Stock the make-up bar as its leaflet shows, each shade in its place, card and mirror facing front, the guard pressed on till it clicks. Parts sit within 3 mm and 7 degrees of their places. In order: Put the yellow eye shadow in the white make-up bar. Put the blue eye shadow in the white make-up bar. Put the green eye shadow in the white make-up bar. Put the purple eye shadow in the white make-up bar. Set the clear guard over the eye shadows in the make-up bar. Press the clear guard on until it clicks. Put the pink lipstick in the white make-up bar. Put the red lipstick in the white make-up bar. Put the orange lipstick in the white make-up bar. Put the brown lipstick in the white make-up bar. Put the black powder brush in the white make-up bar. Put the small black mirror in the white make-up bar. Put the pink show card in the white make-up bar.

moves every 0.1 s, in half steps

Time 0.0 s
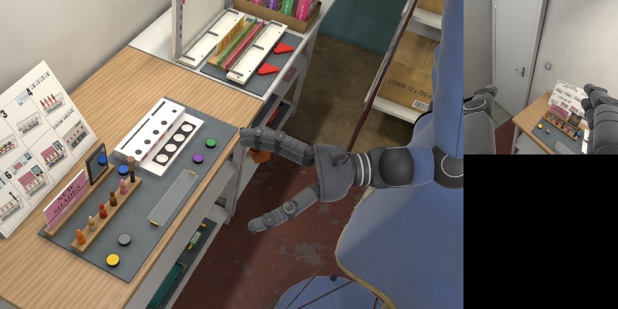C549 R527665381401515492490484598152t500408677i515590678m485590678e618574460

R501498497
B500504500
B500515500
R501500496 B500530500
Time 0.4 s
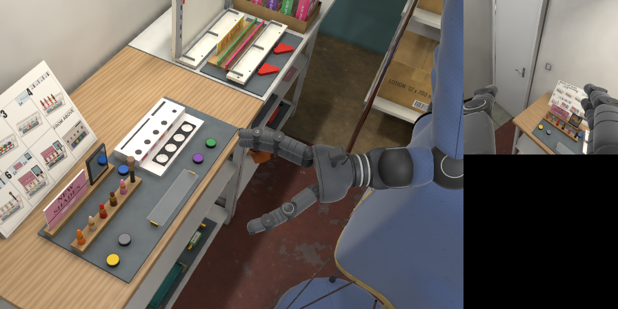C549 R526665379401515492490484598152t500408677i515590678m485590678e617574458

B500543500
B500553500
B500559500
B500560500
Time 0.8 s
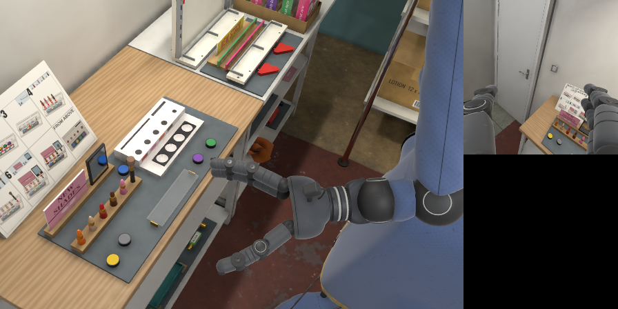C549 R512666358401515492490484598152t500408677i515590678m485590678e605575440

B500556500
B500550500
B500538500
B500523500
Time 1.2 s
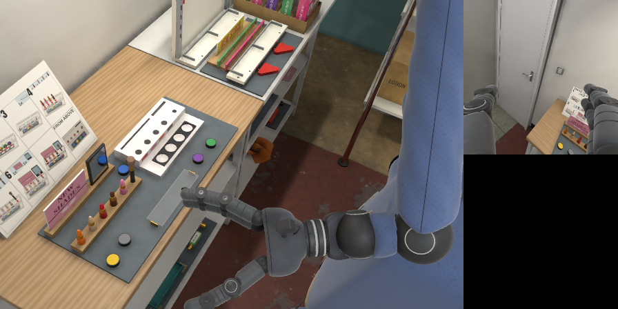C549 R502666342401515493490484598152t500408677i515590678m485590678e594574424

hold
hold
hold
hold
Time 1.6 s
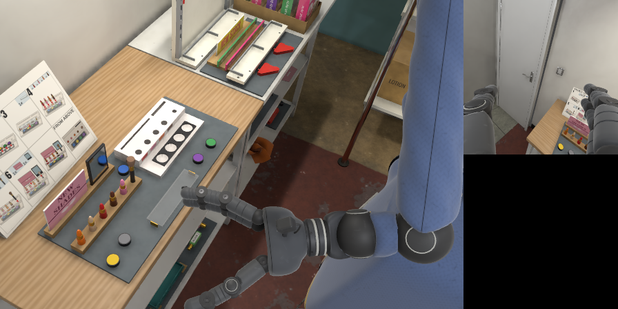C549 R502665343401515492490484598152t500408677i515590678m485590678e593574422

hold
hold
hold
hold
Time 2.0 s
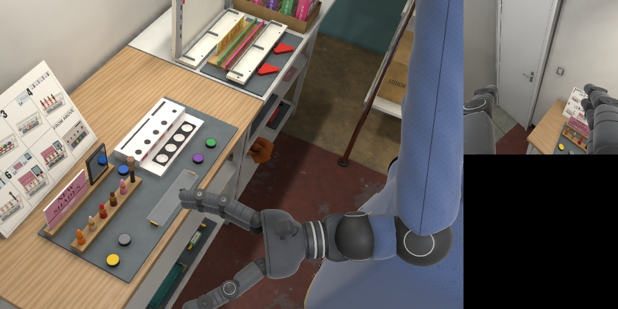C549 R502665342401515492490484598152t500408677i515590678m485590678e593574422

hold
R500498500
R494502502497502497500
R487504507494506494500
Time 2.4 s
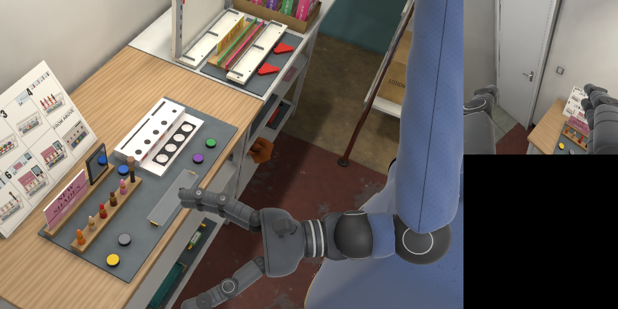C549 R501666343401516493490485598152t500408677i515590678m485590678e592575423

R479508512492510490500
R472512516488514485500
R463516522485518482500e471512525
R459520528482520479500e467514531
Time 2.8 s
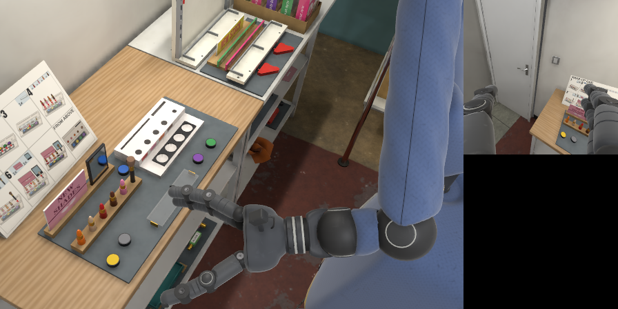C549 R494669348404527502501495600152t500408677i515590678m485590678e587576426

R454524531480522475500e458516538
R451530535477526470500e452520543
R448538540475528466500e449526546
R444544546475530465500e445532549
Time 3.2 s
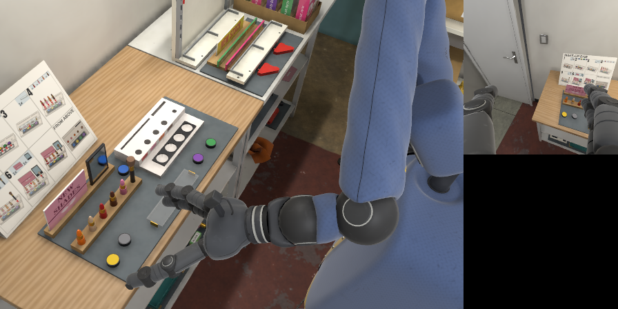C549 R483677356413548513520510597152t500408677i515590678m485590678e578581434

R440550553472534463500e441536549
R436558563471538461500e437540548
R436564572472540459500e436544546
R438570575474542456500e436550546
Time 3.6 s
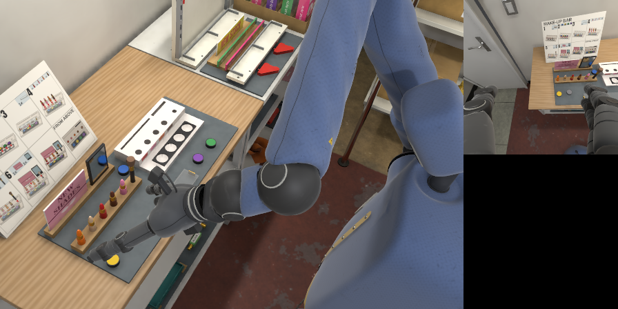C549 R470691370436574522550519584152t500408677i515590678m485590678e565589444

R443570573472542459500e439552543
R448570570473540461500e441554542
R453566566474538463500e443554542
R460562561475536465500e446554539
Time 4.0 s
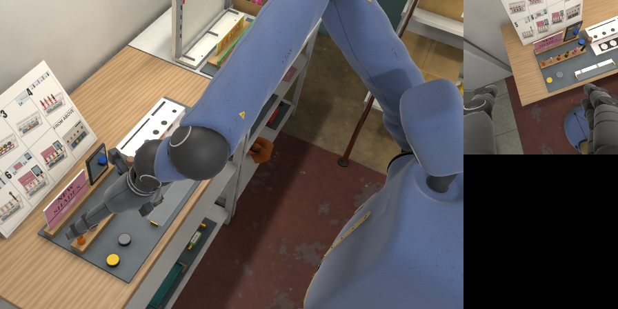C549 R459706385467592519577515562152t500408677i515590678m485590678e553600453

R465558555478532468500e451552535
R469552549478530469500e456550531
R472546542480528473500e461548527
R477540538484524478500e466544525
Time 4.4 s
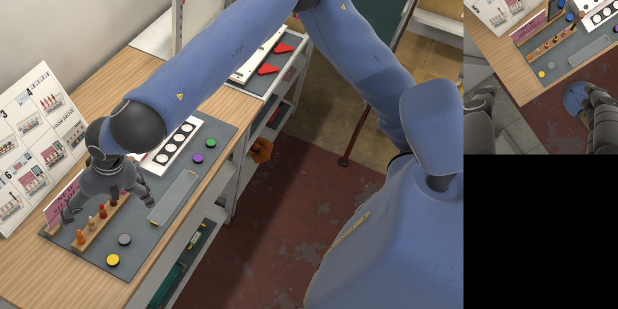C549 R454716394488599511589506545152t500408677i515590678m485590678e544610459

R483534529485518482500e471540521
R487524524488514485500e476532517
R490518519492512488500e481526513
R494510513495508493500e486518509
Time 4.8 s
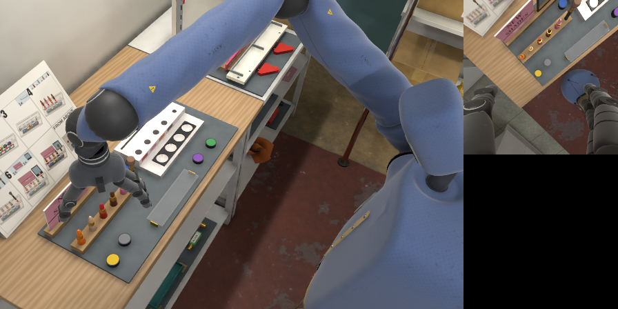C549 R450723400502600502594498533152t500408677i515590678m485590678e539616462

R498506505497504497500e491512505
hold
hold
hold
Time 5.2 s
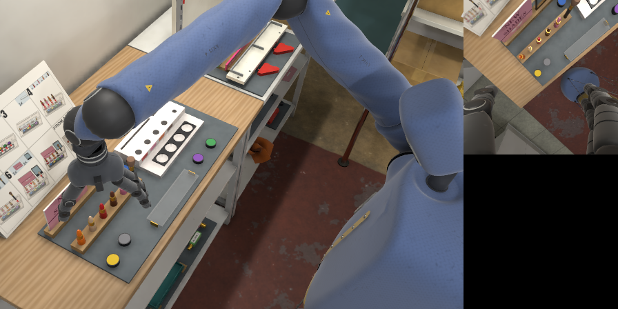C549 R450724400502600501595497532152t500408677i515590678m485590678e538617463

hold
hold
R503496497
hold
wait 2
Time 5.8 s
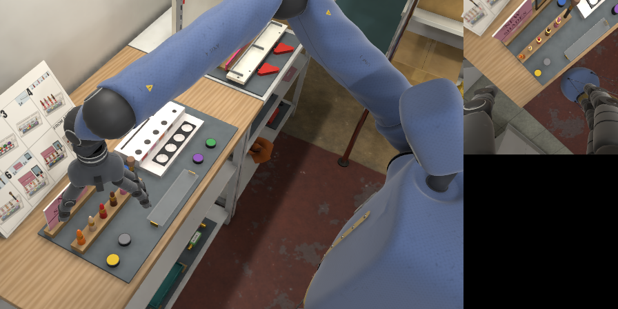C549 R450723400502600501595498532152t500408677i515590678m485590678e539617463

R502516499t500507500i500494500m500494500
R502536499t500512500i500488500m500488500
R502552499t500511500i500489500m500489500
R504558499t500509499i500490499m500490499
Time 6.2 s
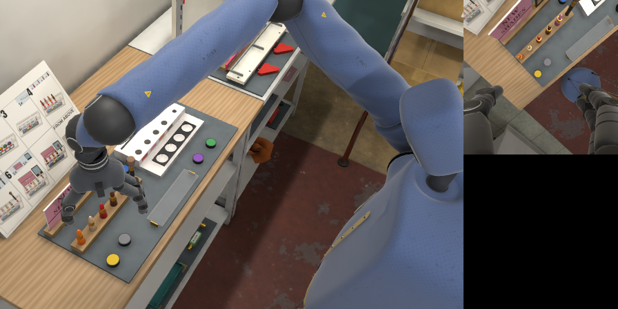C549 R450730400502600501595497532137t500419677i515579679m485579679e536620465

R504560499t500507500i500489500m500489500
R504560499t500506500i500489500m500489500
R502558499t500506500i500488500m500488500
R503558497500500500500t500507500i500489500m500489500
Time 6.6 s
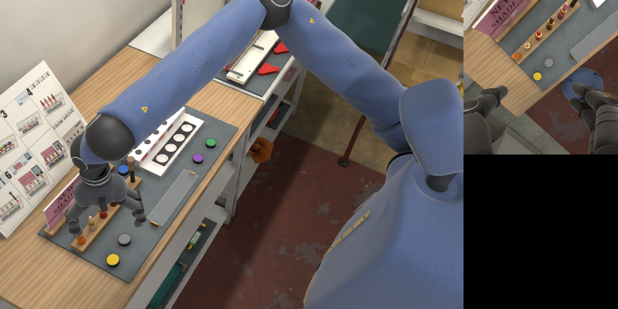C549 R450743400503600501595497532115t500428677i515565678m485565678e532628467

R503558497t500507500i500489500m500489500
R501558497t500508500i500488500m500488500
R502558499t500509500i500488500m500488500
R502558499t500509500i500488500m500488500
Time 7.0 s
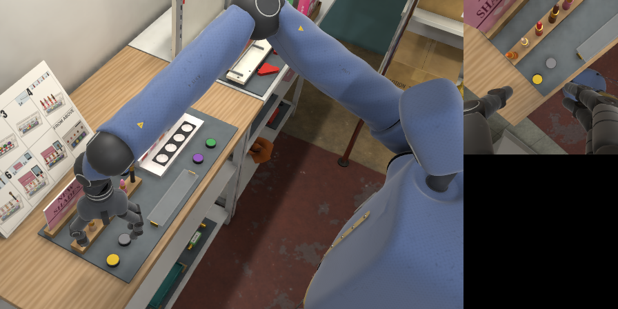C549 R450756400503600501595497532090t500438677i515551678m485551678e528635469

R502558499t500509500i500488500m500488500e482534504
R502556499t500509500i500488500m500488500e484534502
R504550499t500509500i500495500m500495500e484532502
R504542499t500511500i500495500m500495500
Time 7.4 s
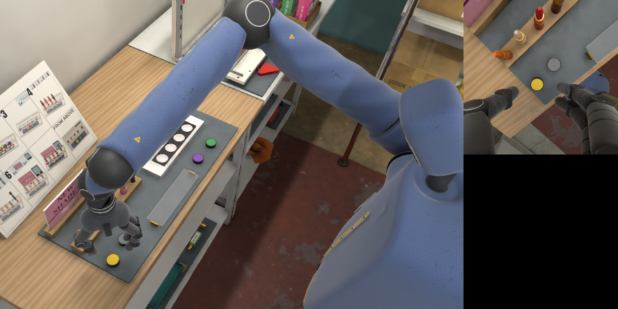C549 R450767400503600501595497532068t500448677i515538678m485538678e524642469

R502522499t500512500i500496500m500496500
Rt500512500
R502496499t500503499i500495499m500495499
Rt500510497i500490498m500490498
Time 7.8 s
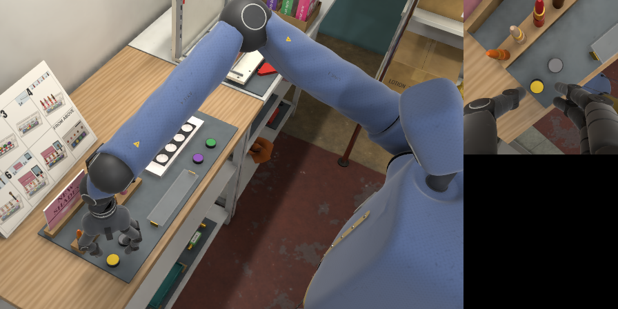C549 R450771400503600501595497532049t500462677i515534678m485534678e523643470

R501500497t500504499i500498499m500498499
R498510494t500509499i500496499m500496499
R495524491t500498501i500505501m500505501
R494538489t500497501
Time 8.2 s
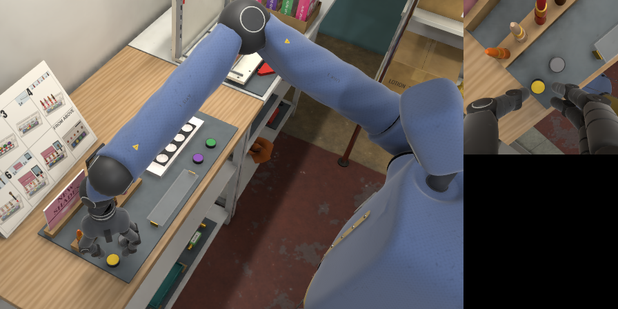C549 R449774399503600501595497532038t500469675i515529677m485529677e522645469

R495542491
R498536494
R499526498t500503500i500496500m500496500
R502516499t500504500
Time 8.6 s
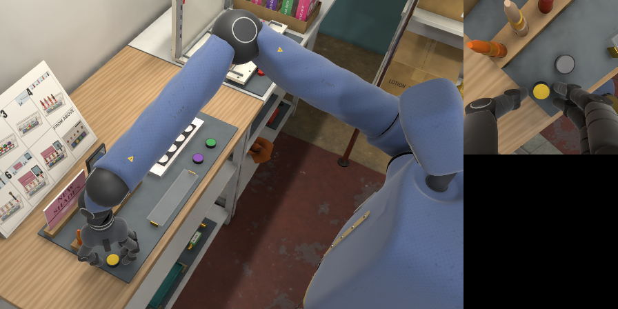C549 R448782398503600501595497532044t500466676i515532678m485532678e520651467

R502506499t500504500i500495500m500495500
Rt500504500i500495500m500495500
Rt500504500i500496500m500496500
Rt500504500i500495500m500495500
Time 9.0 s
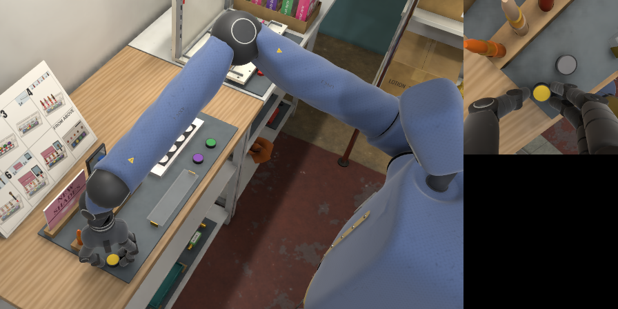C549 R448783398502600501595498532034t500470676i515526678m485526678e519651468

Rt500505500i500495500m500496500
Rt500505500i500495500m500496500
Rt500505500i500495500m500496500
Rt500501500i500501500m500495500
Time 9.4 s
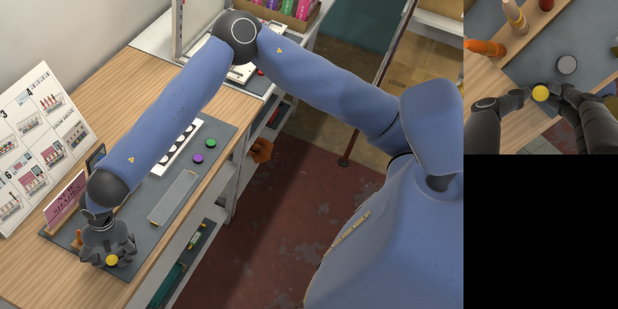C549 R448782398502600501595498532029t500471677i515522678m485522678e519651468

Rt500503499i500498500m500499500
Rt500507498i500495499m500497499
Rt500511497i500492498m500495498
R504498499t500512496i500492497m500494497
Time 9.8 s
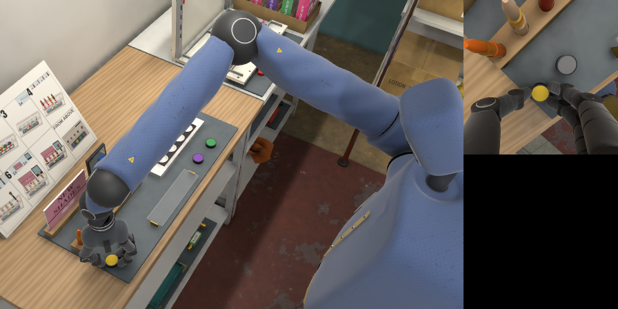C549 R448783398502600501595498532027t500472677i515521678m485521678e519651468

R504482501t500512496m500493497
R505460507500498500500i500492497m500493498
R508434523500494500500t500511497
R514420544500492500500
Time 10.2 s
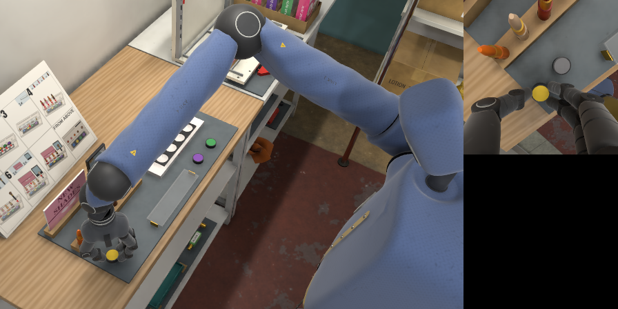C549 R449776400502600501594498534026t500473676i515522678m485521678e522646470

R522420568499490498500e544438546
R526430584499488498500e548442557
R529444594501486497500
R531454599502486499500
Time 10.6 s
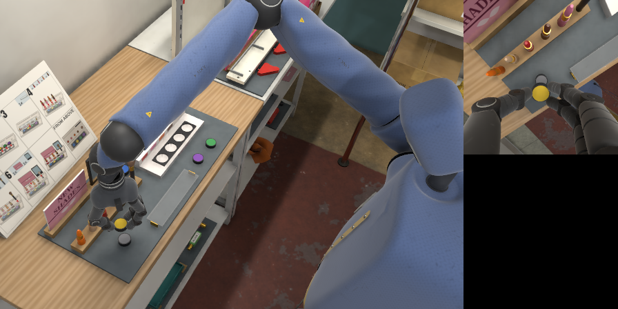C549 R454761417502600501591498542026t500473677i515522678m485521678e532634481

R533464603500486500500
R532468606499484498500
R532478606501484497500
R533482605501484497500e551476558
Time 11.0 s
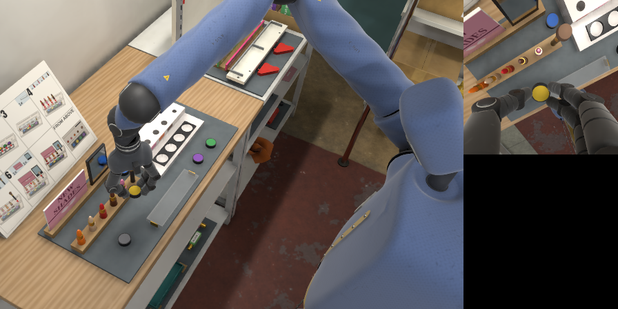C549 R460755439502600501585498552026t500473677i515522678m485521678e544627497

R533488603500484500500e553480558
R533492605500484500500
R533500605502484499500
R532506607501484497500
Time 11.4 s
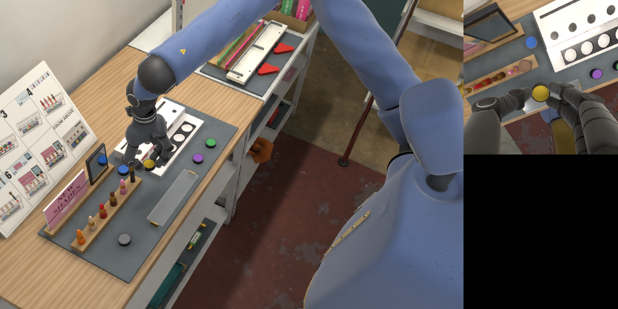C549 R466754459502600501580498561026t500473677i515522678m485521678e556623510

R532512606501486497500
R531518604502486499500e542504551
R531530599500486500500e537510549
R529540594500488500500e531534561
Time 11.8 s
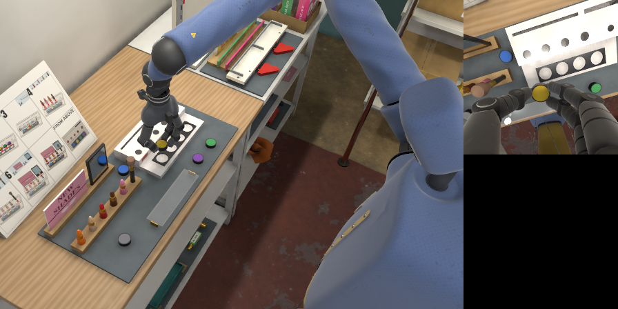C549 R473757482502600502572497569026t500473677i515522678m485521678e565624521

R527558582502488499500e519562570
R521570565502490499500e508578569
R512562538502494499500e498574554
R505546515503496501500e493556534
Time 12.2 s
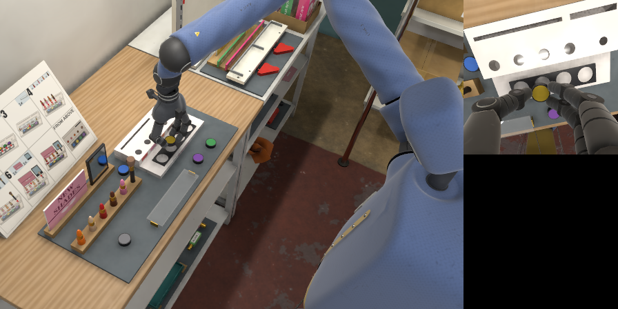C549 R478772499502600501567498574026t500473677i515522678m485521678e568637535

R502524499e491528512
hold
R501496496500500500500
hold
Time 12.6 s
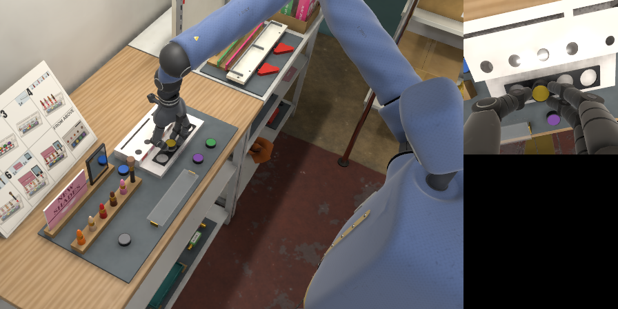C549 R478775499502600502566497575026t500473677i515522678m485521678e567640536

hold
hold
hold
R499496496
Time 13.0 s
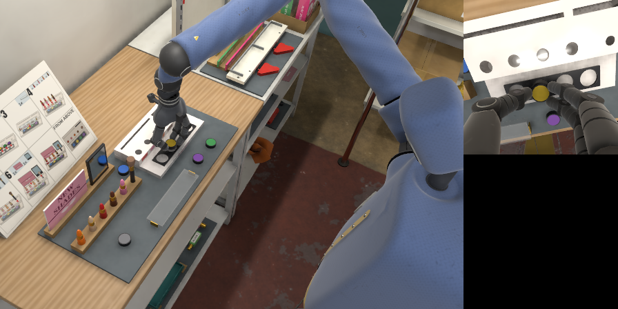C549 R478775499502600502566497575026t500473677i515522678m485521678e567640536

R498496494
hold
hold
hold
R503502501
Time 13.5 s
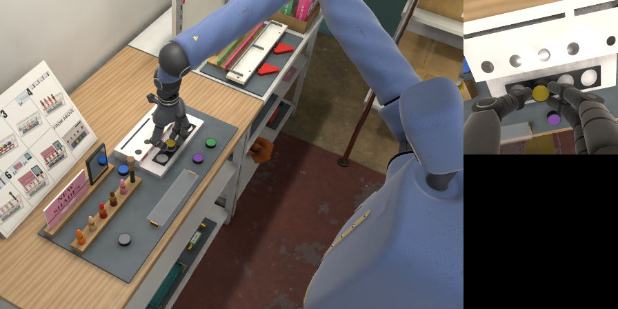C549 R478775499502600502566497575026t500473676i515522678m485521678e567640536

R503508503
R503512501
R500510500t500507498i500493498m500494498
R501506497t500502499i500498499m500498499
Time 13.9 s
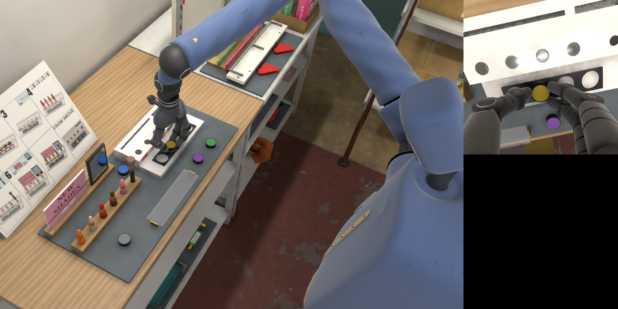C549 R478777500502600502566497575026t500473676i515522678m485521678e567642537

Rt500499500i500501500m500501500
Rt500498500i500502500m500502500
Rt500497500i500503500m500503500
Rt500495500i500503500m500504500
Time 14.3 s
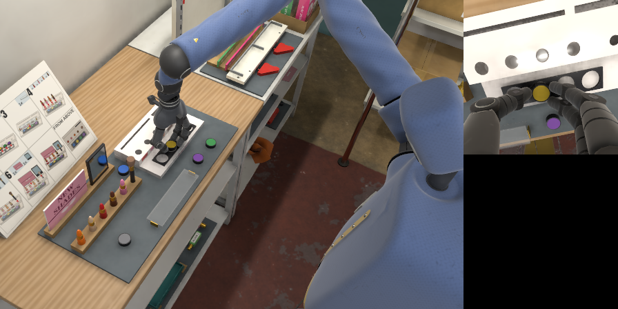C549 R478777500502600502566498575031t500472676i515525678m485524678e567642537

Ri500503500
Rt500495501
Ri500501500
Rt500496501
hold
Rt500496501
hold
R501498497
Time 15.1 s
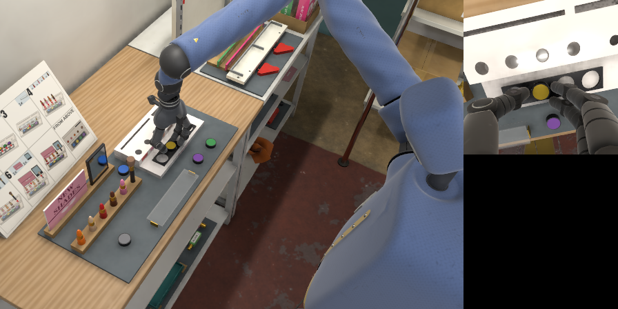C549 R478777500502600502566498575037t500468676i515527679m485527678e567642537

R501482497502498499500
R496462495503496497500t500493501i500506500m500506500
R486436490510492492500t500492500i500511500m500511500
R474422486517486488500t500496500
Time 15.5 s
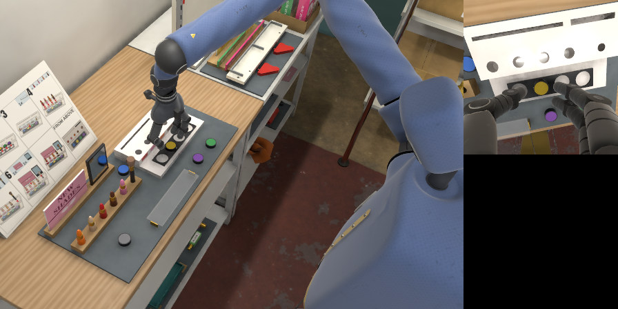C549 R476768499505600506562492578052t500460677i515535679m485534678e566637533

R457426475522482484500e427458397
R442438470524480483500
R433458469526478482500m500501500
R429476468526478484500
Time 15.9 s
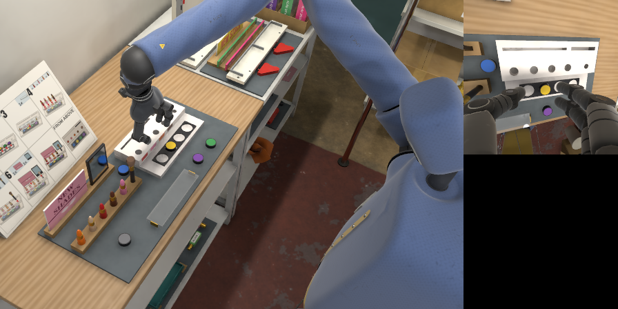C549 R464757494514596523548473583055t500460677i515538679m485538678e550629509

R428490464527480486500e404520362
R430512466528480488500e405544371
R433534467528480488500
R450546473523484492500e430550389
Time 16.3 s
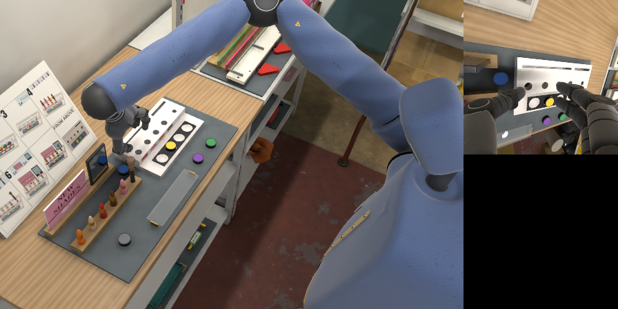C549 R450761488518589542534454582055t500460677i515538679m485538678e532635482

R473544484516488496500e457536426
R492524496
R502508499
hold
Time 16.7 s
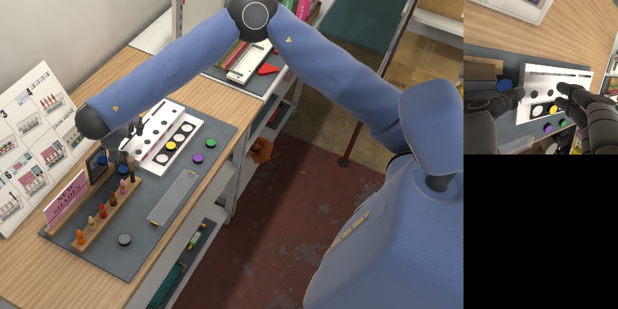C549 R448766487517587547530450581055t500460677i515538679m485538678e527639473

hold
hold
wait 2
R502498499
hold
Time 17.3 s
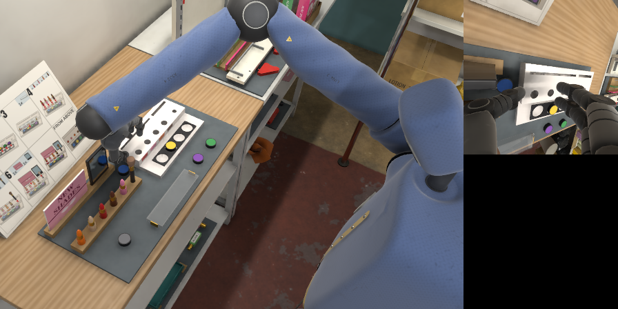C549 R448766487517587547530450581055t500460677i515538679m485538678e527639473

R502498499
hold
hold
R503510497
R503524497
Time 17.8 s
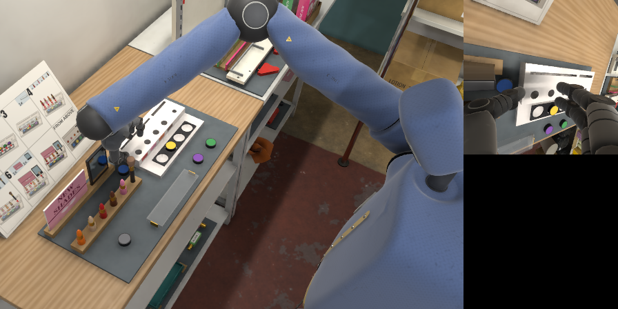C549 R448767487517587547530450581055t500460677i515538679m485538678e527639473

R503532497
R501530497
R501522497
R501516497
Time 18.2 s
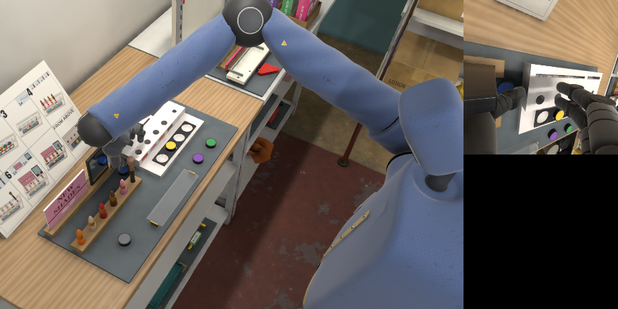C549 R448774487517587547530450581055t500460677i515538679m485538678e525643474

R502508499
hold
R501498497
R501498497
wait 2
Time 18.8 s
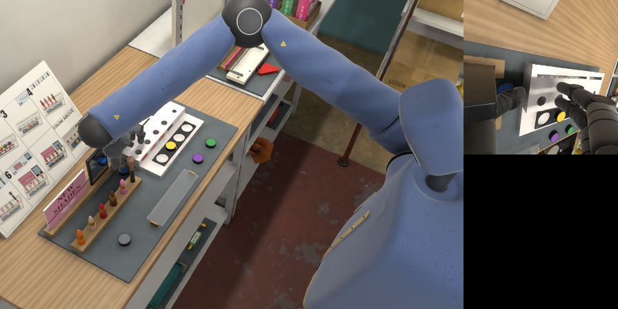C549 R448775487517587547530450581055t500460677i515538679m485538678e524644474

R501500497
hold
hold
R499500492
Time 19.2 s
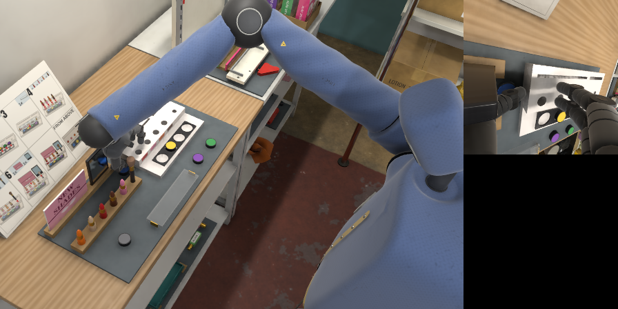C549 R448775487517587547530450581055t500461677i515538679m485538678e524644475

R497500486t500499500
R496498482
R494498483502500499500t500498500
R496498482t500498500
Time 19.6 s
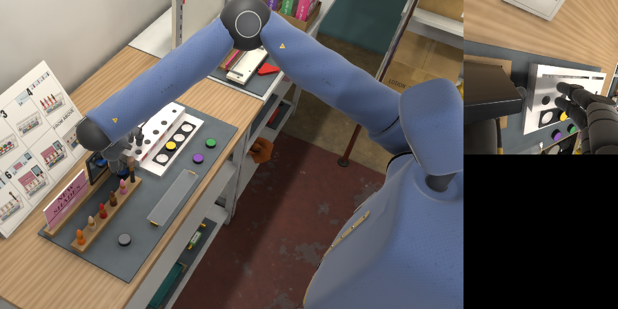C549 R447775485517587547530450581054t500461677i515538679m485538678e523645472

R496498482t500498500
R496498482t500497500
R494498483t500497500
R494498483
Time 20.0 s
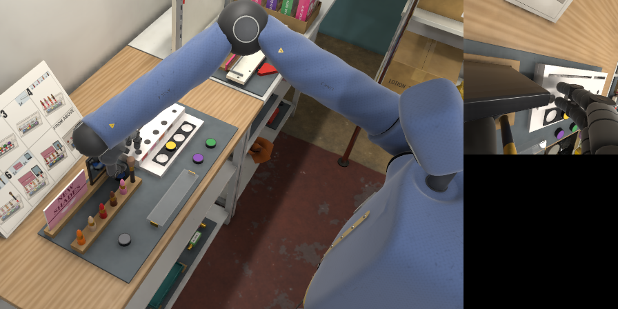C549 R446776481517586547530450581054t500461676i515538679m485538678e522646469

R496500482t500497501
R496500482
R496498484
R497498491t500496501
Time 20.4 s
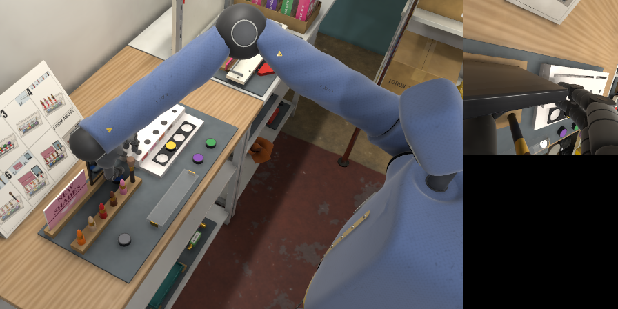C549 R445776478517586547530450581054t500462676i515538679m485538678e521647467

hold
R501500497t500496501
hold
R501496497t500495501
R501482497496500501500
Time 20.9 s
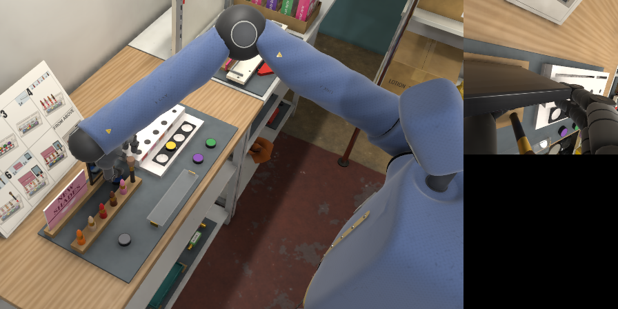C549 R445775477517587547530450581054t500461677i515538679m485538678e521647467

R500464494491502503500t500503500i500495499m500496500
R495444485476506509500i500494500m500495500
R492436473459508517500t500506500m500495500
R489432470451510522500t500506500i500496500m500496500
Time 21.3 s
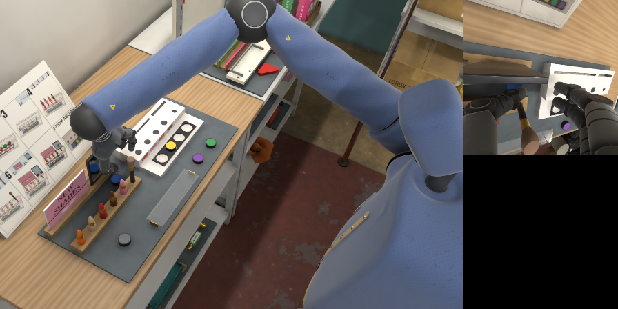C549 R443768475514592536534461585049t500463677i515534678m485534678e528640479

R490436465451512522500t500504499
R490454465459510517500t500503500m500498500
R491472469472506510500t500501500
R493488479485502505500
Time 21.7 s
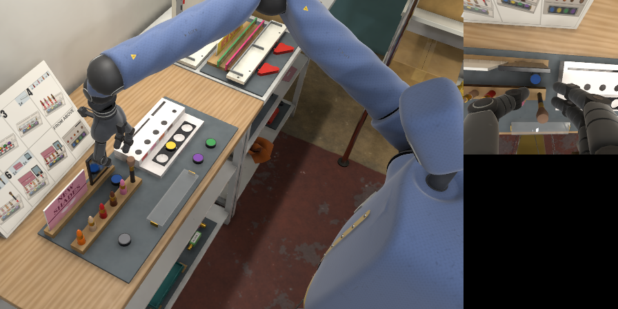C549 R441757467502600505543495590041t500468677i515531678m485531678e538638499

hold
hold
hold
R501516497
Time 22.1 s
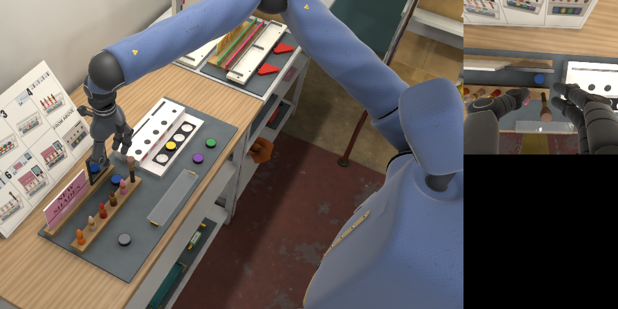C549 R440756466501600502544497590040t500468677i515531678m485531678e539638501

R500536494
R500564494
R501580496
R501584497
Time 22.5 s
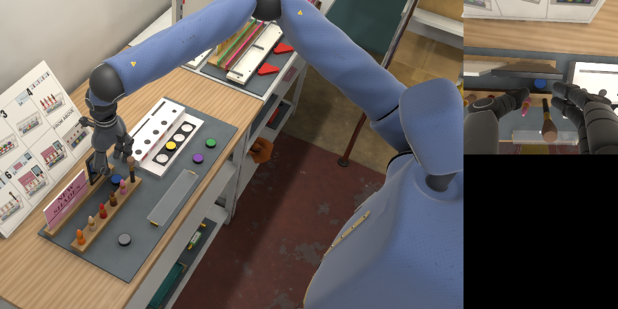C549 R440768466501600502544497590040t500468677i515531678m485531678e536646503

R503576497
R503558497
R501540497t500505500i500496500m500496500
R501520497i500495500m500495500
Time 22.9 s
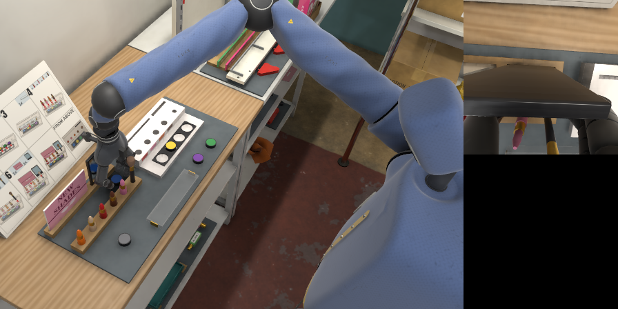C549 R440781466502600502544497590040t500468677i515531678m485530678e533654504

R501508497t500505500i500495500m500495500
Rt500505500i500495500m500495500
Rt500505500i500495500m500495500
Rt500506500i500495500m500495500
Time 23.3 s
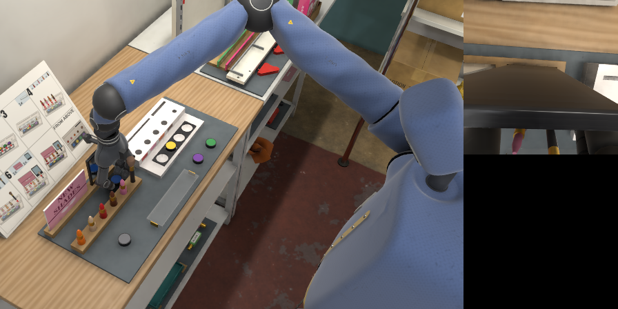C549 R440782465501600502544498590029t500472677i515524678m485524678e533654505

Rt500501500i500499500m500499500
Rt500505498i500497499m500498499
Rt500509497i500495498m500495498
Rt500513496i500493498m500493498
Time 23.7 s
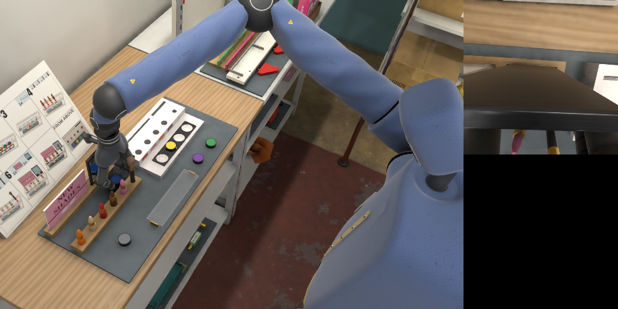C549 R440783465501600502544498590027t500473677i515523678m485522678e533654505

Rt500512496i500493498
R502498499m500494498
R502482499
R501460497
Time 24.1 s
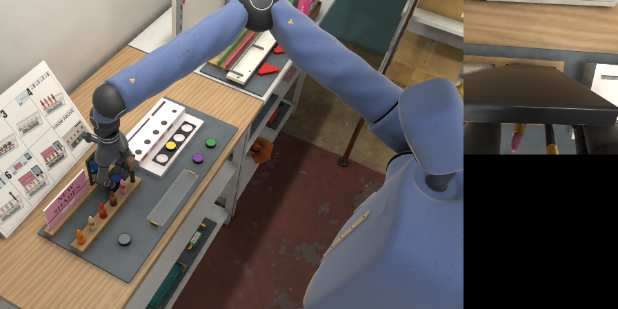C549 R440781466501600502544498590026t500474676i515523678m485522678e533654505

R499430498
R501410497e515448484
R501398497
R501394497500502500500
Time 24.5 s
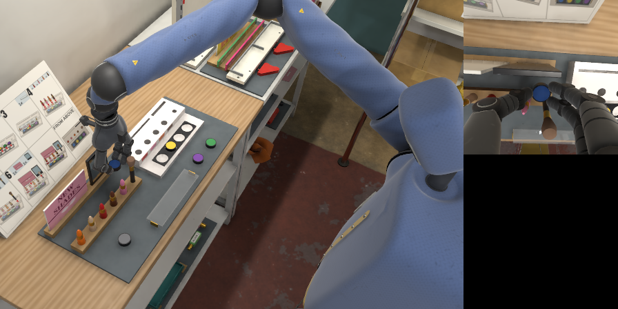C549 R440762465501600502544498590026t500474676i515523678m485522678e537643503

R508400504500510500500
R519414512499520498500
R537452525499528498500
R548484534500534500500
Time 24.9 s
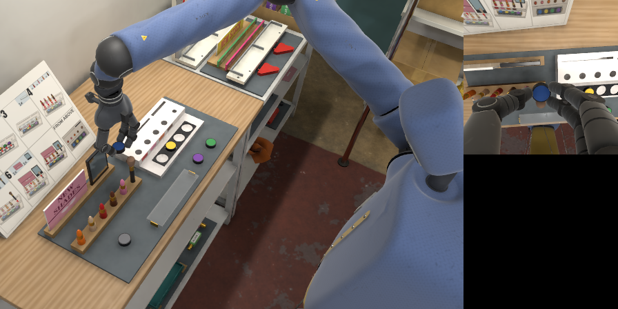C549 R445748469501600502557498582026t500474676i515523678m485522678e544634506

R553510534502536499500
R549518531501536497500
R543522525499536498500
R540522524500536500500
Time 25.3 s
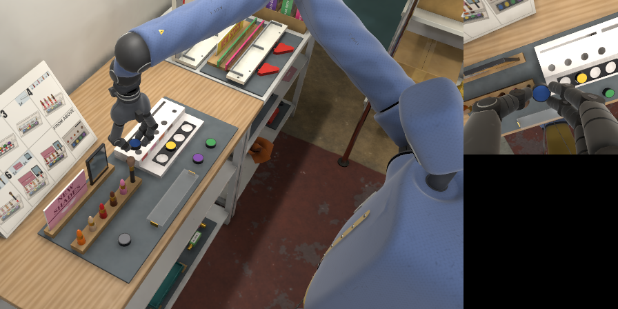C549 R455752476501600501577498564026t500474676i515523678m485522678e551637517

R539524524502536499500
R539528524501536497500
R536530523499536498500e518526538
R537534521500536500500e522510531
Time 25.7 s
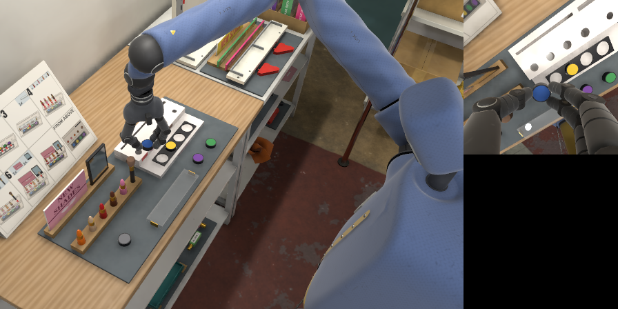C549 R463759482502600501591498541026t500474676i515523678m485522678e555642526

R535536521500536500500t500510497i500492497m500493498e521502524
R535540519500536500500e518516527
R532546518500534500500
R528552518500530500500
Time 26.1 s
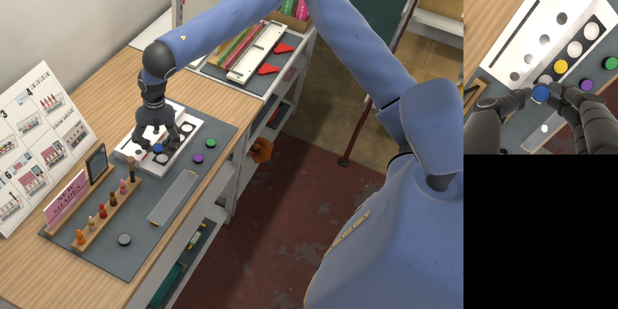C549 R469767486502600500598498520026t500474676i515523678m485522678e560645532

R519546512500524500500
R510534505502518499500
R506518498
hold
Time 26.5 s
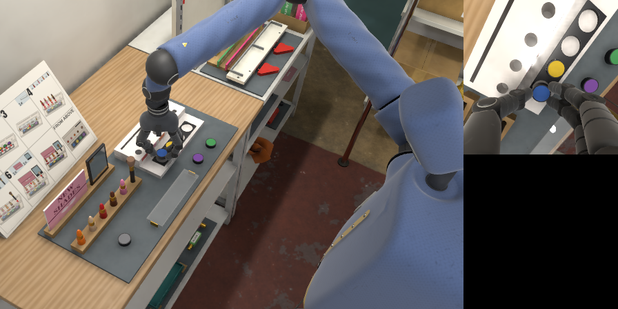C549 R472775488503600500600497507026t500474676i515523678m485522678e560650536

R501498497500500500500
hold
hold
R499502498
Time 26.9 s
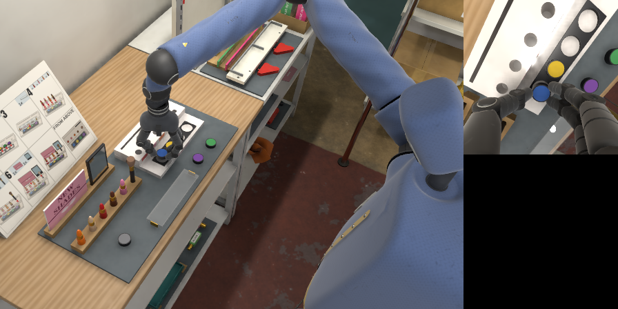C549 R472775488503600500600497507026t500474676i515523678m485522678e560651536

R501508497
R501512497
R501512497t500507498i500494498m500495498
Rt500503499i500498499m500498499
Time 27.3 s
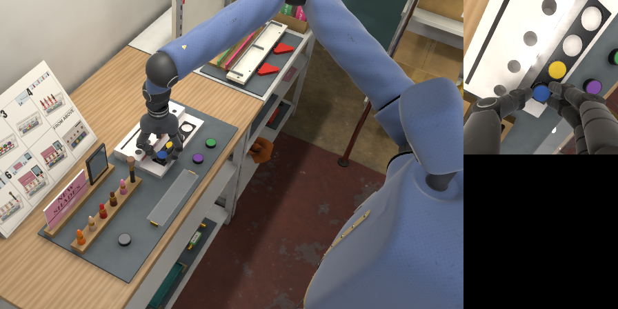C549 R472777488503600500600497507026t500474676i515523678m485522678e559652536

Rt500499500i500501500m500501500
R501502497t500497500i500502500m500502500
Rt500496500i500503500m500503500
Rt500495501m500503500
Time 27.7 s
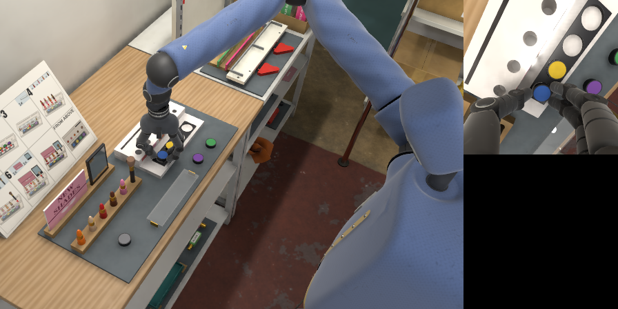C549 R472778488502600500600498507030t500473675i515527678m485525678e560652536

Rt500495501i500502500
Rt500495501
Rt500499500m500502500
Rt500501500i500502500
hold
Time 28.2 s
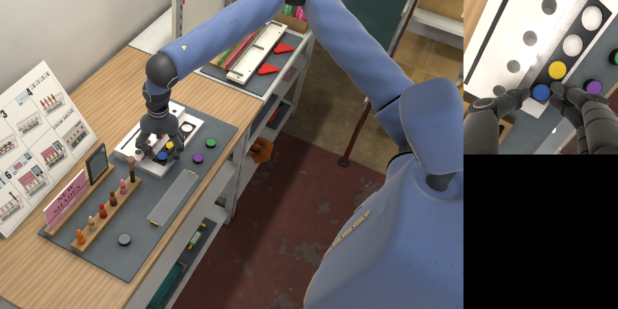C549 R472778488503600500600497507036t500470676i515528678m485528678e559652536

hold
R504482499
R510464503501496502500t500496500i500506501m500505500
R533456516501488502500t500495500
R560458532500482500500i500504500e558466530
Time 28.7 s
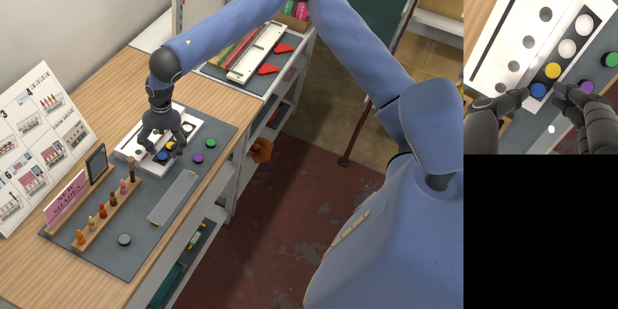C549 R475773490502600501599498510043t500467676i515532678m485532678e564649538

R579468544499476498500e574470541
R588478549499472498500e580478546
R592492550499468498500e583488549
R590498549499468498500e585492548
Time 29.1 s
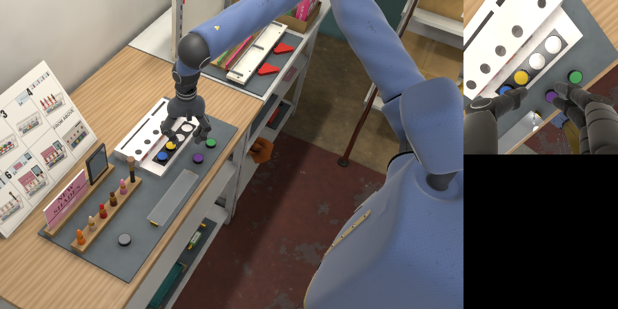C549 R492768500502600501595498530046t500465676i515534678m485533678e581643547

R586508545499472498500e578502544
R578514540499476498500e569508539
R557522528501484497500e547512530
R533524516502490499500e521516518
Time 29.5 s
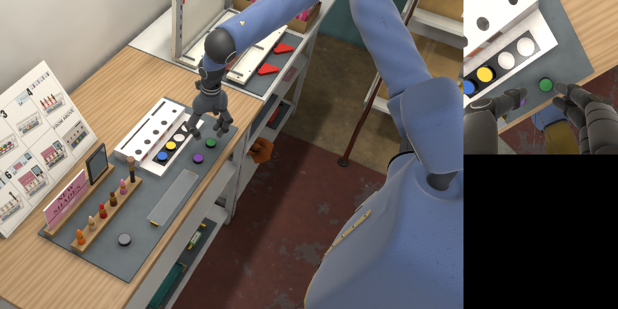C549 R508772509501600501589498546046t500465676i515534678m485533678e595644555

R514516503e505512509
R504506499e501508504
R501498497499500498500
hold
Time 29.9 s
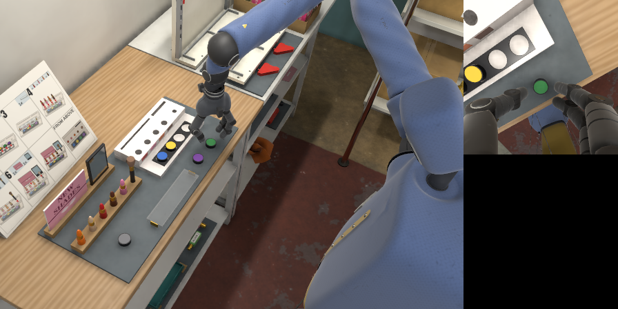C549 R510774510502600501588498548046t500465676i515534678m485533678e596645556

R499496498500500500500
hold
hold
R499498496
R498496494
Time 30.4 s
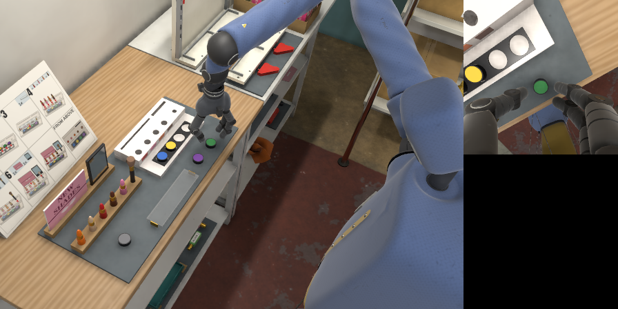C549 R510774510502600501588498548046t500465676i515534678m485533678e596645556

R499496496
hold
hold
hold
R501516497
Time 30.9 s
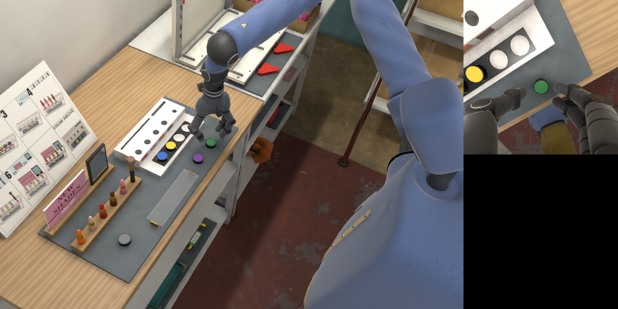C549 R510774510502600501588498548046t500465676i515534678m485533678e596645556

R501534497
R501540497
R501532497t500504500i500496500m500496500
R501520496i500495500m500495500
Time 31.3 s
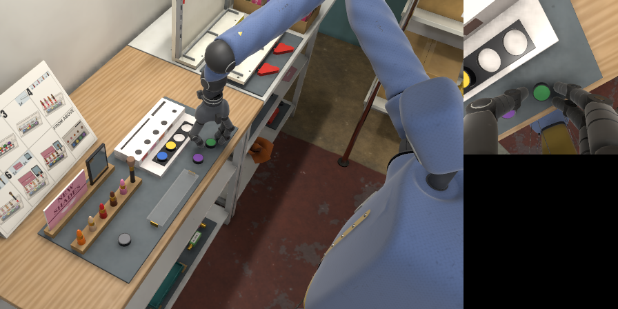C549 R510782510502600501588498548045t500466676i515533678m485533678e593649557

R501508496t500505500i500495500m500495500
R501500497t500504500i500495500m500495500
Rt500504500i500495500m500495500
Rt500505500i500495500m500495500
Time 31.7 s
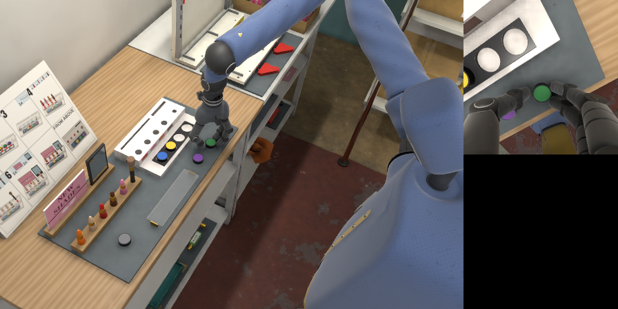C549 R509783510502600501588498548033t500470677i515526678m485525678e593650558

Rt500505500i500495500m500495500
Rt500505500i500495500m500495500
Rt500506500i500495500m500495500
Rt500502499i500499499m500499499
Rt500506498i500498499m500497499
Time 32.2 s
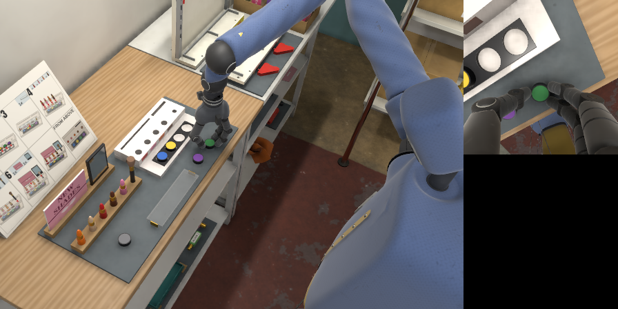C549 R509782510501600501588499548028t500471678i515522678m485521679e594650558

Rt500510497i500495498m500494498
Rt500512496i500493498m500493498
R502498499
R501486497m500493498
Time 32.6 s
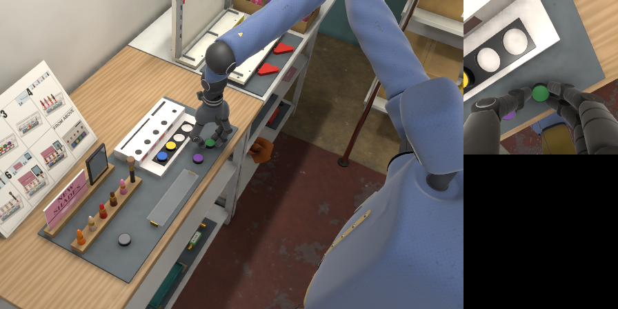C549 R509783510502600501588498548026t500472676i515521678m485521678e594650558

R495472498e497482491
R474458499
R449456499
R428466500
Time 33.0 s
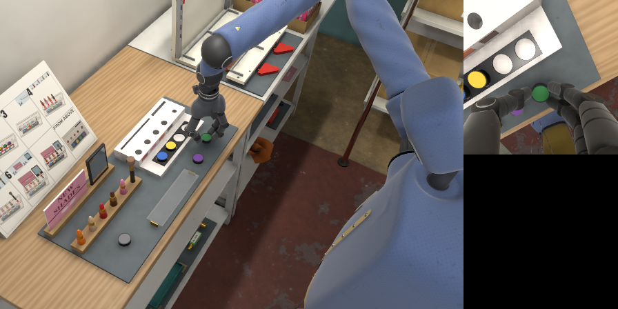C549 R504776510502600501588498548026t500473676i515521678m485521678e591646555

R416478503
R418490502
R429498502e445506471
R451506500
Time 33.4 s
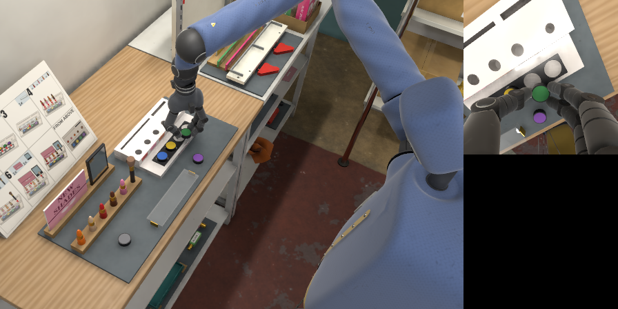C549 R488774511503600501588497548026t500473676i515521678m485521678e579646548

R468508499
R487506498
hold
R501498497
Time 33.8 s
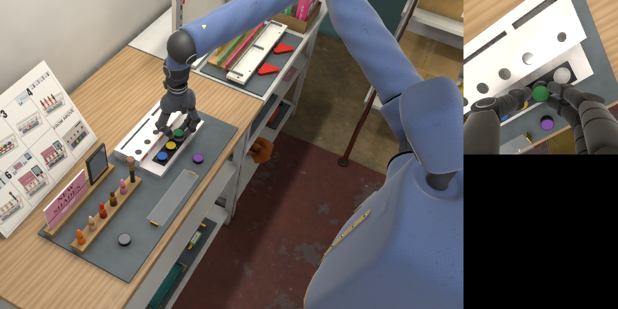C549 R483775511502600501588497548026t500473676i515521678m485521678e576647546

hold
hold
R501502497
R502508499
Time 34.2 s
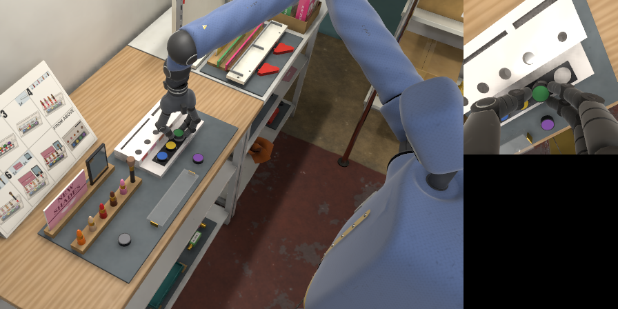C549 R483775511502600501588498548026t500473676i515521678m485521678e576647546

R503512501
R502510499t500507498i500495498m500494498
R501504497t500502499i500498499m500498499
Rt500499500i500501500m500501500
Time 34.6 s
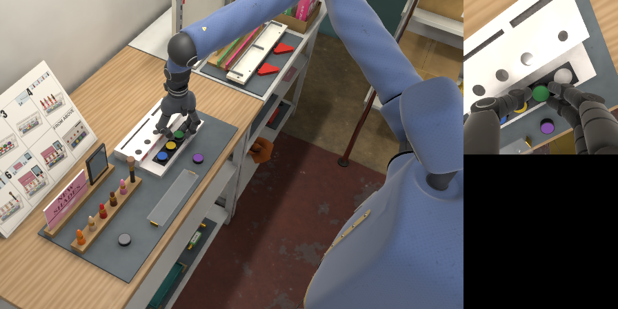C549 R483777512502600501588498548027t500473676i515522678m485522678e576648547

Rt500497500i500502500m500502500
Rt500496501i500503500m500503500
Rt500496501
Rt500495501i500502500m500502500
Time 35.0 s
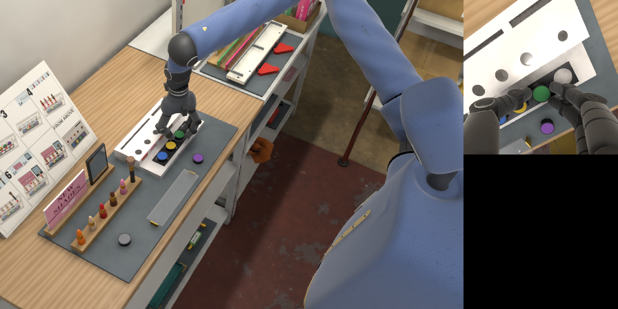C549 R483778512502600501588498548031t500472676i515525678m485525678e576649547

Rt500494501
Rt500494501
Rt500494501
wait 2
Rt500496501
R501498496
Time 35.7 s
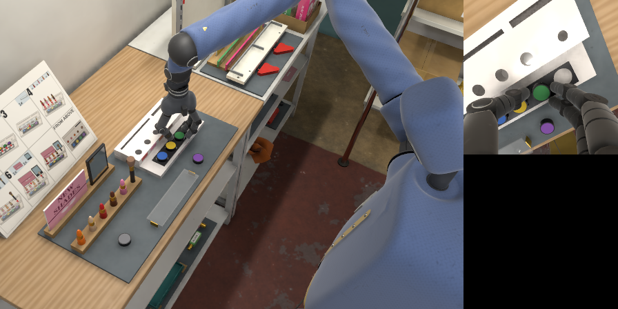C549 R483778512502600501588498548036t500468676i515526678m485526678e576649547

R504484492
R510470486t500492501i500506500m500507500
R530464464t500496501i500507500m500508500
R550472439t500501500
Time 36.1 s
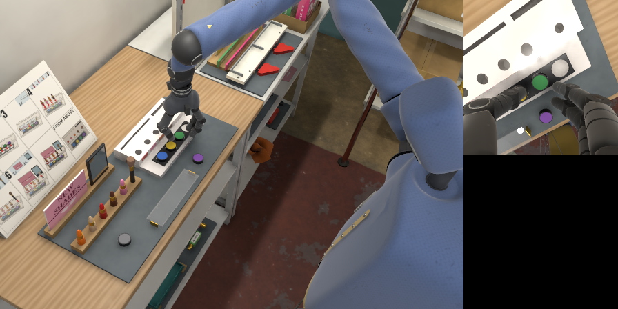C549 R488773507502600501588498548048t500461677i515532678m485532679e578646547

R562484425e516486503
R562496425e511490500
R549510440
R532514459t500501500
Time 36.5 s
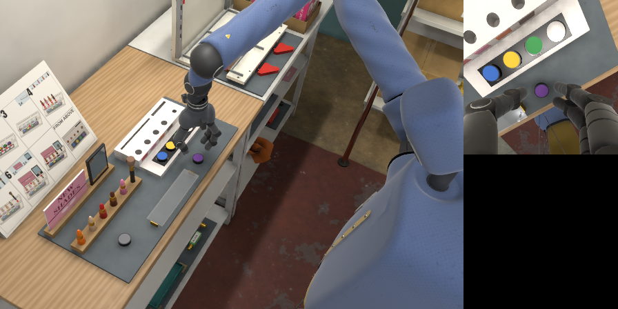C549 R499773494502600502588498548047t500464677i515533678m485534679e581643547

R514510480
R506502492
hold
hold
hold
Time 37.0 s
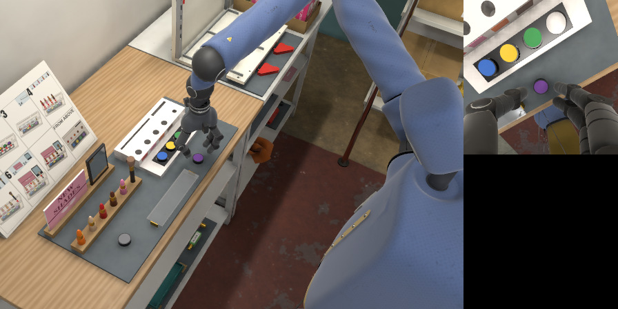C549 R500774492502600501588498548046t500465677i515533678m485534679e580644548

hold
R499518498
R501534497
R501540497
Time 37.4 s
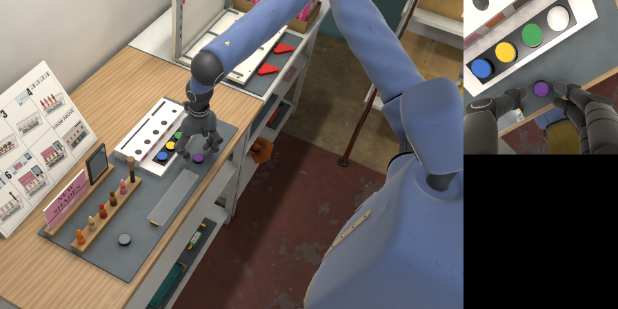C549 R500779492502600501588498548046t500465677i515533678m485534679e579647548

R499532498t500505500i500496500m500495500
R501520496i500495500m500494500
R501508496t500505500i500495500m500494500
Rt500505500i500495500m500494500
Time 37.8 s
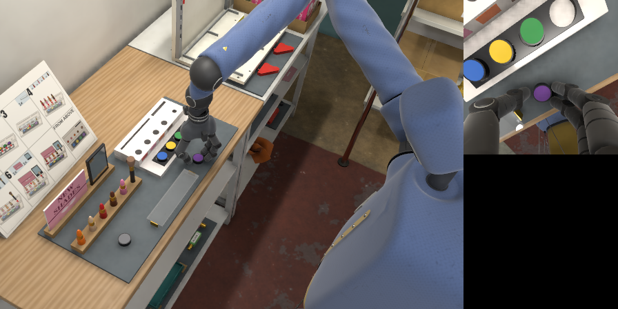C549 R500783492502600501588498548036t500469677i515528678m485528678e578650549

Rt500505500i500495500m500494500
Rt500506500i500495500m500494500
R502502499t500506500i500495500m500494500
Rt500503499i500495500m500494499
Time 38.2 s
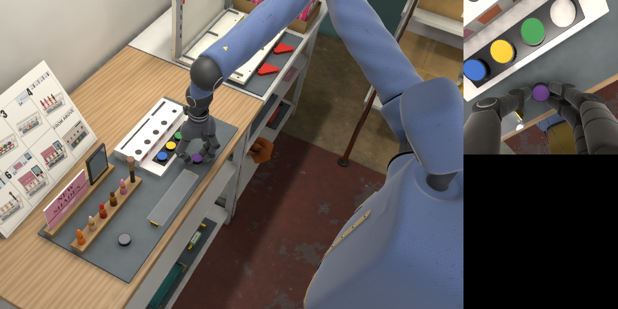C549 R500782492501600501588498548028t500472678i515523678m485522679e578650549

Rt500504499i500499500m500498499
Rt500508497i500497498m500496498
Rt500512497i500495498m500494498
Rt500513496i500494498m500493498
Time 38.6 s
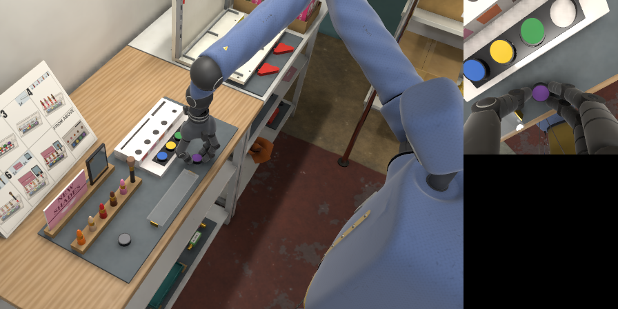C549 R500783492501600501588499548027t500473677i515523678m485521678e578650549

Rt500512497m500493498
R504498499i500493498
R503484503t500511497
R498466511e509478495
R487452534
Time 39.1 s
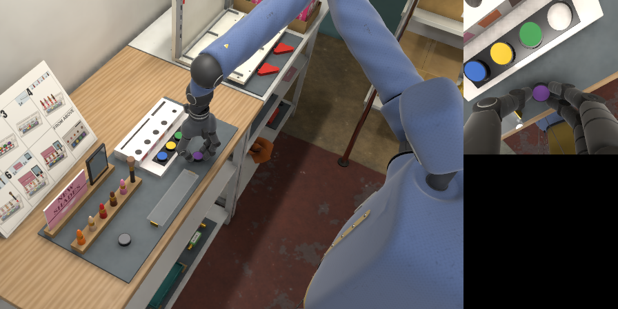C549 R500780493502600501588498548026t500474677i515523678m485521678e579648549

R477450559502500499500
R470460583
R465472593
R467488591
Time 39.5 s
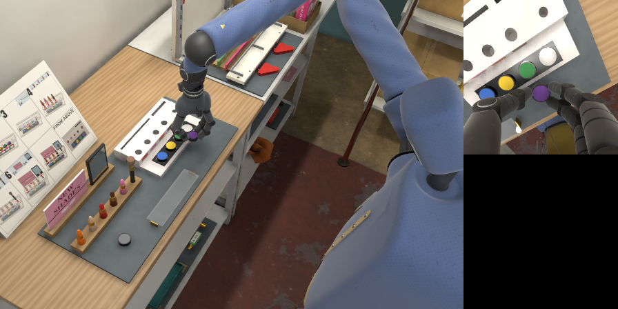C549 R494772509502600501588498548026t500474677i515523678m485521678e584645550

R470500581e502508506
R480514558e495512504
R490520531
R497516510
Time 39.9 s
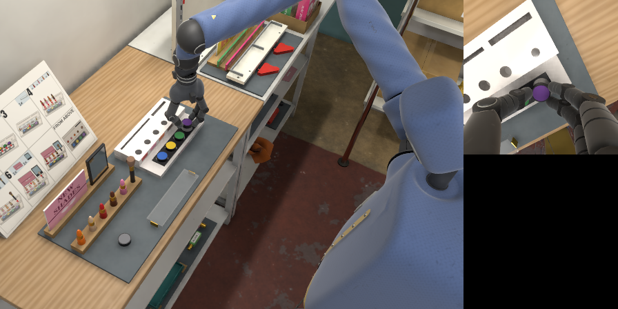C549 R489774523503600501588497548026t500474677i515523678m485521678e584647551

hold
hold
hold
hold
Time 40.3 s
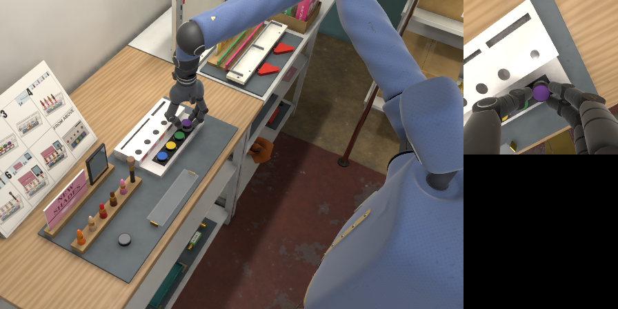C549 R489775523502600501588497548026t500474677i515523678m485521678e584647551

R501502497
R501508497
R501512497
R501510497t500508497i500495498m500494498
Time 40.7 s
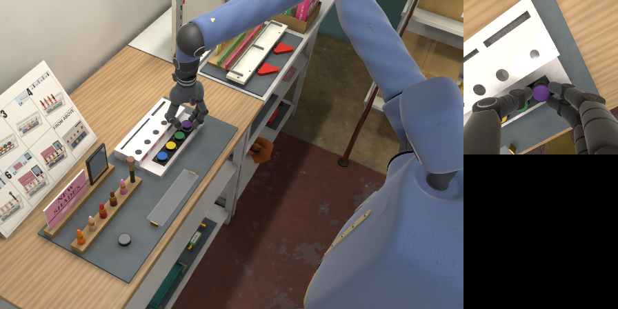C549 R489777523502600501588497548026t500474677i515523678m485521678e583648552

Rt500503499i500498499m500498499
R501502497t500499500i500501500m500501500
Rt500497500i500502500m500502500
Rt500496501i500503500m500503500
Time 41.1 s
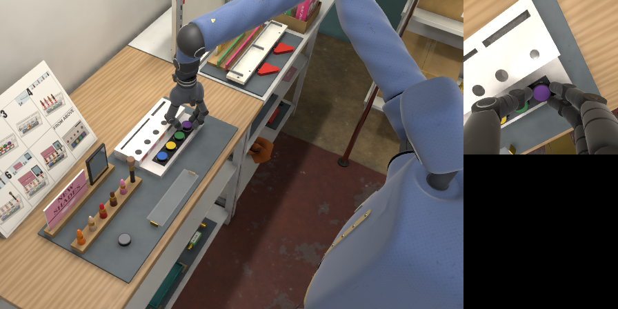C549 R489777523502600501588498548028t500473676i515525678m485524679e584648552

Rt500494501i500503500m500503500
hold
Rt500493501
Rt500494501
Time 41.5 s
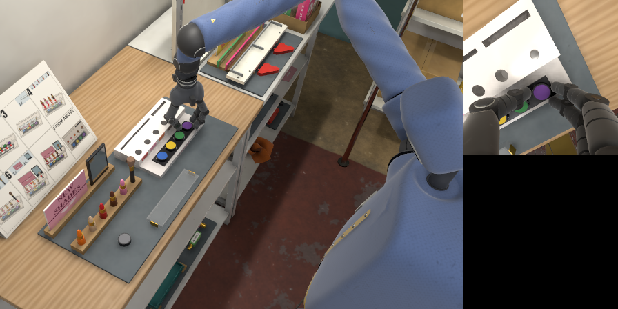C549 R489777523502600501588498548035t500470676i515528678m485527679e584648552

Rt500494501
Rt500494501
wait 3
R502486493500502500500t500496502
R501472485500506500500t500491502i500505500m500507500
R500464458500514500500t500487500i500514500m500516500
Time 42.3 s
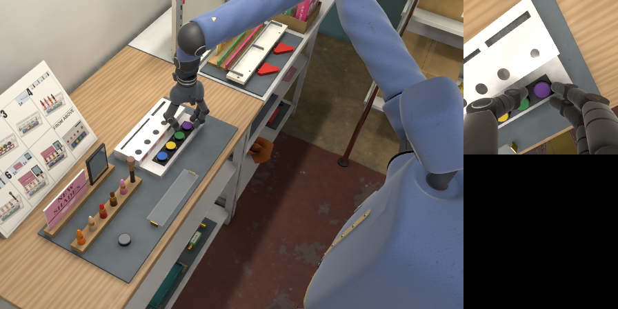C549 R489775522501600501589498546043t500463678i515529678m485528679e584648552

R497466427500524500500t500489499i500516500m500518500
R495474404500534500500t500494499m500512499e472494480
R495482398501540502500
R496488395501544502500
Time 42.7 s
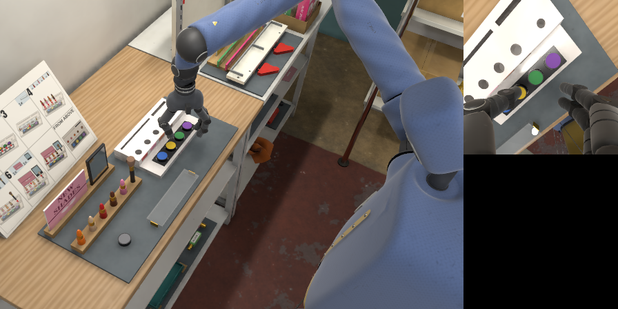C549 R488770505501600501597499525069t500453677i515544678m485545678e580645548

R496490395499548503500m500501500
R496492393499550503500i500501500
R496496393499550503500e454510472
R496498393499548503500
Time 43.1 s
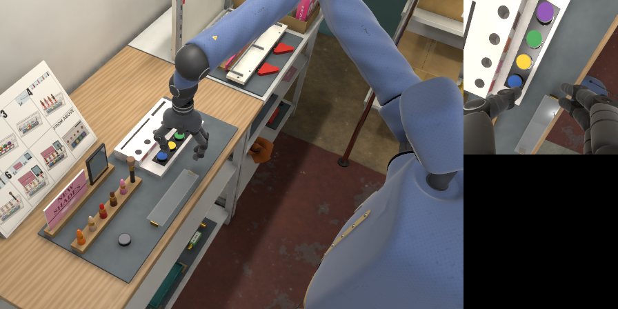C549 R487769483499600501599501490070t500453677i515545678m485545678e571647543

R496498395501544502500
R496500400501538502500
R496506406501532502500
R498508429498524501500
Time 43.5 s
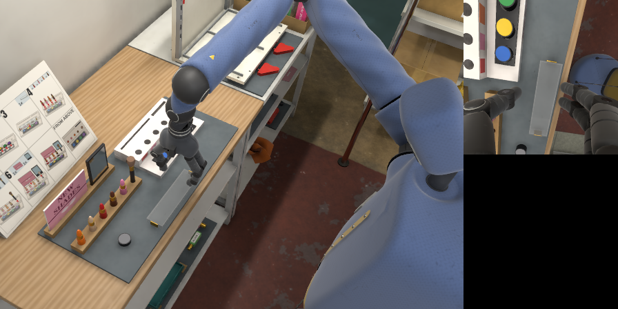C549 R486769464498600501593502465070t500453677i515545678m485545678e559649535

R500508451498516501500e474510482
R500506477
hold
hold
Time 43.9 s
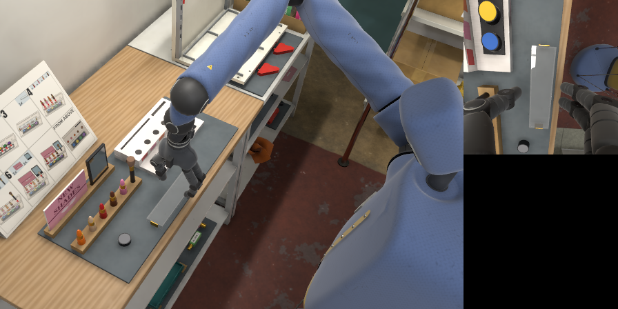C549 R486771456498600501589502455070t500453677i515545678m485545678e556650532

hold
R501510496
R501524496502500499500
R499536496
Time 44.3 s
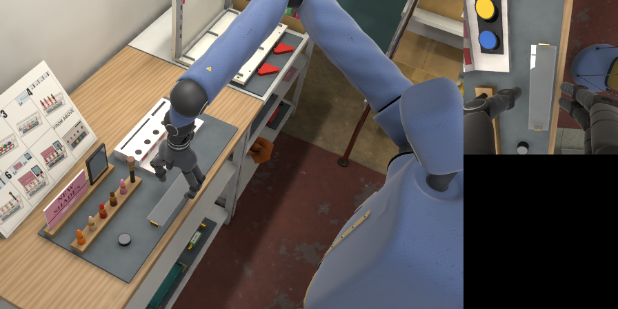C549 R486774456498600501590502456070t500453677i515545678m485545678e555652531

R499538496
R501534497
R502524499t500504500i500496500m500496500
R501514497t500505500i500495500m500495500
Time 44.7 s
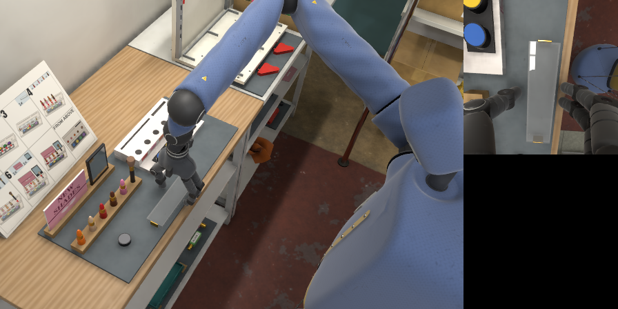C549 R486781456498600502590502456069t500454677i515545678m485545678e552656532

R501506497t500505500i500495500m500495500
R501502497t500505500i500495500m500495500
Rt500505500i500495500m500495500
Rt500505500i500495500m500495500
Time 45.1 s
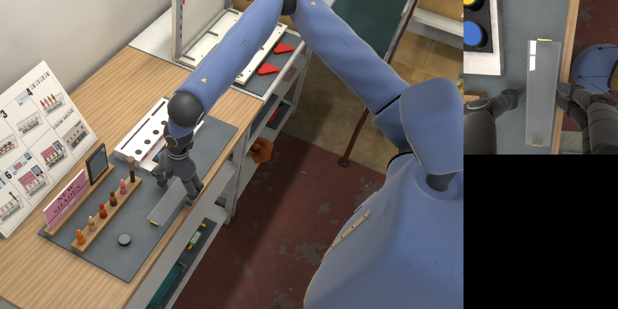C549 R486782456498600502590502456056t500460677i515538678m485539678e552657532

Rt500506500i500495500m500495500
Rt500506500i500495500m500495500
Rt500503499i500498499m500498499
Rt500507498i500495499m500495499
Rt500512497i500491498m500491498
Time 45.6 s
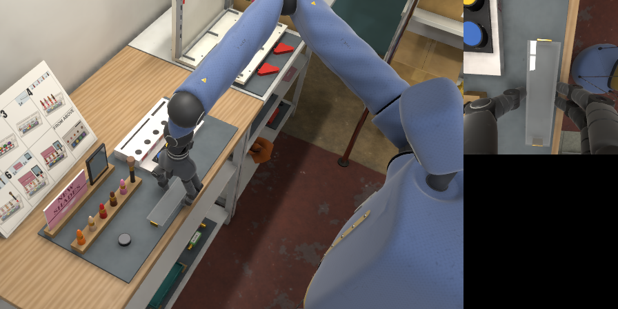C549 R486782456498600502590502456050t500463677i515536678m485536678e552657532

Rt500512497
Rt500513497i500490498m500490498
hold
hold
Rt500512497
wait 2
R503482501501500502500
R501466510
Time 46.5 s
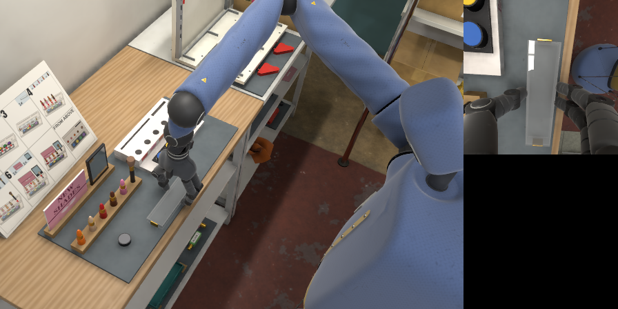C549 R486781456498600502590503456049t500465677i515536678m485536678e553657532

R500458536502500506500e538472523
R501460561503500509500
R502466582504500511500
R500474596505500513500
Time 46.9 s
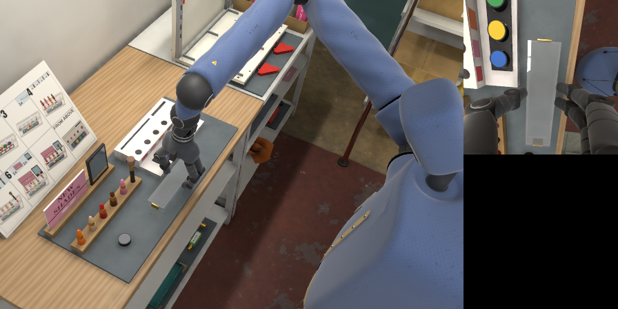C549 R486774465493600503589508456049t500465677i515536678m485536678e563651539

R499484598505500515500
R499488598506500517500e575502554
R500490596506500517500e576504551
R500494596505500515500e576510551
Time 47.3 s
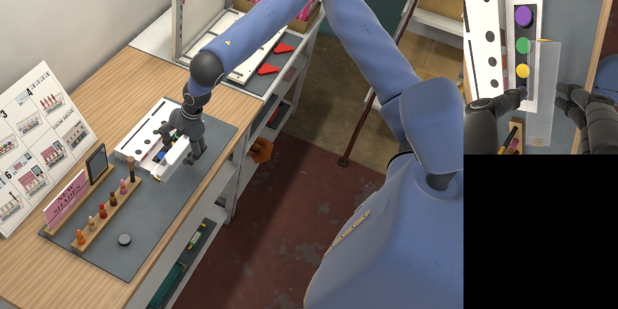C549 R485771489481598507588520456049t500465677i515536678m485536678e578651550

R501500591505500513500e567518546
R499504581504500511500
R499506558503500508500
R500508536
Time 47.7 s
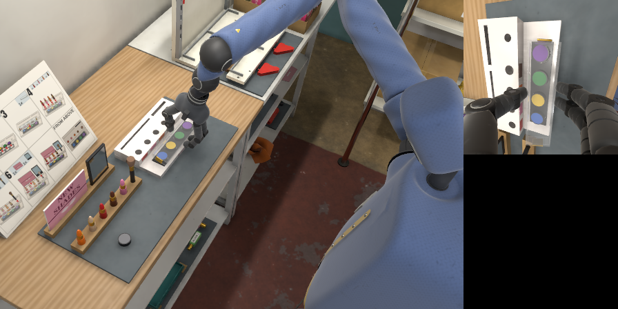C549 R485772507473596509586528457049t500465677i515536678m485536678e591654558

R501504515
R501500502503502501500
hold
R501496497501500502500
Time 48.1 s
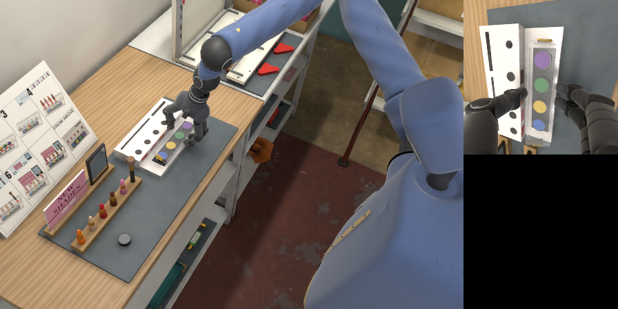C549 R485773509473596510585529456049t500465677i515536678m485536678e592655559

hold
hold
hold
R499500496501500497500
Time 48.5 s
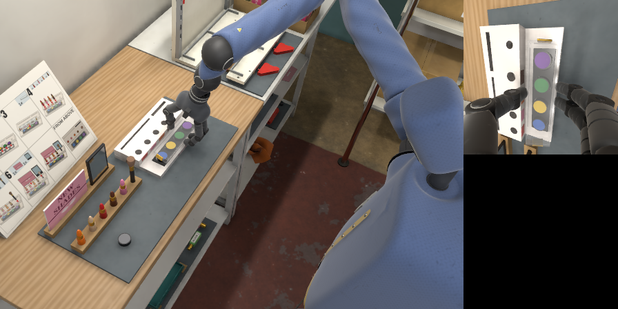C549 R485773509472596510585529457049t500465677i515536678m485536678e592655559

R498504494
R498508494
R499508496
R499504496
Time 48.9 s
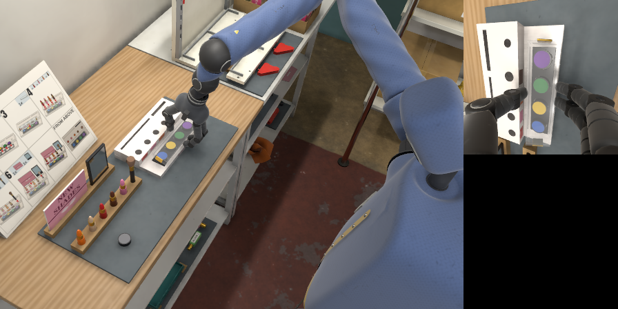C549 R485775509473596510586528457049t500465677i515536678m485536678e590656559

R496502495
R495502493504500499500
R495502493506500498500
R498500494506500498500
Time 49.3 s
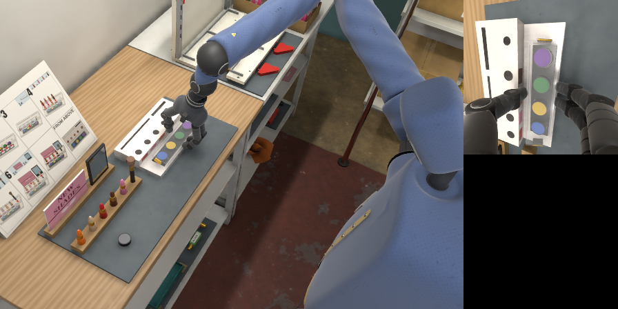C549 R484776508474596512586529457049t500465677i515536678m485536678e588656557

hold
hold
Rt500509498i500492498m500492498
Rt500503500i500497500m500497500
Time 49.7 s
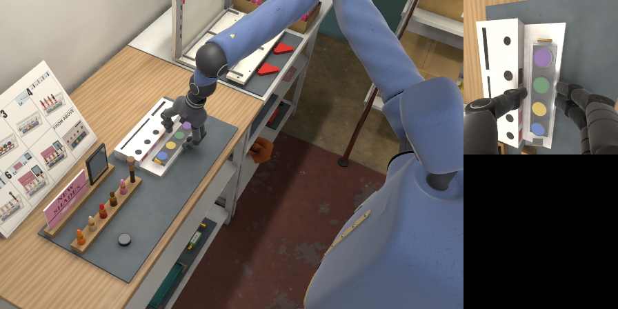C549 R484776508475596513586529458049t500464677i515536678m485536678e587656557

Rt500499500i500501500m500501500
Rt500498500i500502500m500502500
Rt500497500i500503500m500503500
Rt500496500i500504500m500504500
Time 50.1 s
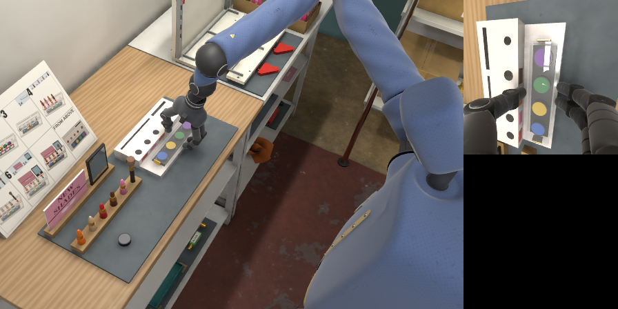C549 R484776508474596513586529458055t500461677i515538678m485539678e587656557

Rt500495500
hold
hold
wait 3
R504488492499500496500
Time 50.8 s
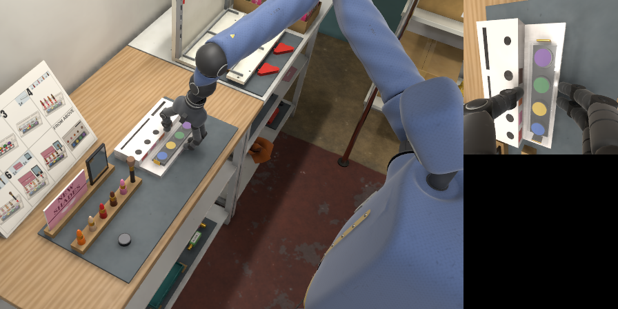C549 R484776508474596513586529458061t500457677i515541678m485541678e587656557

R512478485495500493500
R522478473492500488500
R530490466489500483500e491494493
R527504469491500482500e485500493
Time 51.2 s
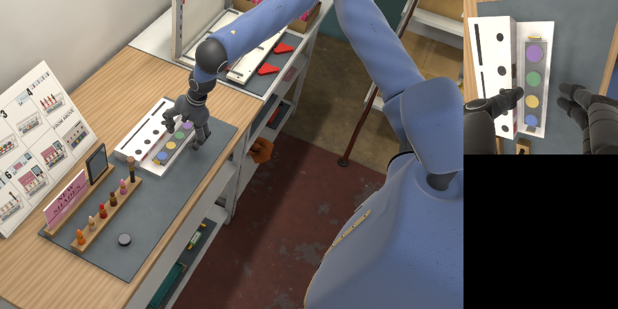C549 R488773504482598508588520457062t500457677i515541678m485541678e586654556

R518514479493500487500e485508495
R510520488
R504518494
R503522497
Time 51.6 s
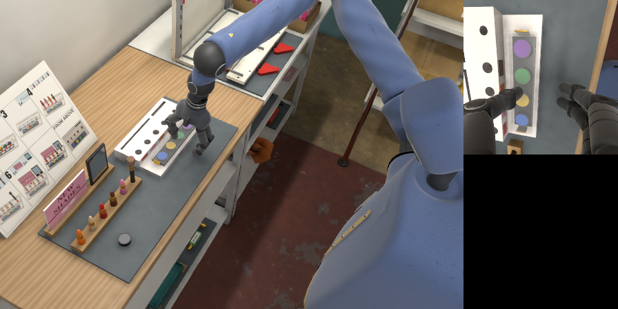C549 R490776501486599506589515456063t500455677i515541678m485541678e585654555

R501526497t500502500
R501526497
hold
Rt500503501
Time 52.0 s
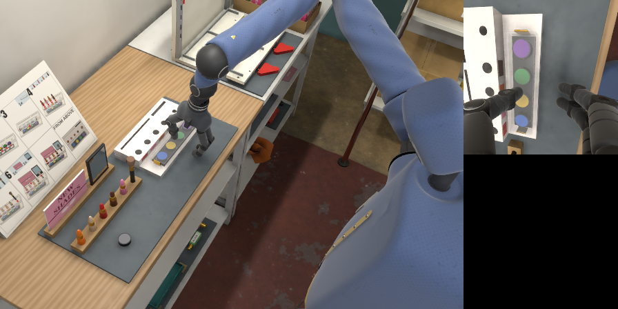C549 R490776501484598507588518456063t500456676i515541678m485541678e585655556

hold
Rt500503502
hold
R501518497
R501502497
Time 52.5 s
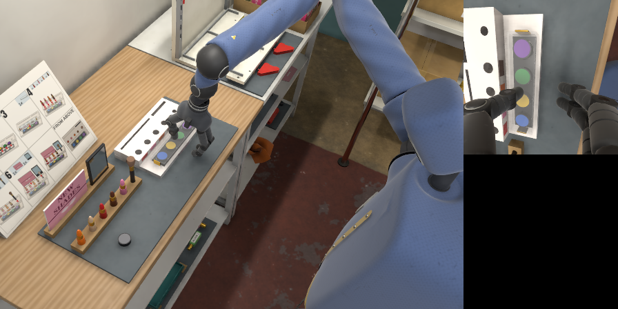C549 R490776501483598507588518456062t500457676i515541678m485541678e585655556

R498480494494498489500t500505501i500496500m500496500
R480456473491500493500t500513500i500488500m500488500
R459434451486502497500t500513499i500488500m500488500e483480483
R445430435481502500500t500512499i500488500m500488500e476484481
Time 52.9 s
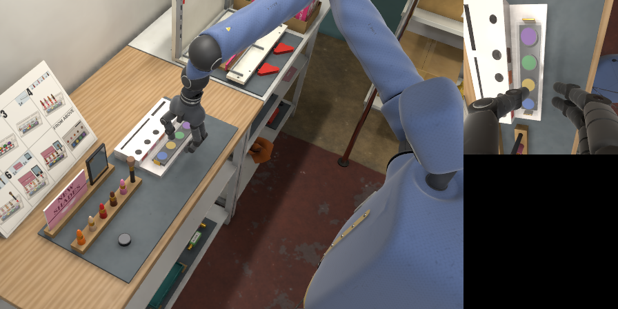C549 R484767495486599500588512454039t500469677i515530678m485530678e583652553

R436434429478502504500t500504499i500497499m500497499e476496485
R436440429476502504500t500503500i500497500m500497500e478506491
R436442429474502505500t500503499i500497499m500497499e478512491
R435442430475502507500t500507498i500494499m500494499e478516493
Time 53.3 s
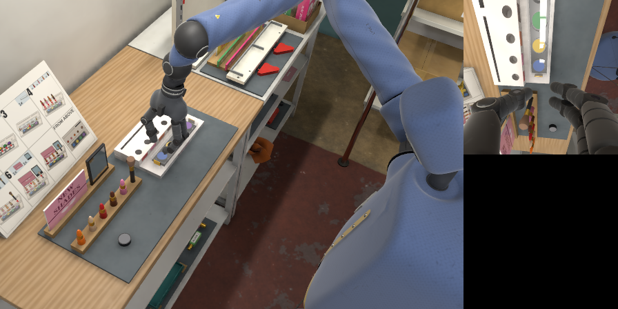C549 R471755480484597484587506452029t500474676i515525678m485525678e578651550

R434444428475502507500t500501500i500499500m500499500e477520495
R435444426475504507500t500504499i500497499m500497499e475522494
R435444426476504509500t500497502i500501501m500501501e471522491
R436450427477502508500t500497501e467522486
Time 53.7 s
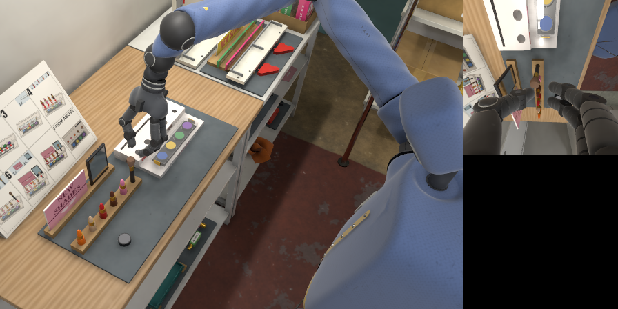C549 R457743465479592468586502449025t500476676i515524678m485524678e572654547

R440454432481502507500t500497501
R451468445487502505500
R467482461491502503500
R484494478
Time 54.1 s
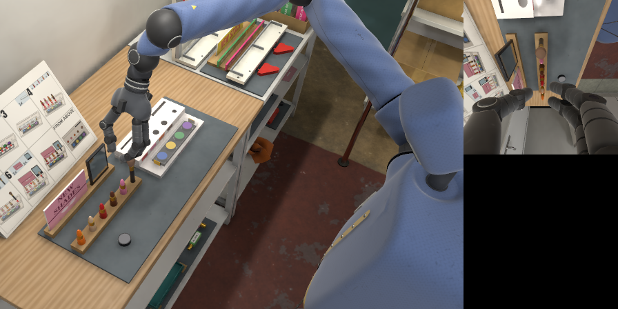C549 R448737454477589460585499448028t500474676i515525678m485525678e565656543

R495496491
hold
hold
R501516496
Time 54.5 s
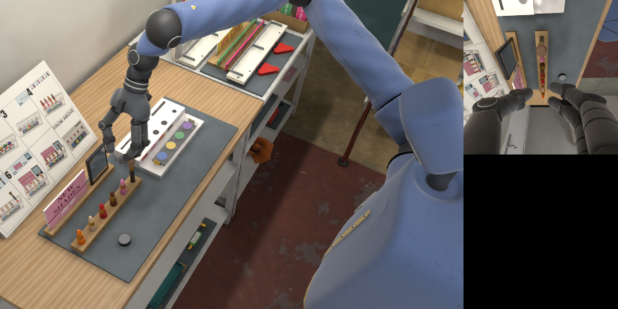C549 R448737454476588460585500448028t500474676i515525678m485525678e565656543

R499538496
R499564496
R501582497e490552512
R503596497e490556512
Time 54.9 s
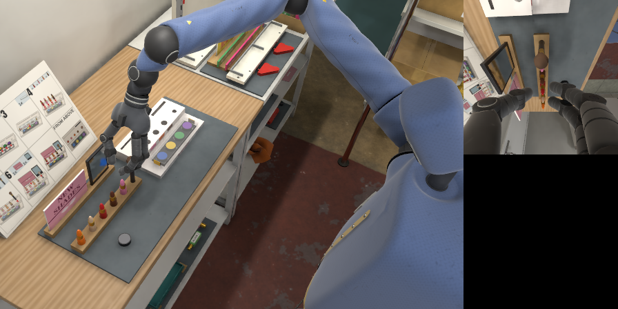C549 R447749454476588460585499448028t500474676i515525678m485525678e562663544

R501598497e489556510
R501594497e488558508
R503584497e490554508
R503564497501500502500e494542506
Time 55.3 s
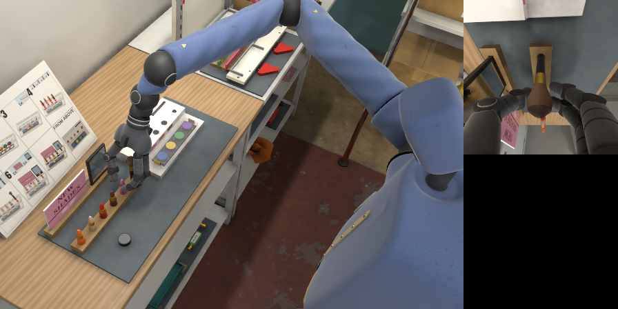C549 R447771454476588460585499448028t500474676i515525678m485525678e560674545

R501540497t500504500i500495500m500495500
R501520497t500505500
R501508497t500505500i500495500m500494500
Rt500505500i500495500m500494500
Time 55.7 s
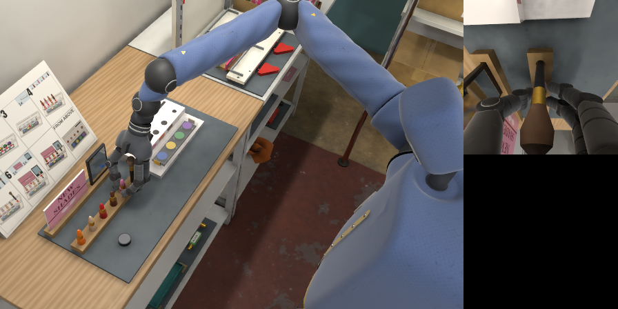C549 R447776454475588460585500448017t500479676i515519678m485519678e560678546

Rt500505500i500495500m500494500
Rt500505500i500495500m500494500
Rt500499500i500499500m500494500
Rm500494500
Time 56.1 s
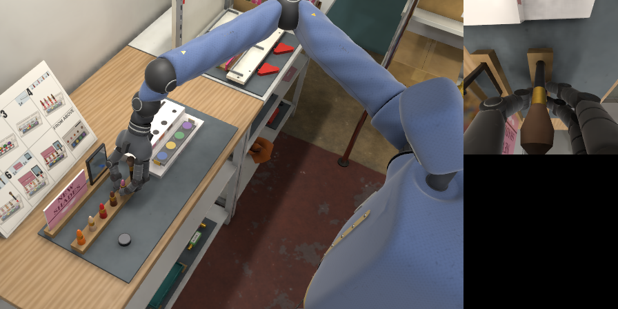C549 R447776454475588460585500448012t500481677i515518679m485512679e560678546

Rm500494499
Rt500505499i500496499m500499499
Rt500510497i500494498m500498498
Rt500510497i500493498
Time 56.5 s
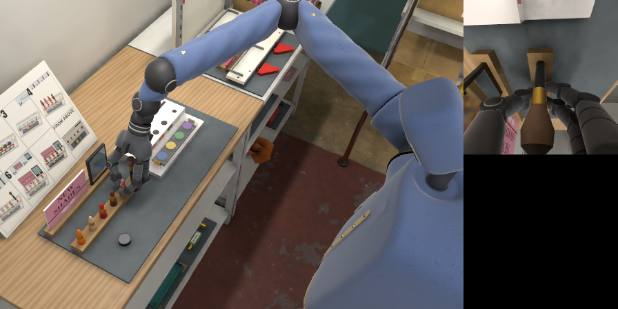C549 R447776454476588460585500448009t500482677i515517679m485511678e559678546

Rm500496498
R501496496
R501484496t500506498
R499468498i500492497
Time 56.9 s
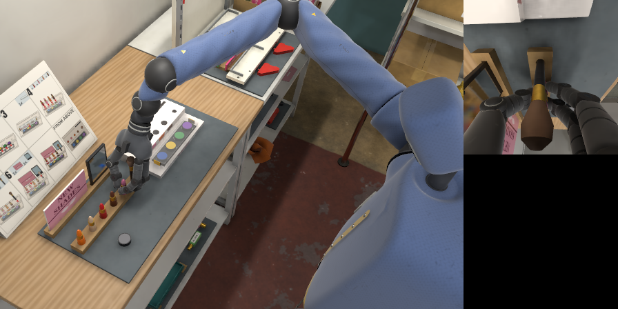C549 R447774454475588460585500448008t500483676i515517679m485510678e560677546

R499452498
R501440497
R501422497
R499404498e510448492
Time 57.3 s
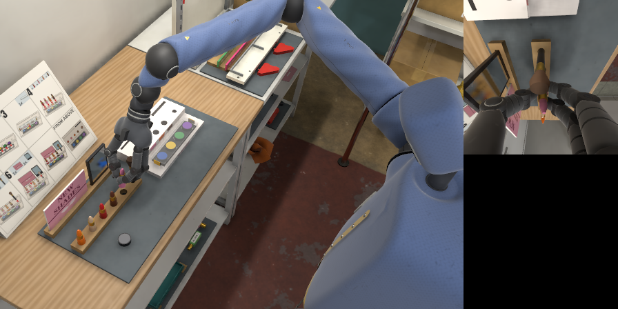C549 R448760454475588460585500448008t500483676i515517679m485510677e561671546

R499392504499500498500e514440491
R504394516e519444495
R512414545499500496500e533458509
R520440574t500508497i500491497m500496499e544474522
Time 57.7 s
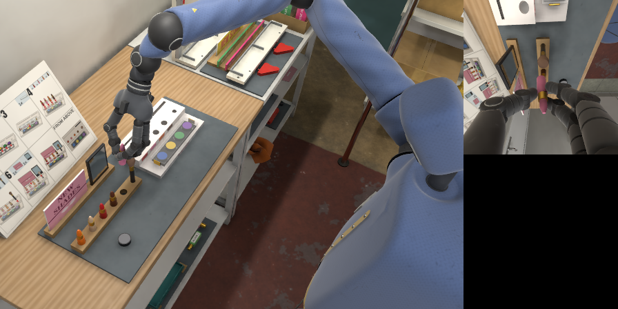C549 R449741461476588459585499448008t500483676i515517679m485510677e567659545

R526474595499500496500t500509496i500490496m500495498e549492531
R526498601498500494500e548504534
R526518601498500494500t500507497m500496498e544514533
R526534597498500494500t500505498i500491497m500498499e537522531
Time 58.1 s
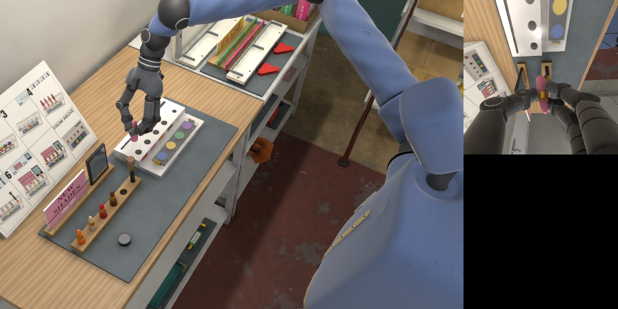C549 R455742482479588458585495448007t500484676i515517679m485509677e577659552

R524548589e532528529
R523560581499500496500i500492497e524532525
R519570563499498496500
R514574546499500496500
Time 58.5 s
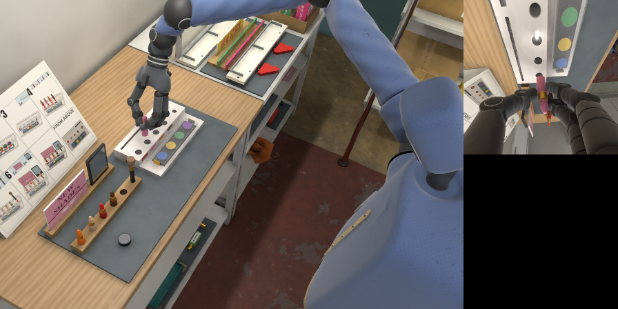C549 R458753497481588456585493448007t500484676i515517679m485509677e583665558

R507562525
R503542509
R502518499
hold
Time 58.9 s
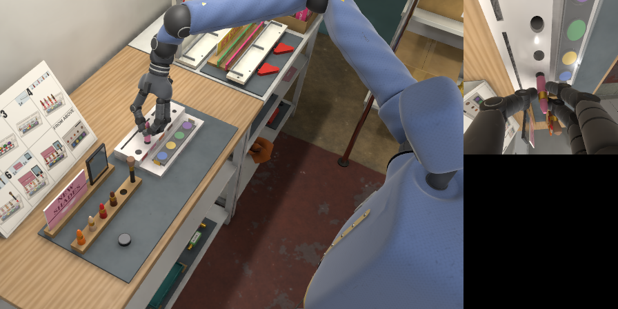C549 R459763501482588456585492448007t500484676i515517679m485509677e584670560

hold
hold
R499498498502500499500
R497500497505500496500
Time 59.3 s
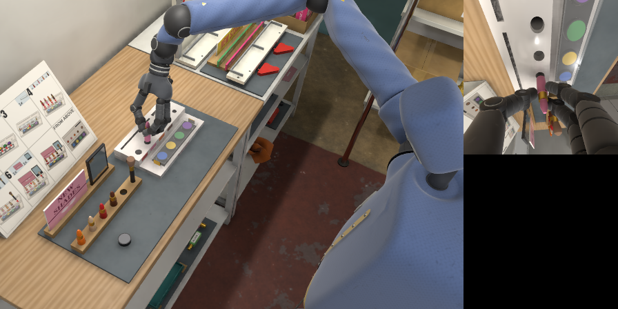C549 R459763501482588457585492448007t500484676i515517679m485509677e583670560

R496502495510500492500
R496506495
R499506496t500506498i500491497m500498500
R502508499m500499500
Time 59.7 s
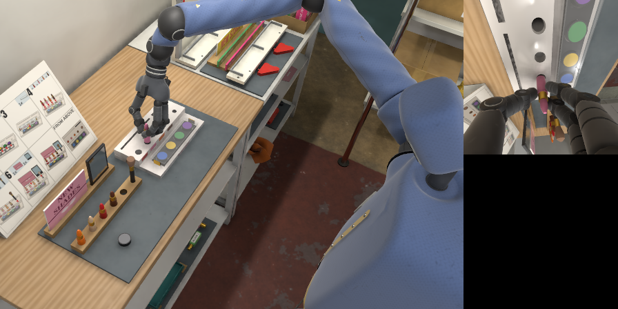C549 R459765501485590460585491448007t500484676i515517679m485510678e580669557

R503508497
R501508496
R501498496
Ri500490496m500497499
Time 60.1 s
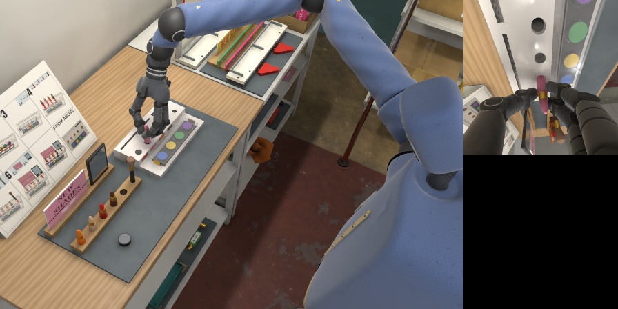C549 R459766501485590460585491448007t500484676i515517679m485510678e579669557

hold
Rt500507498
Rm500498499
hold
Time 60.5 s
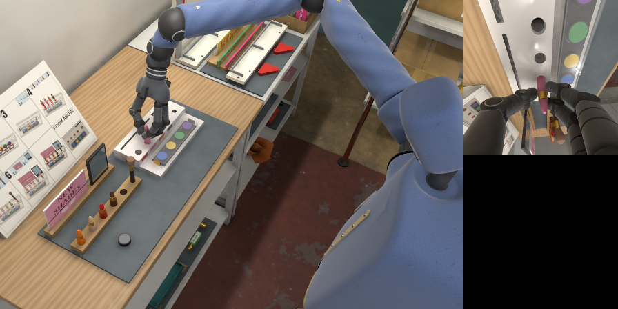C549 R459766501485590460585491448007t500484676i515517679m485509678e579669557

Rt500506497
R501488496t500506498i500491497m500499500
R501478496
R501478497
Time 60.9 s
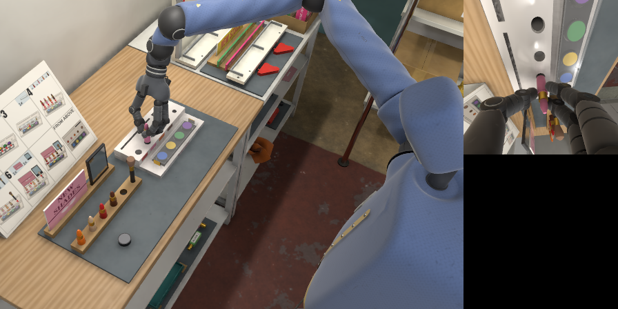C549 R459764501485590460585491448007t500484676i515517679m485510678e580668557

R501486497i500491496
R499494498
hold
hold
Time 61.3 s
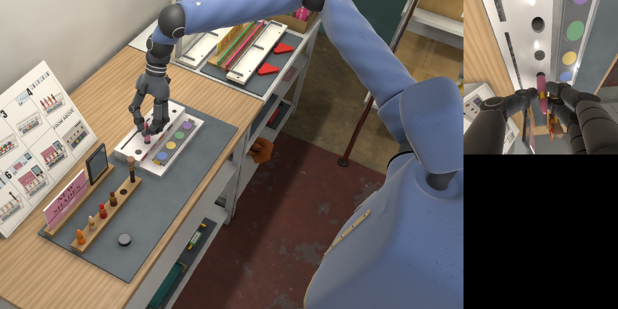C549 R459763501485590460585491448007t500484676i515517678m485510678e580668557

hold
R501498497
R501502497499500503500
R501506497497500503500
R502506499497500503500
R501506497
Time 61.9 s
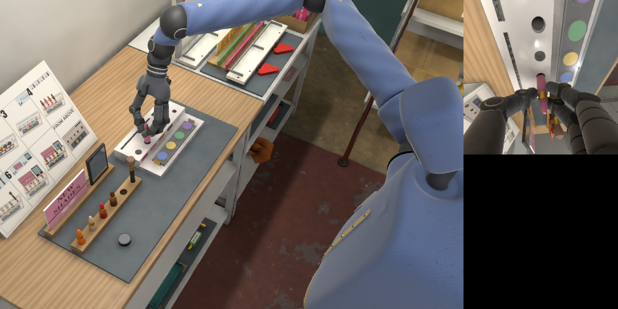C549 R459764501484590459585492448007t500484676i515517678m485510678e581670558

R501508497
R501508496
R501508497
R501508497
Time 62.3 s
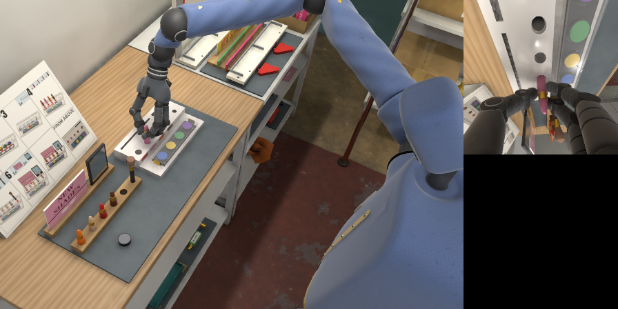C549 R459766501483589458585492448007t500484676i515517678m485510678e581671559

R501508497
R501508497
R501506497
R501506497
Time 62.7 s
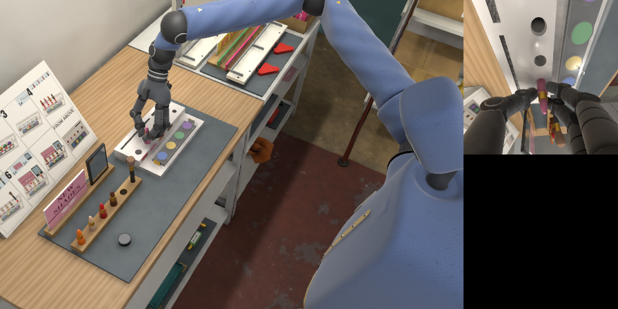C549 R459769501483589458585492448007t500484676i515517678m485510678e581672559

R499508498
R499508498
R501508496
R501506496t500504499i500493498
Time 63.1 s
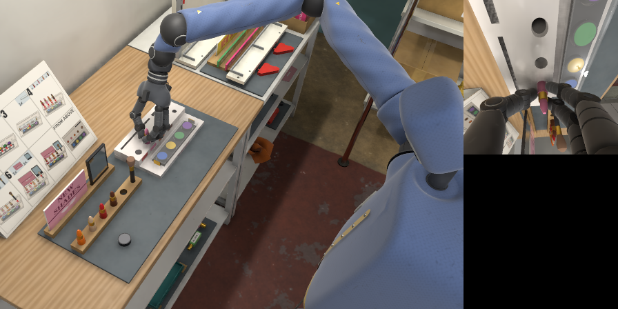C549 R459771501483589458585492448007t500484676i515517678m485510678e580674559

R501504497t500501500i500498500m500499500
R501498497t500499500i500501500m500501500
Rt500498500i500502500m500503500
Rt500497500i500504500m500504500
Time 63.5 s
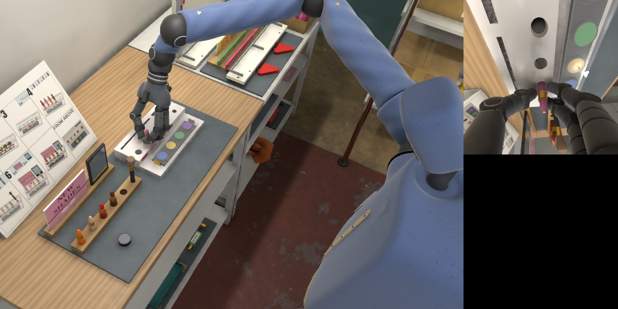C549 R459771501483589458585492448010t500482677i515518678m485510678e580674559

Rt500496500i500505500m500506500
Rt500495499i500507500m500511500
Rt500497500i500506500m500509500
hold
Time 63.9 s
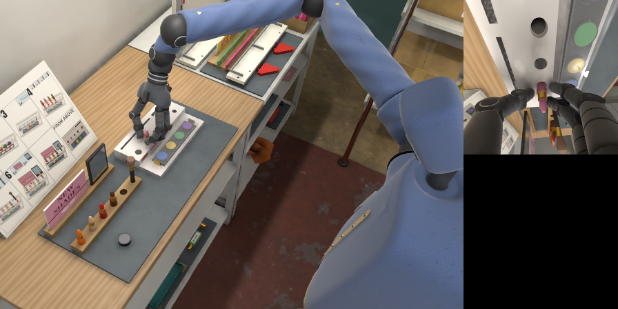C549 R459771501483589458585492448023t500477677i515525678m485520678e580674559

R501492496i500499500m500502500
R501476497i500497500
R499454496502496499500t500498500i500499500m500502500
R496432489506482498500
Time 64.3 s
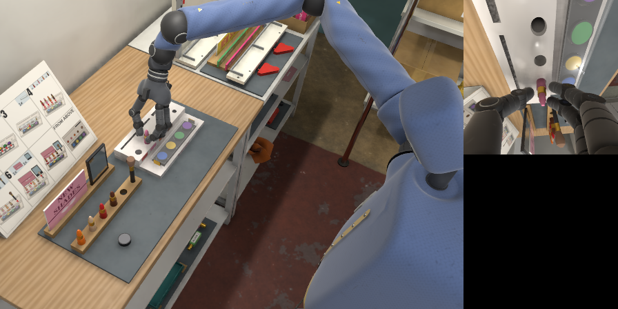C549 R459767501484590459585492449025t500476677i515524678m485523678e581672559

R492422477511464496500m500502500
R486428460517448494500
R481442447521440493500e403400388
R480456439521438494500e403404378
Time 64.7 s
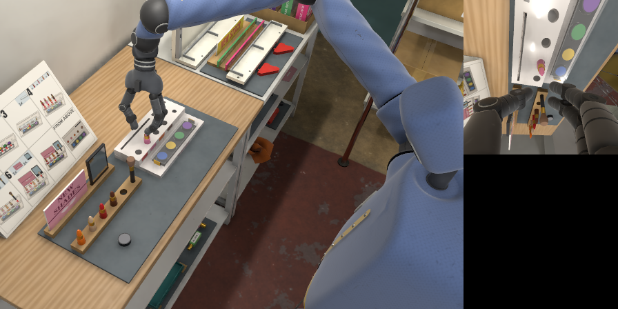C549 R457753494499594465597493478027t500474677i515524678m485524678e567654543

R483464440523438498500
R483472442522438501500
R483478442522438503500
R484484444522438507500
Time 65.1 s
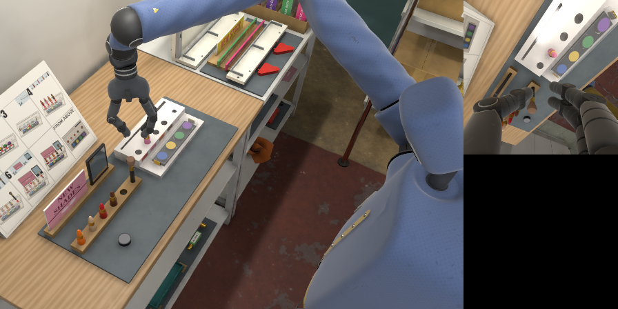C549 R453748483510598482597494522027t500474677i515524678m485524678e552637520

R486486443520438508500
R486488443519438510500
R486488443517440513500
R489492445514440516500
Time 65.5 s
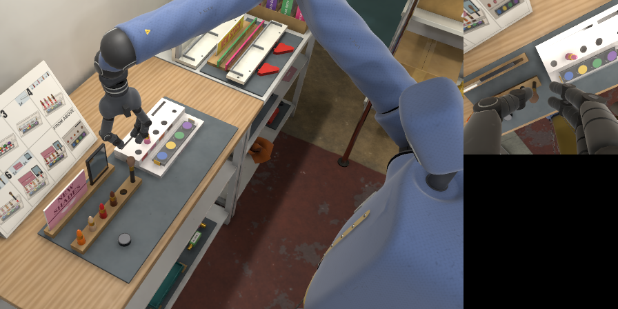C549 R450746472507600500579495561027t500474677i515524678m485524678e547627503

R489494446512440517500e503464454
R487496447511438517500
R487496447509438518500
R489498446507440521500
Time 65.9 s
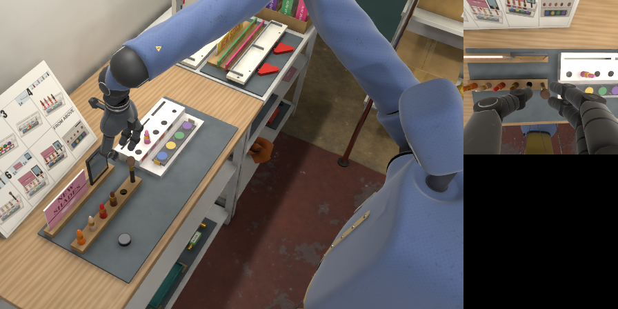C549 R447745461493599508545496589027t500474677i515524678m485524678e549619495

R489502446504440522500
R489506446501438521500
R487508447499438522500
R487510445497440520500
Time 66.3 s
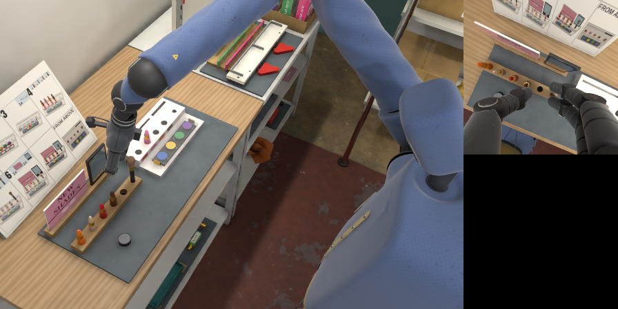C549 R444747450476597504503497600027t500474677i515524678m485524678e553616496

R486512443493440522500e510514539
R486520443490438520500e505526545
R485528446488438519500e499540551
R486540450487440517500
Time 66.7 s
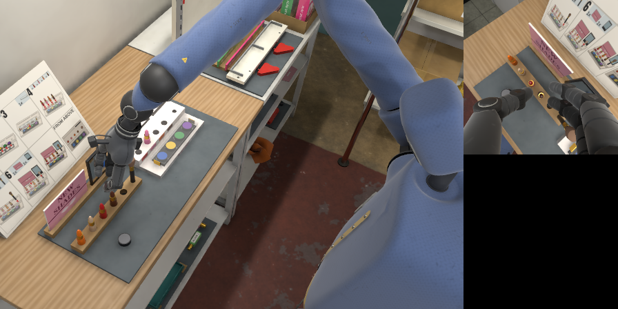C549 R440751439465592486459498591028t500474677i515524678m485524678e554620503

R487546458486446515500
R492546471487458511500
R495536487490470508500
R498520494493484505500
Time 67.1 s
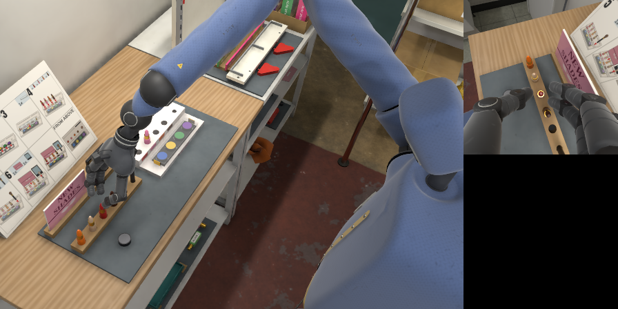C549 R438760432464588468433500574027t500474677i515524678m485524678e551630511

hold
hold
hold
R501500497500500500500
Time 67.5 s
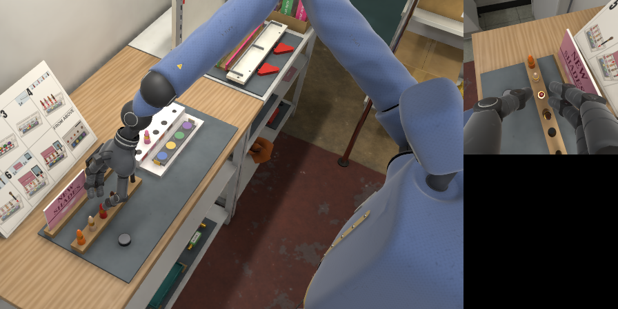C549 R438761432465587466431500572027t500474677i515524678m485524678e551631512

hold
R499508498
R499522496
R499540496
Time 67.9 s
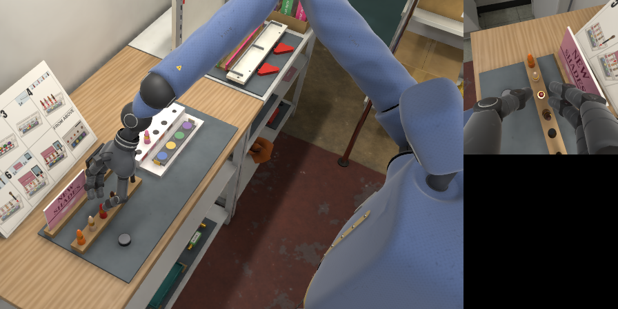C549 R438763432465587466431500572027t500474677i515524678m485524678e550633513

R499554498
R499552498
R501542496
R501524496t500506500i500494500m500495500
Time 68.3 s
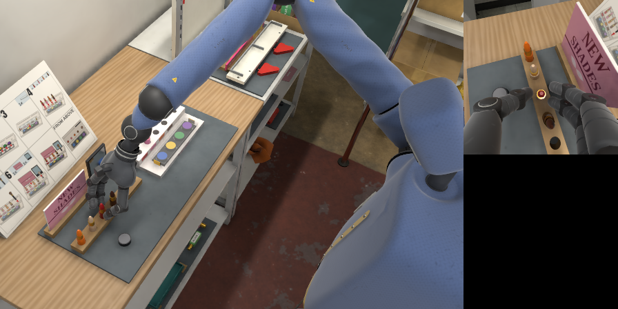C549 R437774432465587466431501572027t500474677i515524678m485524678e546639513

R503512497
Rt500506500i500494500m500495500
R501500497t500506500i500494500m500495500
Rt500506500i500494500m500495500
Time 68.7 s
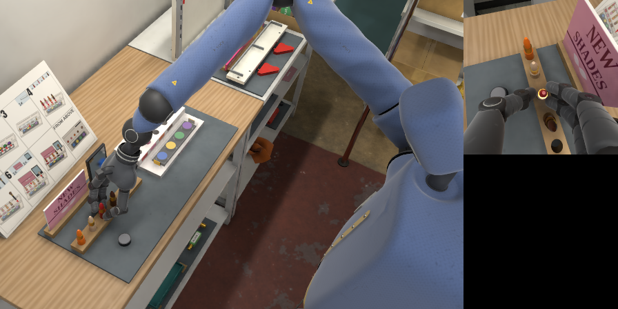C549 R438776432465587466431500572014t500482677i515517678m485519678e546641513

Rt500506500i500494500m500495500
Rt500502499i500499499m500499500
Rt500505497i500497498m500497498
Rt500509495i500494497m500494497
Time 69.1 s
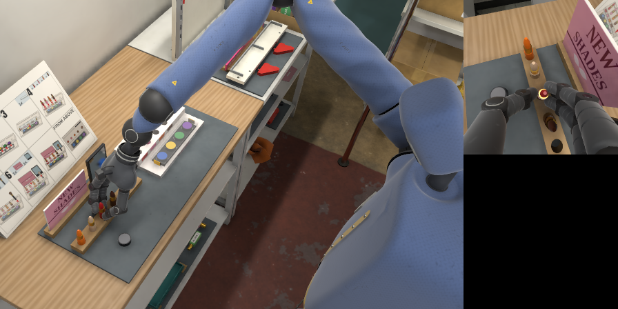C549 R438776432464587466431500572010t500484677i515515678m485518678e545641513

Rt500511495i500492497m500492497
Rt500510496
hold
hold
R501484497
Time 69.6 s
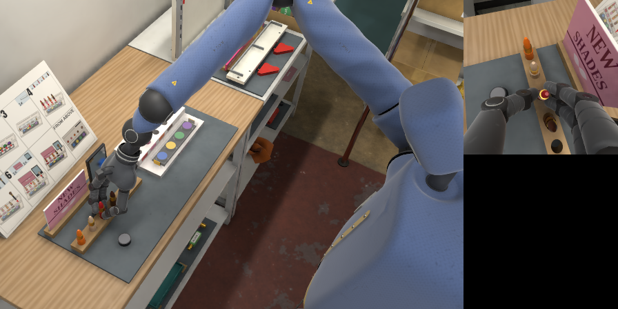C549 R438776432464587466431500572008t500485676i515514678m485517678e545641513

R501468497
R501454497500506500500e513474495
R502448499500512500500
R503440501503524501500
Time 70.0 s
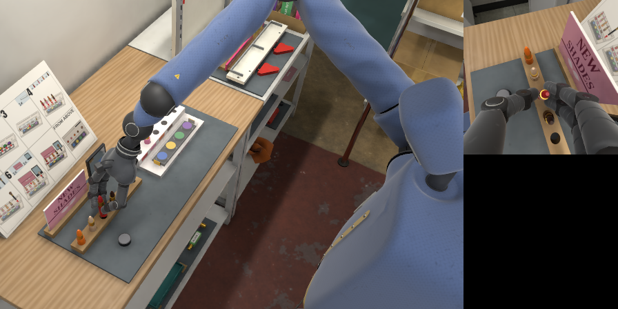C549 R438768432463587467434500575008t500485676i515514678m485518678e549635513

R505436507503532501500
R507436513503536501500
R507442519502538499500
R508450523502538499500
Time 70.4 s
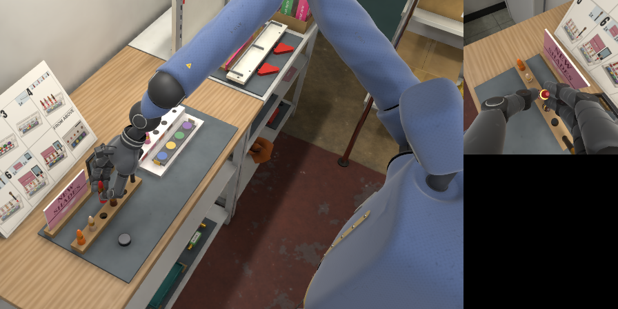C549 R439755435456587478455499589008t500485676i515514678m485518678e554626511

R509454524503538501500
R510458528503538501500e515466482
R511464530503538501500e512468479
R511470530504538499500
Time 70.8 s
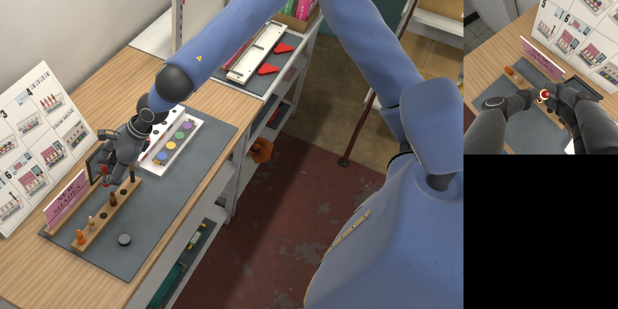C549 R441747442451587492481499598008t500485676i515514678m485518678e558618508

R511472532504538499500
R510474535502540499500
R513478536502540499500
R513482536504538499500
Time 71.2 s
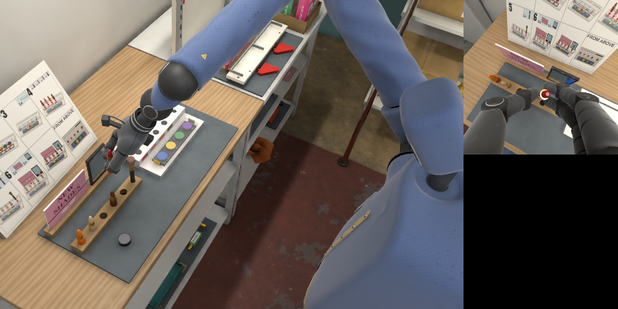C549 R443742450451587506509498600008t500485676i515514678m485518678e560614504

R512486534504538501500
R510490535504538501500
R511492536504538499500e489492470
R512494538504538499500t500508497m500491497e487494471
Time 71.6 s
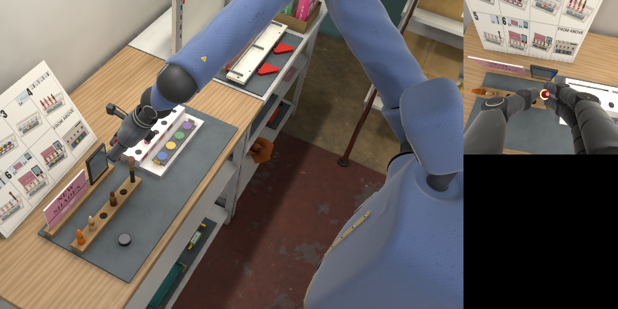C549 R446740459455587520536497593008t500485676i515514678m485518678e559611499

R512496538504538499500e484500474
R512500538502540499500e479504478
R512504538502540499500
R512508538504538499500
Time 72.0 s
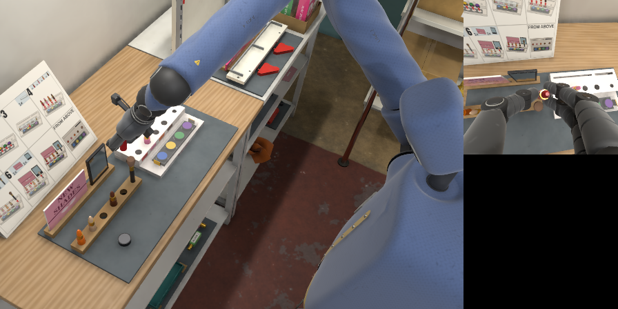C549 R448740468463587532560496580008t500485676i515514678m485517678e557611495

R512512538503538497500
R512516538501538497500
R512518538502540499500
R511526536504538499500
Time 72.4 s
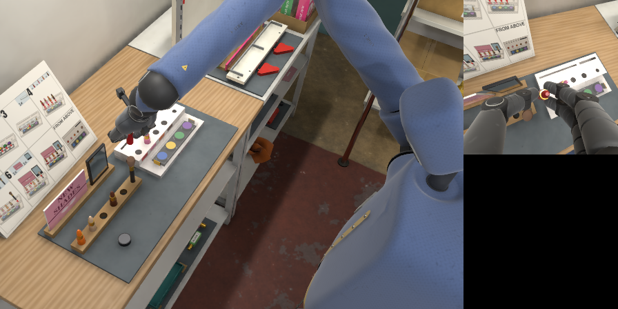C549 R451744477474587541580495560008t500485676i515514678m485517678e552615493

R510530535504538499500
R509538531504538499500
R508544527501538497500
R504550522501538497500e454550485
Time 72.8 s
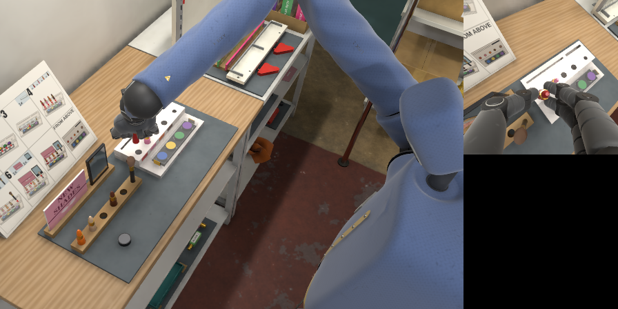C549 R453752484488587547593493536008t500485676i515514678m485517678e544622491

R504554518502534499500
R503546508502526499500
R503534501502518499500
R502516499502510499500
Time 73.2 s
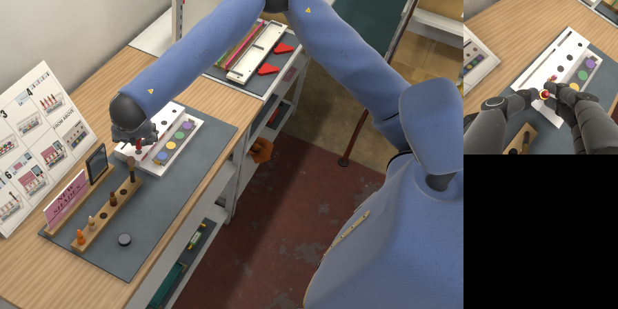C549 R454762487498587549598492517008t500485676i515514678m485517678e537631489

R501504497
hold
hold
hold
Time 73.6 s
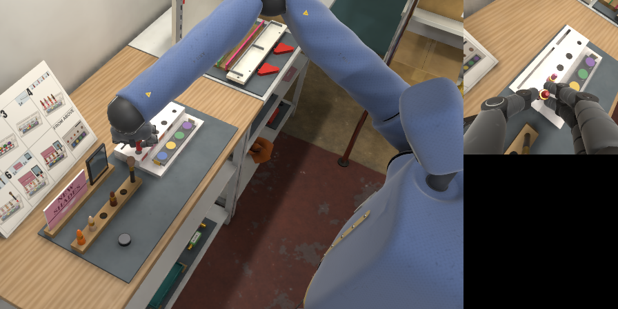C549 R454763487499587549598492515008t500485676i515514678m485517678e536632488

R499500496498500501500
R497502497497500499500
R497504497497500497500
R497504497497500497500
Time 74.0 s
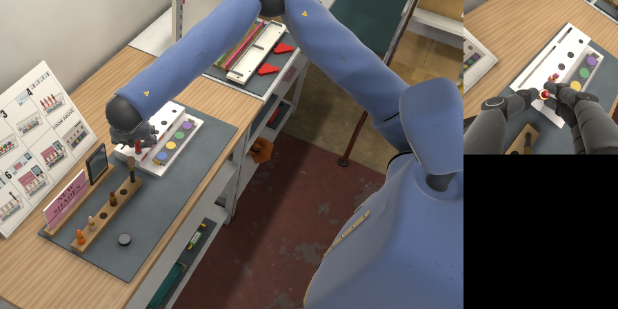C549 R453764487501588548598491515008t500485676i515514678m485517678e536633489

R499506496497500499500
R501508497
R501508497
R501508497
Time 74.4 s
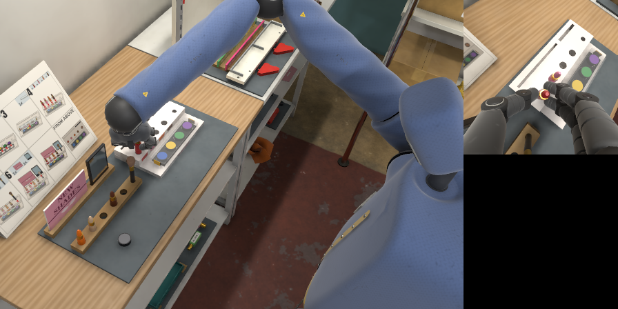C549 R453766487501588547598491515008t500485676i515514678m485517678e535634490

R501506496
R501508496
R501508497
R501508497
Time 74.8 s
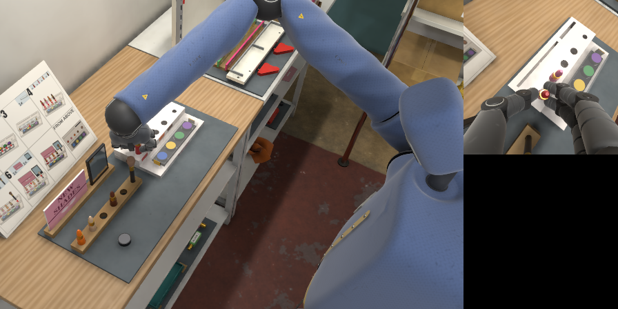C549 R453768487501588547598491515008t500485676i515514678m485517678e535635490

R501506497
R501508496
R501508497
R501508497
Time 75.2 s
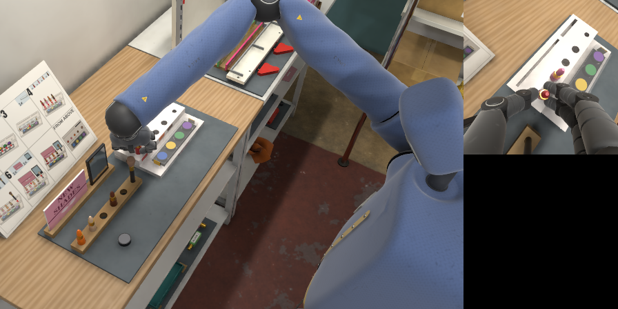C549 R453771487501588547598491515008t500485676i515514678m485517678e534637490

R499508498
R499508496t500506498i500495498m500493497
Rt500502499i500498499m500498499
R501498497t500499500i500501500m500501500
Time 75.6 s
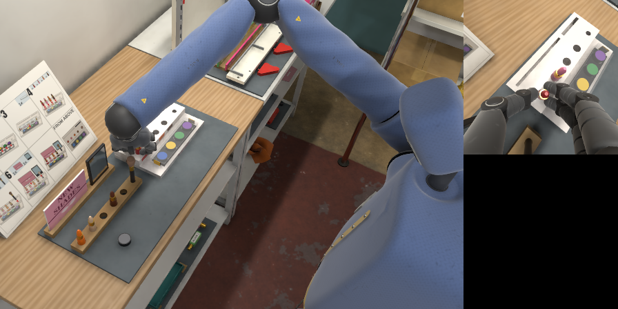C549 R453772487501588547598491515009t500484677i515514678m485517677e533638490

Rt500498500i500502500m500502500
Rt500497500i500504500m500504501
Rt500496500i500505500m500505501
Rt500495500i500506500m500507501
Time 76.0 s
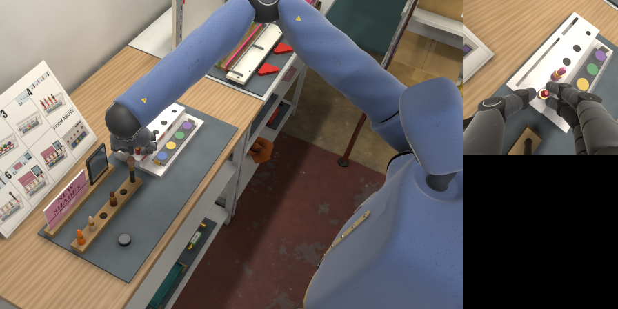C549 R453772487501588547598491515017t500480677i515519678m485520678e534638490

Rm500507501
R501492497m500506500
R501476497t500499500m500501500
R501454496500496500500t500497500i500503500
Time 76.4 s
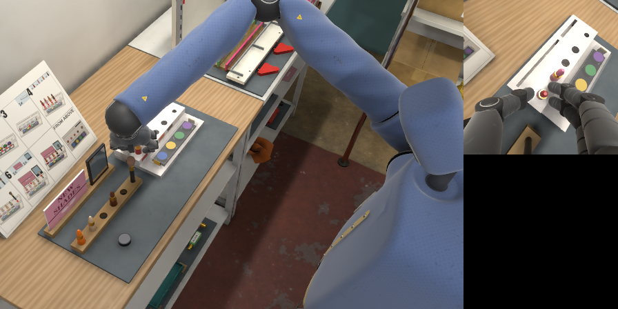C549 R453769487501588547598491516025t500477677i515522678m485526678e534637490

R497430486500484500500
R494414472501472502500m500499500
R486418450501456502500
R481434430501444502500e534444483
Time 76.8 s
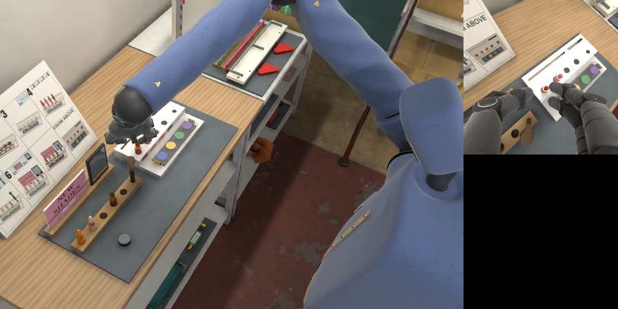C549 R451753480488588546592492540028t500474677i515525678m485525678e541625489

R478452421501440502500
R477464417499438504500
R475476420499438503500
R477482423497438503500
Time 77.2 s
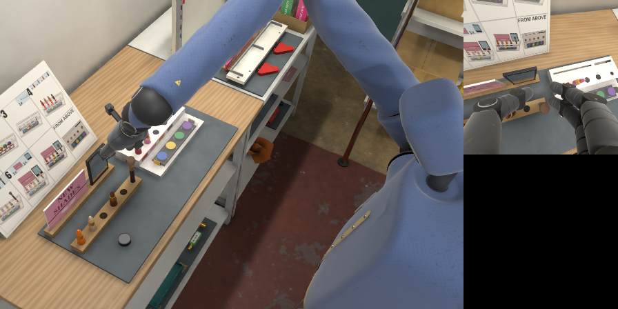C549 R445746463468587537566493575028t500474677i515525678m485525678e547617487

R477486425497438503500e522488526
R480490426497438503500e520494531
R477494425497438503500e515504535
R477498423495436504500e510514541
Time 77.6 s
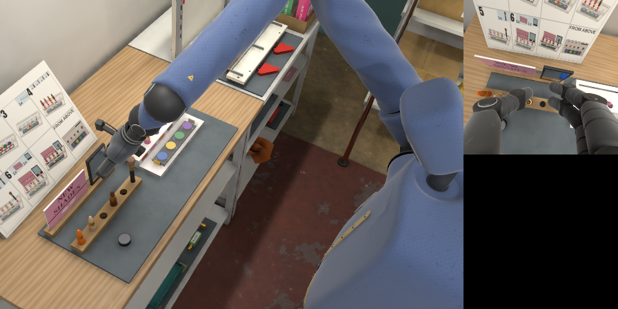C549 R440745447454587518527494596028t500474677i515525678m485525678e551614491

R476502426494436502500e507520542
R476504426494438502500e500526540
R473510425494436502500e492534537
R472514423494436502500e486540531
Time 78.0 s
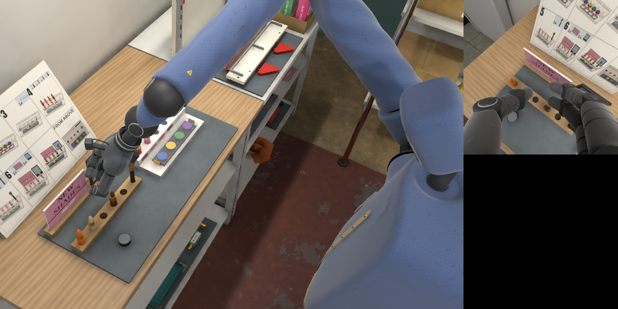C549 R434746431450587494482496598028t500474677i515525678m485525678e551618497

R472524421494438500500e475548524
R471530419494438500500e465554515
R472546423494442500500e456562507
R476556434494448502500e454564502
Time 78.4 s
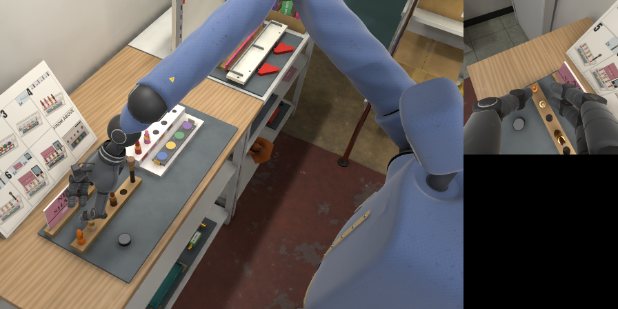C549 R429754415458586472443499582028t500474677i515525678m485525678e545626498

R484554457496462501500
R493542479496476501500
R500522494
R501508497498496501500
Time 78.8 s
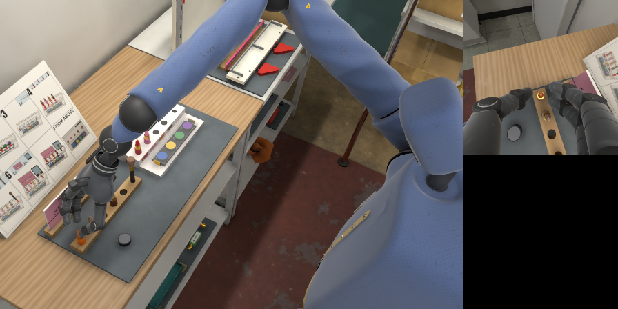C549 R427761411462585464431500572028t500474677i515525678m485525678e539634498

R501498497
hold
hold
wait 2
R502500499
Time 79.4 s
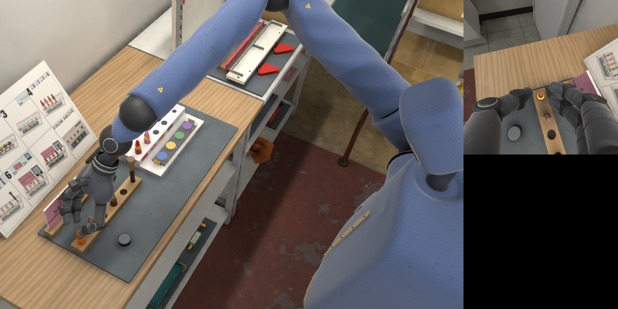C549 R427761411462585464431500572028t500474677i515525678m485525678e539634498

hold
hold
R499500498
R499514496
R499530496
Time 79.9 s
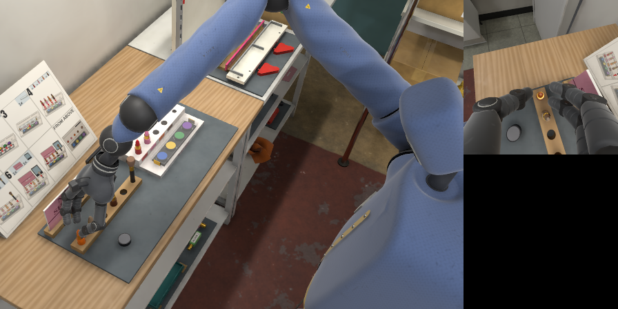C549 R427762411462585464431500572028t500474677i515525678m485525678e539635498

R499548496
R501554497
R503546497
R503532497t500505500i500496500m500496500
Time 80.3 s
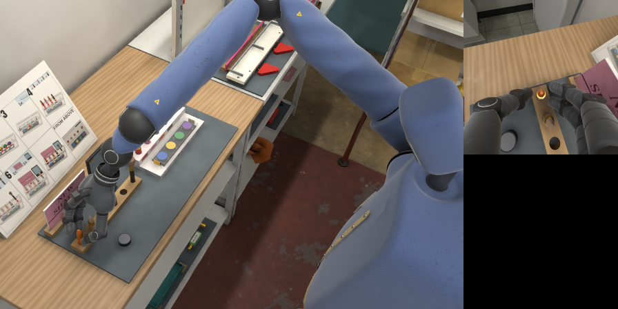C549 R427773411462585464431500572028t500474677i515525678m485525678e535642498

R501516497i500495500m500495500
R501508497t500505500m500495500
Rt500505500i500495500m500495500
Rt500505500i500495500m500495500
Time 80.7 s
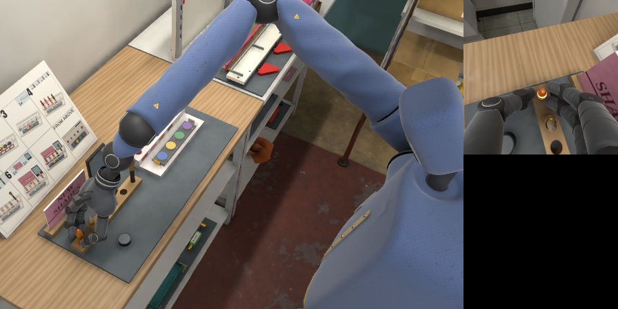C549 R427775411462585464431500572016t500480677i515520678m485519678e534643498

Rt500505500i500495500m500495500
Rt500501500i500495500m500499500
Ri500495500
Rt500503499i500499500m500498499
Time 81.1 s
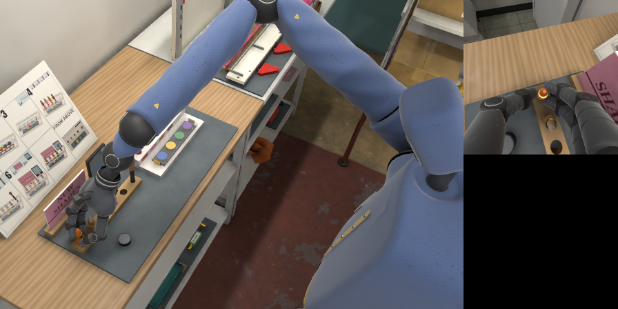C549 R427775411462585464431500572011t500482677i515515678m485517678e534643498

Rt500508497i500498498m500495498
Rt500510496i500497498m500494498
Ri500496498m500494498
Rt500507497m500493498
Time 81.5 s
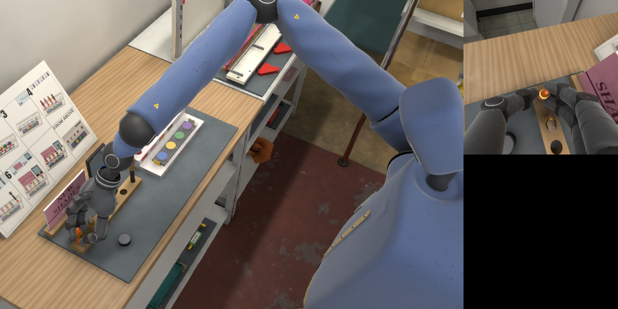C549 R427776411462585464431500572009t500484676i515515678m485517678e534643498

R499496498i500495498
R499484498t500507497
R501468497t500508497
R502450499500502500500
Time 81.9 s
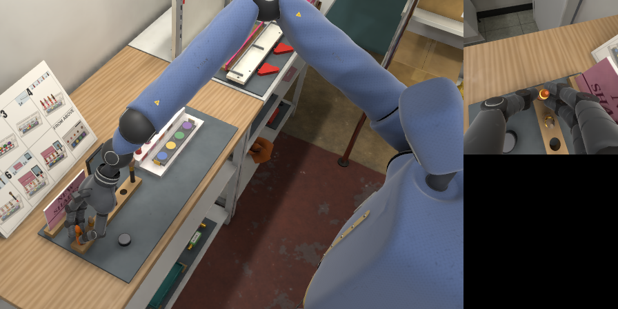C549 R427773411462585464431500572009t500484676i515515678m485517678e535642499

R503436503
R508418516502504499500
R514408533502508499500
R521406552500508500500i500495498m500492497e556442527
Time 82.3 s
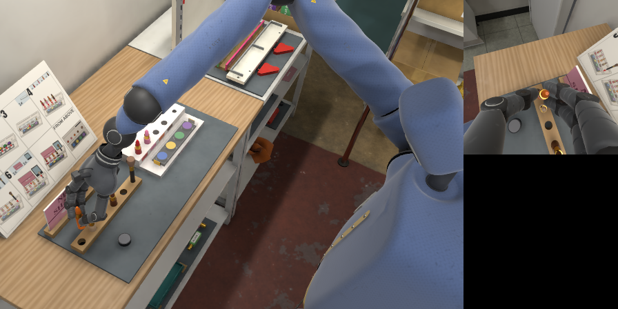C549 R429755416460585466434499575009t500485676i515514677m485517678e543632501

R529416568502508499500t500509497i500494498m500491497e564446536
R533428581503510501500e567456546
R536440587503510501500e567466550
R538452593502512499500e568472552
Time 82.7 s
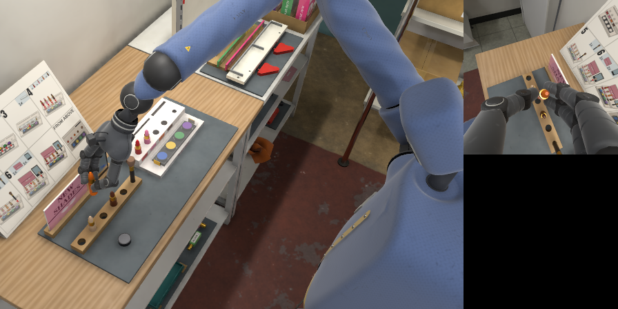C549 R435742431458585469439498579008t500485676i515514677m485517678e557621510

R538458595502512499500e567476550
R541468596502512499500e567482550
R540474598503512501500e565486551
R542484600502512499500e565492551
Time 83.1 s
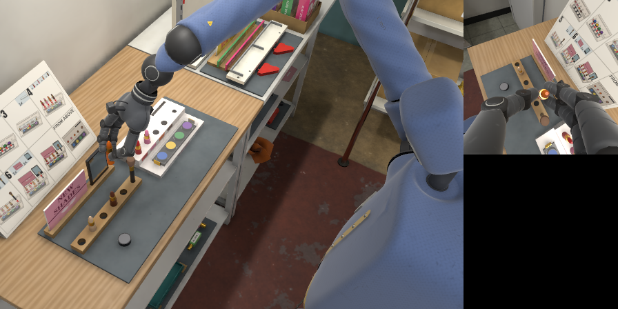C549 R444735455454585475447497585008t500485677i515514677m485517678e572616521

R541488602502512499500
R543498602504512499500
R540502600504512501500
R541510598504512501500e556508544
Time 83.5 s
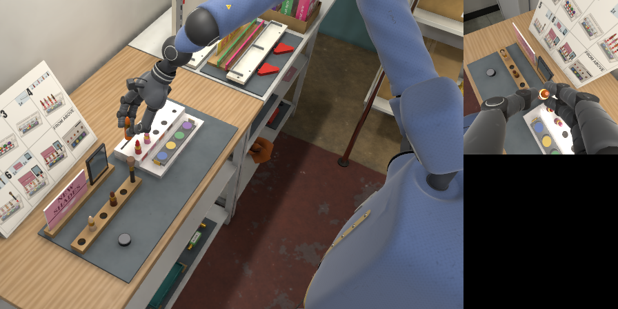C549 R453735477452585480454495589008t500485677i515514677m485517678e586616531

R541518598503510501500e555530559
R541528596502510499500e551552571
R540540594502512499500
R536554587502512499500
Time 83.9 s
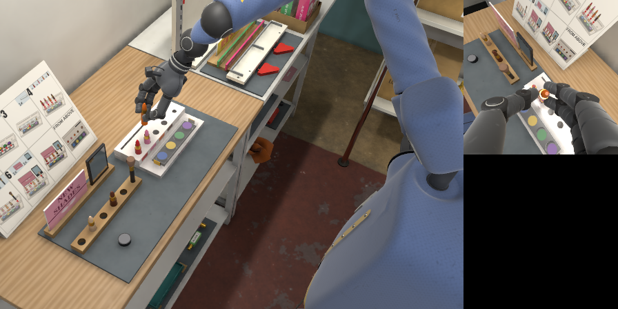C549 R461742498450585485462494592008t500485677i515514677m485517678e598623544

R531566576504510501500e529570562
R525576557504508501500e515580558
R520584544502508499500e502568542
R512570521
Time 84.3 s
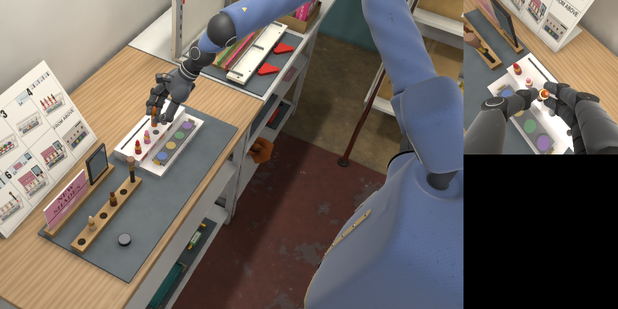C549 R466759510450586488467493594008t500485677i515514677m485517678e602636554

R506550506502504499500
R502524499
hold
hold
hold
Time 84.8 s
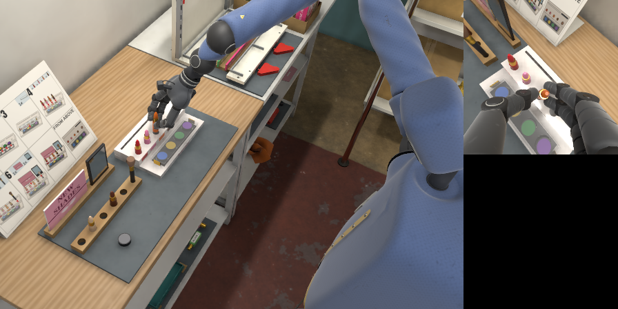C549 R466764511450586490468493594008t500485677i515514677m485517678e601640556

hold
hold
R501496496
hold
hold
R501496497
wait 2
R499498496503500497500
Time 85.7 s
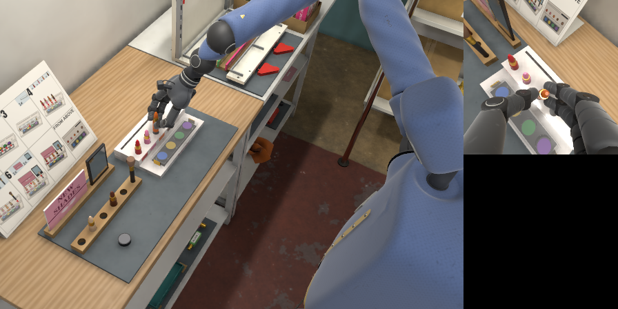C549 R466763511450586490468493594008t500485677i515514677m485517678e600640556

R496500495506500494500
R496504495
R501508496
R504508499
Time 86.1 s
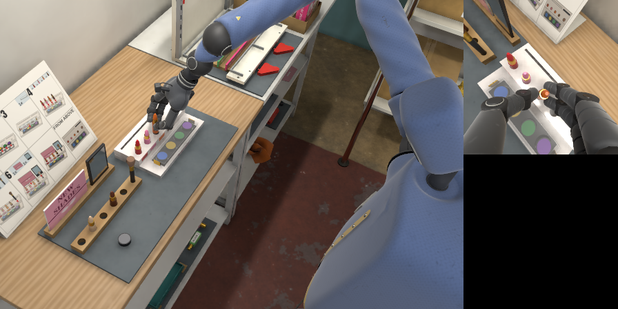C549 R466765510452587492468491594008t500485677i515514677m485517678e597639554

R501506497
R499508498
R499508496
R501508497
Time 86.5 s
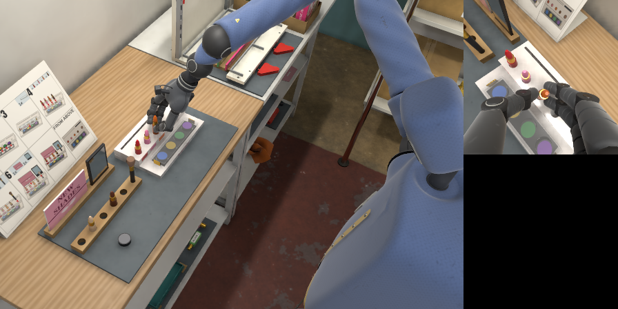C549 R466767510452587492468491594008t500485677i515514677m485517678e596640554

R501506497
R501506497
R501508497
R501508497
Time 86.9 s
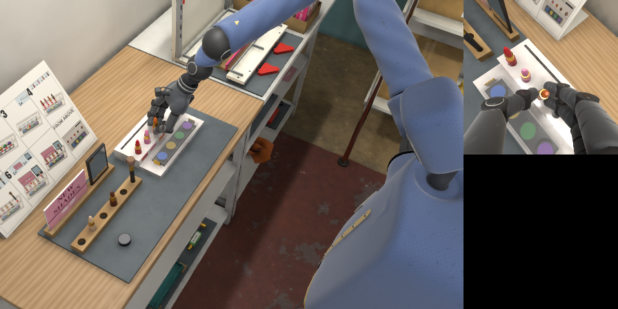C549 R466770510452587492468491594008t500485677i515514677m485517678e596641554

R501508497
R501508496
R501508496t500507497i500495498m500493497
Rt500502499i500498499m500497499
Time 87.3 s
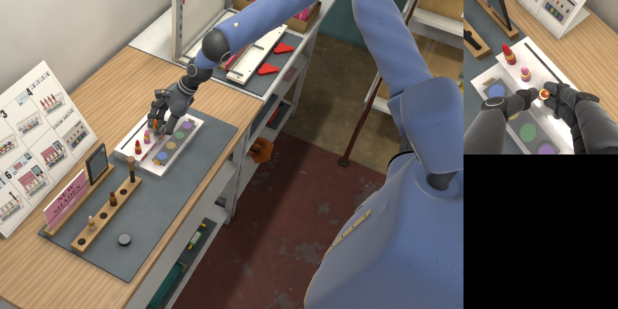C549 R466771510452587492468491594008t500484677i515514677m485517678e595643555

R501498497t500499500i500501500m500501500
Rt500498500i500502500m500502500
Rt500497500i500504500m500504500
Rt500496500i500505500m500505500
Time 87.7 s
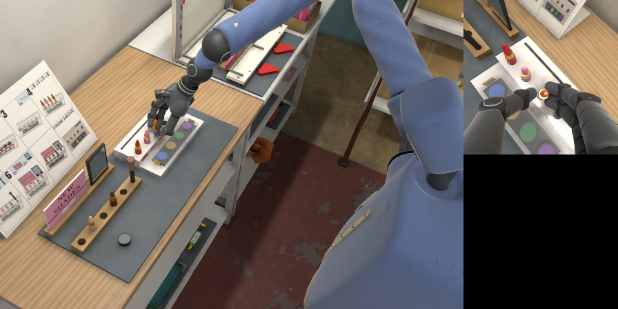C549 R466771510452587492468491594013t500482677i515516677m485518678e595643555

Rt500494500i500506501m500507501
Rt500496500
R499488498m500504501
R499472498i500501500m500503500
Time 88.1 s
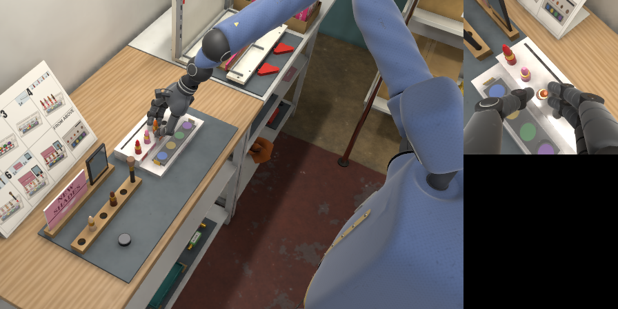C549 R466770510452587492468491594024t500477677i515522678m485525678e595642555

R501448496t500497500i500503500
R500422494m500500499
R495408481500504500500t500498500m500499500e514454480
R484416450499510498500e488452466
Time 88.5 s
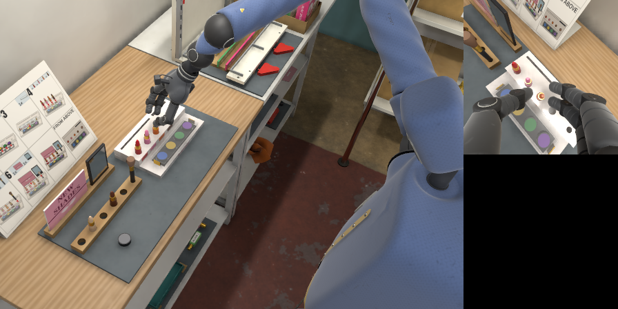C549 R465754508451587493470491595028t500474677i515524678m485525678e599635552

R474436422497516499500e460458455
R467456403497520499500
R465468396497522499500
R466478393497522499500
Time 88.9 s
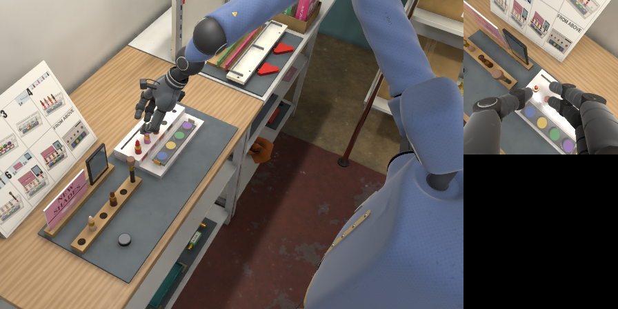C549 R459746489452588498484494598028t500474677i515525678m485525678e589627541

R466486393496524499500e422482437
R466492393496524499500e419484429
R465496391496524501500e418490425
R465500391496524501500e418496425
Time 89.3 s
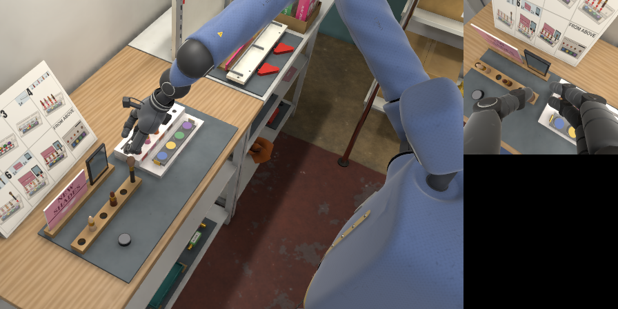C549 R451745467452588503501497600028t500474677i515525678m485525678e572622526

R466508393496524501500e417502422
R467516395496522501500e416508420
R469530403498518501500
R474548422499514503500
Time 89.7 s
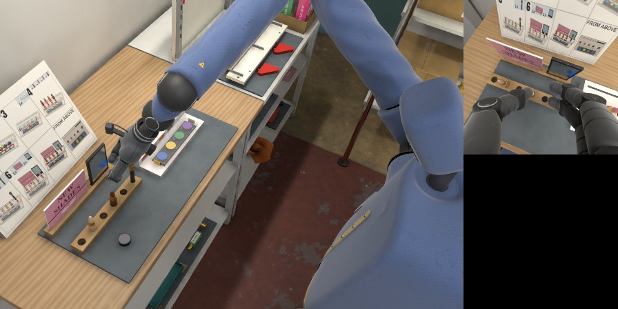C549 R444750446453588508516500599028t500474677i515525678m485525678e555623509

R486562448499510503500
R494556477
R499538492
R501518497500500500500
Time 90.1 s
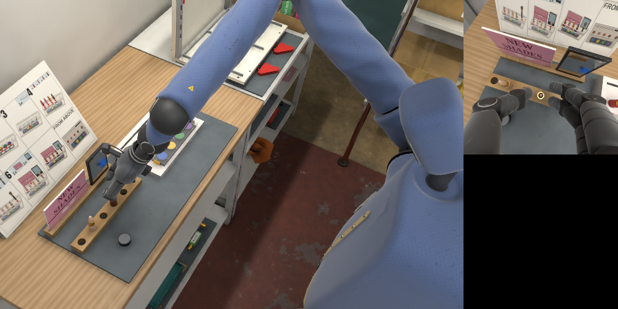C549 R443761442452588509519500598028t500474677i515525678m485525678e546630504

hold
R501498497
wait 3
R501498497
hold
R501498497
hold
hold
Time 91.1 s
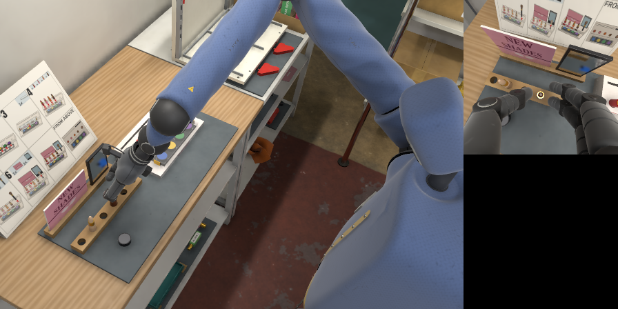C549 R443761442453588509519500598028t500474677i515525678m485525678e546631504

R501514497
R501532497
R501550497e478532499
R499554496e478534497
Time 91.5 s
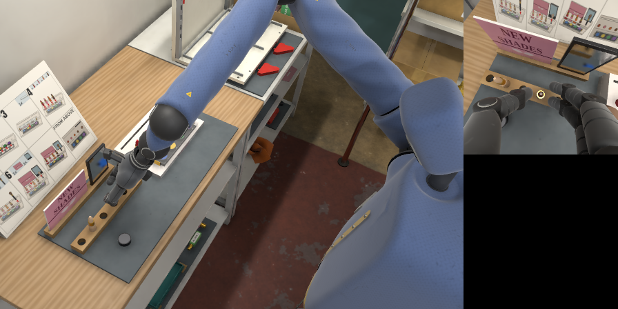C549 R443767442453588509520500598028t500474677i515525678m485525678e543634504

R501546496
R502532495t500505500i500495500m500496500
R501516497t500506500i500494500m500495500
R502508499t500506500i500494500m500495500
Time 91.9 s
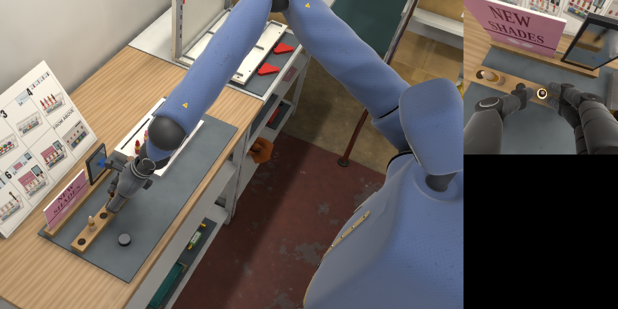C549 R443775442453588509519500598021t500478677i515521678m485522678e540639504

Rt500506500i500494500m500495500
R501500497t500506500i500494500m500495500
Rt500506500i500494500m500495500
Rt500500499i500494500m500499500
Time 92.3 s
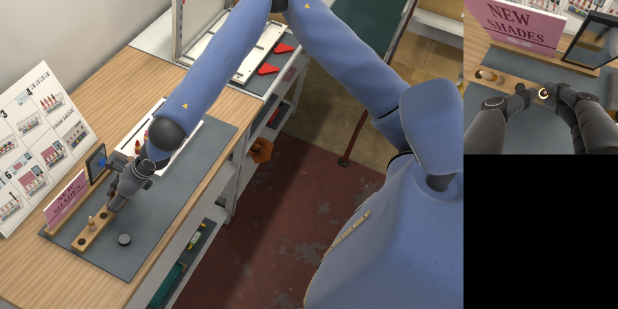C549 R443776442453588509519500598010t500483677i515515679m485517679e540639504

Rt500504498i500497498m500497499
Rt500508496i500495497m500494497
Rt500509497m500495498
hold
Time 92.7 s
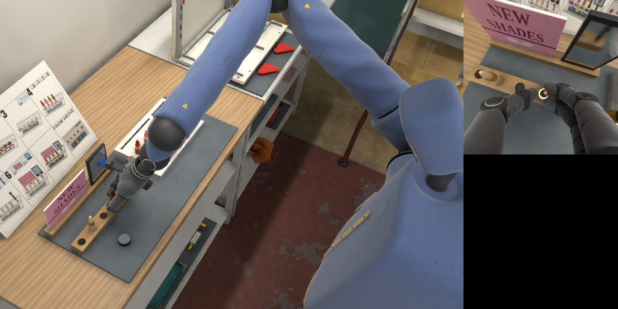C549 R443776442453588509520500598009t500484676i515514678m485516678e540639504

hold
R501484497m500495498
R501468497i500494498
R499452498m500494498
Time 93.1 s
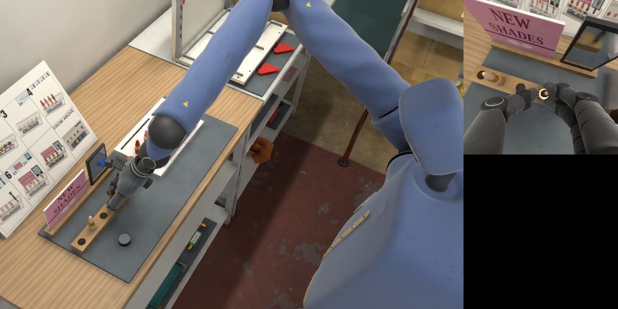C549 R443773442453588509520500598009t500484676i515515678m485517678e541637504

R499440498
R499422498e527456499
R503406501t500508497e536448500
R508398516502498499500i500493498m500493498e549446512
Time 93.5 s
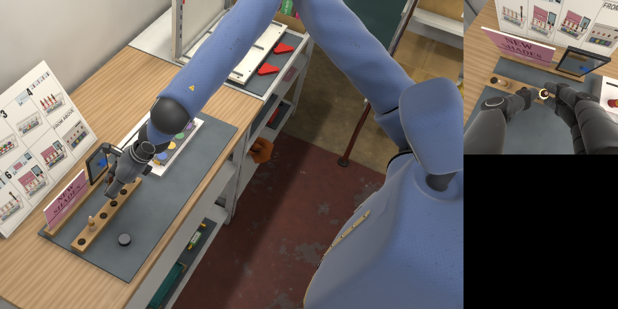C549 R443758442452587509519500598008t500485676i515515678m485517678e547628504

R515404535502496499500t500509496i500493497m500493497e560454530
R522420560502494499500i500492497m500492497e567462546
R528436577502492499500e572472559
R532454588501492497500e573484567
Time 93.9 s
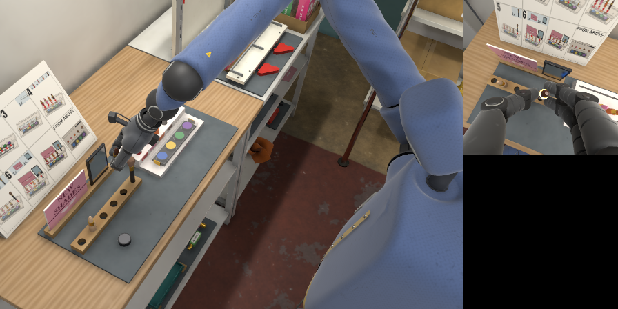C549 R447742452452587509516499599008t500485676i515514678m485516678e562619513

R534468594501492497500e571494568
R535480598504492499500
R537486597504492499500
R537496597504492499500
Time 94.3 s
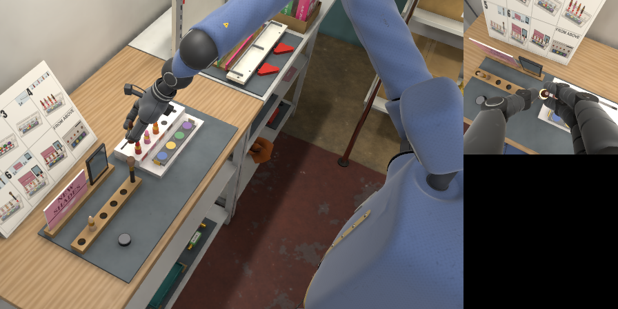C549 R455736475452588507509497600008t500485676i515514678m485516678e577618527

R536504600504490499500e570520566
R535512598504490499500e567522561
R537518597504492499500e564526560
R536526593504492499500e560532559
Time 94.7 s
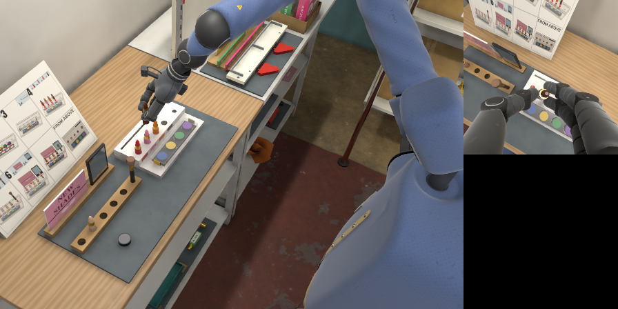C549 R462739496452588506502495600008t500485676i515514678m485516678e592622539

R534536590502492499500e554540557
R531548587503494501500e549550559
R530558578503494501500e544578569
R525568563502494499500e531584563
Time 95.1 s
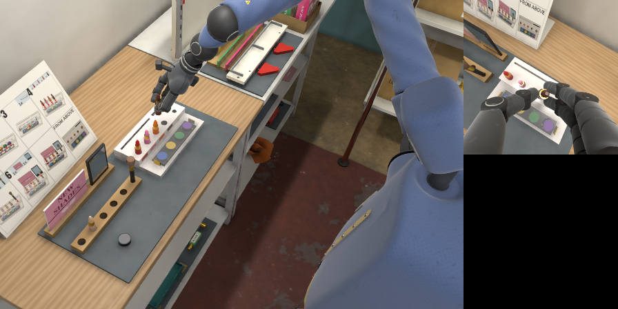C549 R469748515452587504497493600008t500485676i515514678m485516678e602632552

R519574548502494499500
R509562526
R505544507503498501500
R501522497
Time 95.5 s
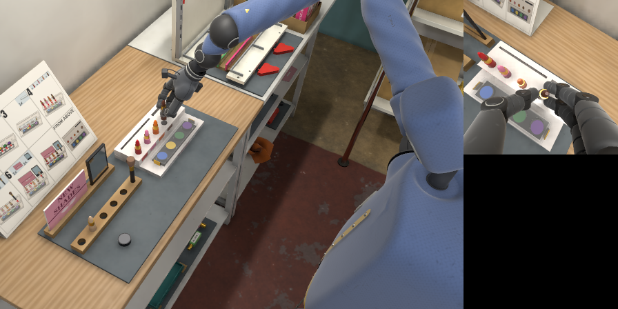C549 R471762522452588504494493600008t500485676i515514678m485516678e604643558

hold
hold
R502496499
hold
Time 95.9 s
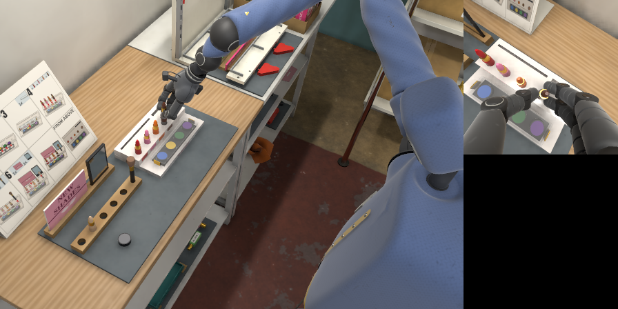C549 R472763522452587504494492600008t500485676i515514678m485516678e604644559

hold
R501498496
R499502492502500499500e493514505
R501504491504500499500e493524509
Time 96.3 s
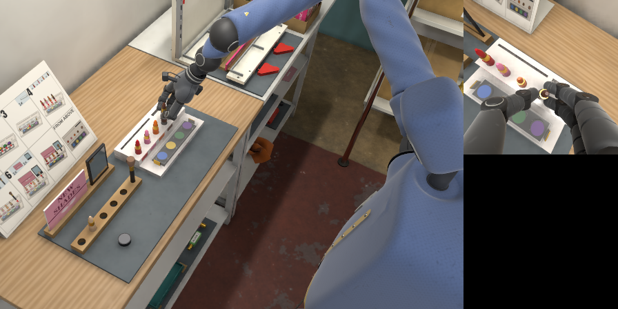C549 R471764521452588505494491599008t500485676i515514678m485516678e604644559

R500506494e494530513
R501508497e498528513
R501508497
R501508497
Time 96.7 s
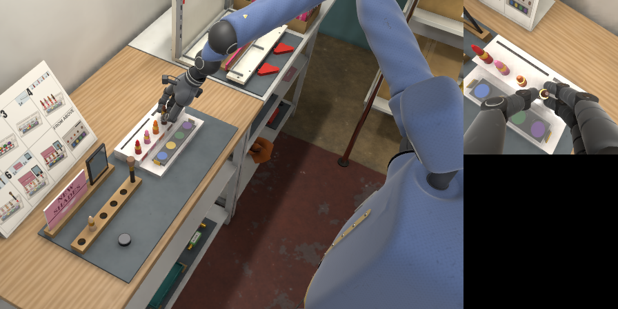C549 R472766521452588505494491599008t500485676i515514678m485516678e603648561

R499506496500500500500
R501506496
R501508497
R501508497
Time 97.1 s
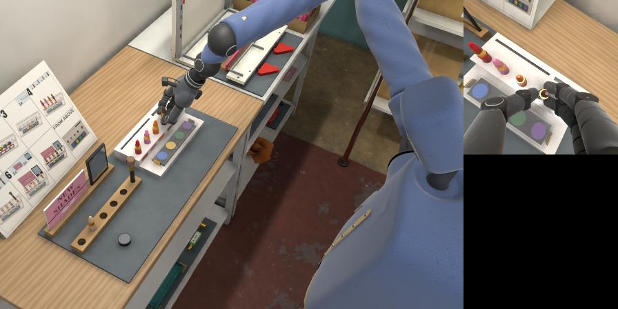C549 R471768521452588505494491599008t500485676i515514678m485516678e602650561

R501508497
R501508496
R501508496
R501508497
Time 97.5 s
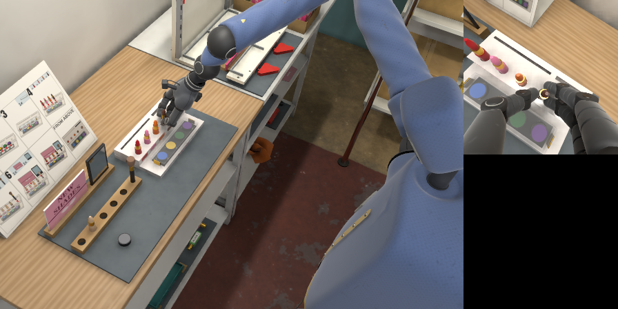C549 R471770521452588505494491599008t500485676i515514678m485516678e602651561

R501506497
R501504497t500504499i500496499m500496499
R501496497t500501500i500499500m500500501
Rt500499500i500502500m500502500
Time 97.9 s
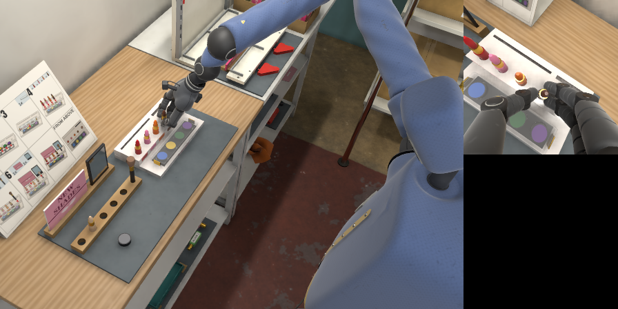C549 R472771521452588505494491599010t500484677i515515679m485517679e601652562

R499498498t500498500i500503500m500503500
Rt500496499i500504499m500504499
Rt500494500i500506500m500506500
Rt500495500i500505500m500506500
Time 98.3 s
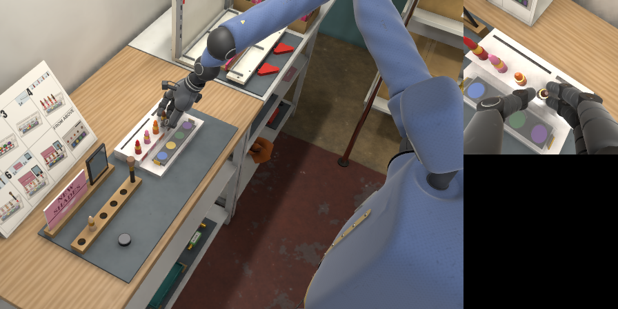C549 R471771521452588505494491599020t500479676i515520678m485522678e601652562

Rm500502500
R501484497m500499500
R501462497t500498500i500501500m500499500
R499438492499504498500t500493500i500507500m500505500
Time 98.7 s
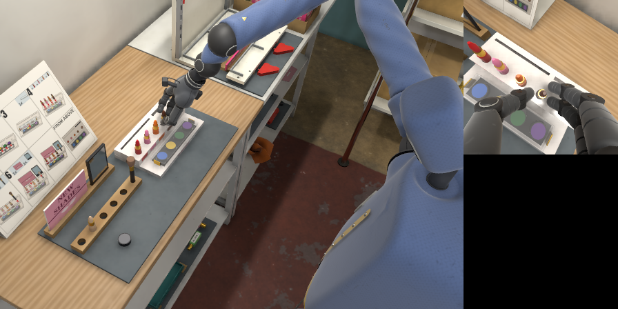C549 R472768521452588505494491599023t500477677i515522678m485523678e602650561

R496418484499510496500m500506500
R489426468498524488500i500505500e457444456
R480452445494544479500e407442431
R474476433491556474500e382458419
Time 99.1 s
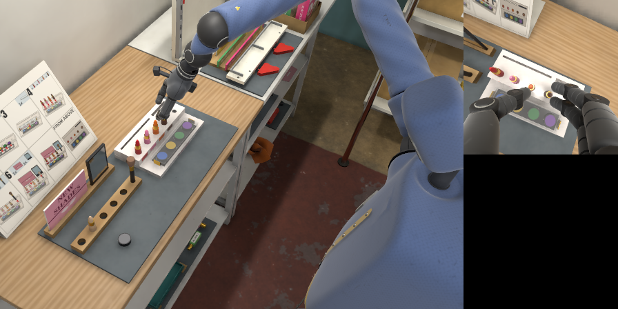C549 R470755515460591510511494599036t500470677i515529678m485528678e594639553

R475486437489560474500
R480488444487562475500
R481488447484562478500
R482490449480560480500
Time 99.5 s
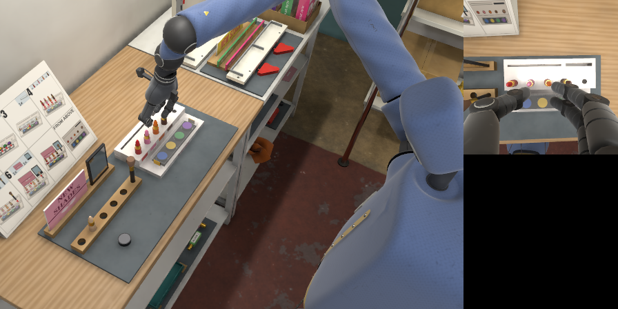C549 R465752503484598511556500583036t500470677i515529678m485528678e575636539

R482492449479560482500
R482494451478560485500
R485494452474560488500e466516482
R485494452473560490500e482510492
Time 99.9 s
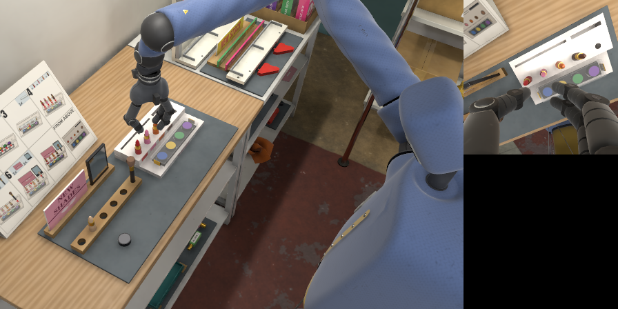C549 R462752493496600497586504551036t500470677i515529678m485528678e565640535

R485492452473560495500e491528512
R487494452471558497500
R488496453470558500500
R486498450472560504500
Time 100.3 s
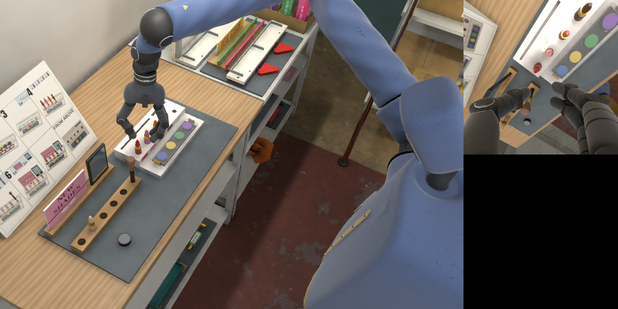C549 R459751482493598479599509509036t500470677i515529678m485528678e566648540

R486498448473560508500
R488496443474558511500
R487498439475556513500
R486502443479546514500
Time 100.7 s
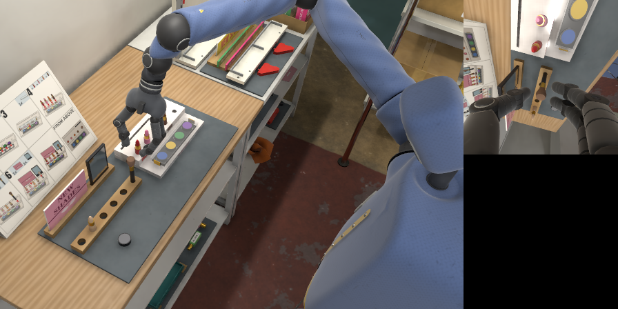C549 R456750472478593470595513471036t500470677i515529678m485528678e571662550

R488506453485534512500e513564529
R494506470490520508500
R499502485495510504500
R501498496
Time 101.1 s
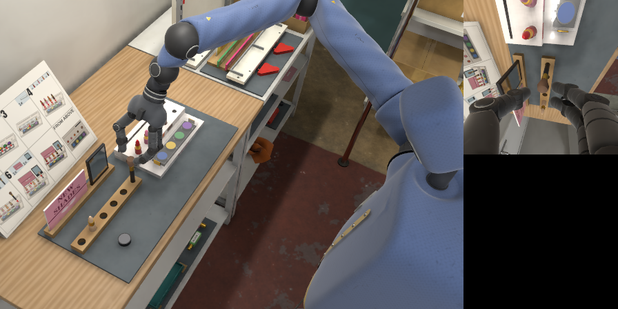C549 R454751466467589468587515453036t500470677i515529678m485528678e573670554

hold
hold
hold
R501520497
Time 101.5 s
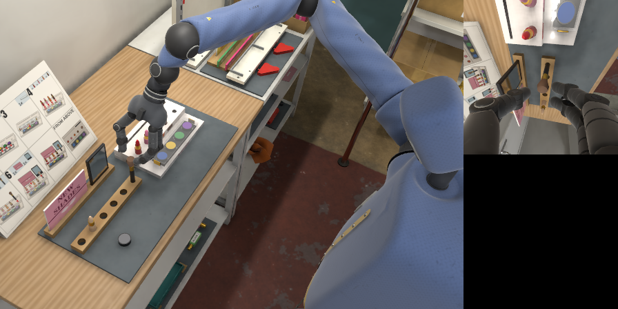C549 R454752466467589467587515454036t500470677i515529678m485528678e573670554

R499542498
R499568498
R499576498t500504500i500495500m500496500
R502566495t500502500i500498500m500499500
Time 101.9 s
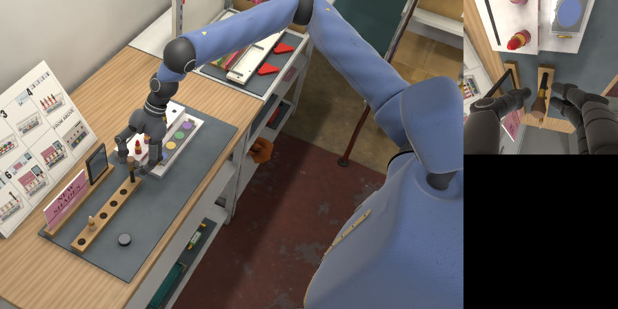C549 R454766466468589467587515454032t500472677i515527678m485527678e571678555

R501544497t500505499i500496499m500496499e496524501
R501524497t500505500i500495500m500496500e498514501
R501508497
R501500497t500504500i500496500m500497500
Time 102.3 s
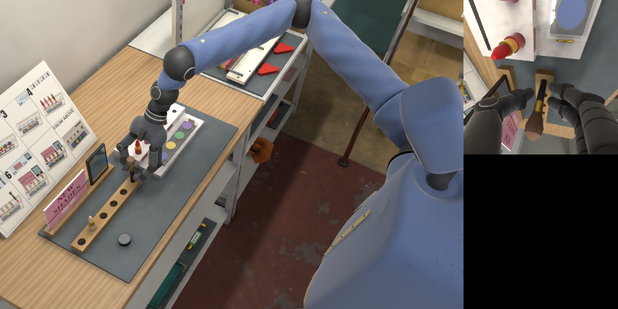C549 R454771466467589467587515454023t500477676i515522678m485523678e571682555

Rt500504500i500495500m500496500
Rt500504500i500495500m500496500
Rt500504500i500495500m500496500
Rt500504500i500495500m500496500
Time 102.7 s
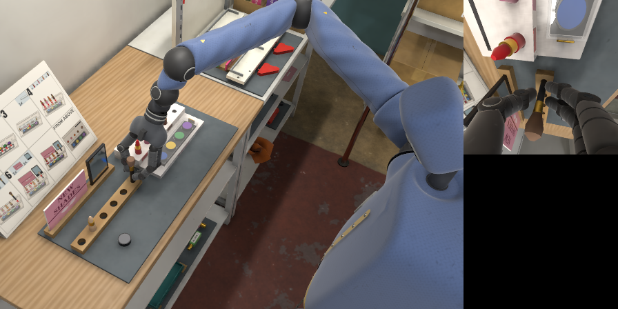C549 R454771466467589467587515454013t500482676i515516678m485519678e571682555

Rt500504500i500496500m500496500
Rt500503500i500497500m500496500
Rm500496500
Rt500502499i500498499m500499499
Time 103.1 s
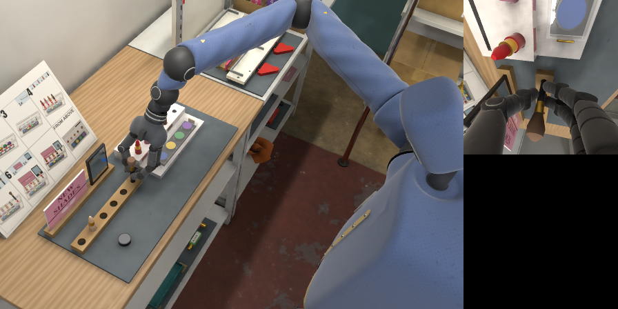C549 R454771466467589467587515454007t500485676i515513678m485515678e571682555

Rt500505498i500496498m500498498
R501496497t500503499i500498499m500499499
R501484497
R501468497t500501500m500497500
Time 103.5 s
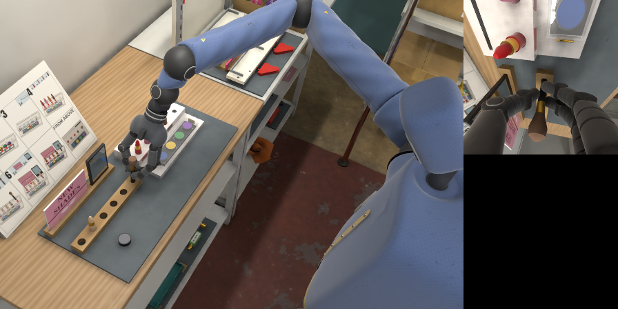C549 R454769466467589467587515454004t500486676i515510677m485516678e571681555

R500452500
R501444504i500499500
R508432523t500502499
R516424545t500503499m500496499e539458514
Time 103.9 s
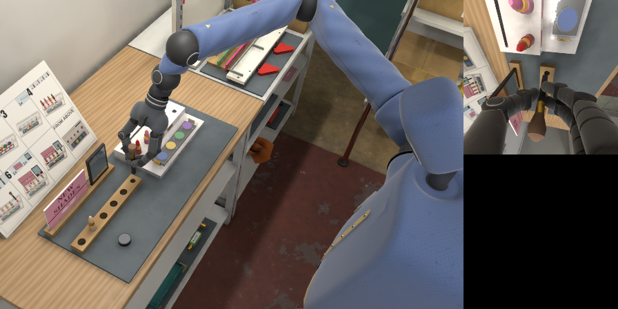C549 R454759468467589468587515454004t500486676i515510677m485516678e574676556

R526426567i500499500
R531440580t500503499i500499500
R532454590t500503499i500498500
R531464593t500504498m500495498
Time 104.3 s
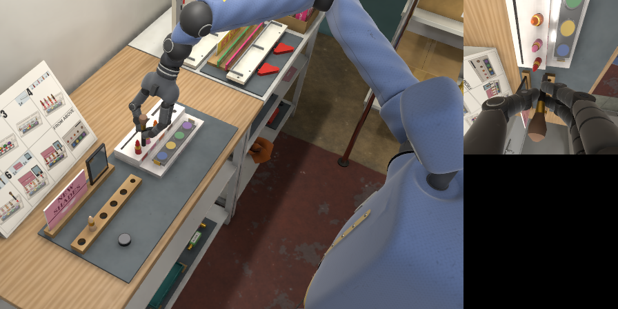C549 R460747485467589467587516454003t500487676i515509677m485515678e587669561

R532474595e563492526
R535480598t500504499e562494525
R536486600t500503499e561496523
R535492598
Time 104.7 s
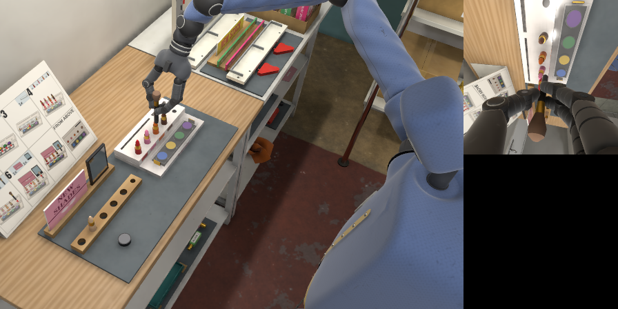C549 R468742509467589467587515454002t500487676i515508677m485515678e600668567

R535498598t500503499
R535504598m500496499
R534514596t500502500
R533526592i500501500e541514515
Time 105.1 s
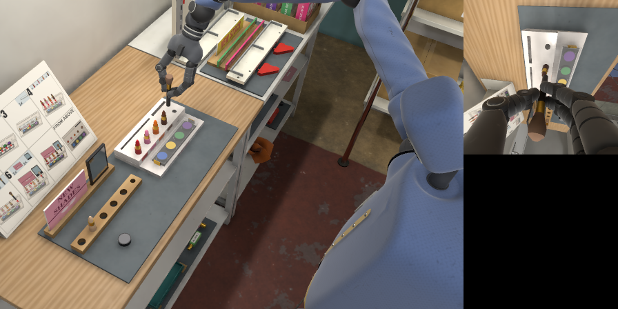C549 R476745530467588467587515454002t500487676i515508677m485515678e612670571

R526546572
R519558546t500501500m500497499
R509558520i500502501
R504540505t500501499m500498499
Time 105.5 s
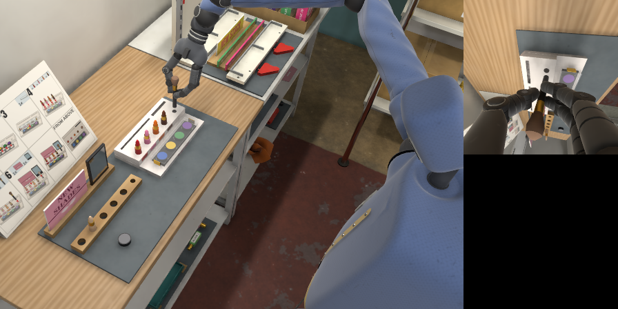C549 R479756539467589467587515454004t500486677i515509677m485515678e617675573

R501520497t500501499
hold
hold
hold
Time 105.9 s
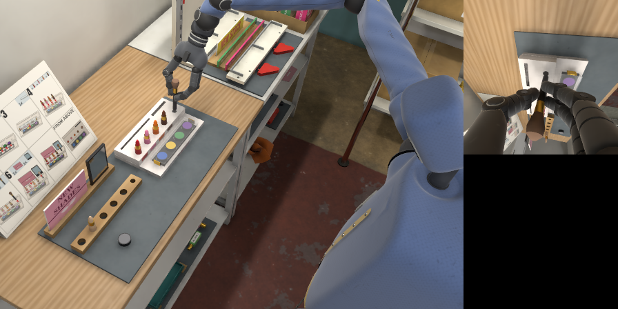C549 R479758539467589468587515454004t500486677i515510678m485515678e617676574

Rt500502499m500497499
R501496496i500499500
hold
Rt500502499
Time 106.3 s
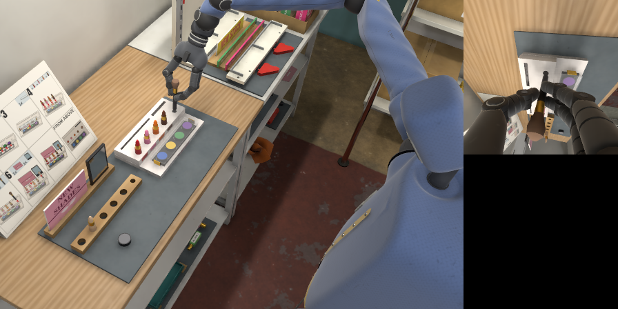C549 R479758539467589468587515454004t500486676i515509678m485515678e617676574

R499496496
hold
hold
R501498497
R499500498501500497500
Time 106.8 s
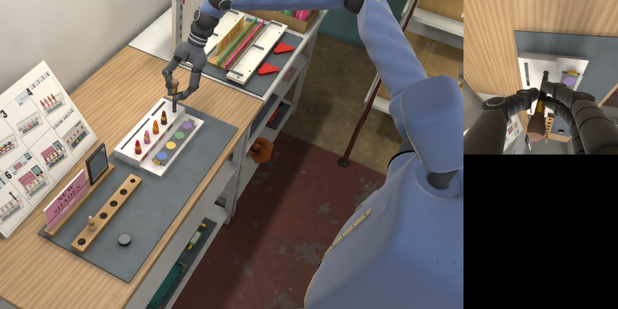C549 R479758539467589468587515454003t500486676i515509678m485515678e617676574

R499502498
R497502497501500497500
R499504498
R499506498
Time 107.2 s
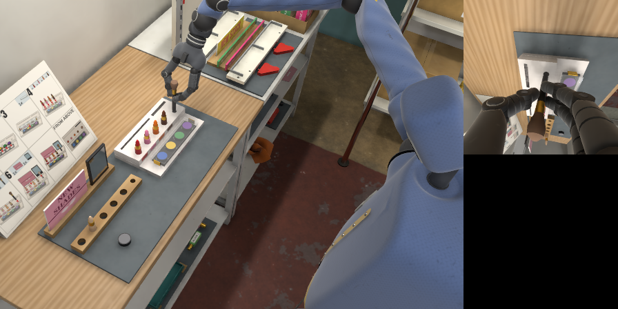C549 R478759539469589468588514454003t500486676i515509678m485515678e615676573

R501508497
R501508497
R501508497
R499508498
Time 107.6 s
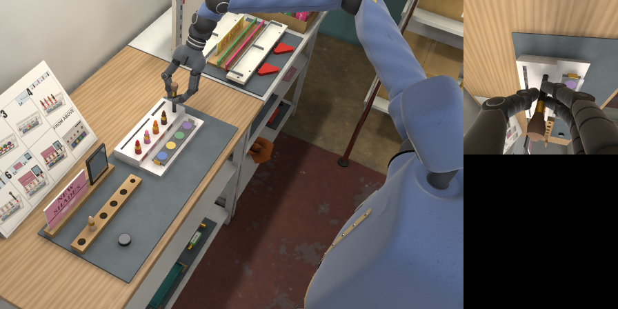C549 R478762539469589468588514454003t500486676i515509678m485515678e615677573

R499508496
R501508496
R501510497
R501510497
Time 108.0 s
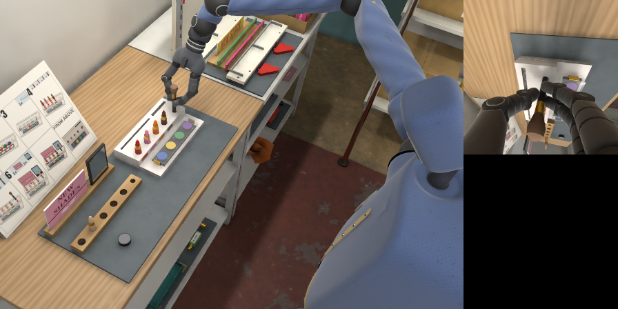C549 R478764539469589468588514454003t500486676i515509678m485515678e615679574

R501508497
R501506497
R501508497
R501508497e497500499
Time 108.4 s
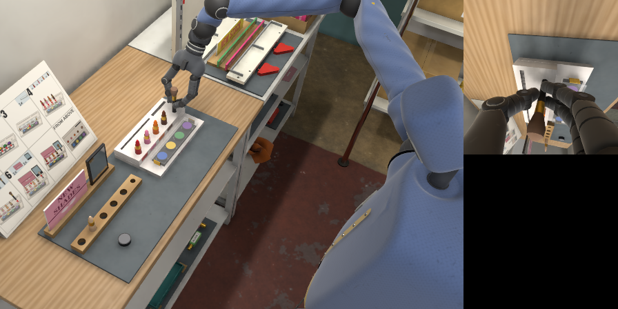C549 R478767539469589468588514454003t500486676i515509678m485515678e614680574

R501506497e497500499
hold
hold
Rm500496499
hold
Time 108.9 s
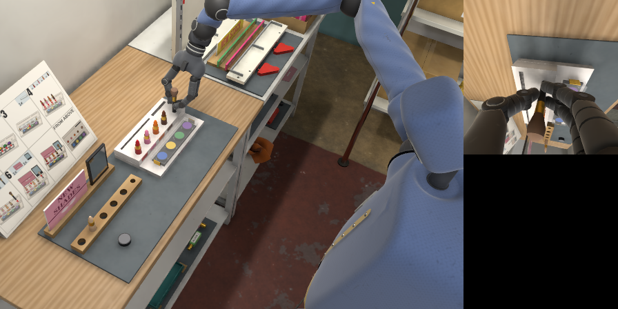C549 R478767539469589468588514454003t500486676i515509678m485515678e614679574

Rt500501500m500498500
Rt500501500m500501500
Rt500499500i500502500m500502500
Rt500497500i500503500m500503500
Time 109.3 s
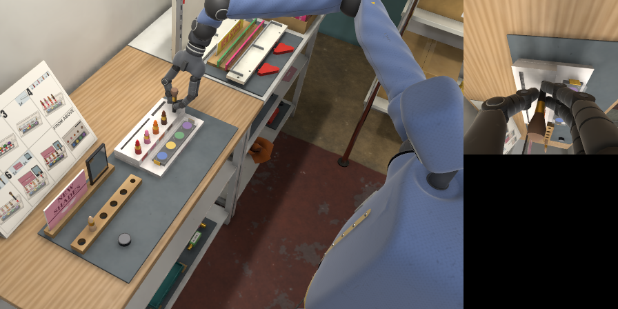C549 R478767539469589468588514454004t500486676i515509678m485516678e614679574

Rt500495500i500505500m500504500
Rt500492500i500511500m500508500
Rt500487500i500516500m500512500
Rm500508500
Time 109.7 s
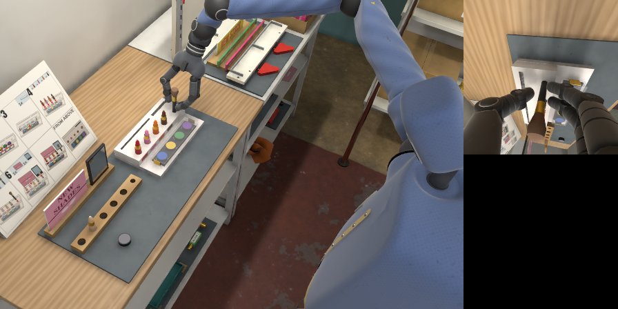C549 R478767539469589468588514454028t500474676i515523678m485526678e614679574

Ri500508500
hold
hold
hold
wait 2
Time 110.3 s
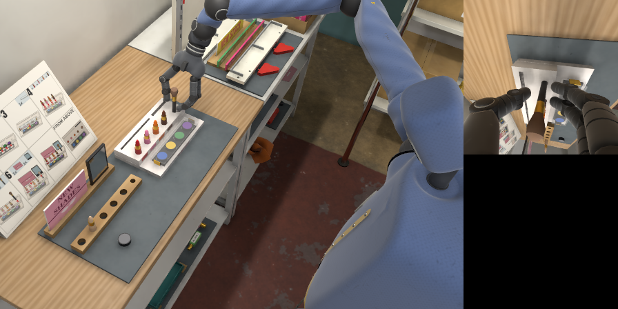C549 R478767539469589468588514454035t500470676i515528678m485528678e614679574

R501476496
R501452496
R499420498
R498406494501500497500t500504501i500497501m500495500
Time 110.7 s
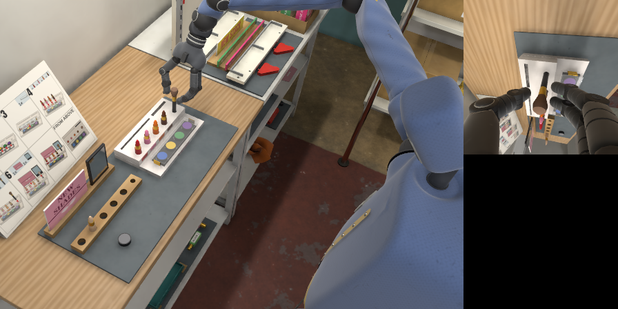C549 R478756539468589468587515454035t500470676i515528678m485528678e615676573

R486406479503500497500t500504501i500496501
R472422459504500494500t500505500i500496500m500495500e455450476
R454452431507500491500t500504499m500497499e424452466
R440476411510500488500t500502500i500498500m500499500
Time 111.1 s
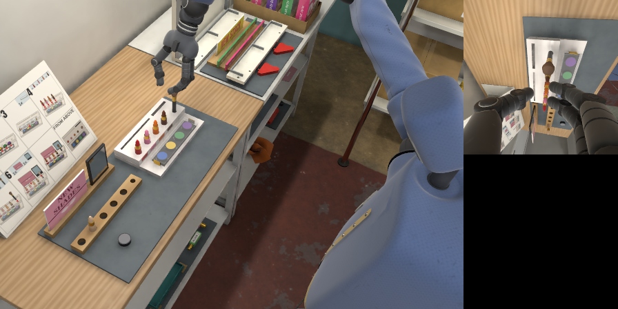C549 R471743529473592472588512454025t500476677i515524678m485523678e606665568

R434492400514500485500
R433494401514500485500i500499500
R434494400515498484500e371460419
R436496404517498483500e371460406
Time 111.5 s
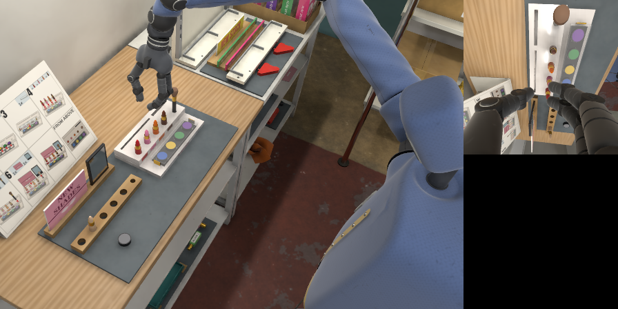C549 R458742509484597481589506456024t500476677i515523678m485523678e581657554

R436496404517500483500e372466397
R438498405515500484500e377474393
R440498411515500484500e383478387
R442500415514500485500e388484379
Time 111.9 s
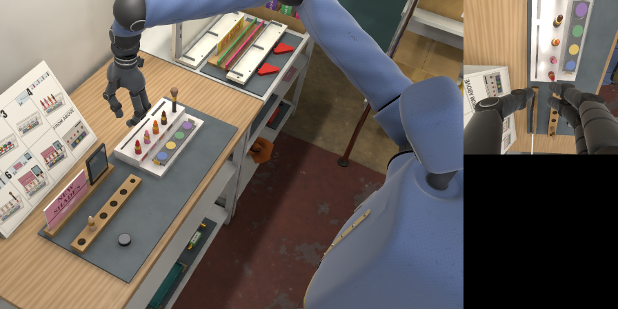C549 R445743491496600491590499456024t500476677i515523678m485523678e556650532

R444500416514500485500
R448502419512500487500
R448502421513500489500e415494369
R450504426511500490500e423490362
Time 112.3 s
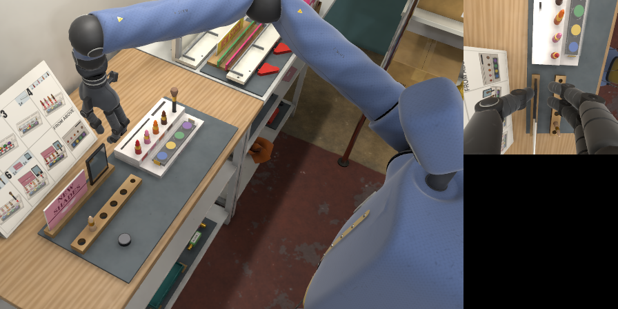C549 R434744475506600499589494456024t500476677i515523678m485523678e537648506

R452502426509500490500e429492355
R457506433508500493500e441500364
R466510446507500495500e454504385
R479508465e470504422
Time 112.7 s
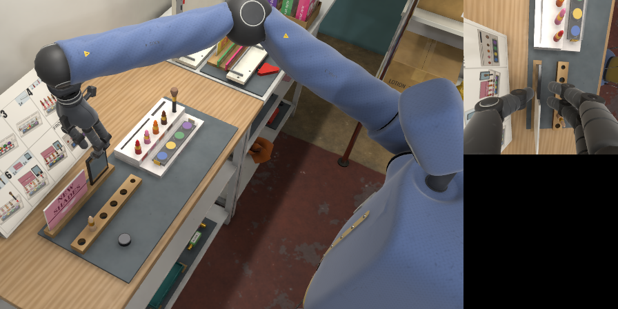C549 R425746462512599504589491455024t500476677i515523678m485523678e525646479

R492502484502500499500
hold
hold
hold
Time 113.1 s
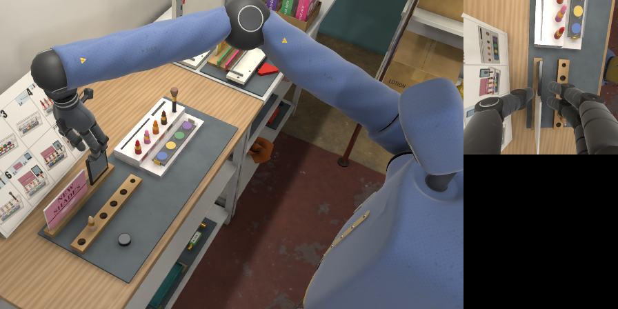C549 R425746461512599504589491455024t500476677i515523678m485523678e524646474

hold
hold
R504498501
R504500501
hold
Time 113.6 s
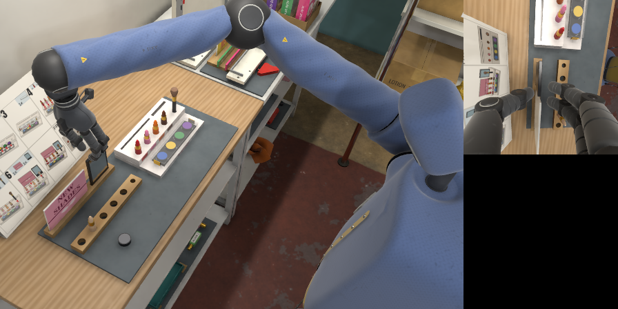C549 R425746461512599504589491455024t500476677i515523678m485523678e524646475

hold
hold
R504510499e496504495
R504522499e498500494
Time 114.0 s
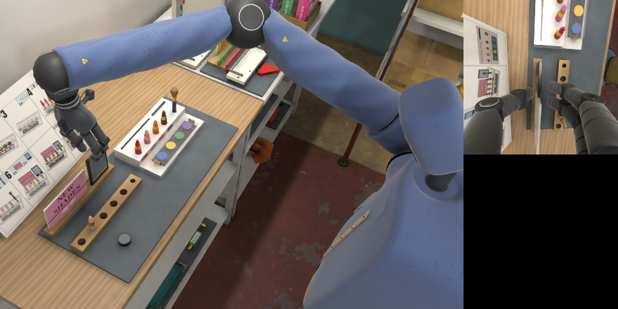C549 R425748462512599504589491455024t500476677i515523678m485523678e524645475

R504532499e498502494
R502534499i500499500m500499500e496506495
R502530499e496512499
R501522497t500505500i500496500m500496500
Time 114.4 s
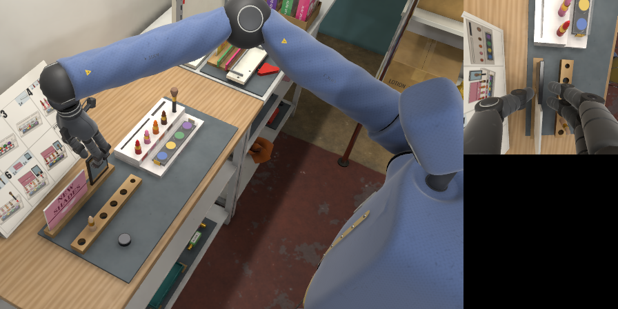C549 R425755462512599504589491455023t500476677i515522678m485522678e524645475

R504514499t500506500i500495500m500495500
R502506499t500506500i500495500m500495500
Rt500506500i500495500m500495500
Rt500506500i500495500m500495500
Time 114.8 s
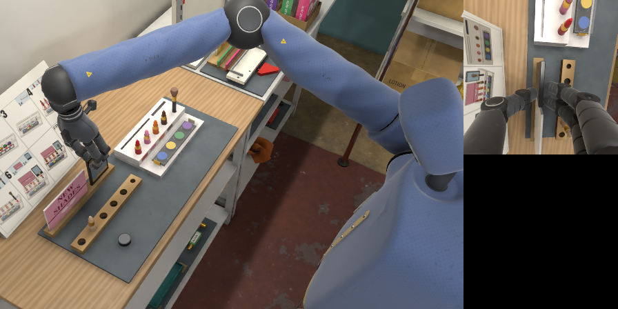C549 R425757462512599504589491455009t500484677i515516678m485516678e524646476

Rt500506500i500495500m500495500
Rt500503500i500495500m500494500
Rt500504498i500498499m500498499
Rt500508496i500495497m500495497
Rt500513494i500492496m500492496
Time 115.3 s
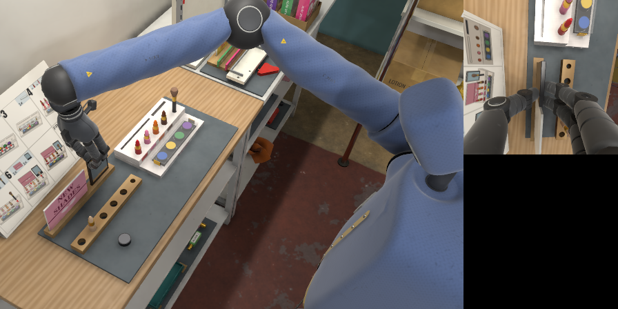C549 R425757462512599504589491455004t500487677i515514678m485514678e524646476

R503498497i500491496m500491496
hold
hold
hold
hold
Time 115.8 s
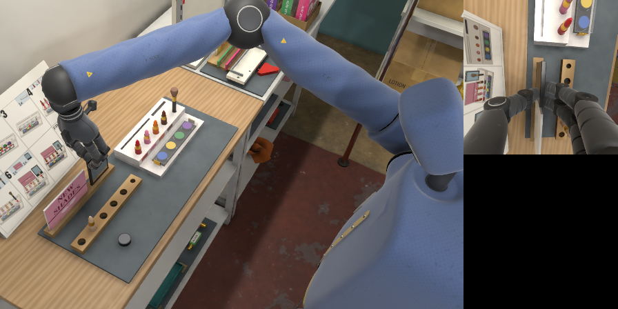C549 R425757462512599504589491455003t500488677i515513678m485513678e524646476

R502484499
R502468499
R503452503
R508446510
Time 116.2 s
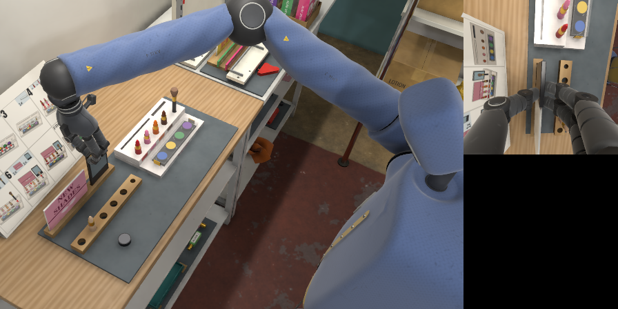C549 R426750462512599504589491455003t500488677i515513678m485513678e525643475

R520446538502500499500
R534452564504500499500
R543460584
R548470591504500499500
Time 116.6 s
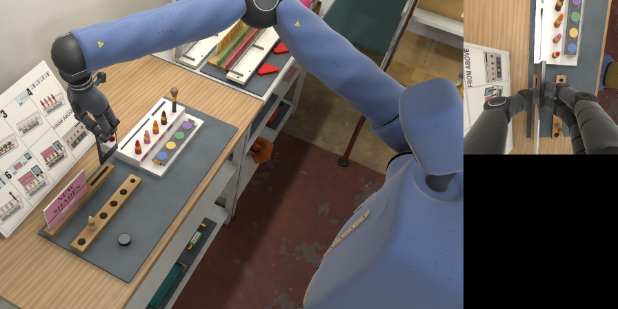C549 R432741476512599506589492455003t500488677i515513678m485513678e531636482

R549478595
R546482592505502496500
R546486592505502496500e528484537
R547490589505500496500
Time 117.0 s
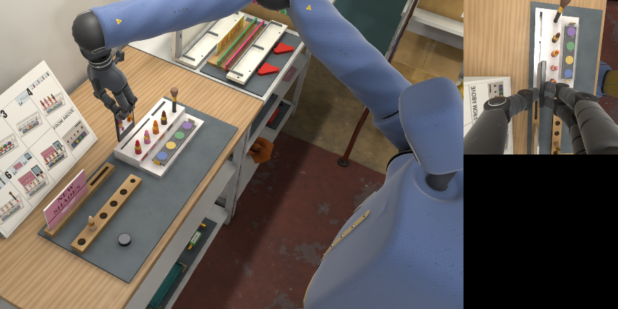C549 R442739497513599508589492454003t500488677i515513678m485513678e539630493

R548492593506500498500
R548496593
R546500594504500499500
R546504592506500498500
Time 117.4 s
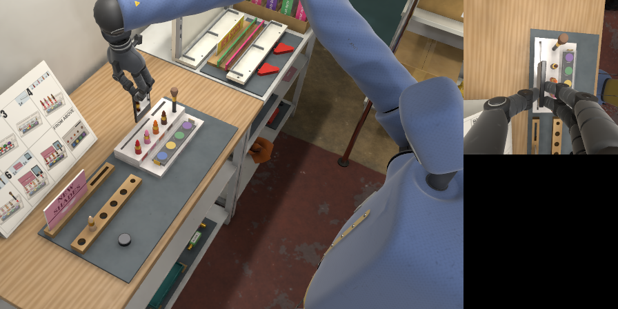C549 R452739517514598511589492454003t500488677i515513678m485513678e548628505

R544510586
R540512575504500499500e518506532
R530518555
R518518532
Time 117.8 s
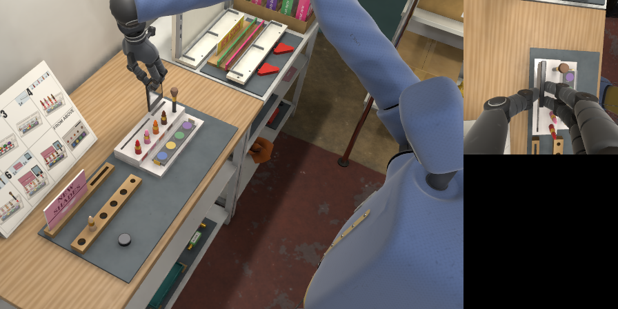C549 R459743532515598512589493454003t500488677i515513678m485513678e554628513

R508512512502500499500
R503502501
hold
hold
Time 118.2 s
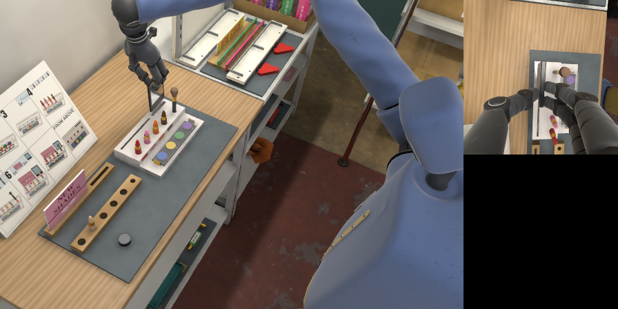C549 R459744533515598513589493454003t500488677i515513678m485513678e554628514

hold
hold
R501496496
hold
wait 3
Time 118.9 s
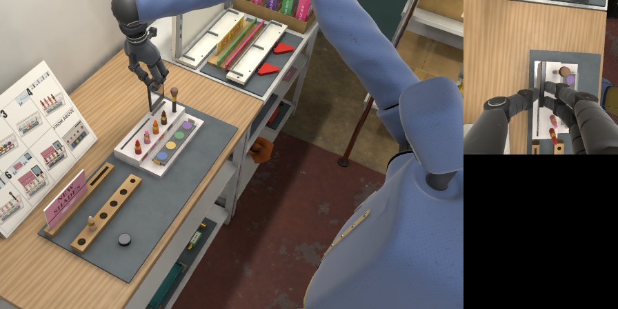C549 R459744533515598513589493454003t500488677i515513678m485513678e554628514

R502498495502500499500
R506502492504498499500
R507504491504498499500
R506504492504498499500
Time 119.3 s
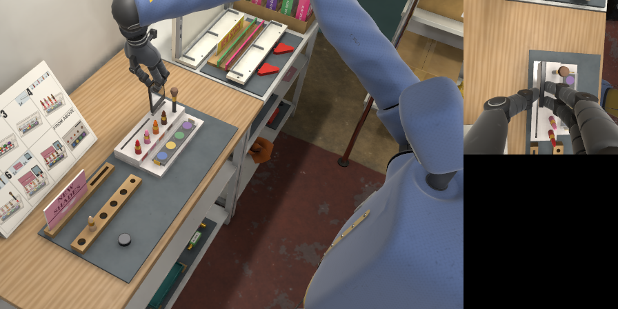C549 R460745532516598515589493455003t500488677i515513678m485513678e554628513

R504504494
R504506494
R502506495502500499500
R502506495
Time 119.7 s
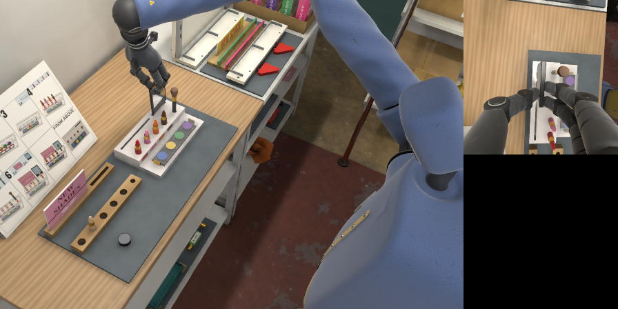C549 R461747532516597516589493455003t500488677i515513678m485513678e554629513

R499504492
R497500492499500503500
R499498496497500503500
R505498502493500505500
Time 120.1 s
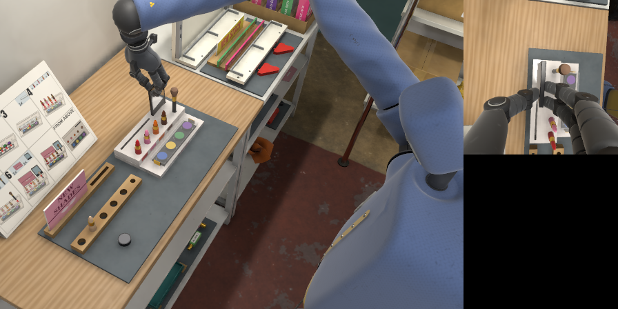C549 R460748531515598515589493455003t500488677i515513678m485513678e554629514

R506500506491500503500
R505500509491500503500
R505500507491500505500
R506500504493500505500
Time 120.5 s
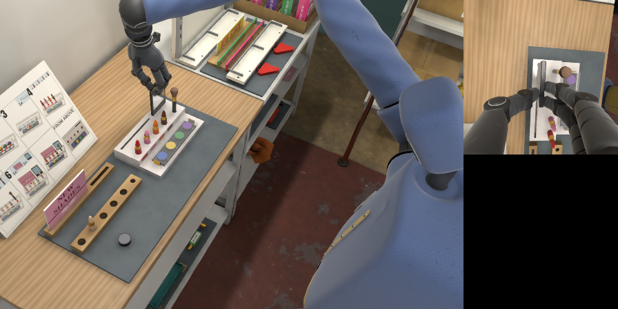C549 R461748533512599509589493456003t500488677i515513678m485513678e558630520

R505502502
R502506499498500501500
R501506497
R502506499
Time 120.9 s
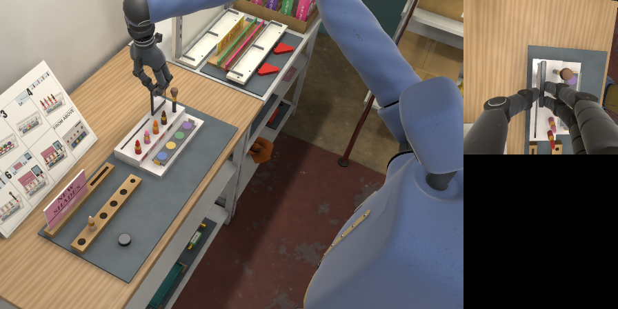C549 R462750534511599507589493456003t500488677i515513678m485513678e560632523

R501506497
R501508497
R501508497
R501508497
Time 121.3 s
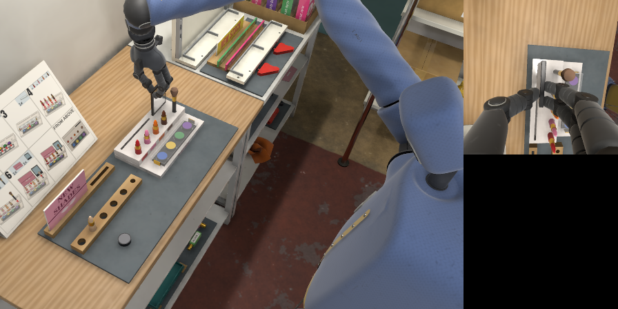C549 R462752534511599507589493456003t500488677i515513678m485513678e559633524

hold
hold
R501496497
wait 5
R501498496t500507497i500495498m500495498
Rt500501500i500499500m500499500
Rt500499500i500501500m500501500
Rt500497500i500503500m500502500
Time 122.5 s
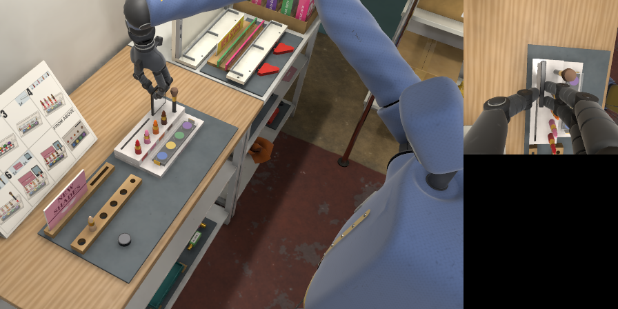C549 R462753534511599507589493456005t500486677i515514678m485514678e559633524

Rt500496500i500504500m500504500
hold
Rt500497500i500501500m500501500
R501496497
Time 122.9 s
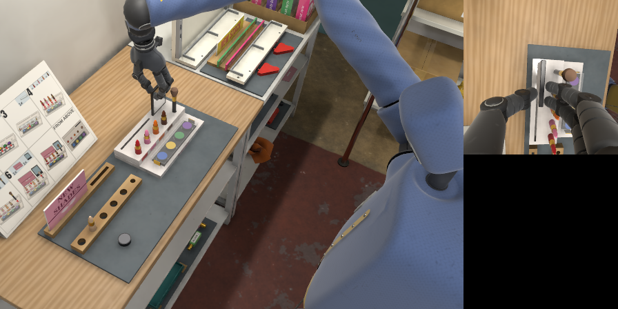C549 R462753534511599507589493456012t500483677i515518678m485518678e559633524

hold
hold
hold
hold
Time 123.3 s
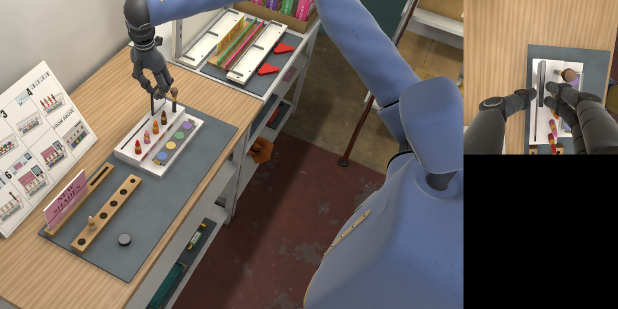C549 R462753534511599507589493456013t500481677i515518678m485517678e559633524

hold
R501478497
R499460492t500496500i500503500m500504500
R486450467497500503500t500495500i500505500m500505500
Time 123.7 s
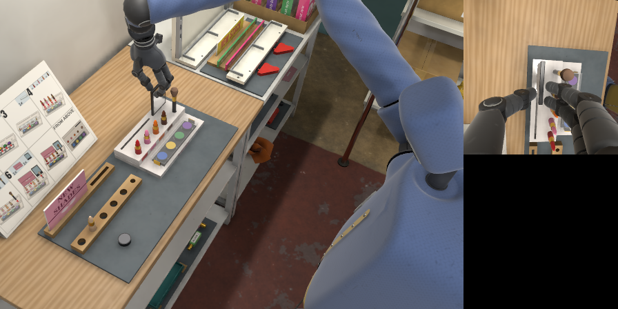C549 R462749534511599507589493456015t500480677i515518678m485518678e560631523

R471456438493500505500m500505500
R461470416489500506500
R455484405487500507500
R453490404486500507500
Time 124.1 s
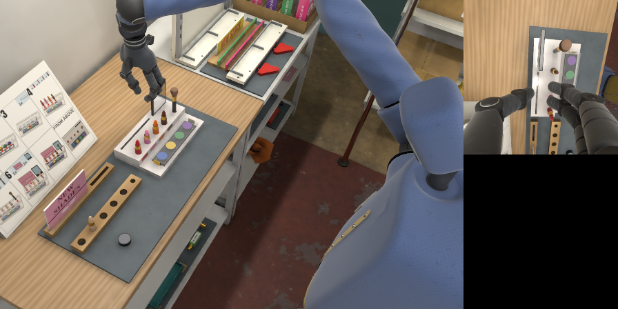C549 R454743518507600500590494456023t500477677i515523678m485522678e558631520

R453492404484500510500e482520496
R455494404483500511500e486524503
R457496403481500511500e486530509
R455498404481500511500
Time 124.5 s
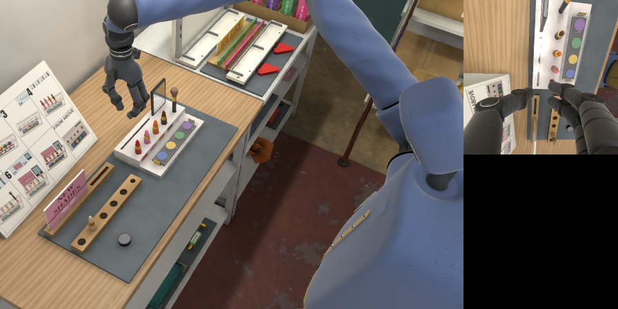C549 R444742498500599489590495457024t500476677i515523678m485523678e554634519

R455500404481500513500
R454502402479500514500
R454502402479500514500
R454504402479500512500
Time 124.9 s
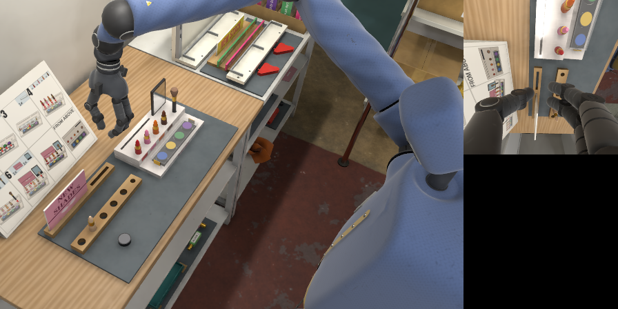C549 R434743478492597476591497458024t500476677i515523678m485523678e551642521

R454504402481500511500
R454506402481500511500
R454508402481500513500e472550499
R455510404481500513500
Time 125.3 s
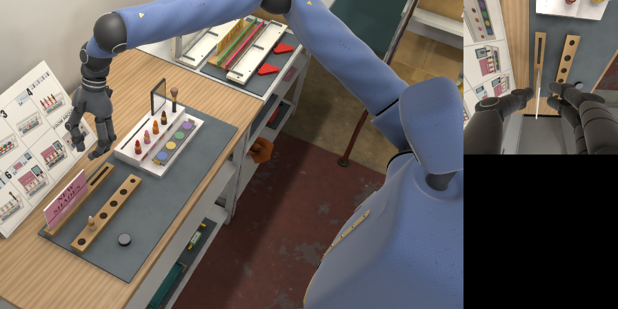C549 R424744458486592464591498458024t500476677i515523678m485523678e545651520

R455512404483500511500
R456516407484500510500
R458520413488500508500
R471524436492500507500
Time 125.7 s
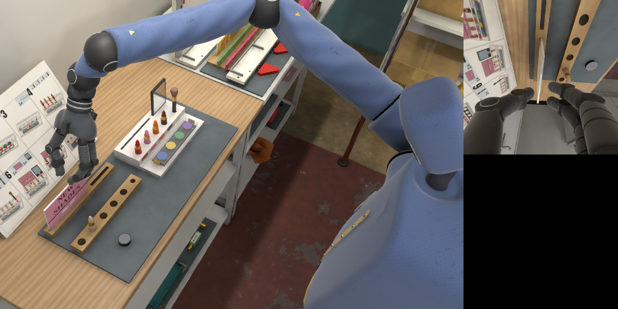C549 R415747439481587454591499459024t500476677i515523678m485523678e538660516

R483520457493500505500
R493514481
hold
hold
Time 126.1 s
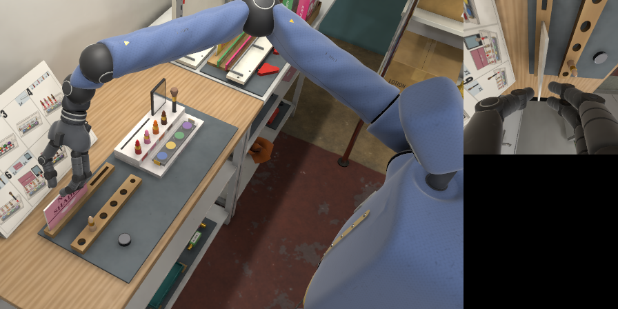C549 R413750434479585452591499459024t500476677i515523678m485523678e535664515

hold
R501510497501500502500
R502524499
R503534501501500502500
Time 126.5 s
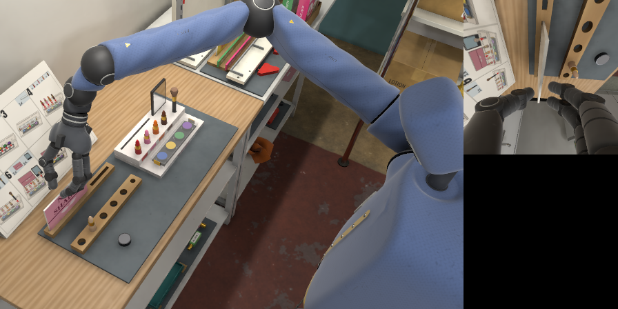C549 R413753433479585452591500459024t500476677i515523678m485523678e535666516

R502536499t500502499i500499500
R502532499t500501500i500498500m500498500
R501524497t500505500i500496500m500496500
R501514497t500505500i500495500m500495500
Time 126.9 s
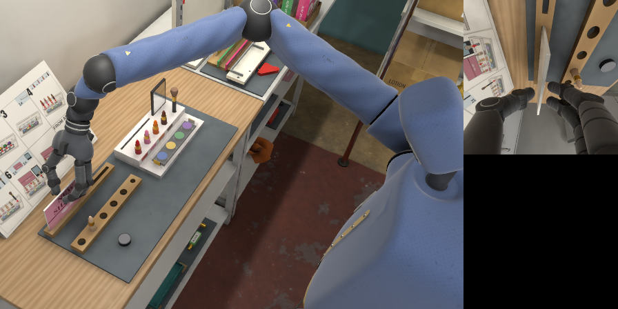C549 R413759434478585452591500459021t500478677i515521678m485522678e535670517

R501506496t500506500i500495500m500495500
Rt500506500i500495500m500495500
Rt500505500i500495500m500495500
Rt500506500i500495500m500495500
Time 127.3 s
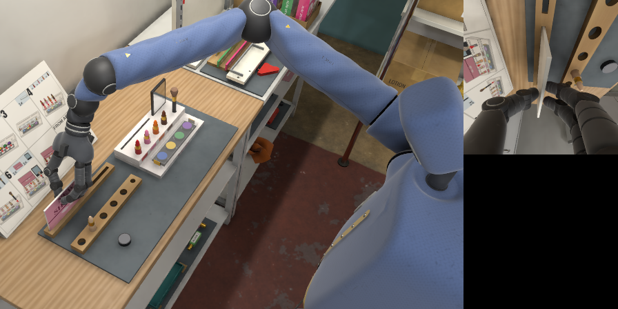C549 R413761434478585452591500459006t500486677i515515678m485515678e535671517

Rt500506500i500495500m500495500
Rt500501500i500494500m500495500
Rt500505497i500496498m500496498
R501500497t500510494i500493496m500493496
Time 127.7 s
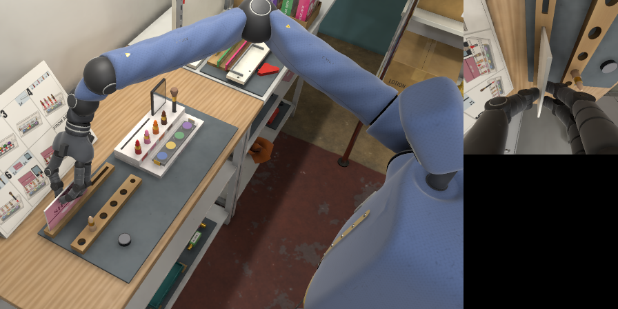C549 R413761434478585452591500459002t500487677i515511679m485512679e535671517

Rt500515492i500491495m500491495
Rt500514494
Ri500490496
R501494497
R501482497e501490496
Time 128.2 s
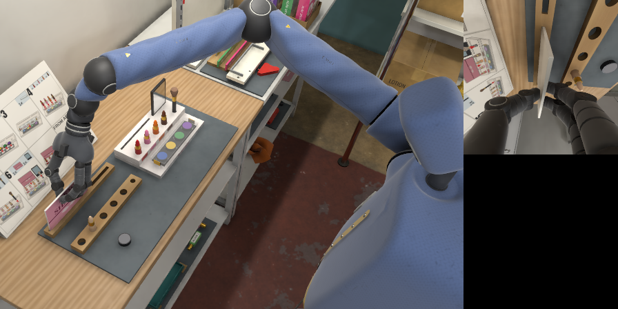C549 R413761434478585452591500459000t500489676i515511678m485512678e535671517

R501470497e502482495
R504458505
R510454516
R522456543
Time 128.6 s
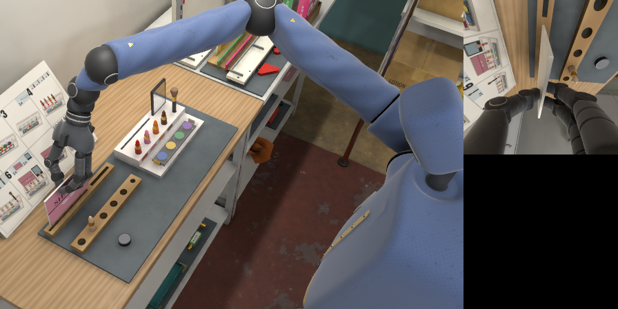C549 R414752437478585452591501459000t500489676i515512678m485512677e537665518

R535466568501500497500
R543474589
R545478590501500496500
R546484592
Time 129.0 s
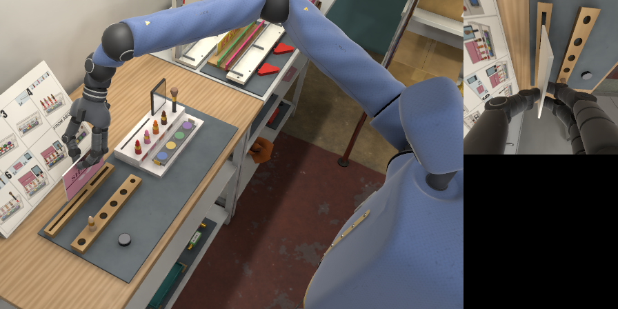C549 R423747455479585453591499458000t500490676i515512678m485512677e547661528

R545486590501500496500e546482541
R548490591502500495500
R546490592
R546494592502500495500
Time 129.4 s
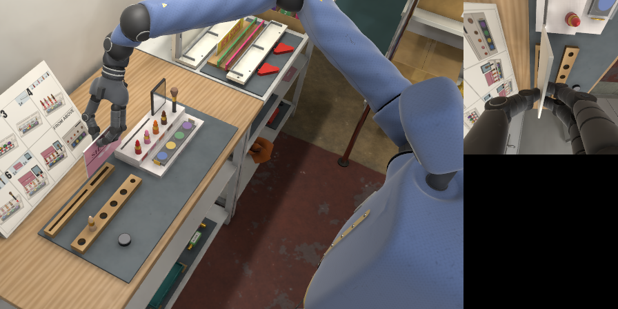C549 R431746472480586453591498458000t500490676i515512678m485512677e558658538

R546496594
R546496592501498496500
R546498592501498496500
R544500586
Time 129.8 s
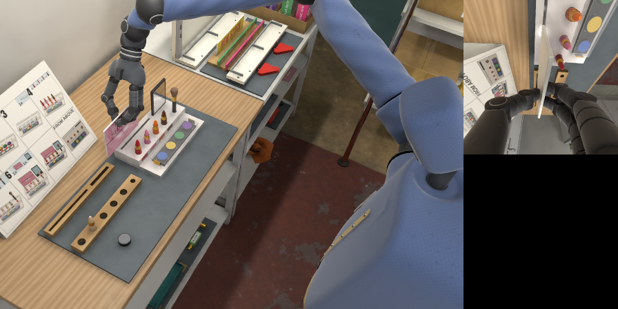C549 R442746495483587453591496459000t500490676i515512678m485512677e568656546

R540504575501500497500e530492519
R531506557503500497500
R519506536
R510504516
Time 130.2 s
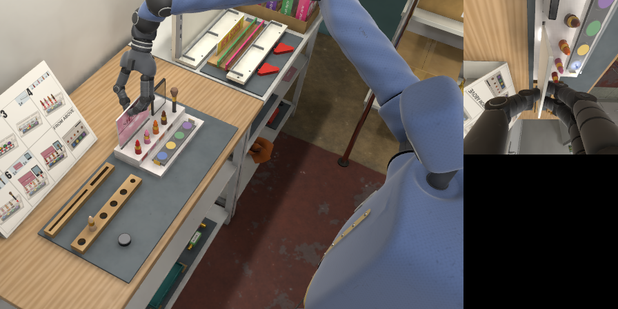C549 R447747506484587454591495459000t500490676i515512678m485512677e575655549

hold
hold
hold
R501498497
R501502497501500497500
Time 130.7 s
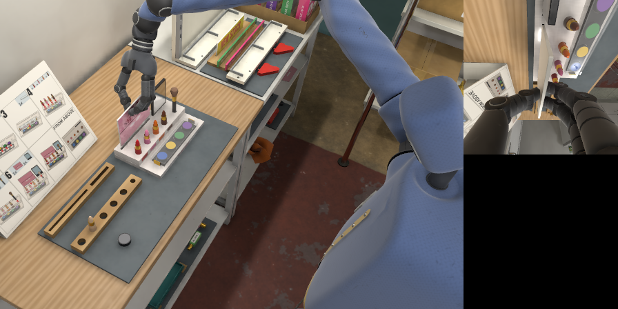C549 R448748507484588454591495459000t500490676i515512678m485512677e575655550

R503506497
R501508496
R501508497
R501506496
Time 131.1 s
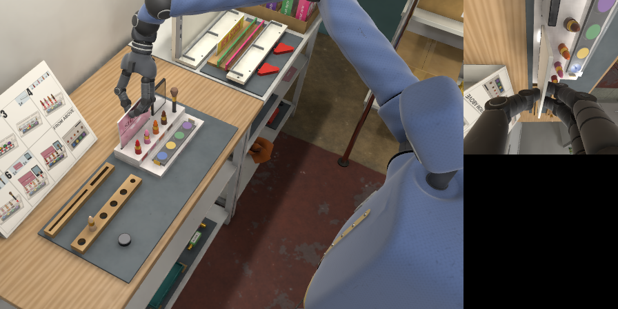C549 R448750507485588455591494459000t500490676i515512678m485512677e574656549

R500504494
R499502492
R500500494499500503500
R502502499495500504500
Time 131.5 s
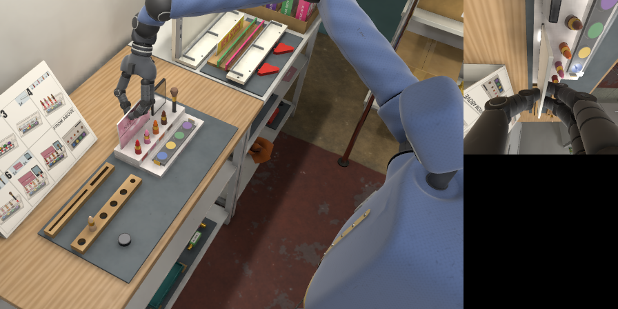C549 R448751506484587454591495459000t500490676i515512678m485512677e574657550

R503504503493500505500
R503506503494500502500
R503508501496500501500
R500508500
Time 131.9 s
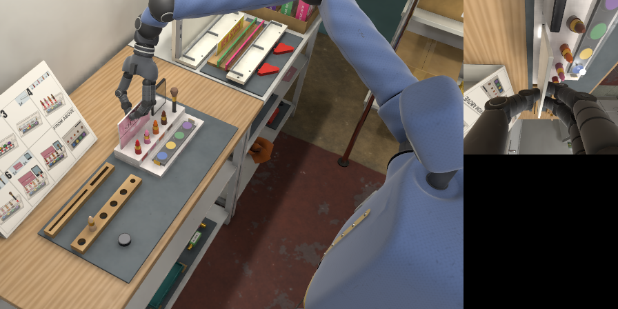C549 R448753507483585451591495459000t500490676i515512678m485512677e576660552

R500506500
R500506500499500498500
R500506500
R497508499499500498500
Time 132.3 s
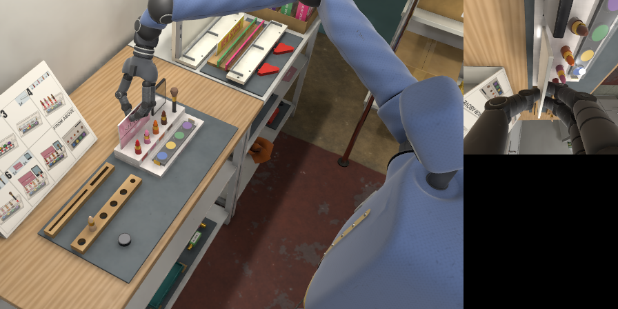C549 R448755508484585450591493459000t500490676i515512678m485512677e575661552

R497508499499500498500
R499508498
R501504497
hold
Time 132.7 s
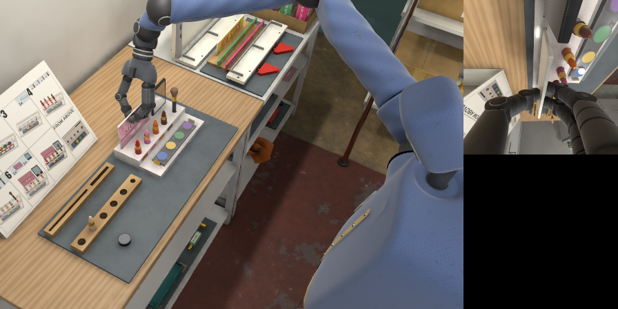C549 R448757508484585450591492459000t500490676i515512678m485512677e574662552

R501498497
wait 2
Rt500506498i500495498m500495499
Rt500500499i500499500m500499500
Rt500499500i500501500m500501500
Rt500498500i500503500m500503500
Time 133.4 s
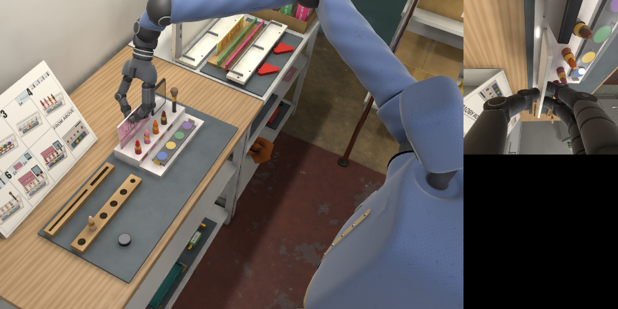C549 R448757508484585450591493459003t500487677i515513678m485513678e574662552

Rt500497500i500504500m500504500
hold
Rt500496500
hold
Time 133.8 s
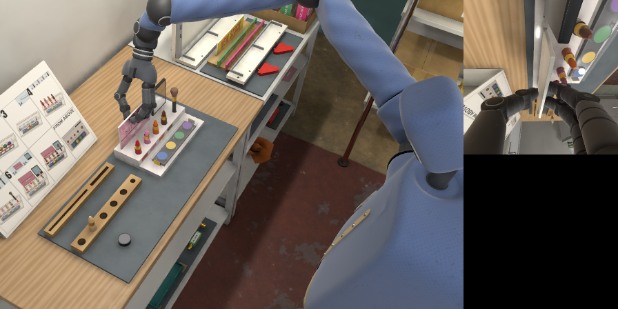C549 R448757508484585450591493459010t500484677i515516678m485516678e574662552

hold
hold
R501480496
R503460497t500496500i500504500m500504500
R511434496t500488500i500512500m500512500
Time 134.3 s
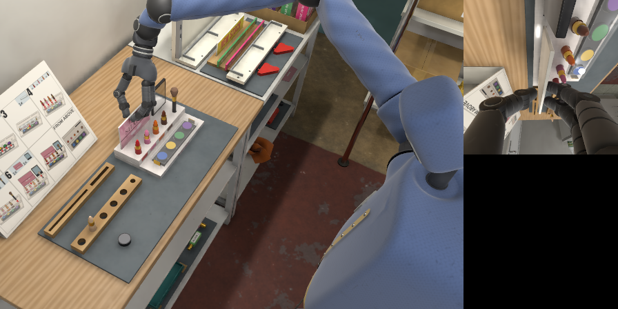C549 R448754508484585450591493459013t500481677i515517678m485517678e575661552

R523420494t500487500i500513500m500513500
R542412491
R556416490
R562422488t500498500e555458510
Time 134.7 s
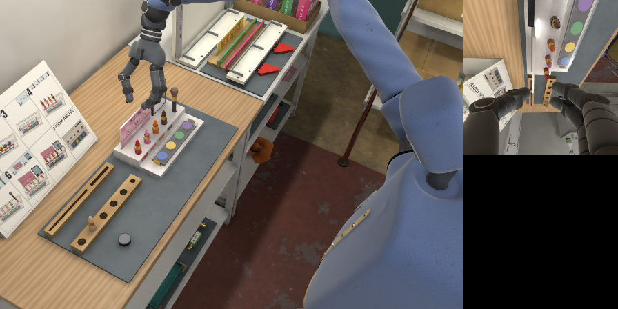C549 R456737507484585450591493459038t500469677i515530678m485530678e584652554

R560432489
R548448491
R533464492
R517482494
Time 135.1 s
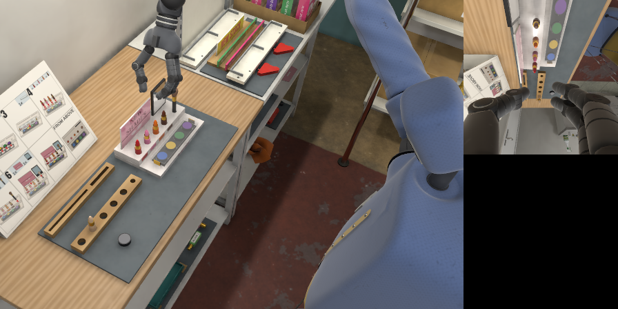C549 R466726505484585450591493459040t500468677i515530678m485530678e594646556

hold
hold
hold
hold
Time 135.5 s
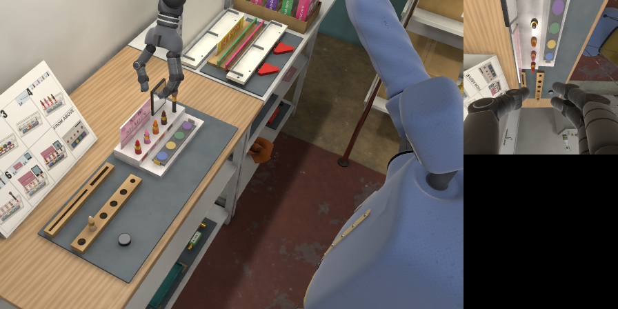C549 R466725505484585450591493459040t500468677i515530678m485530678e594646556

hold
hold
hold
hold
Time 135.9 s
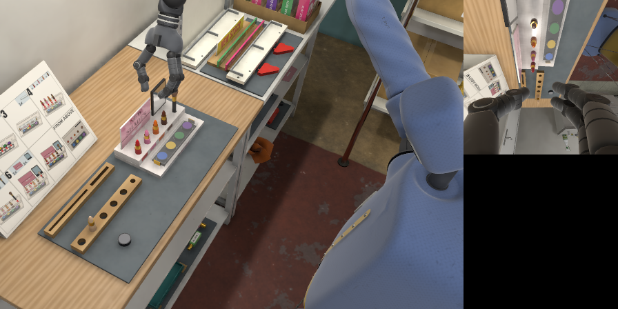C549 R466725505484585450591493459040t500468677i515530678m485530678e594646556

hold
hold
hold
hold
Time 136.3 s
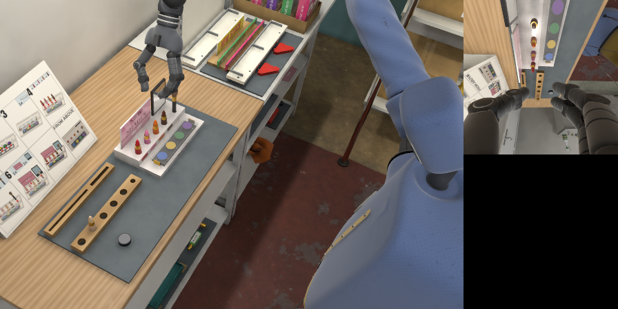C549 R466725505484585450591493459040t500468677i515530678m485530678e594646556

done
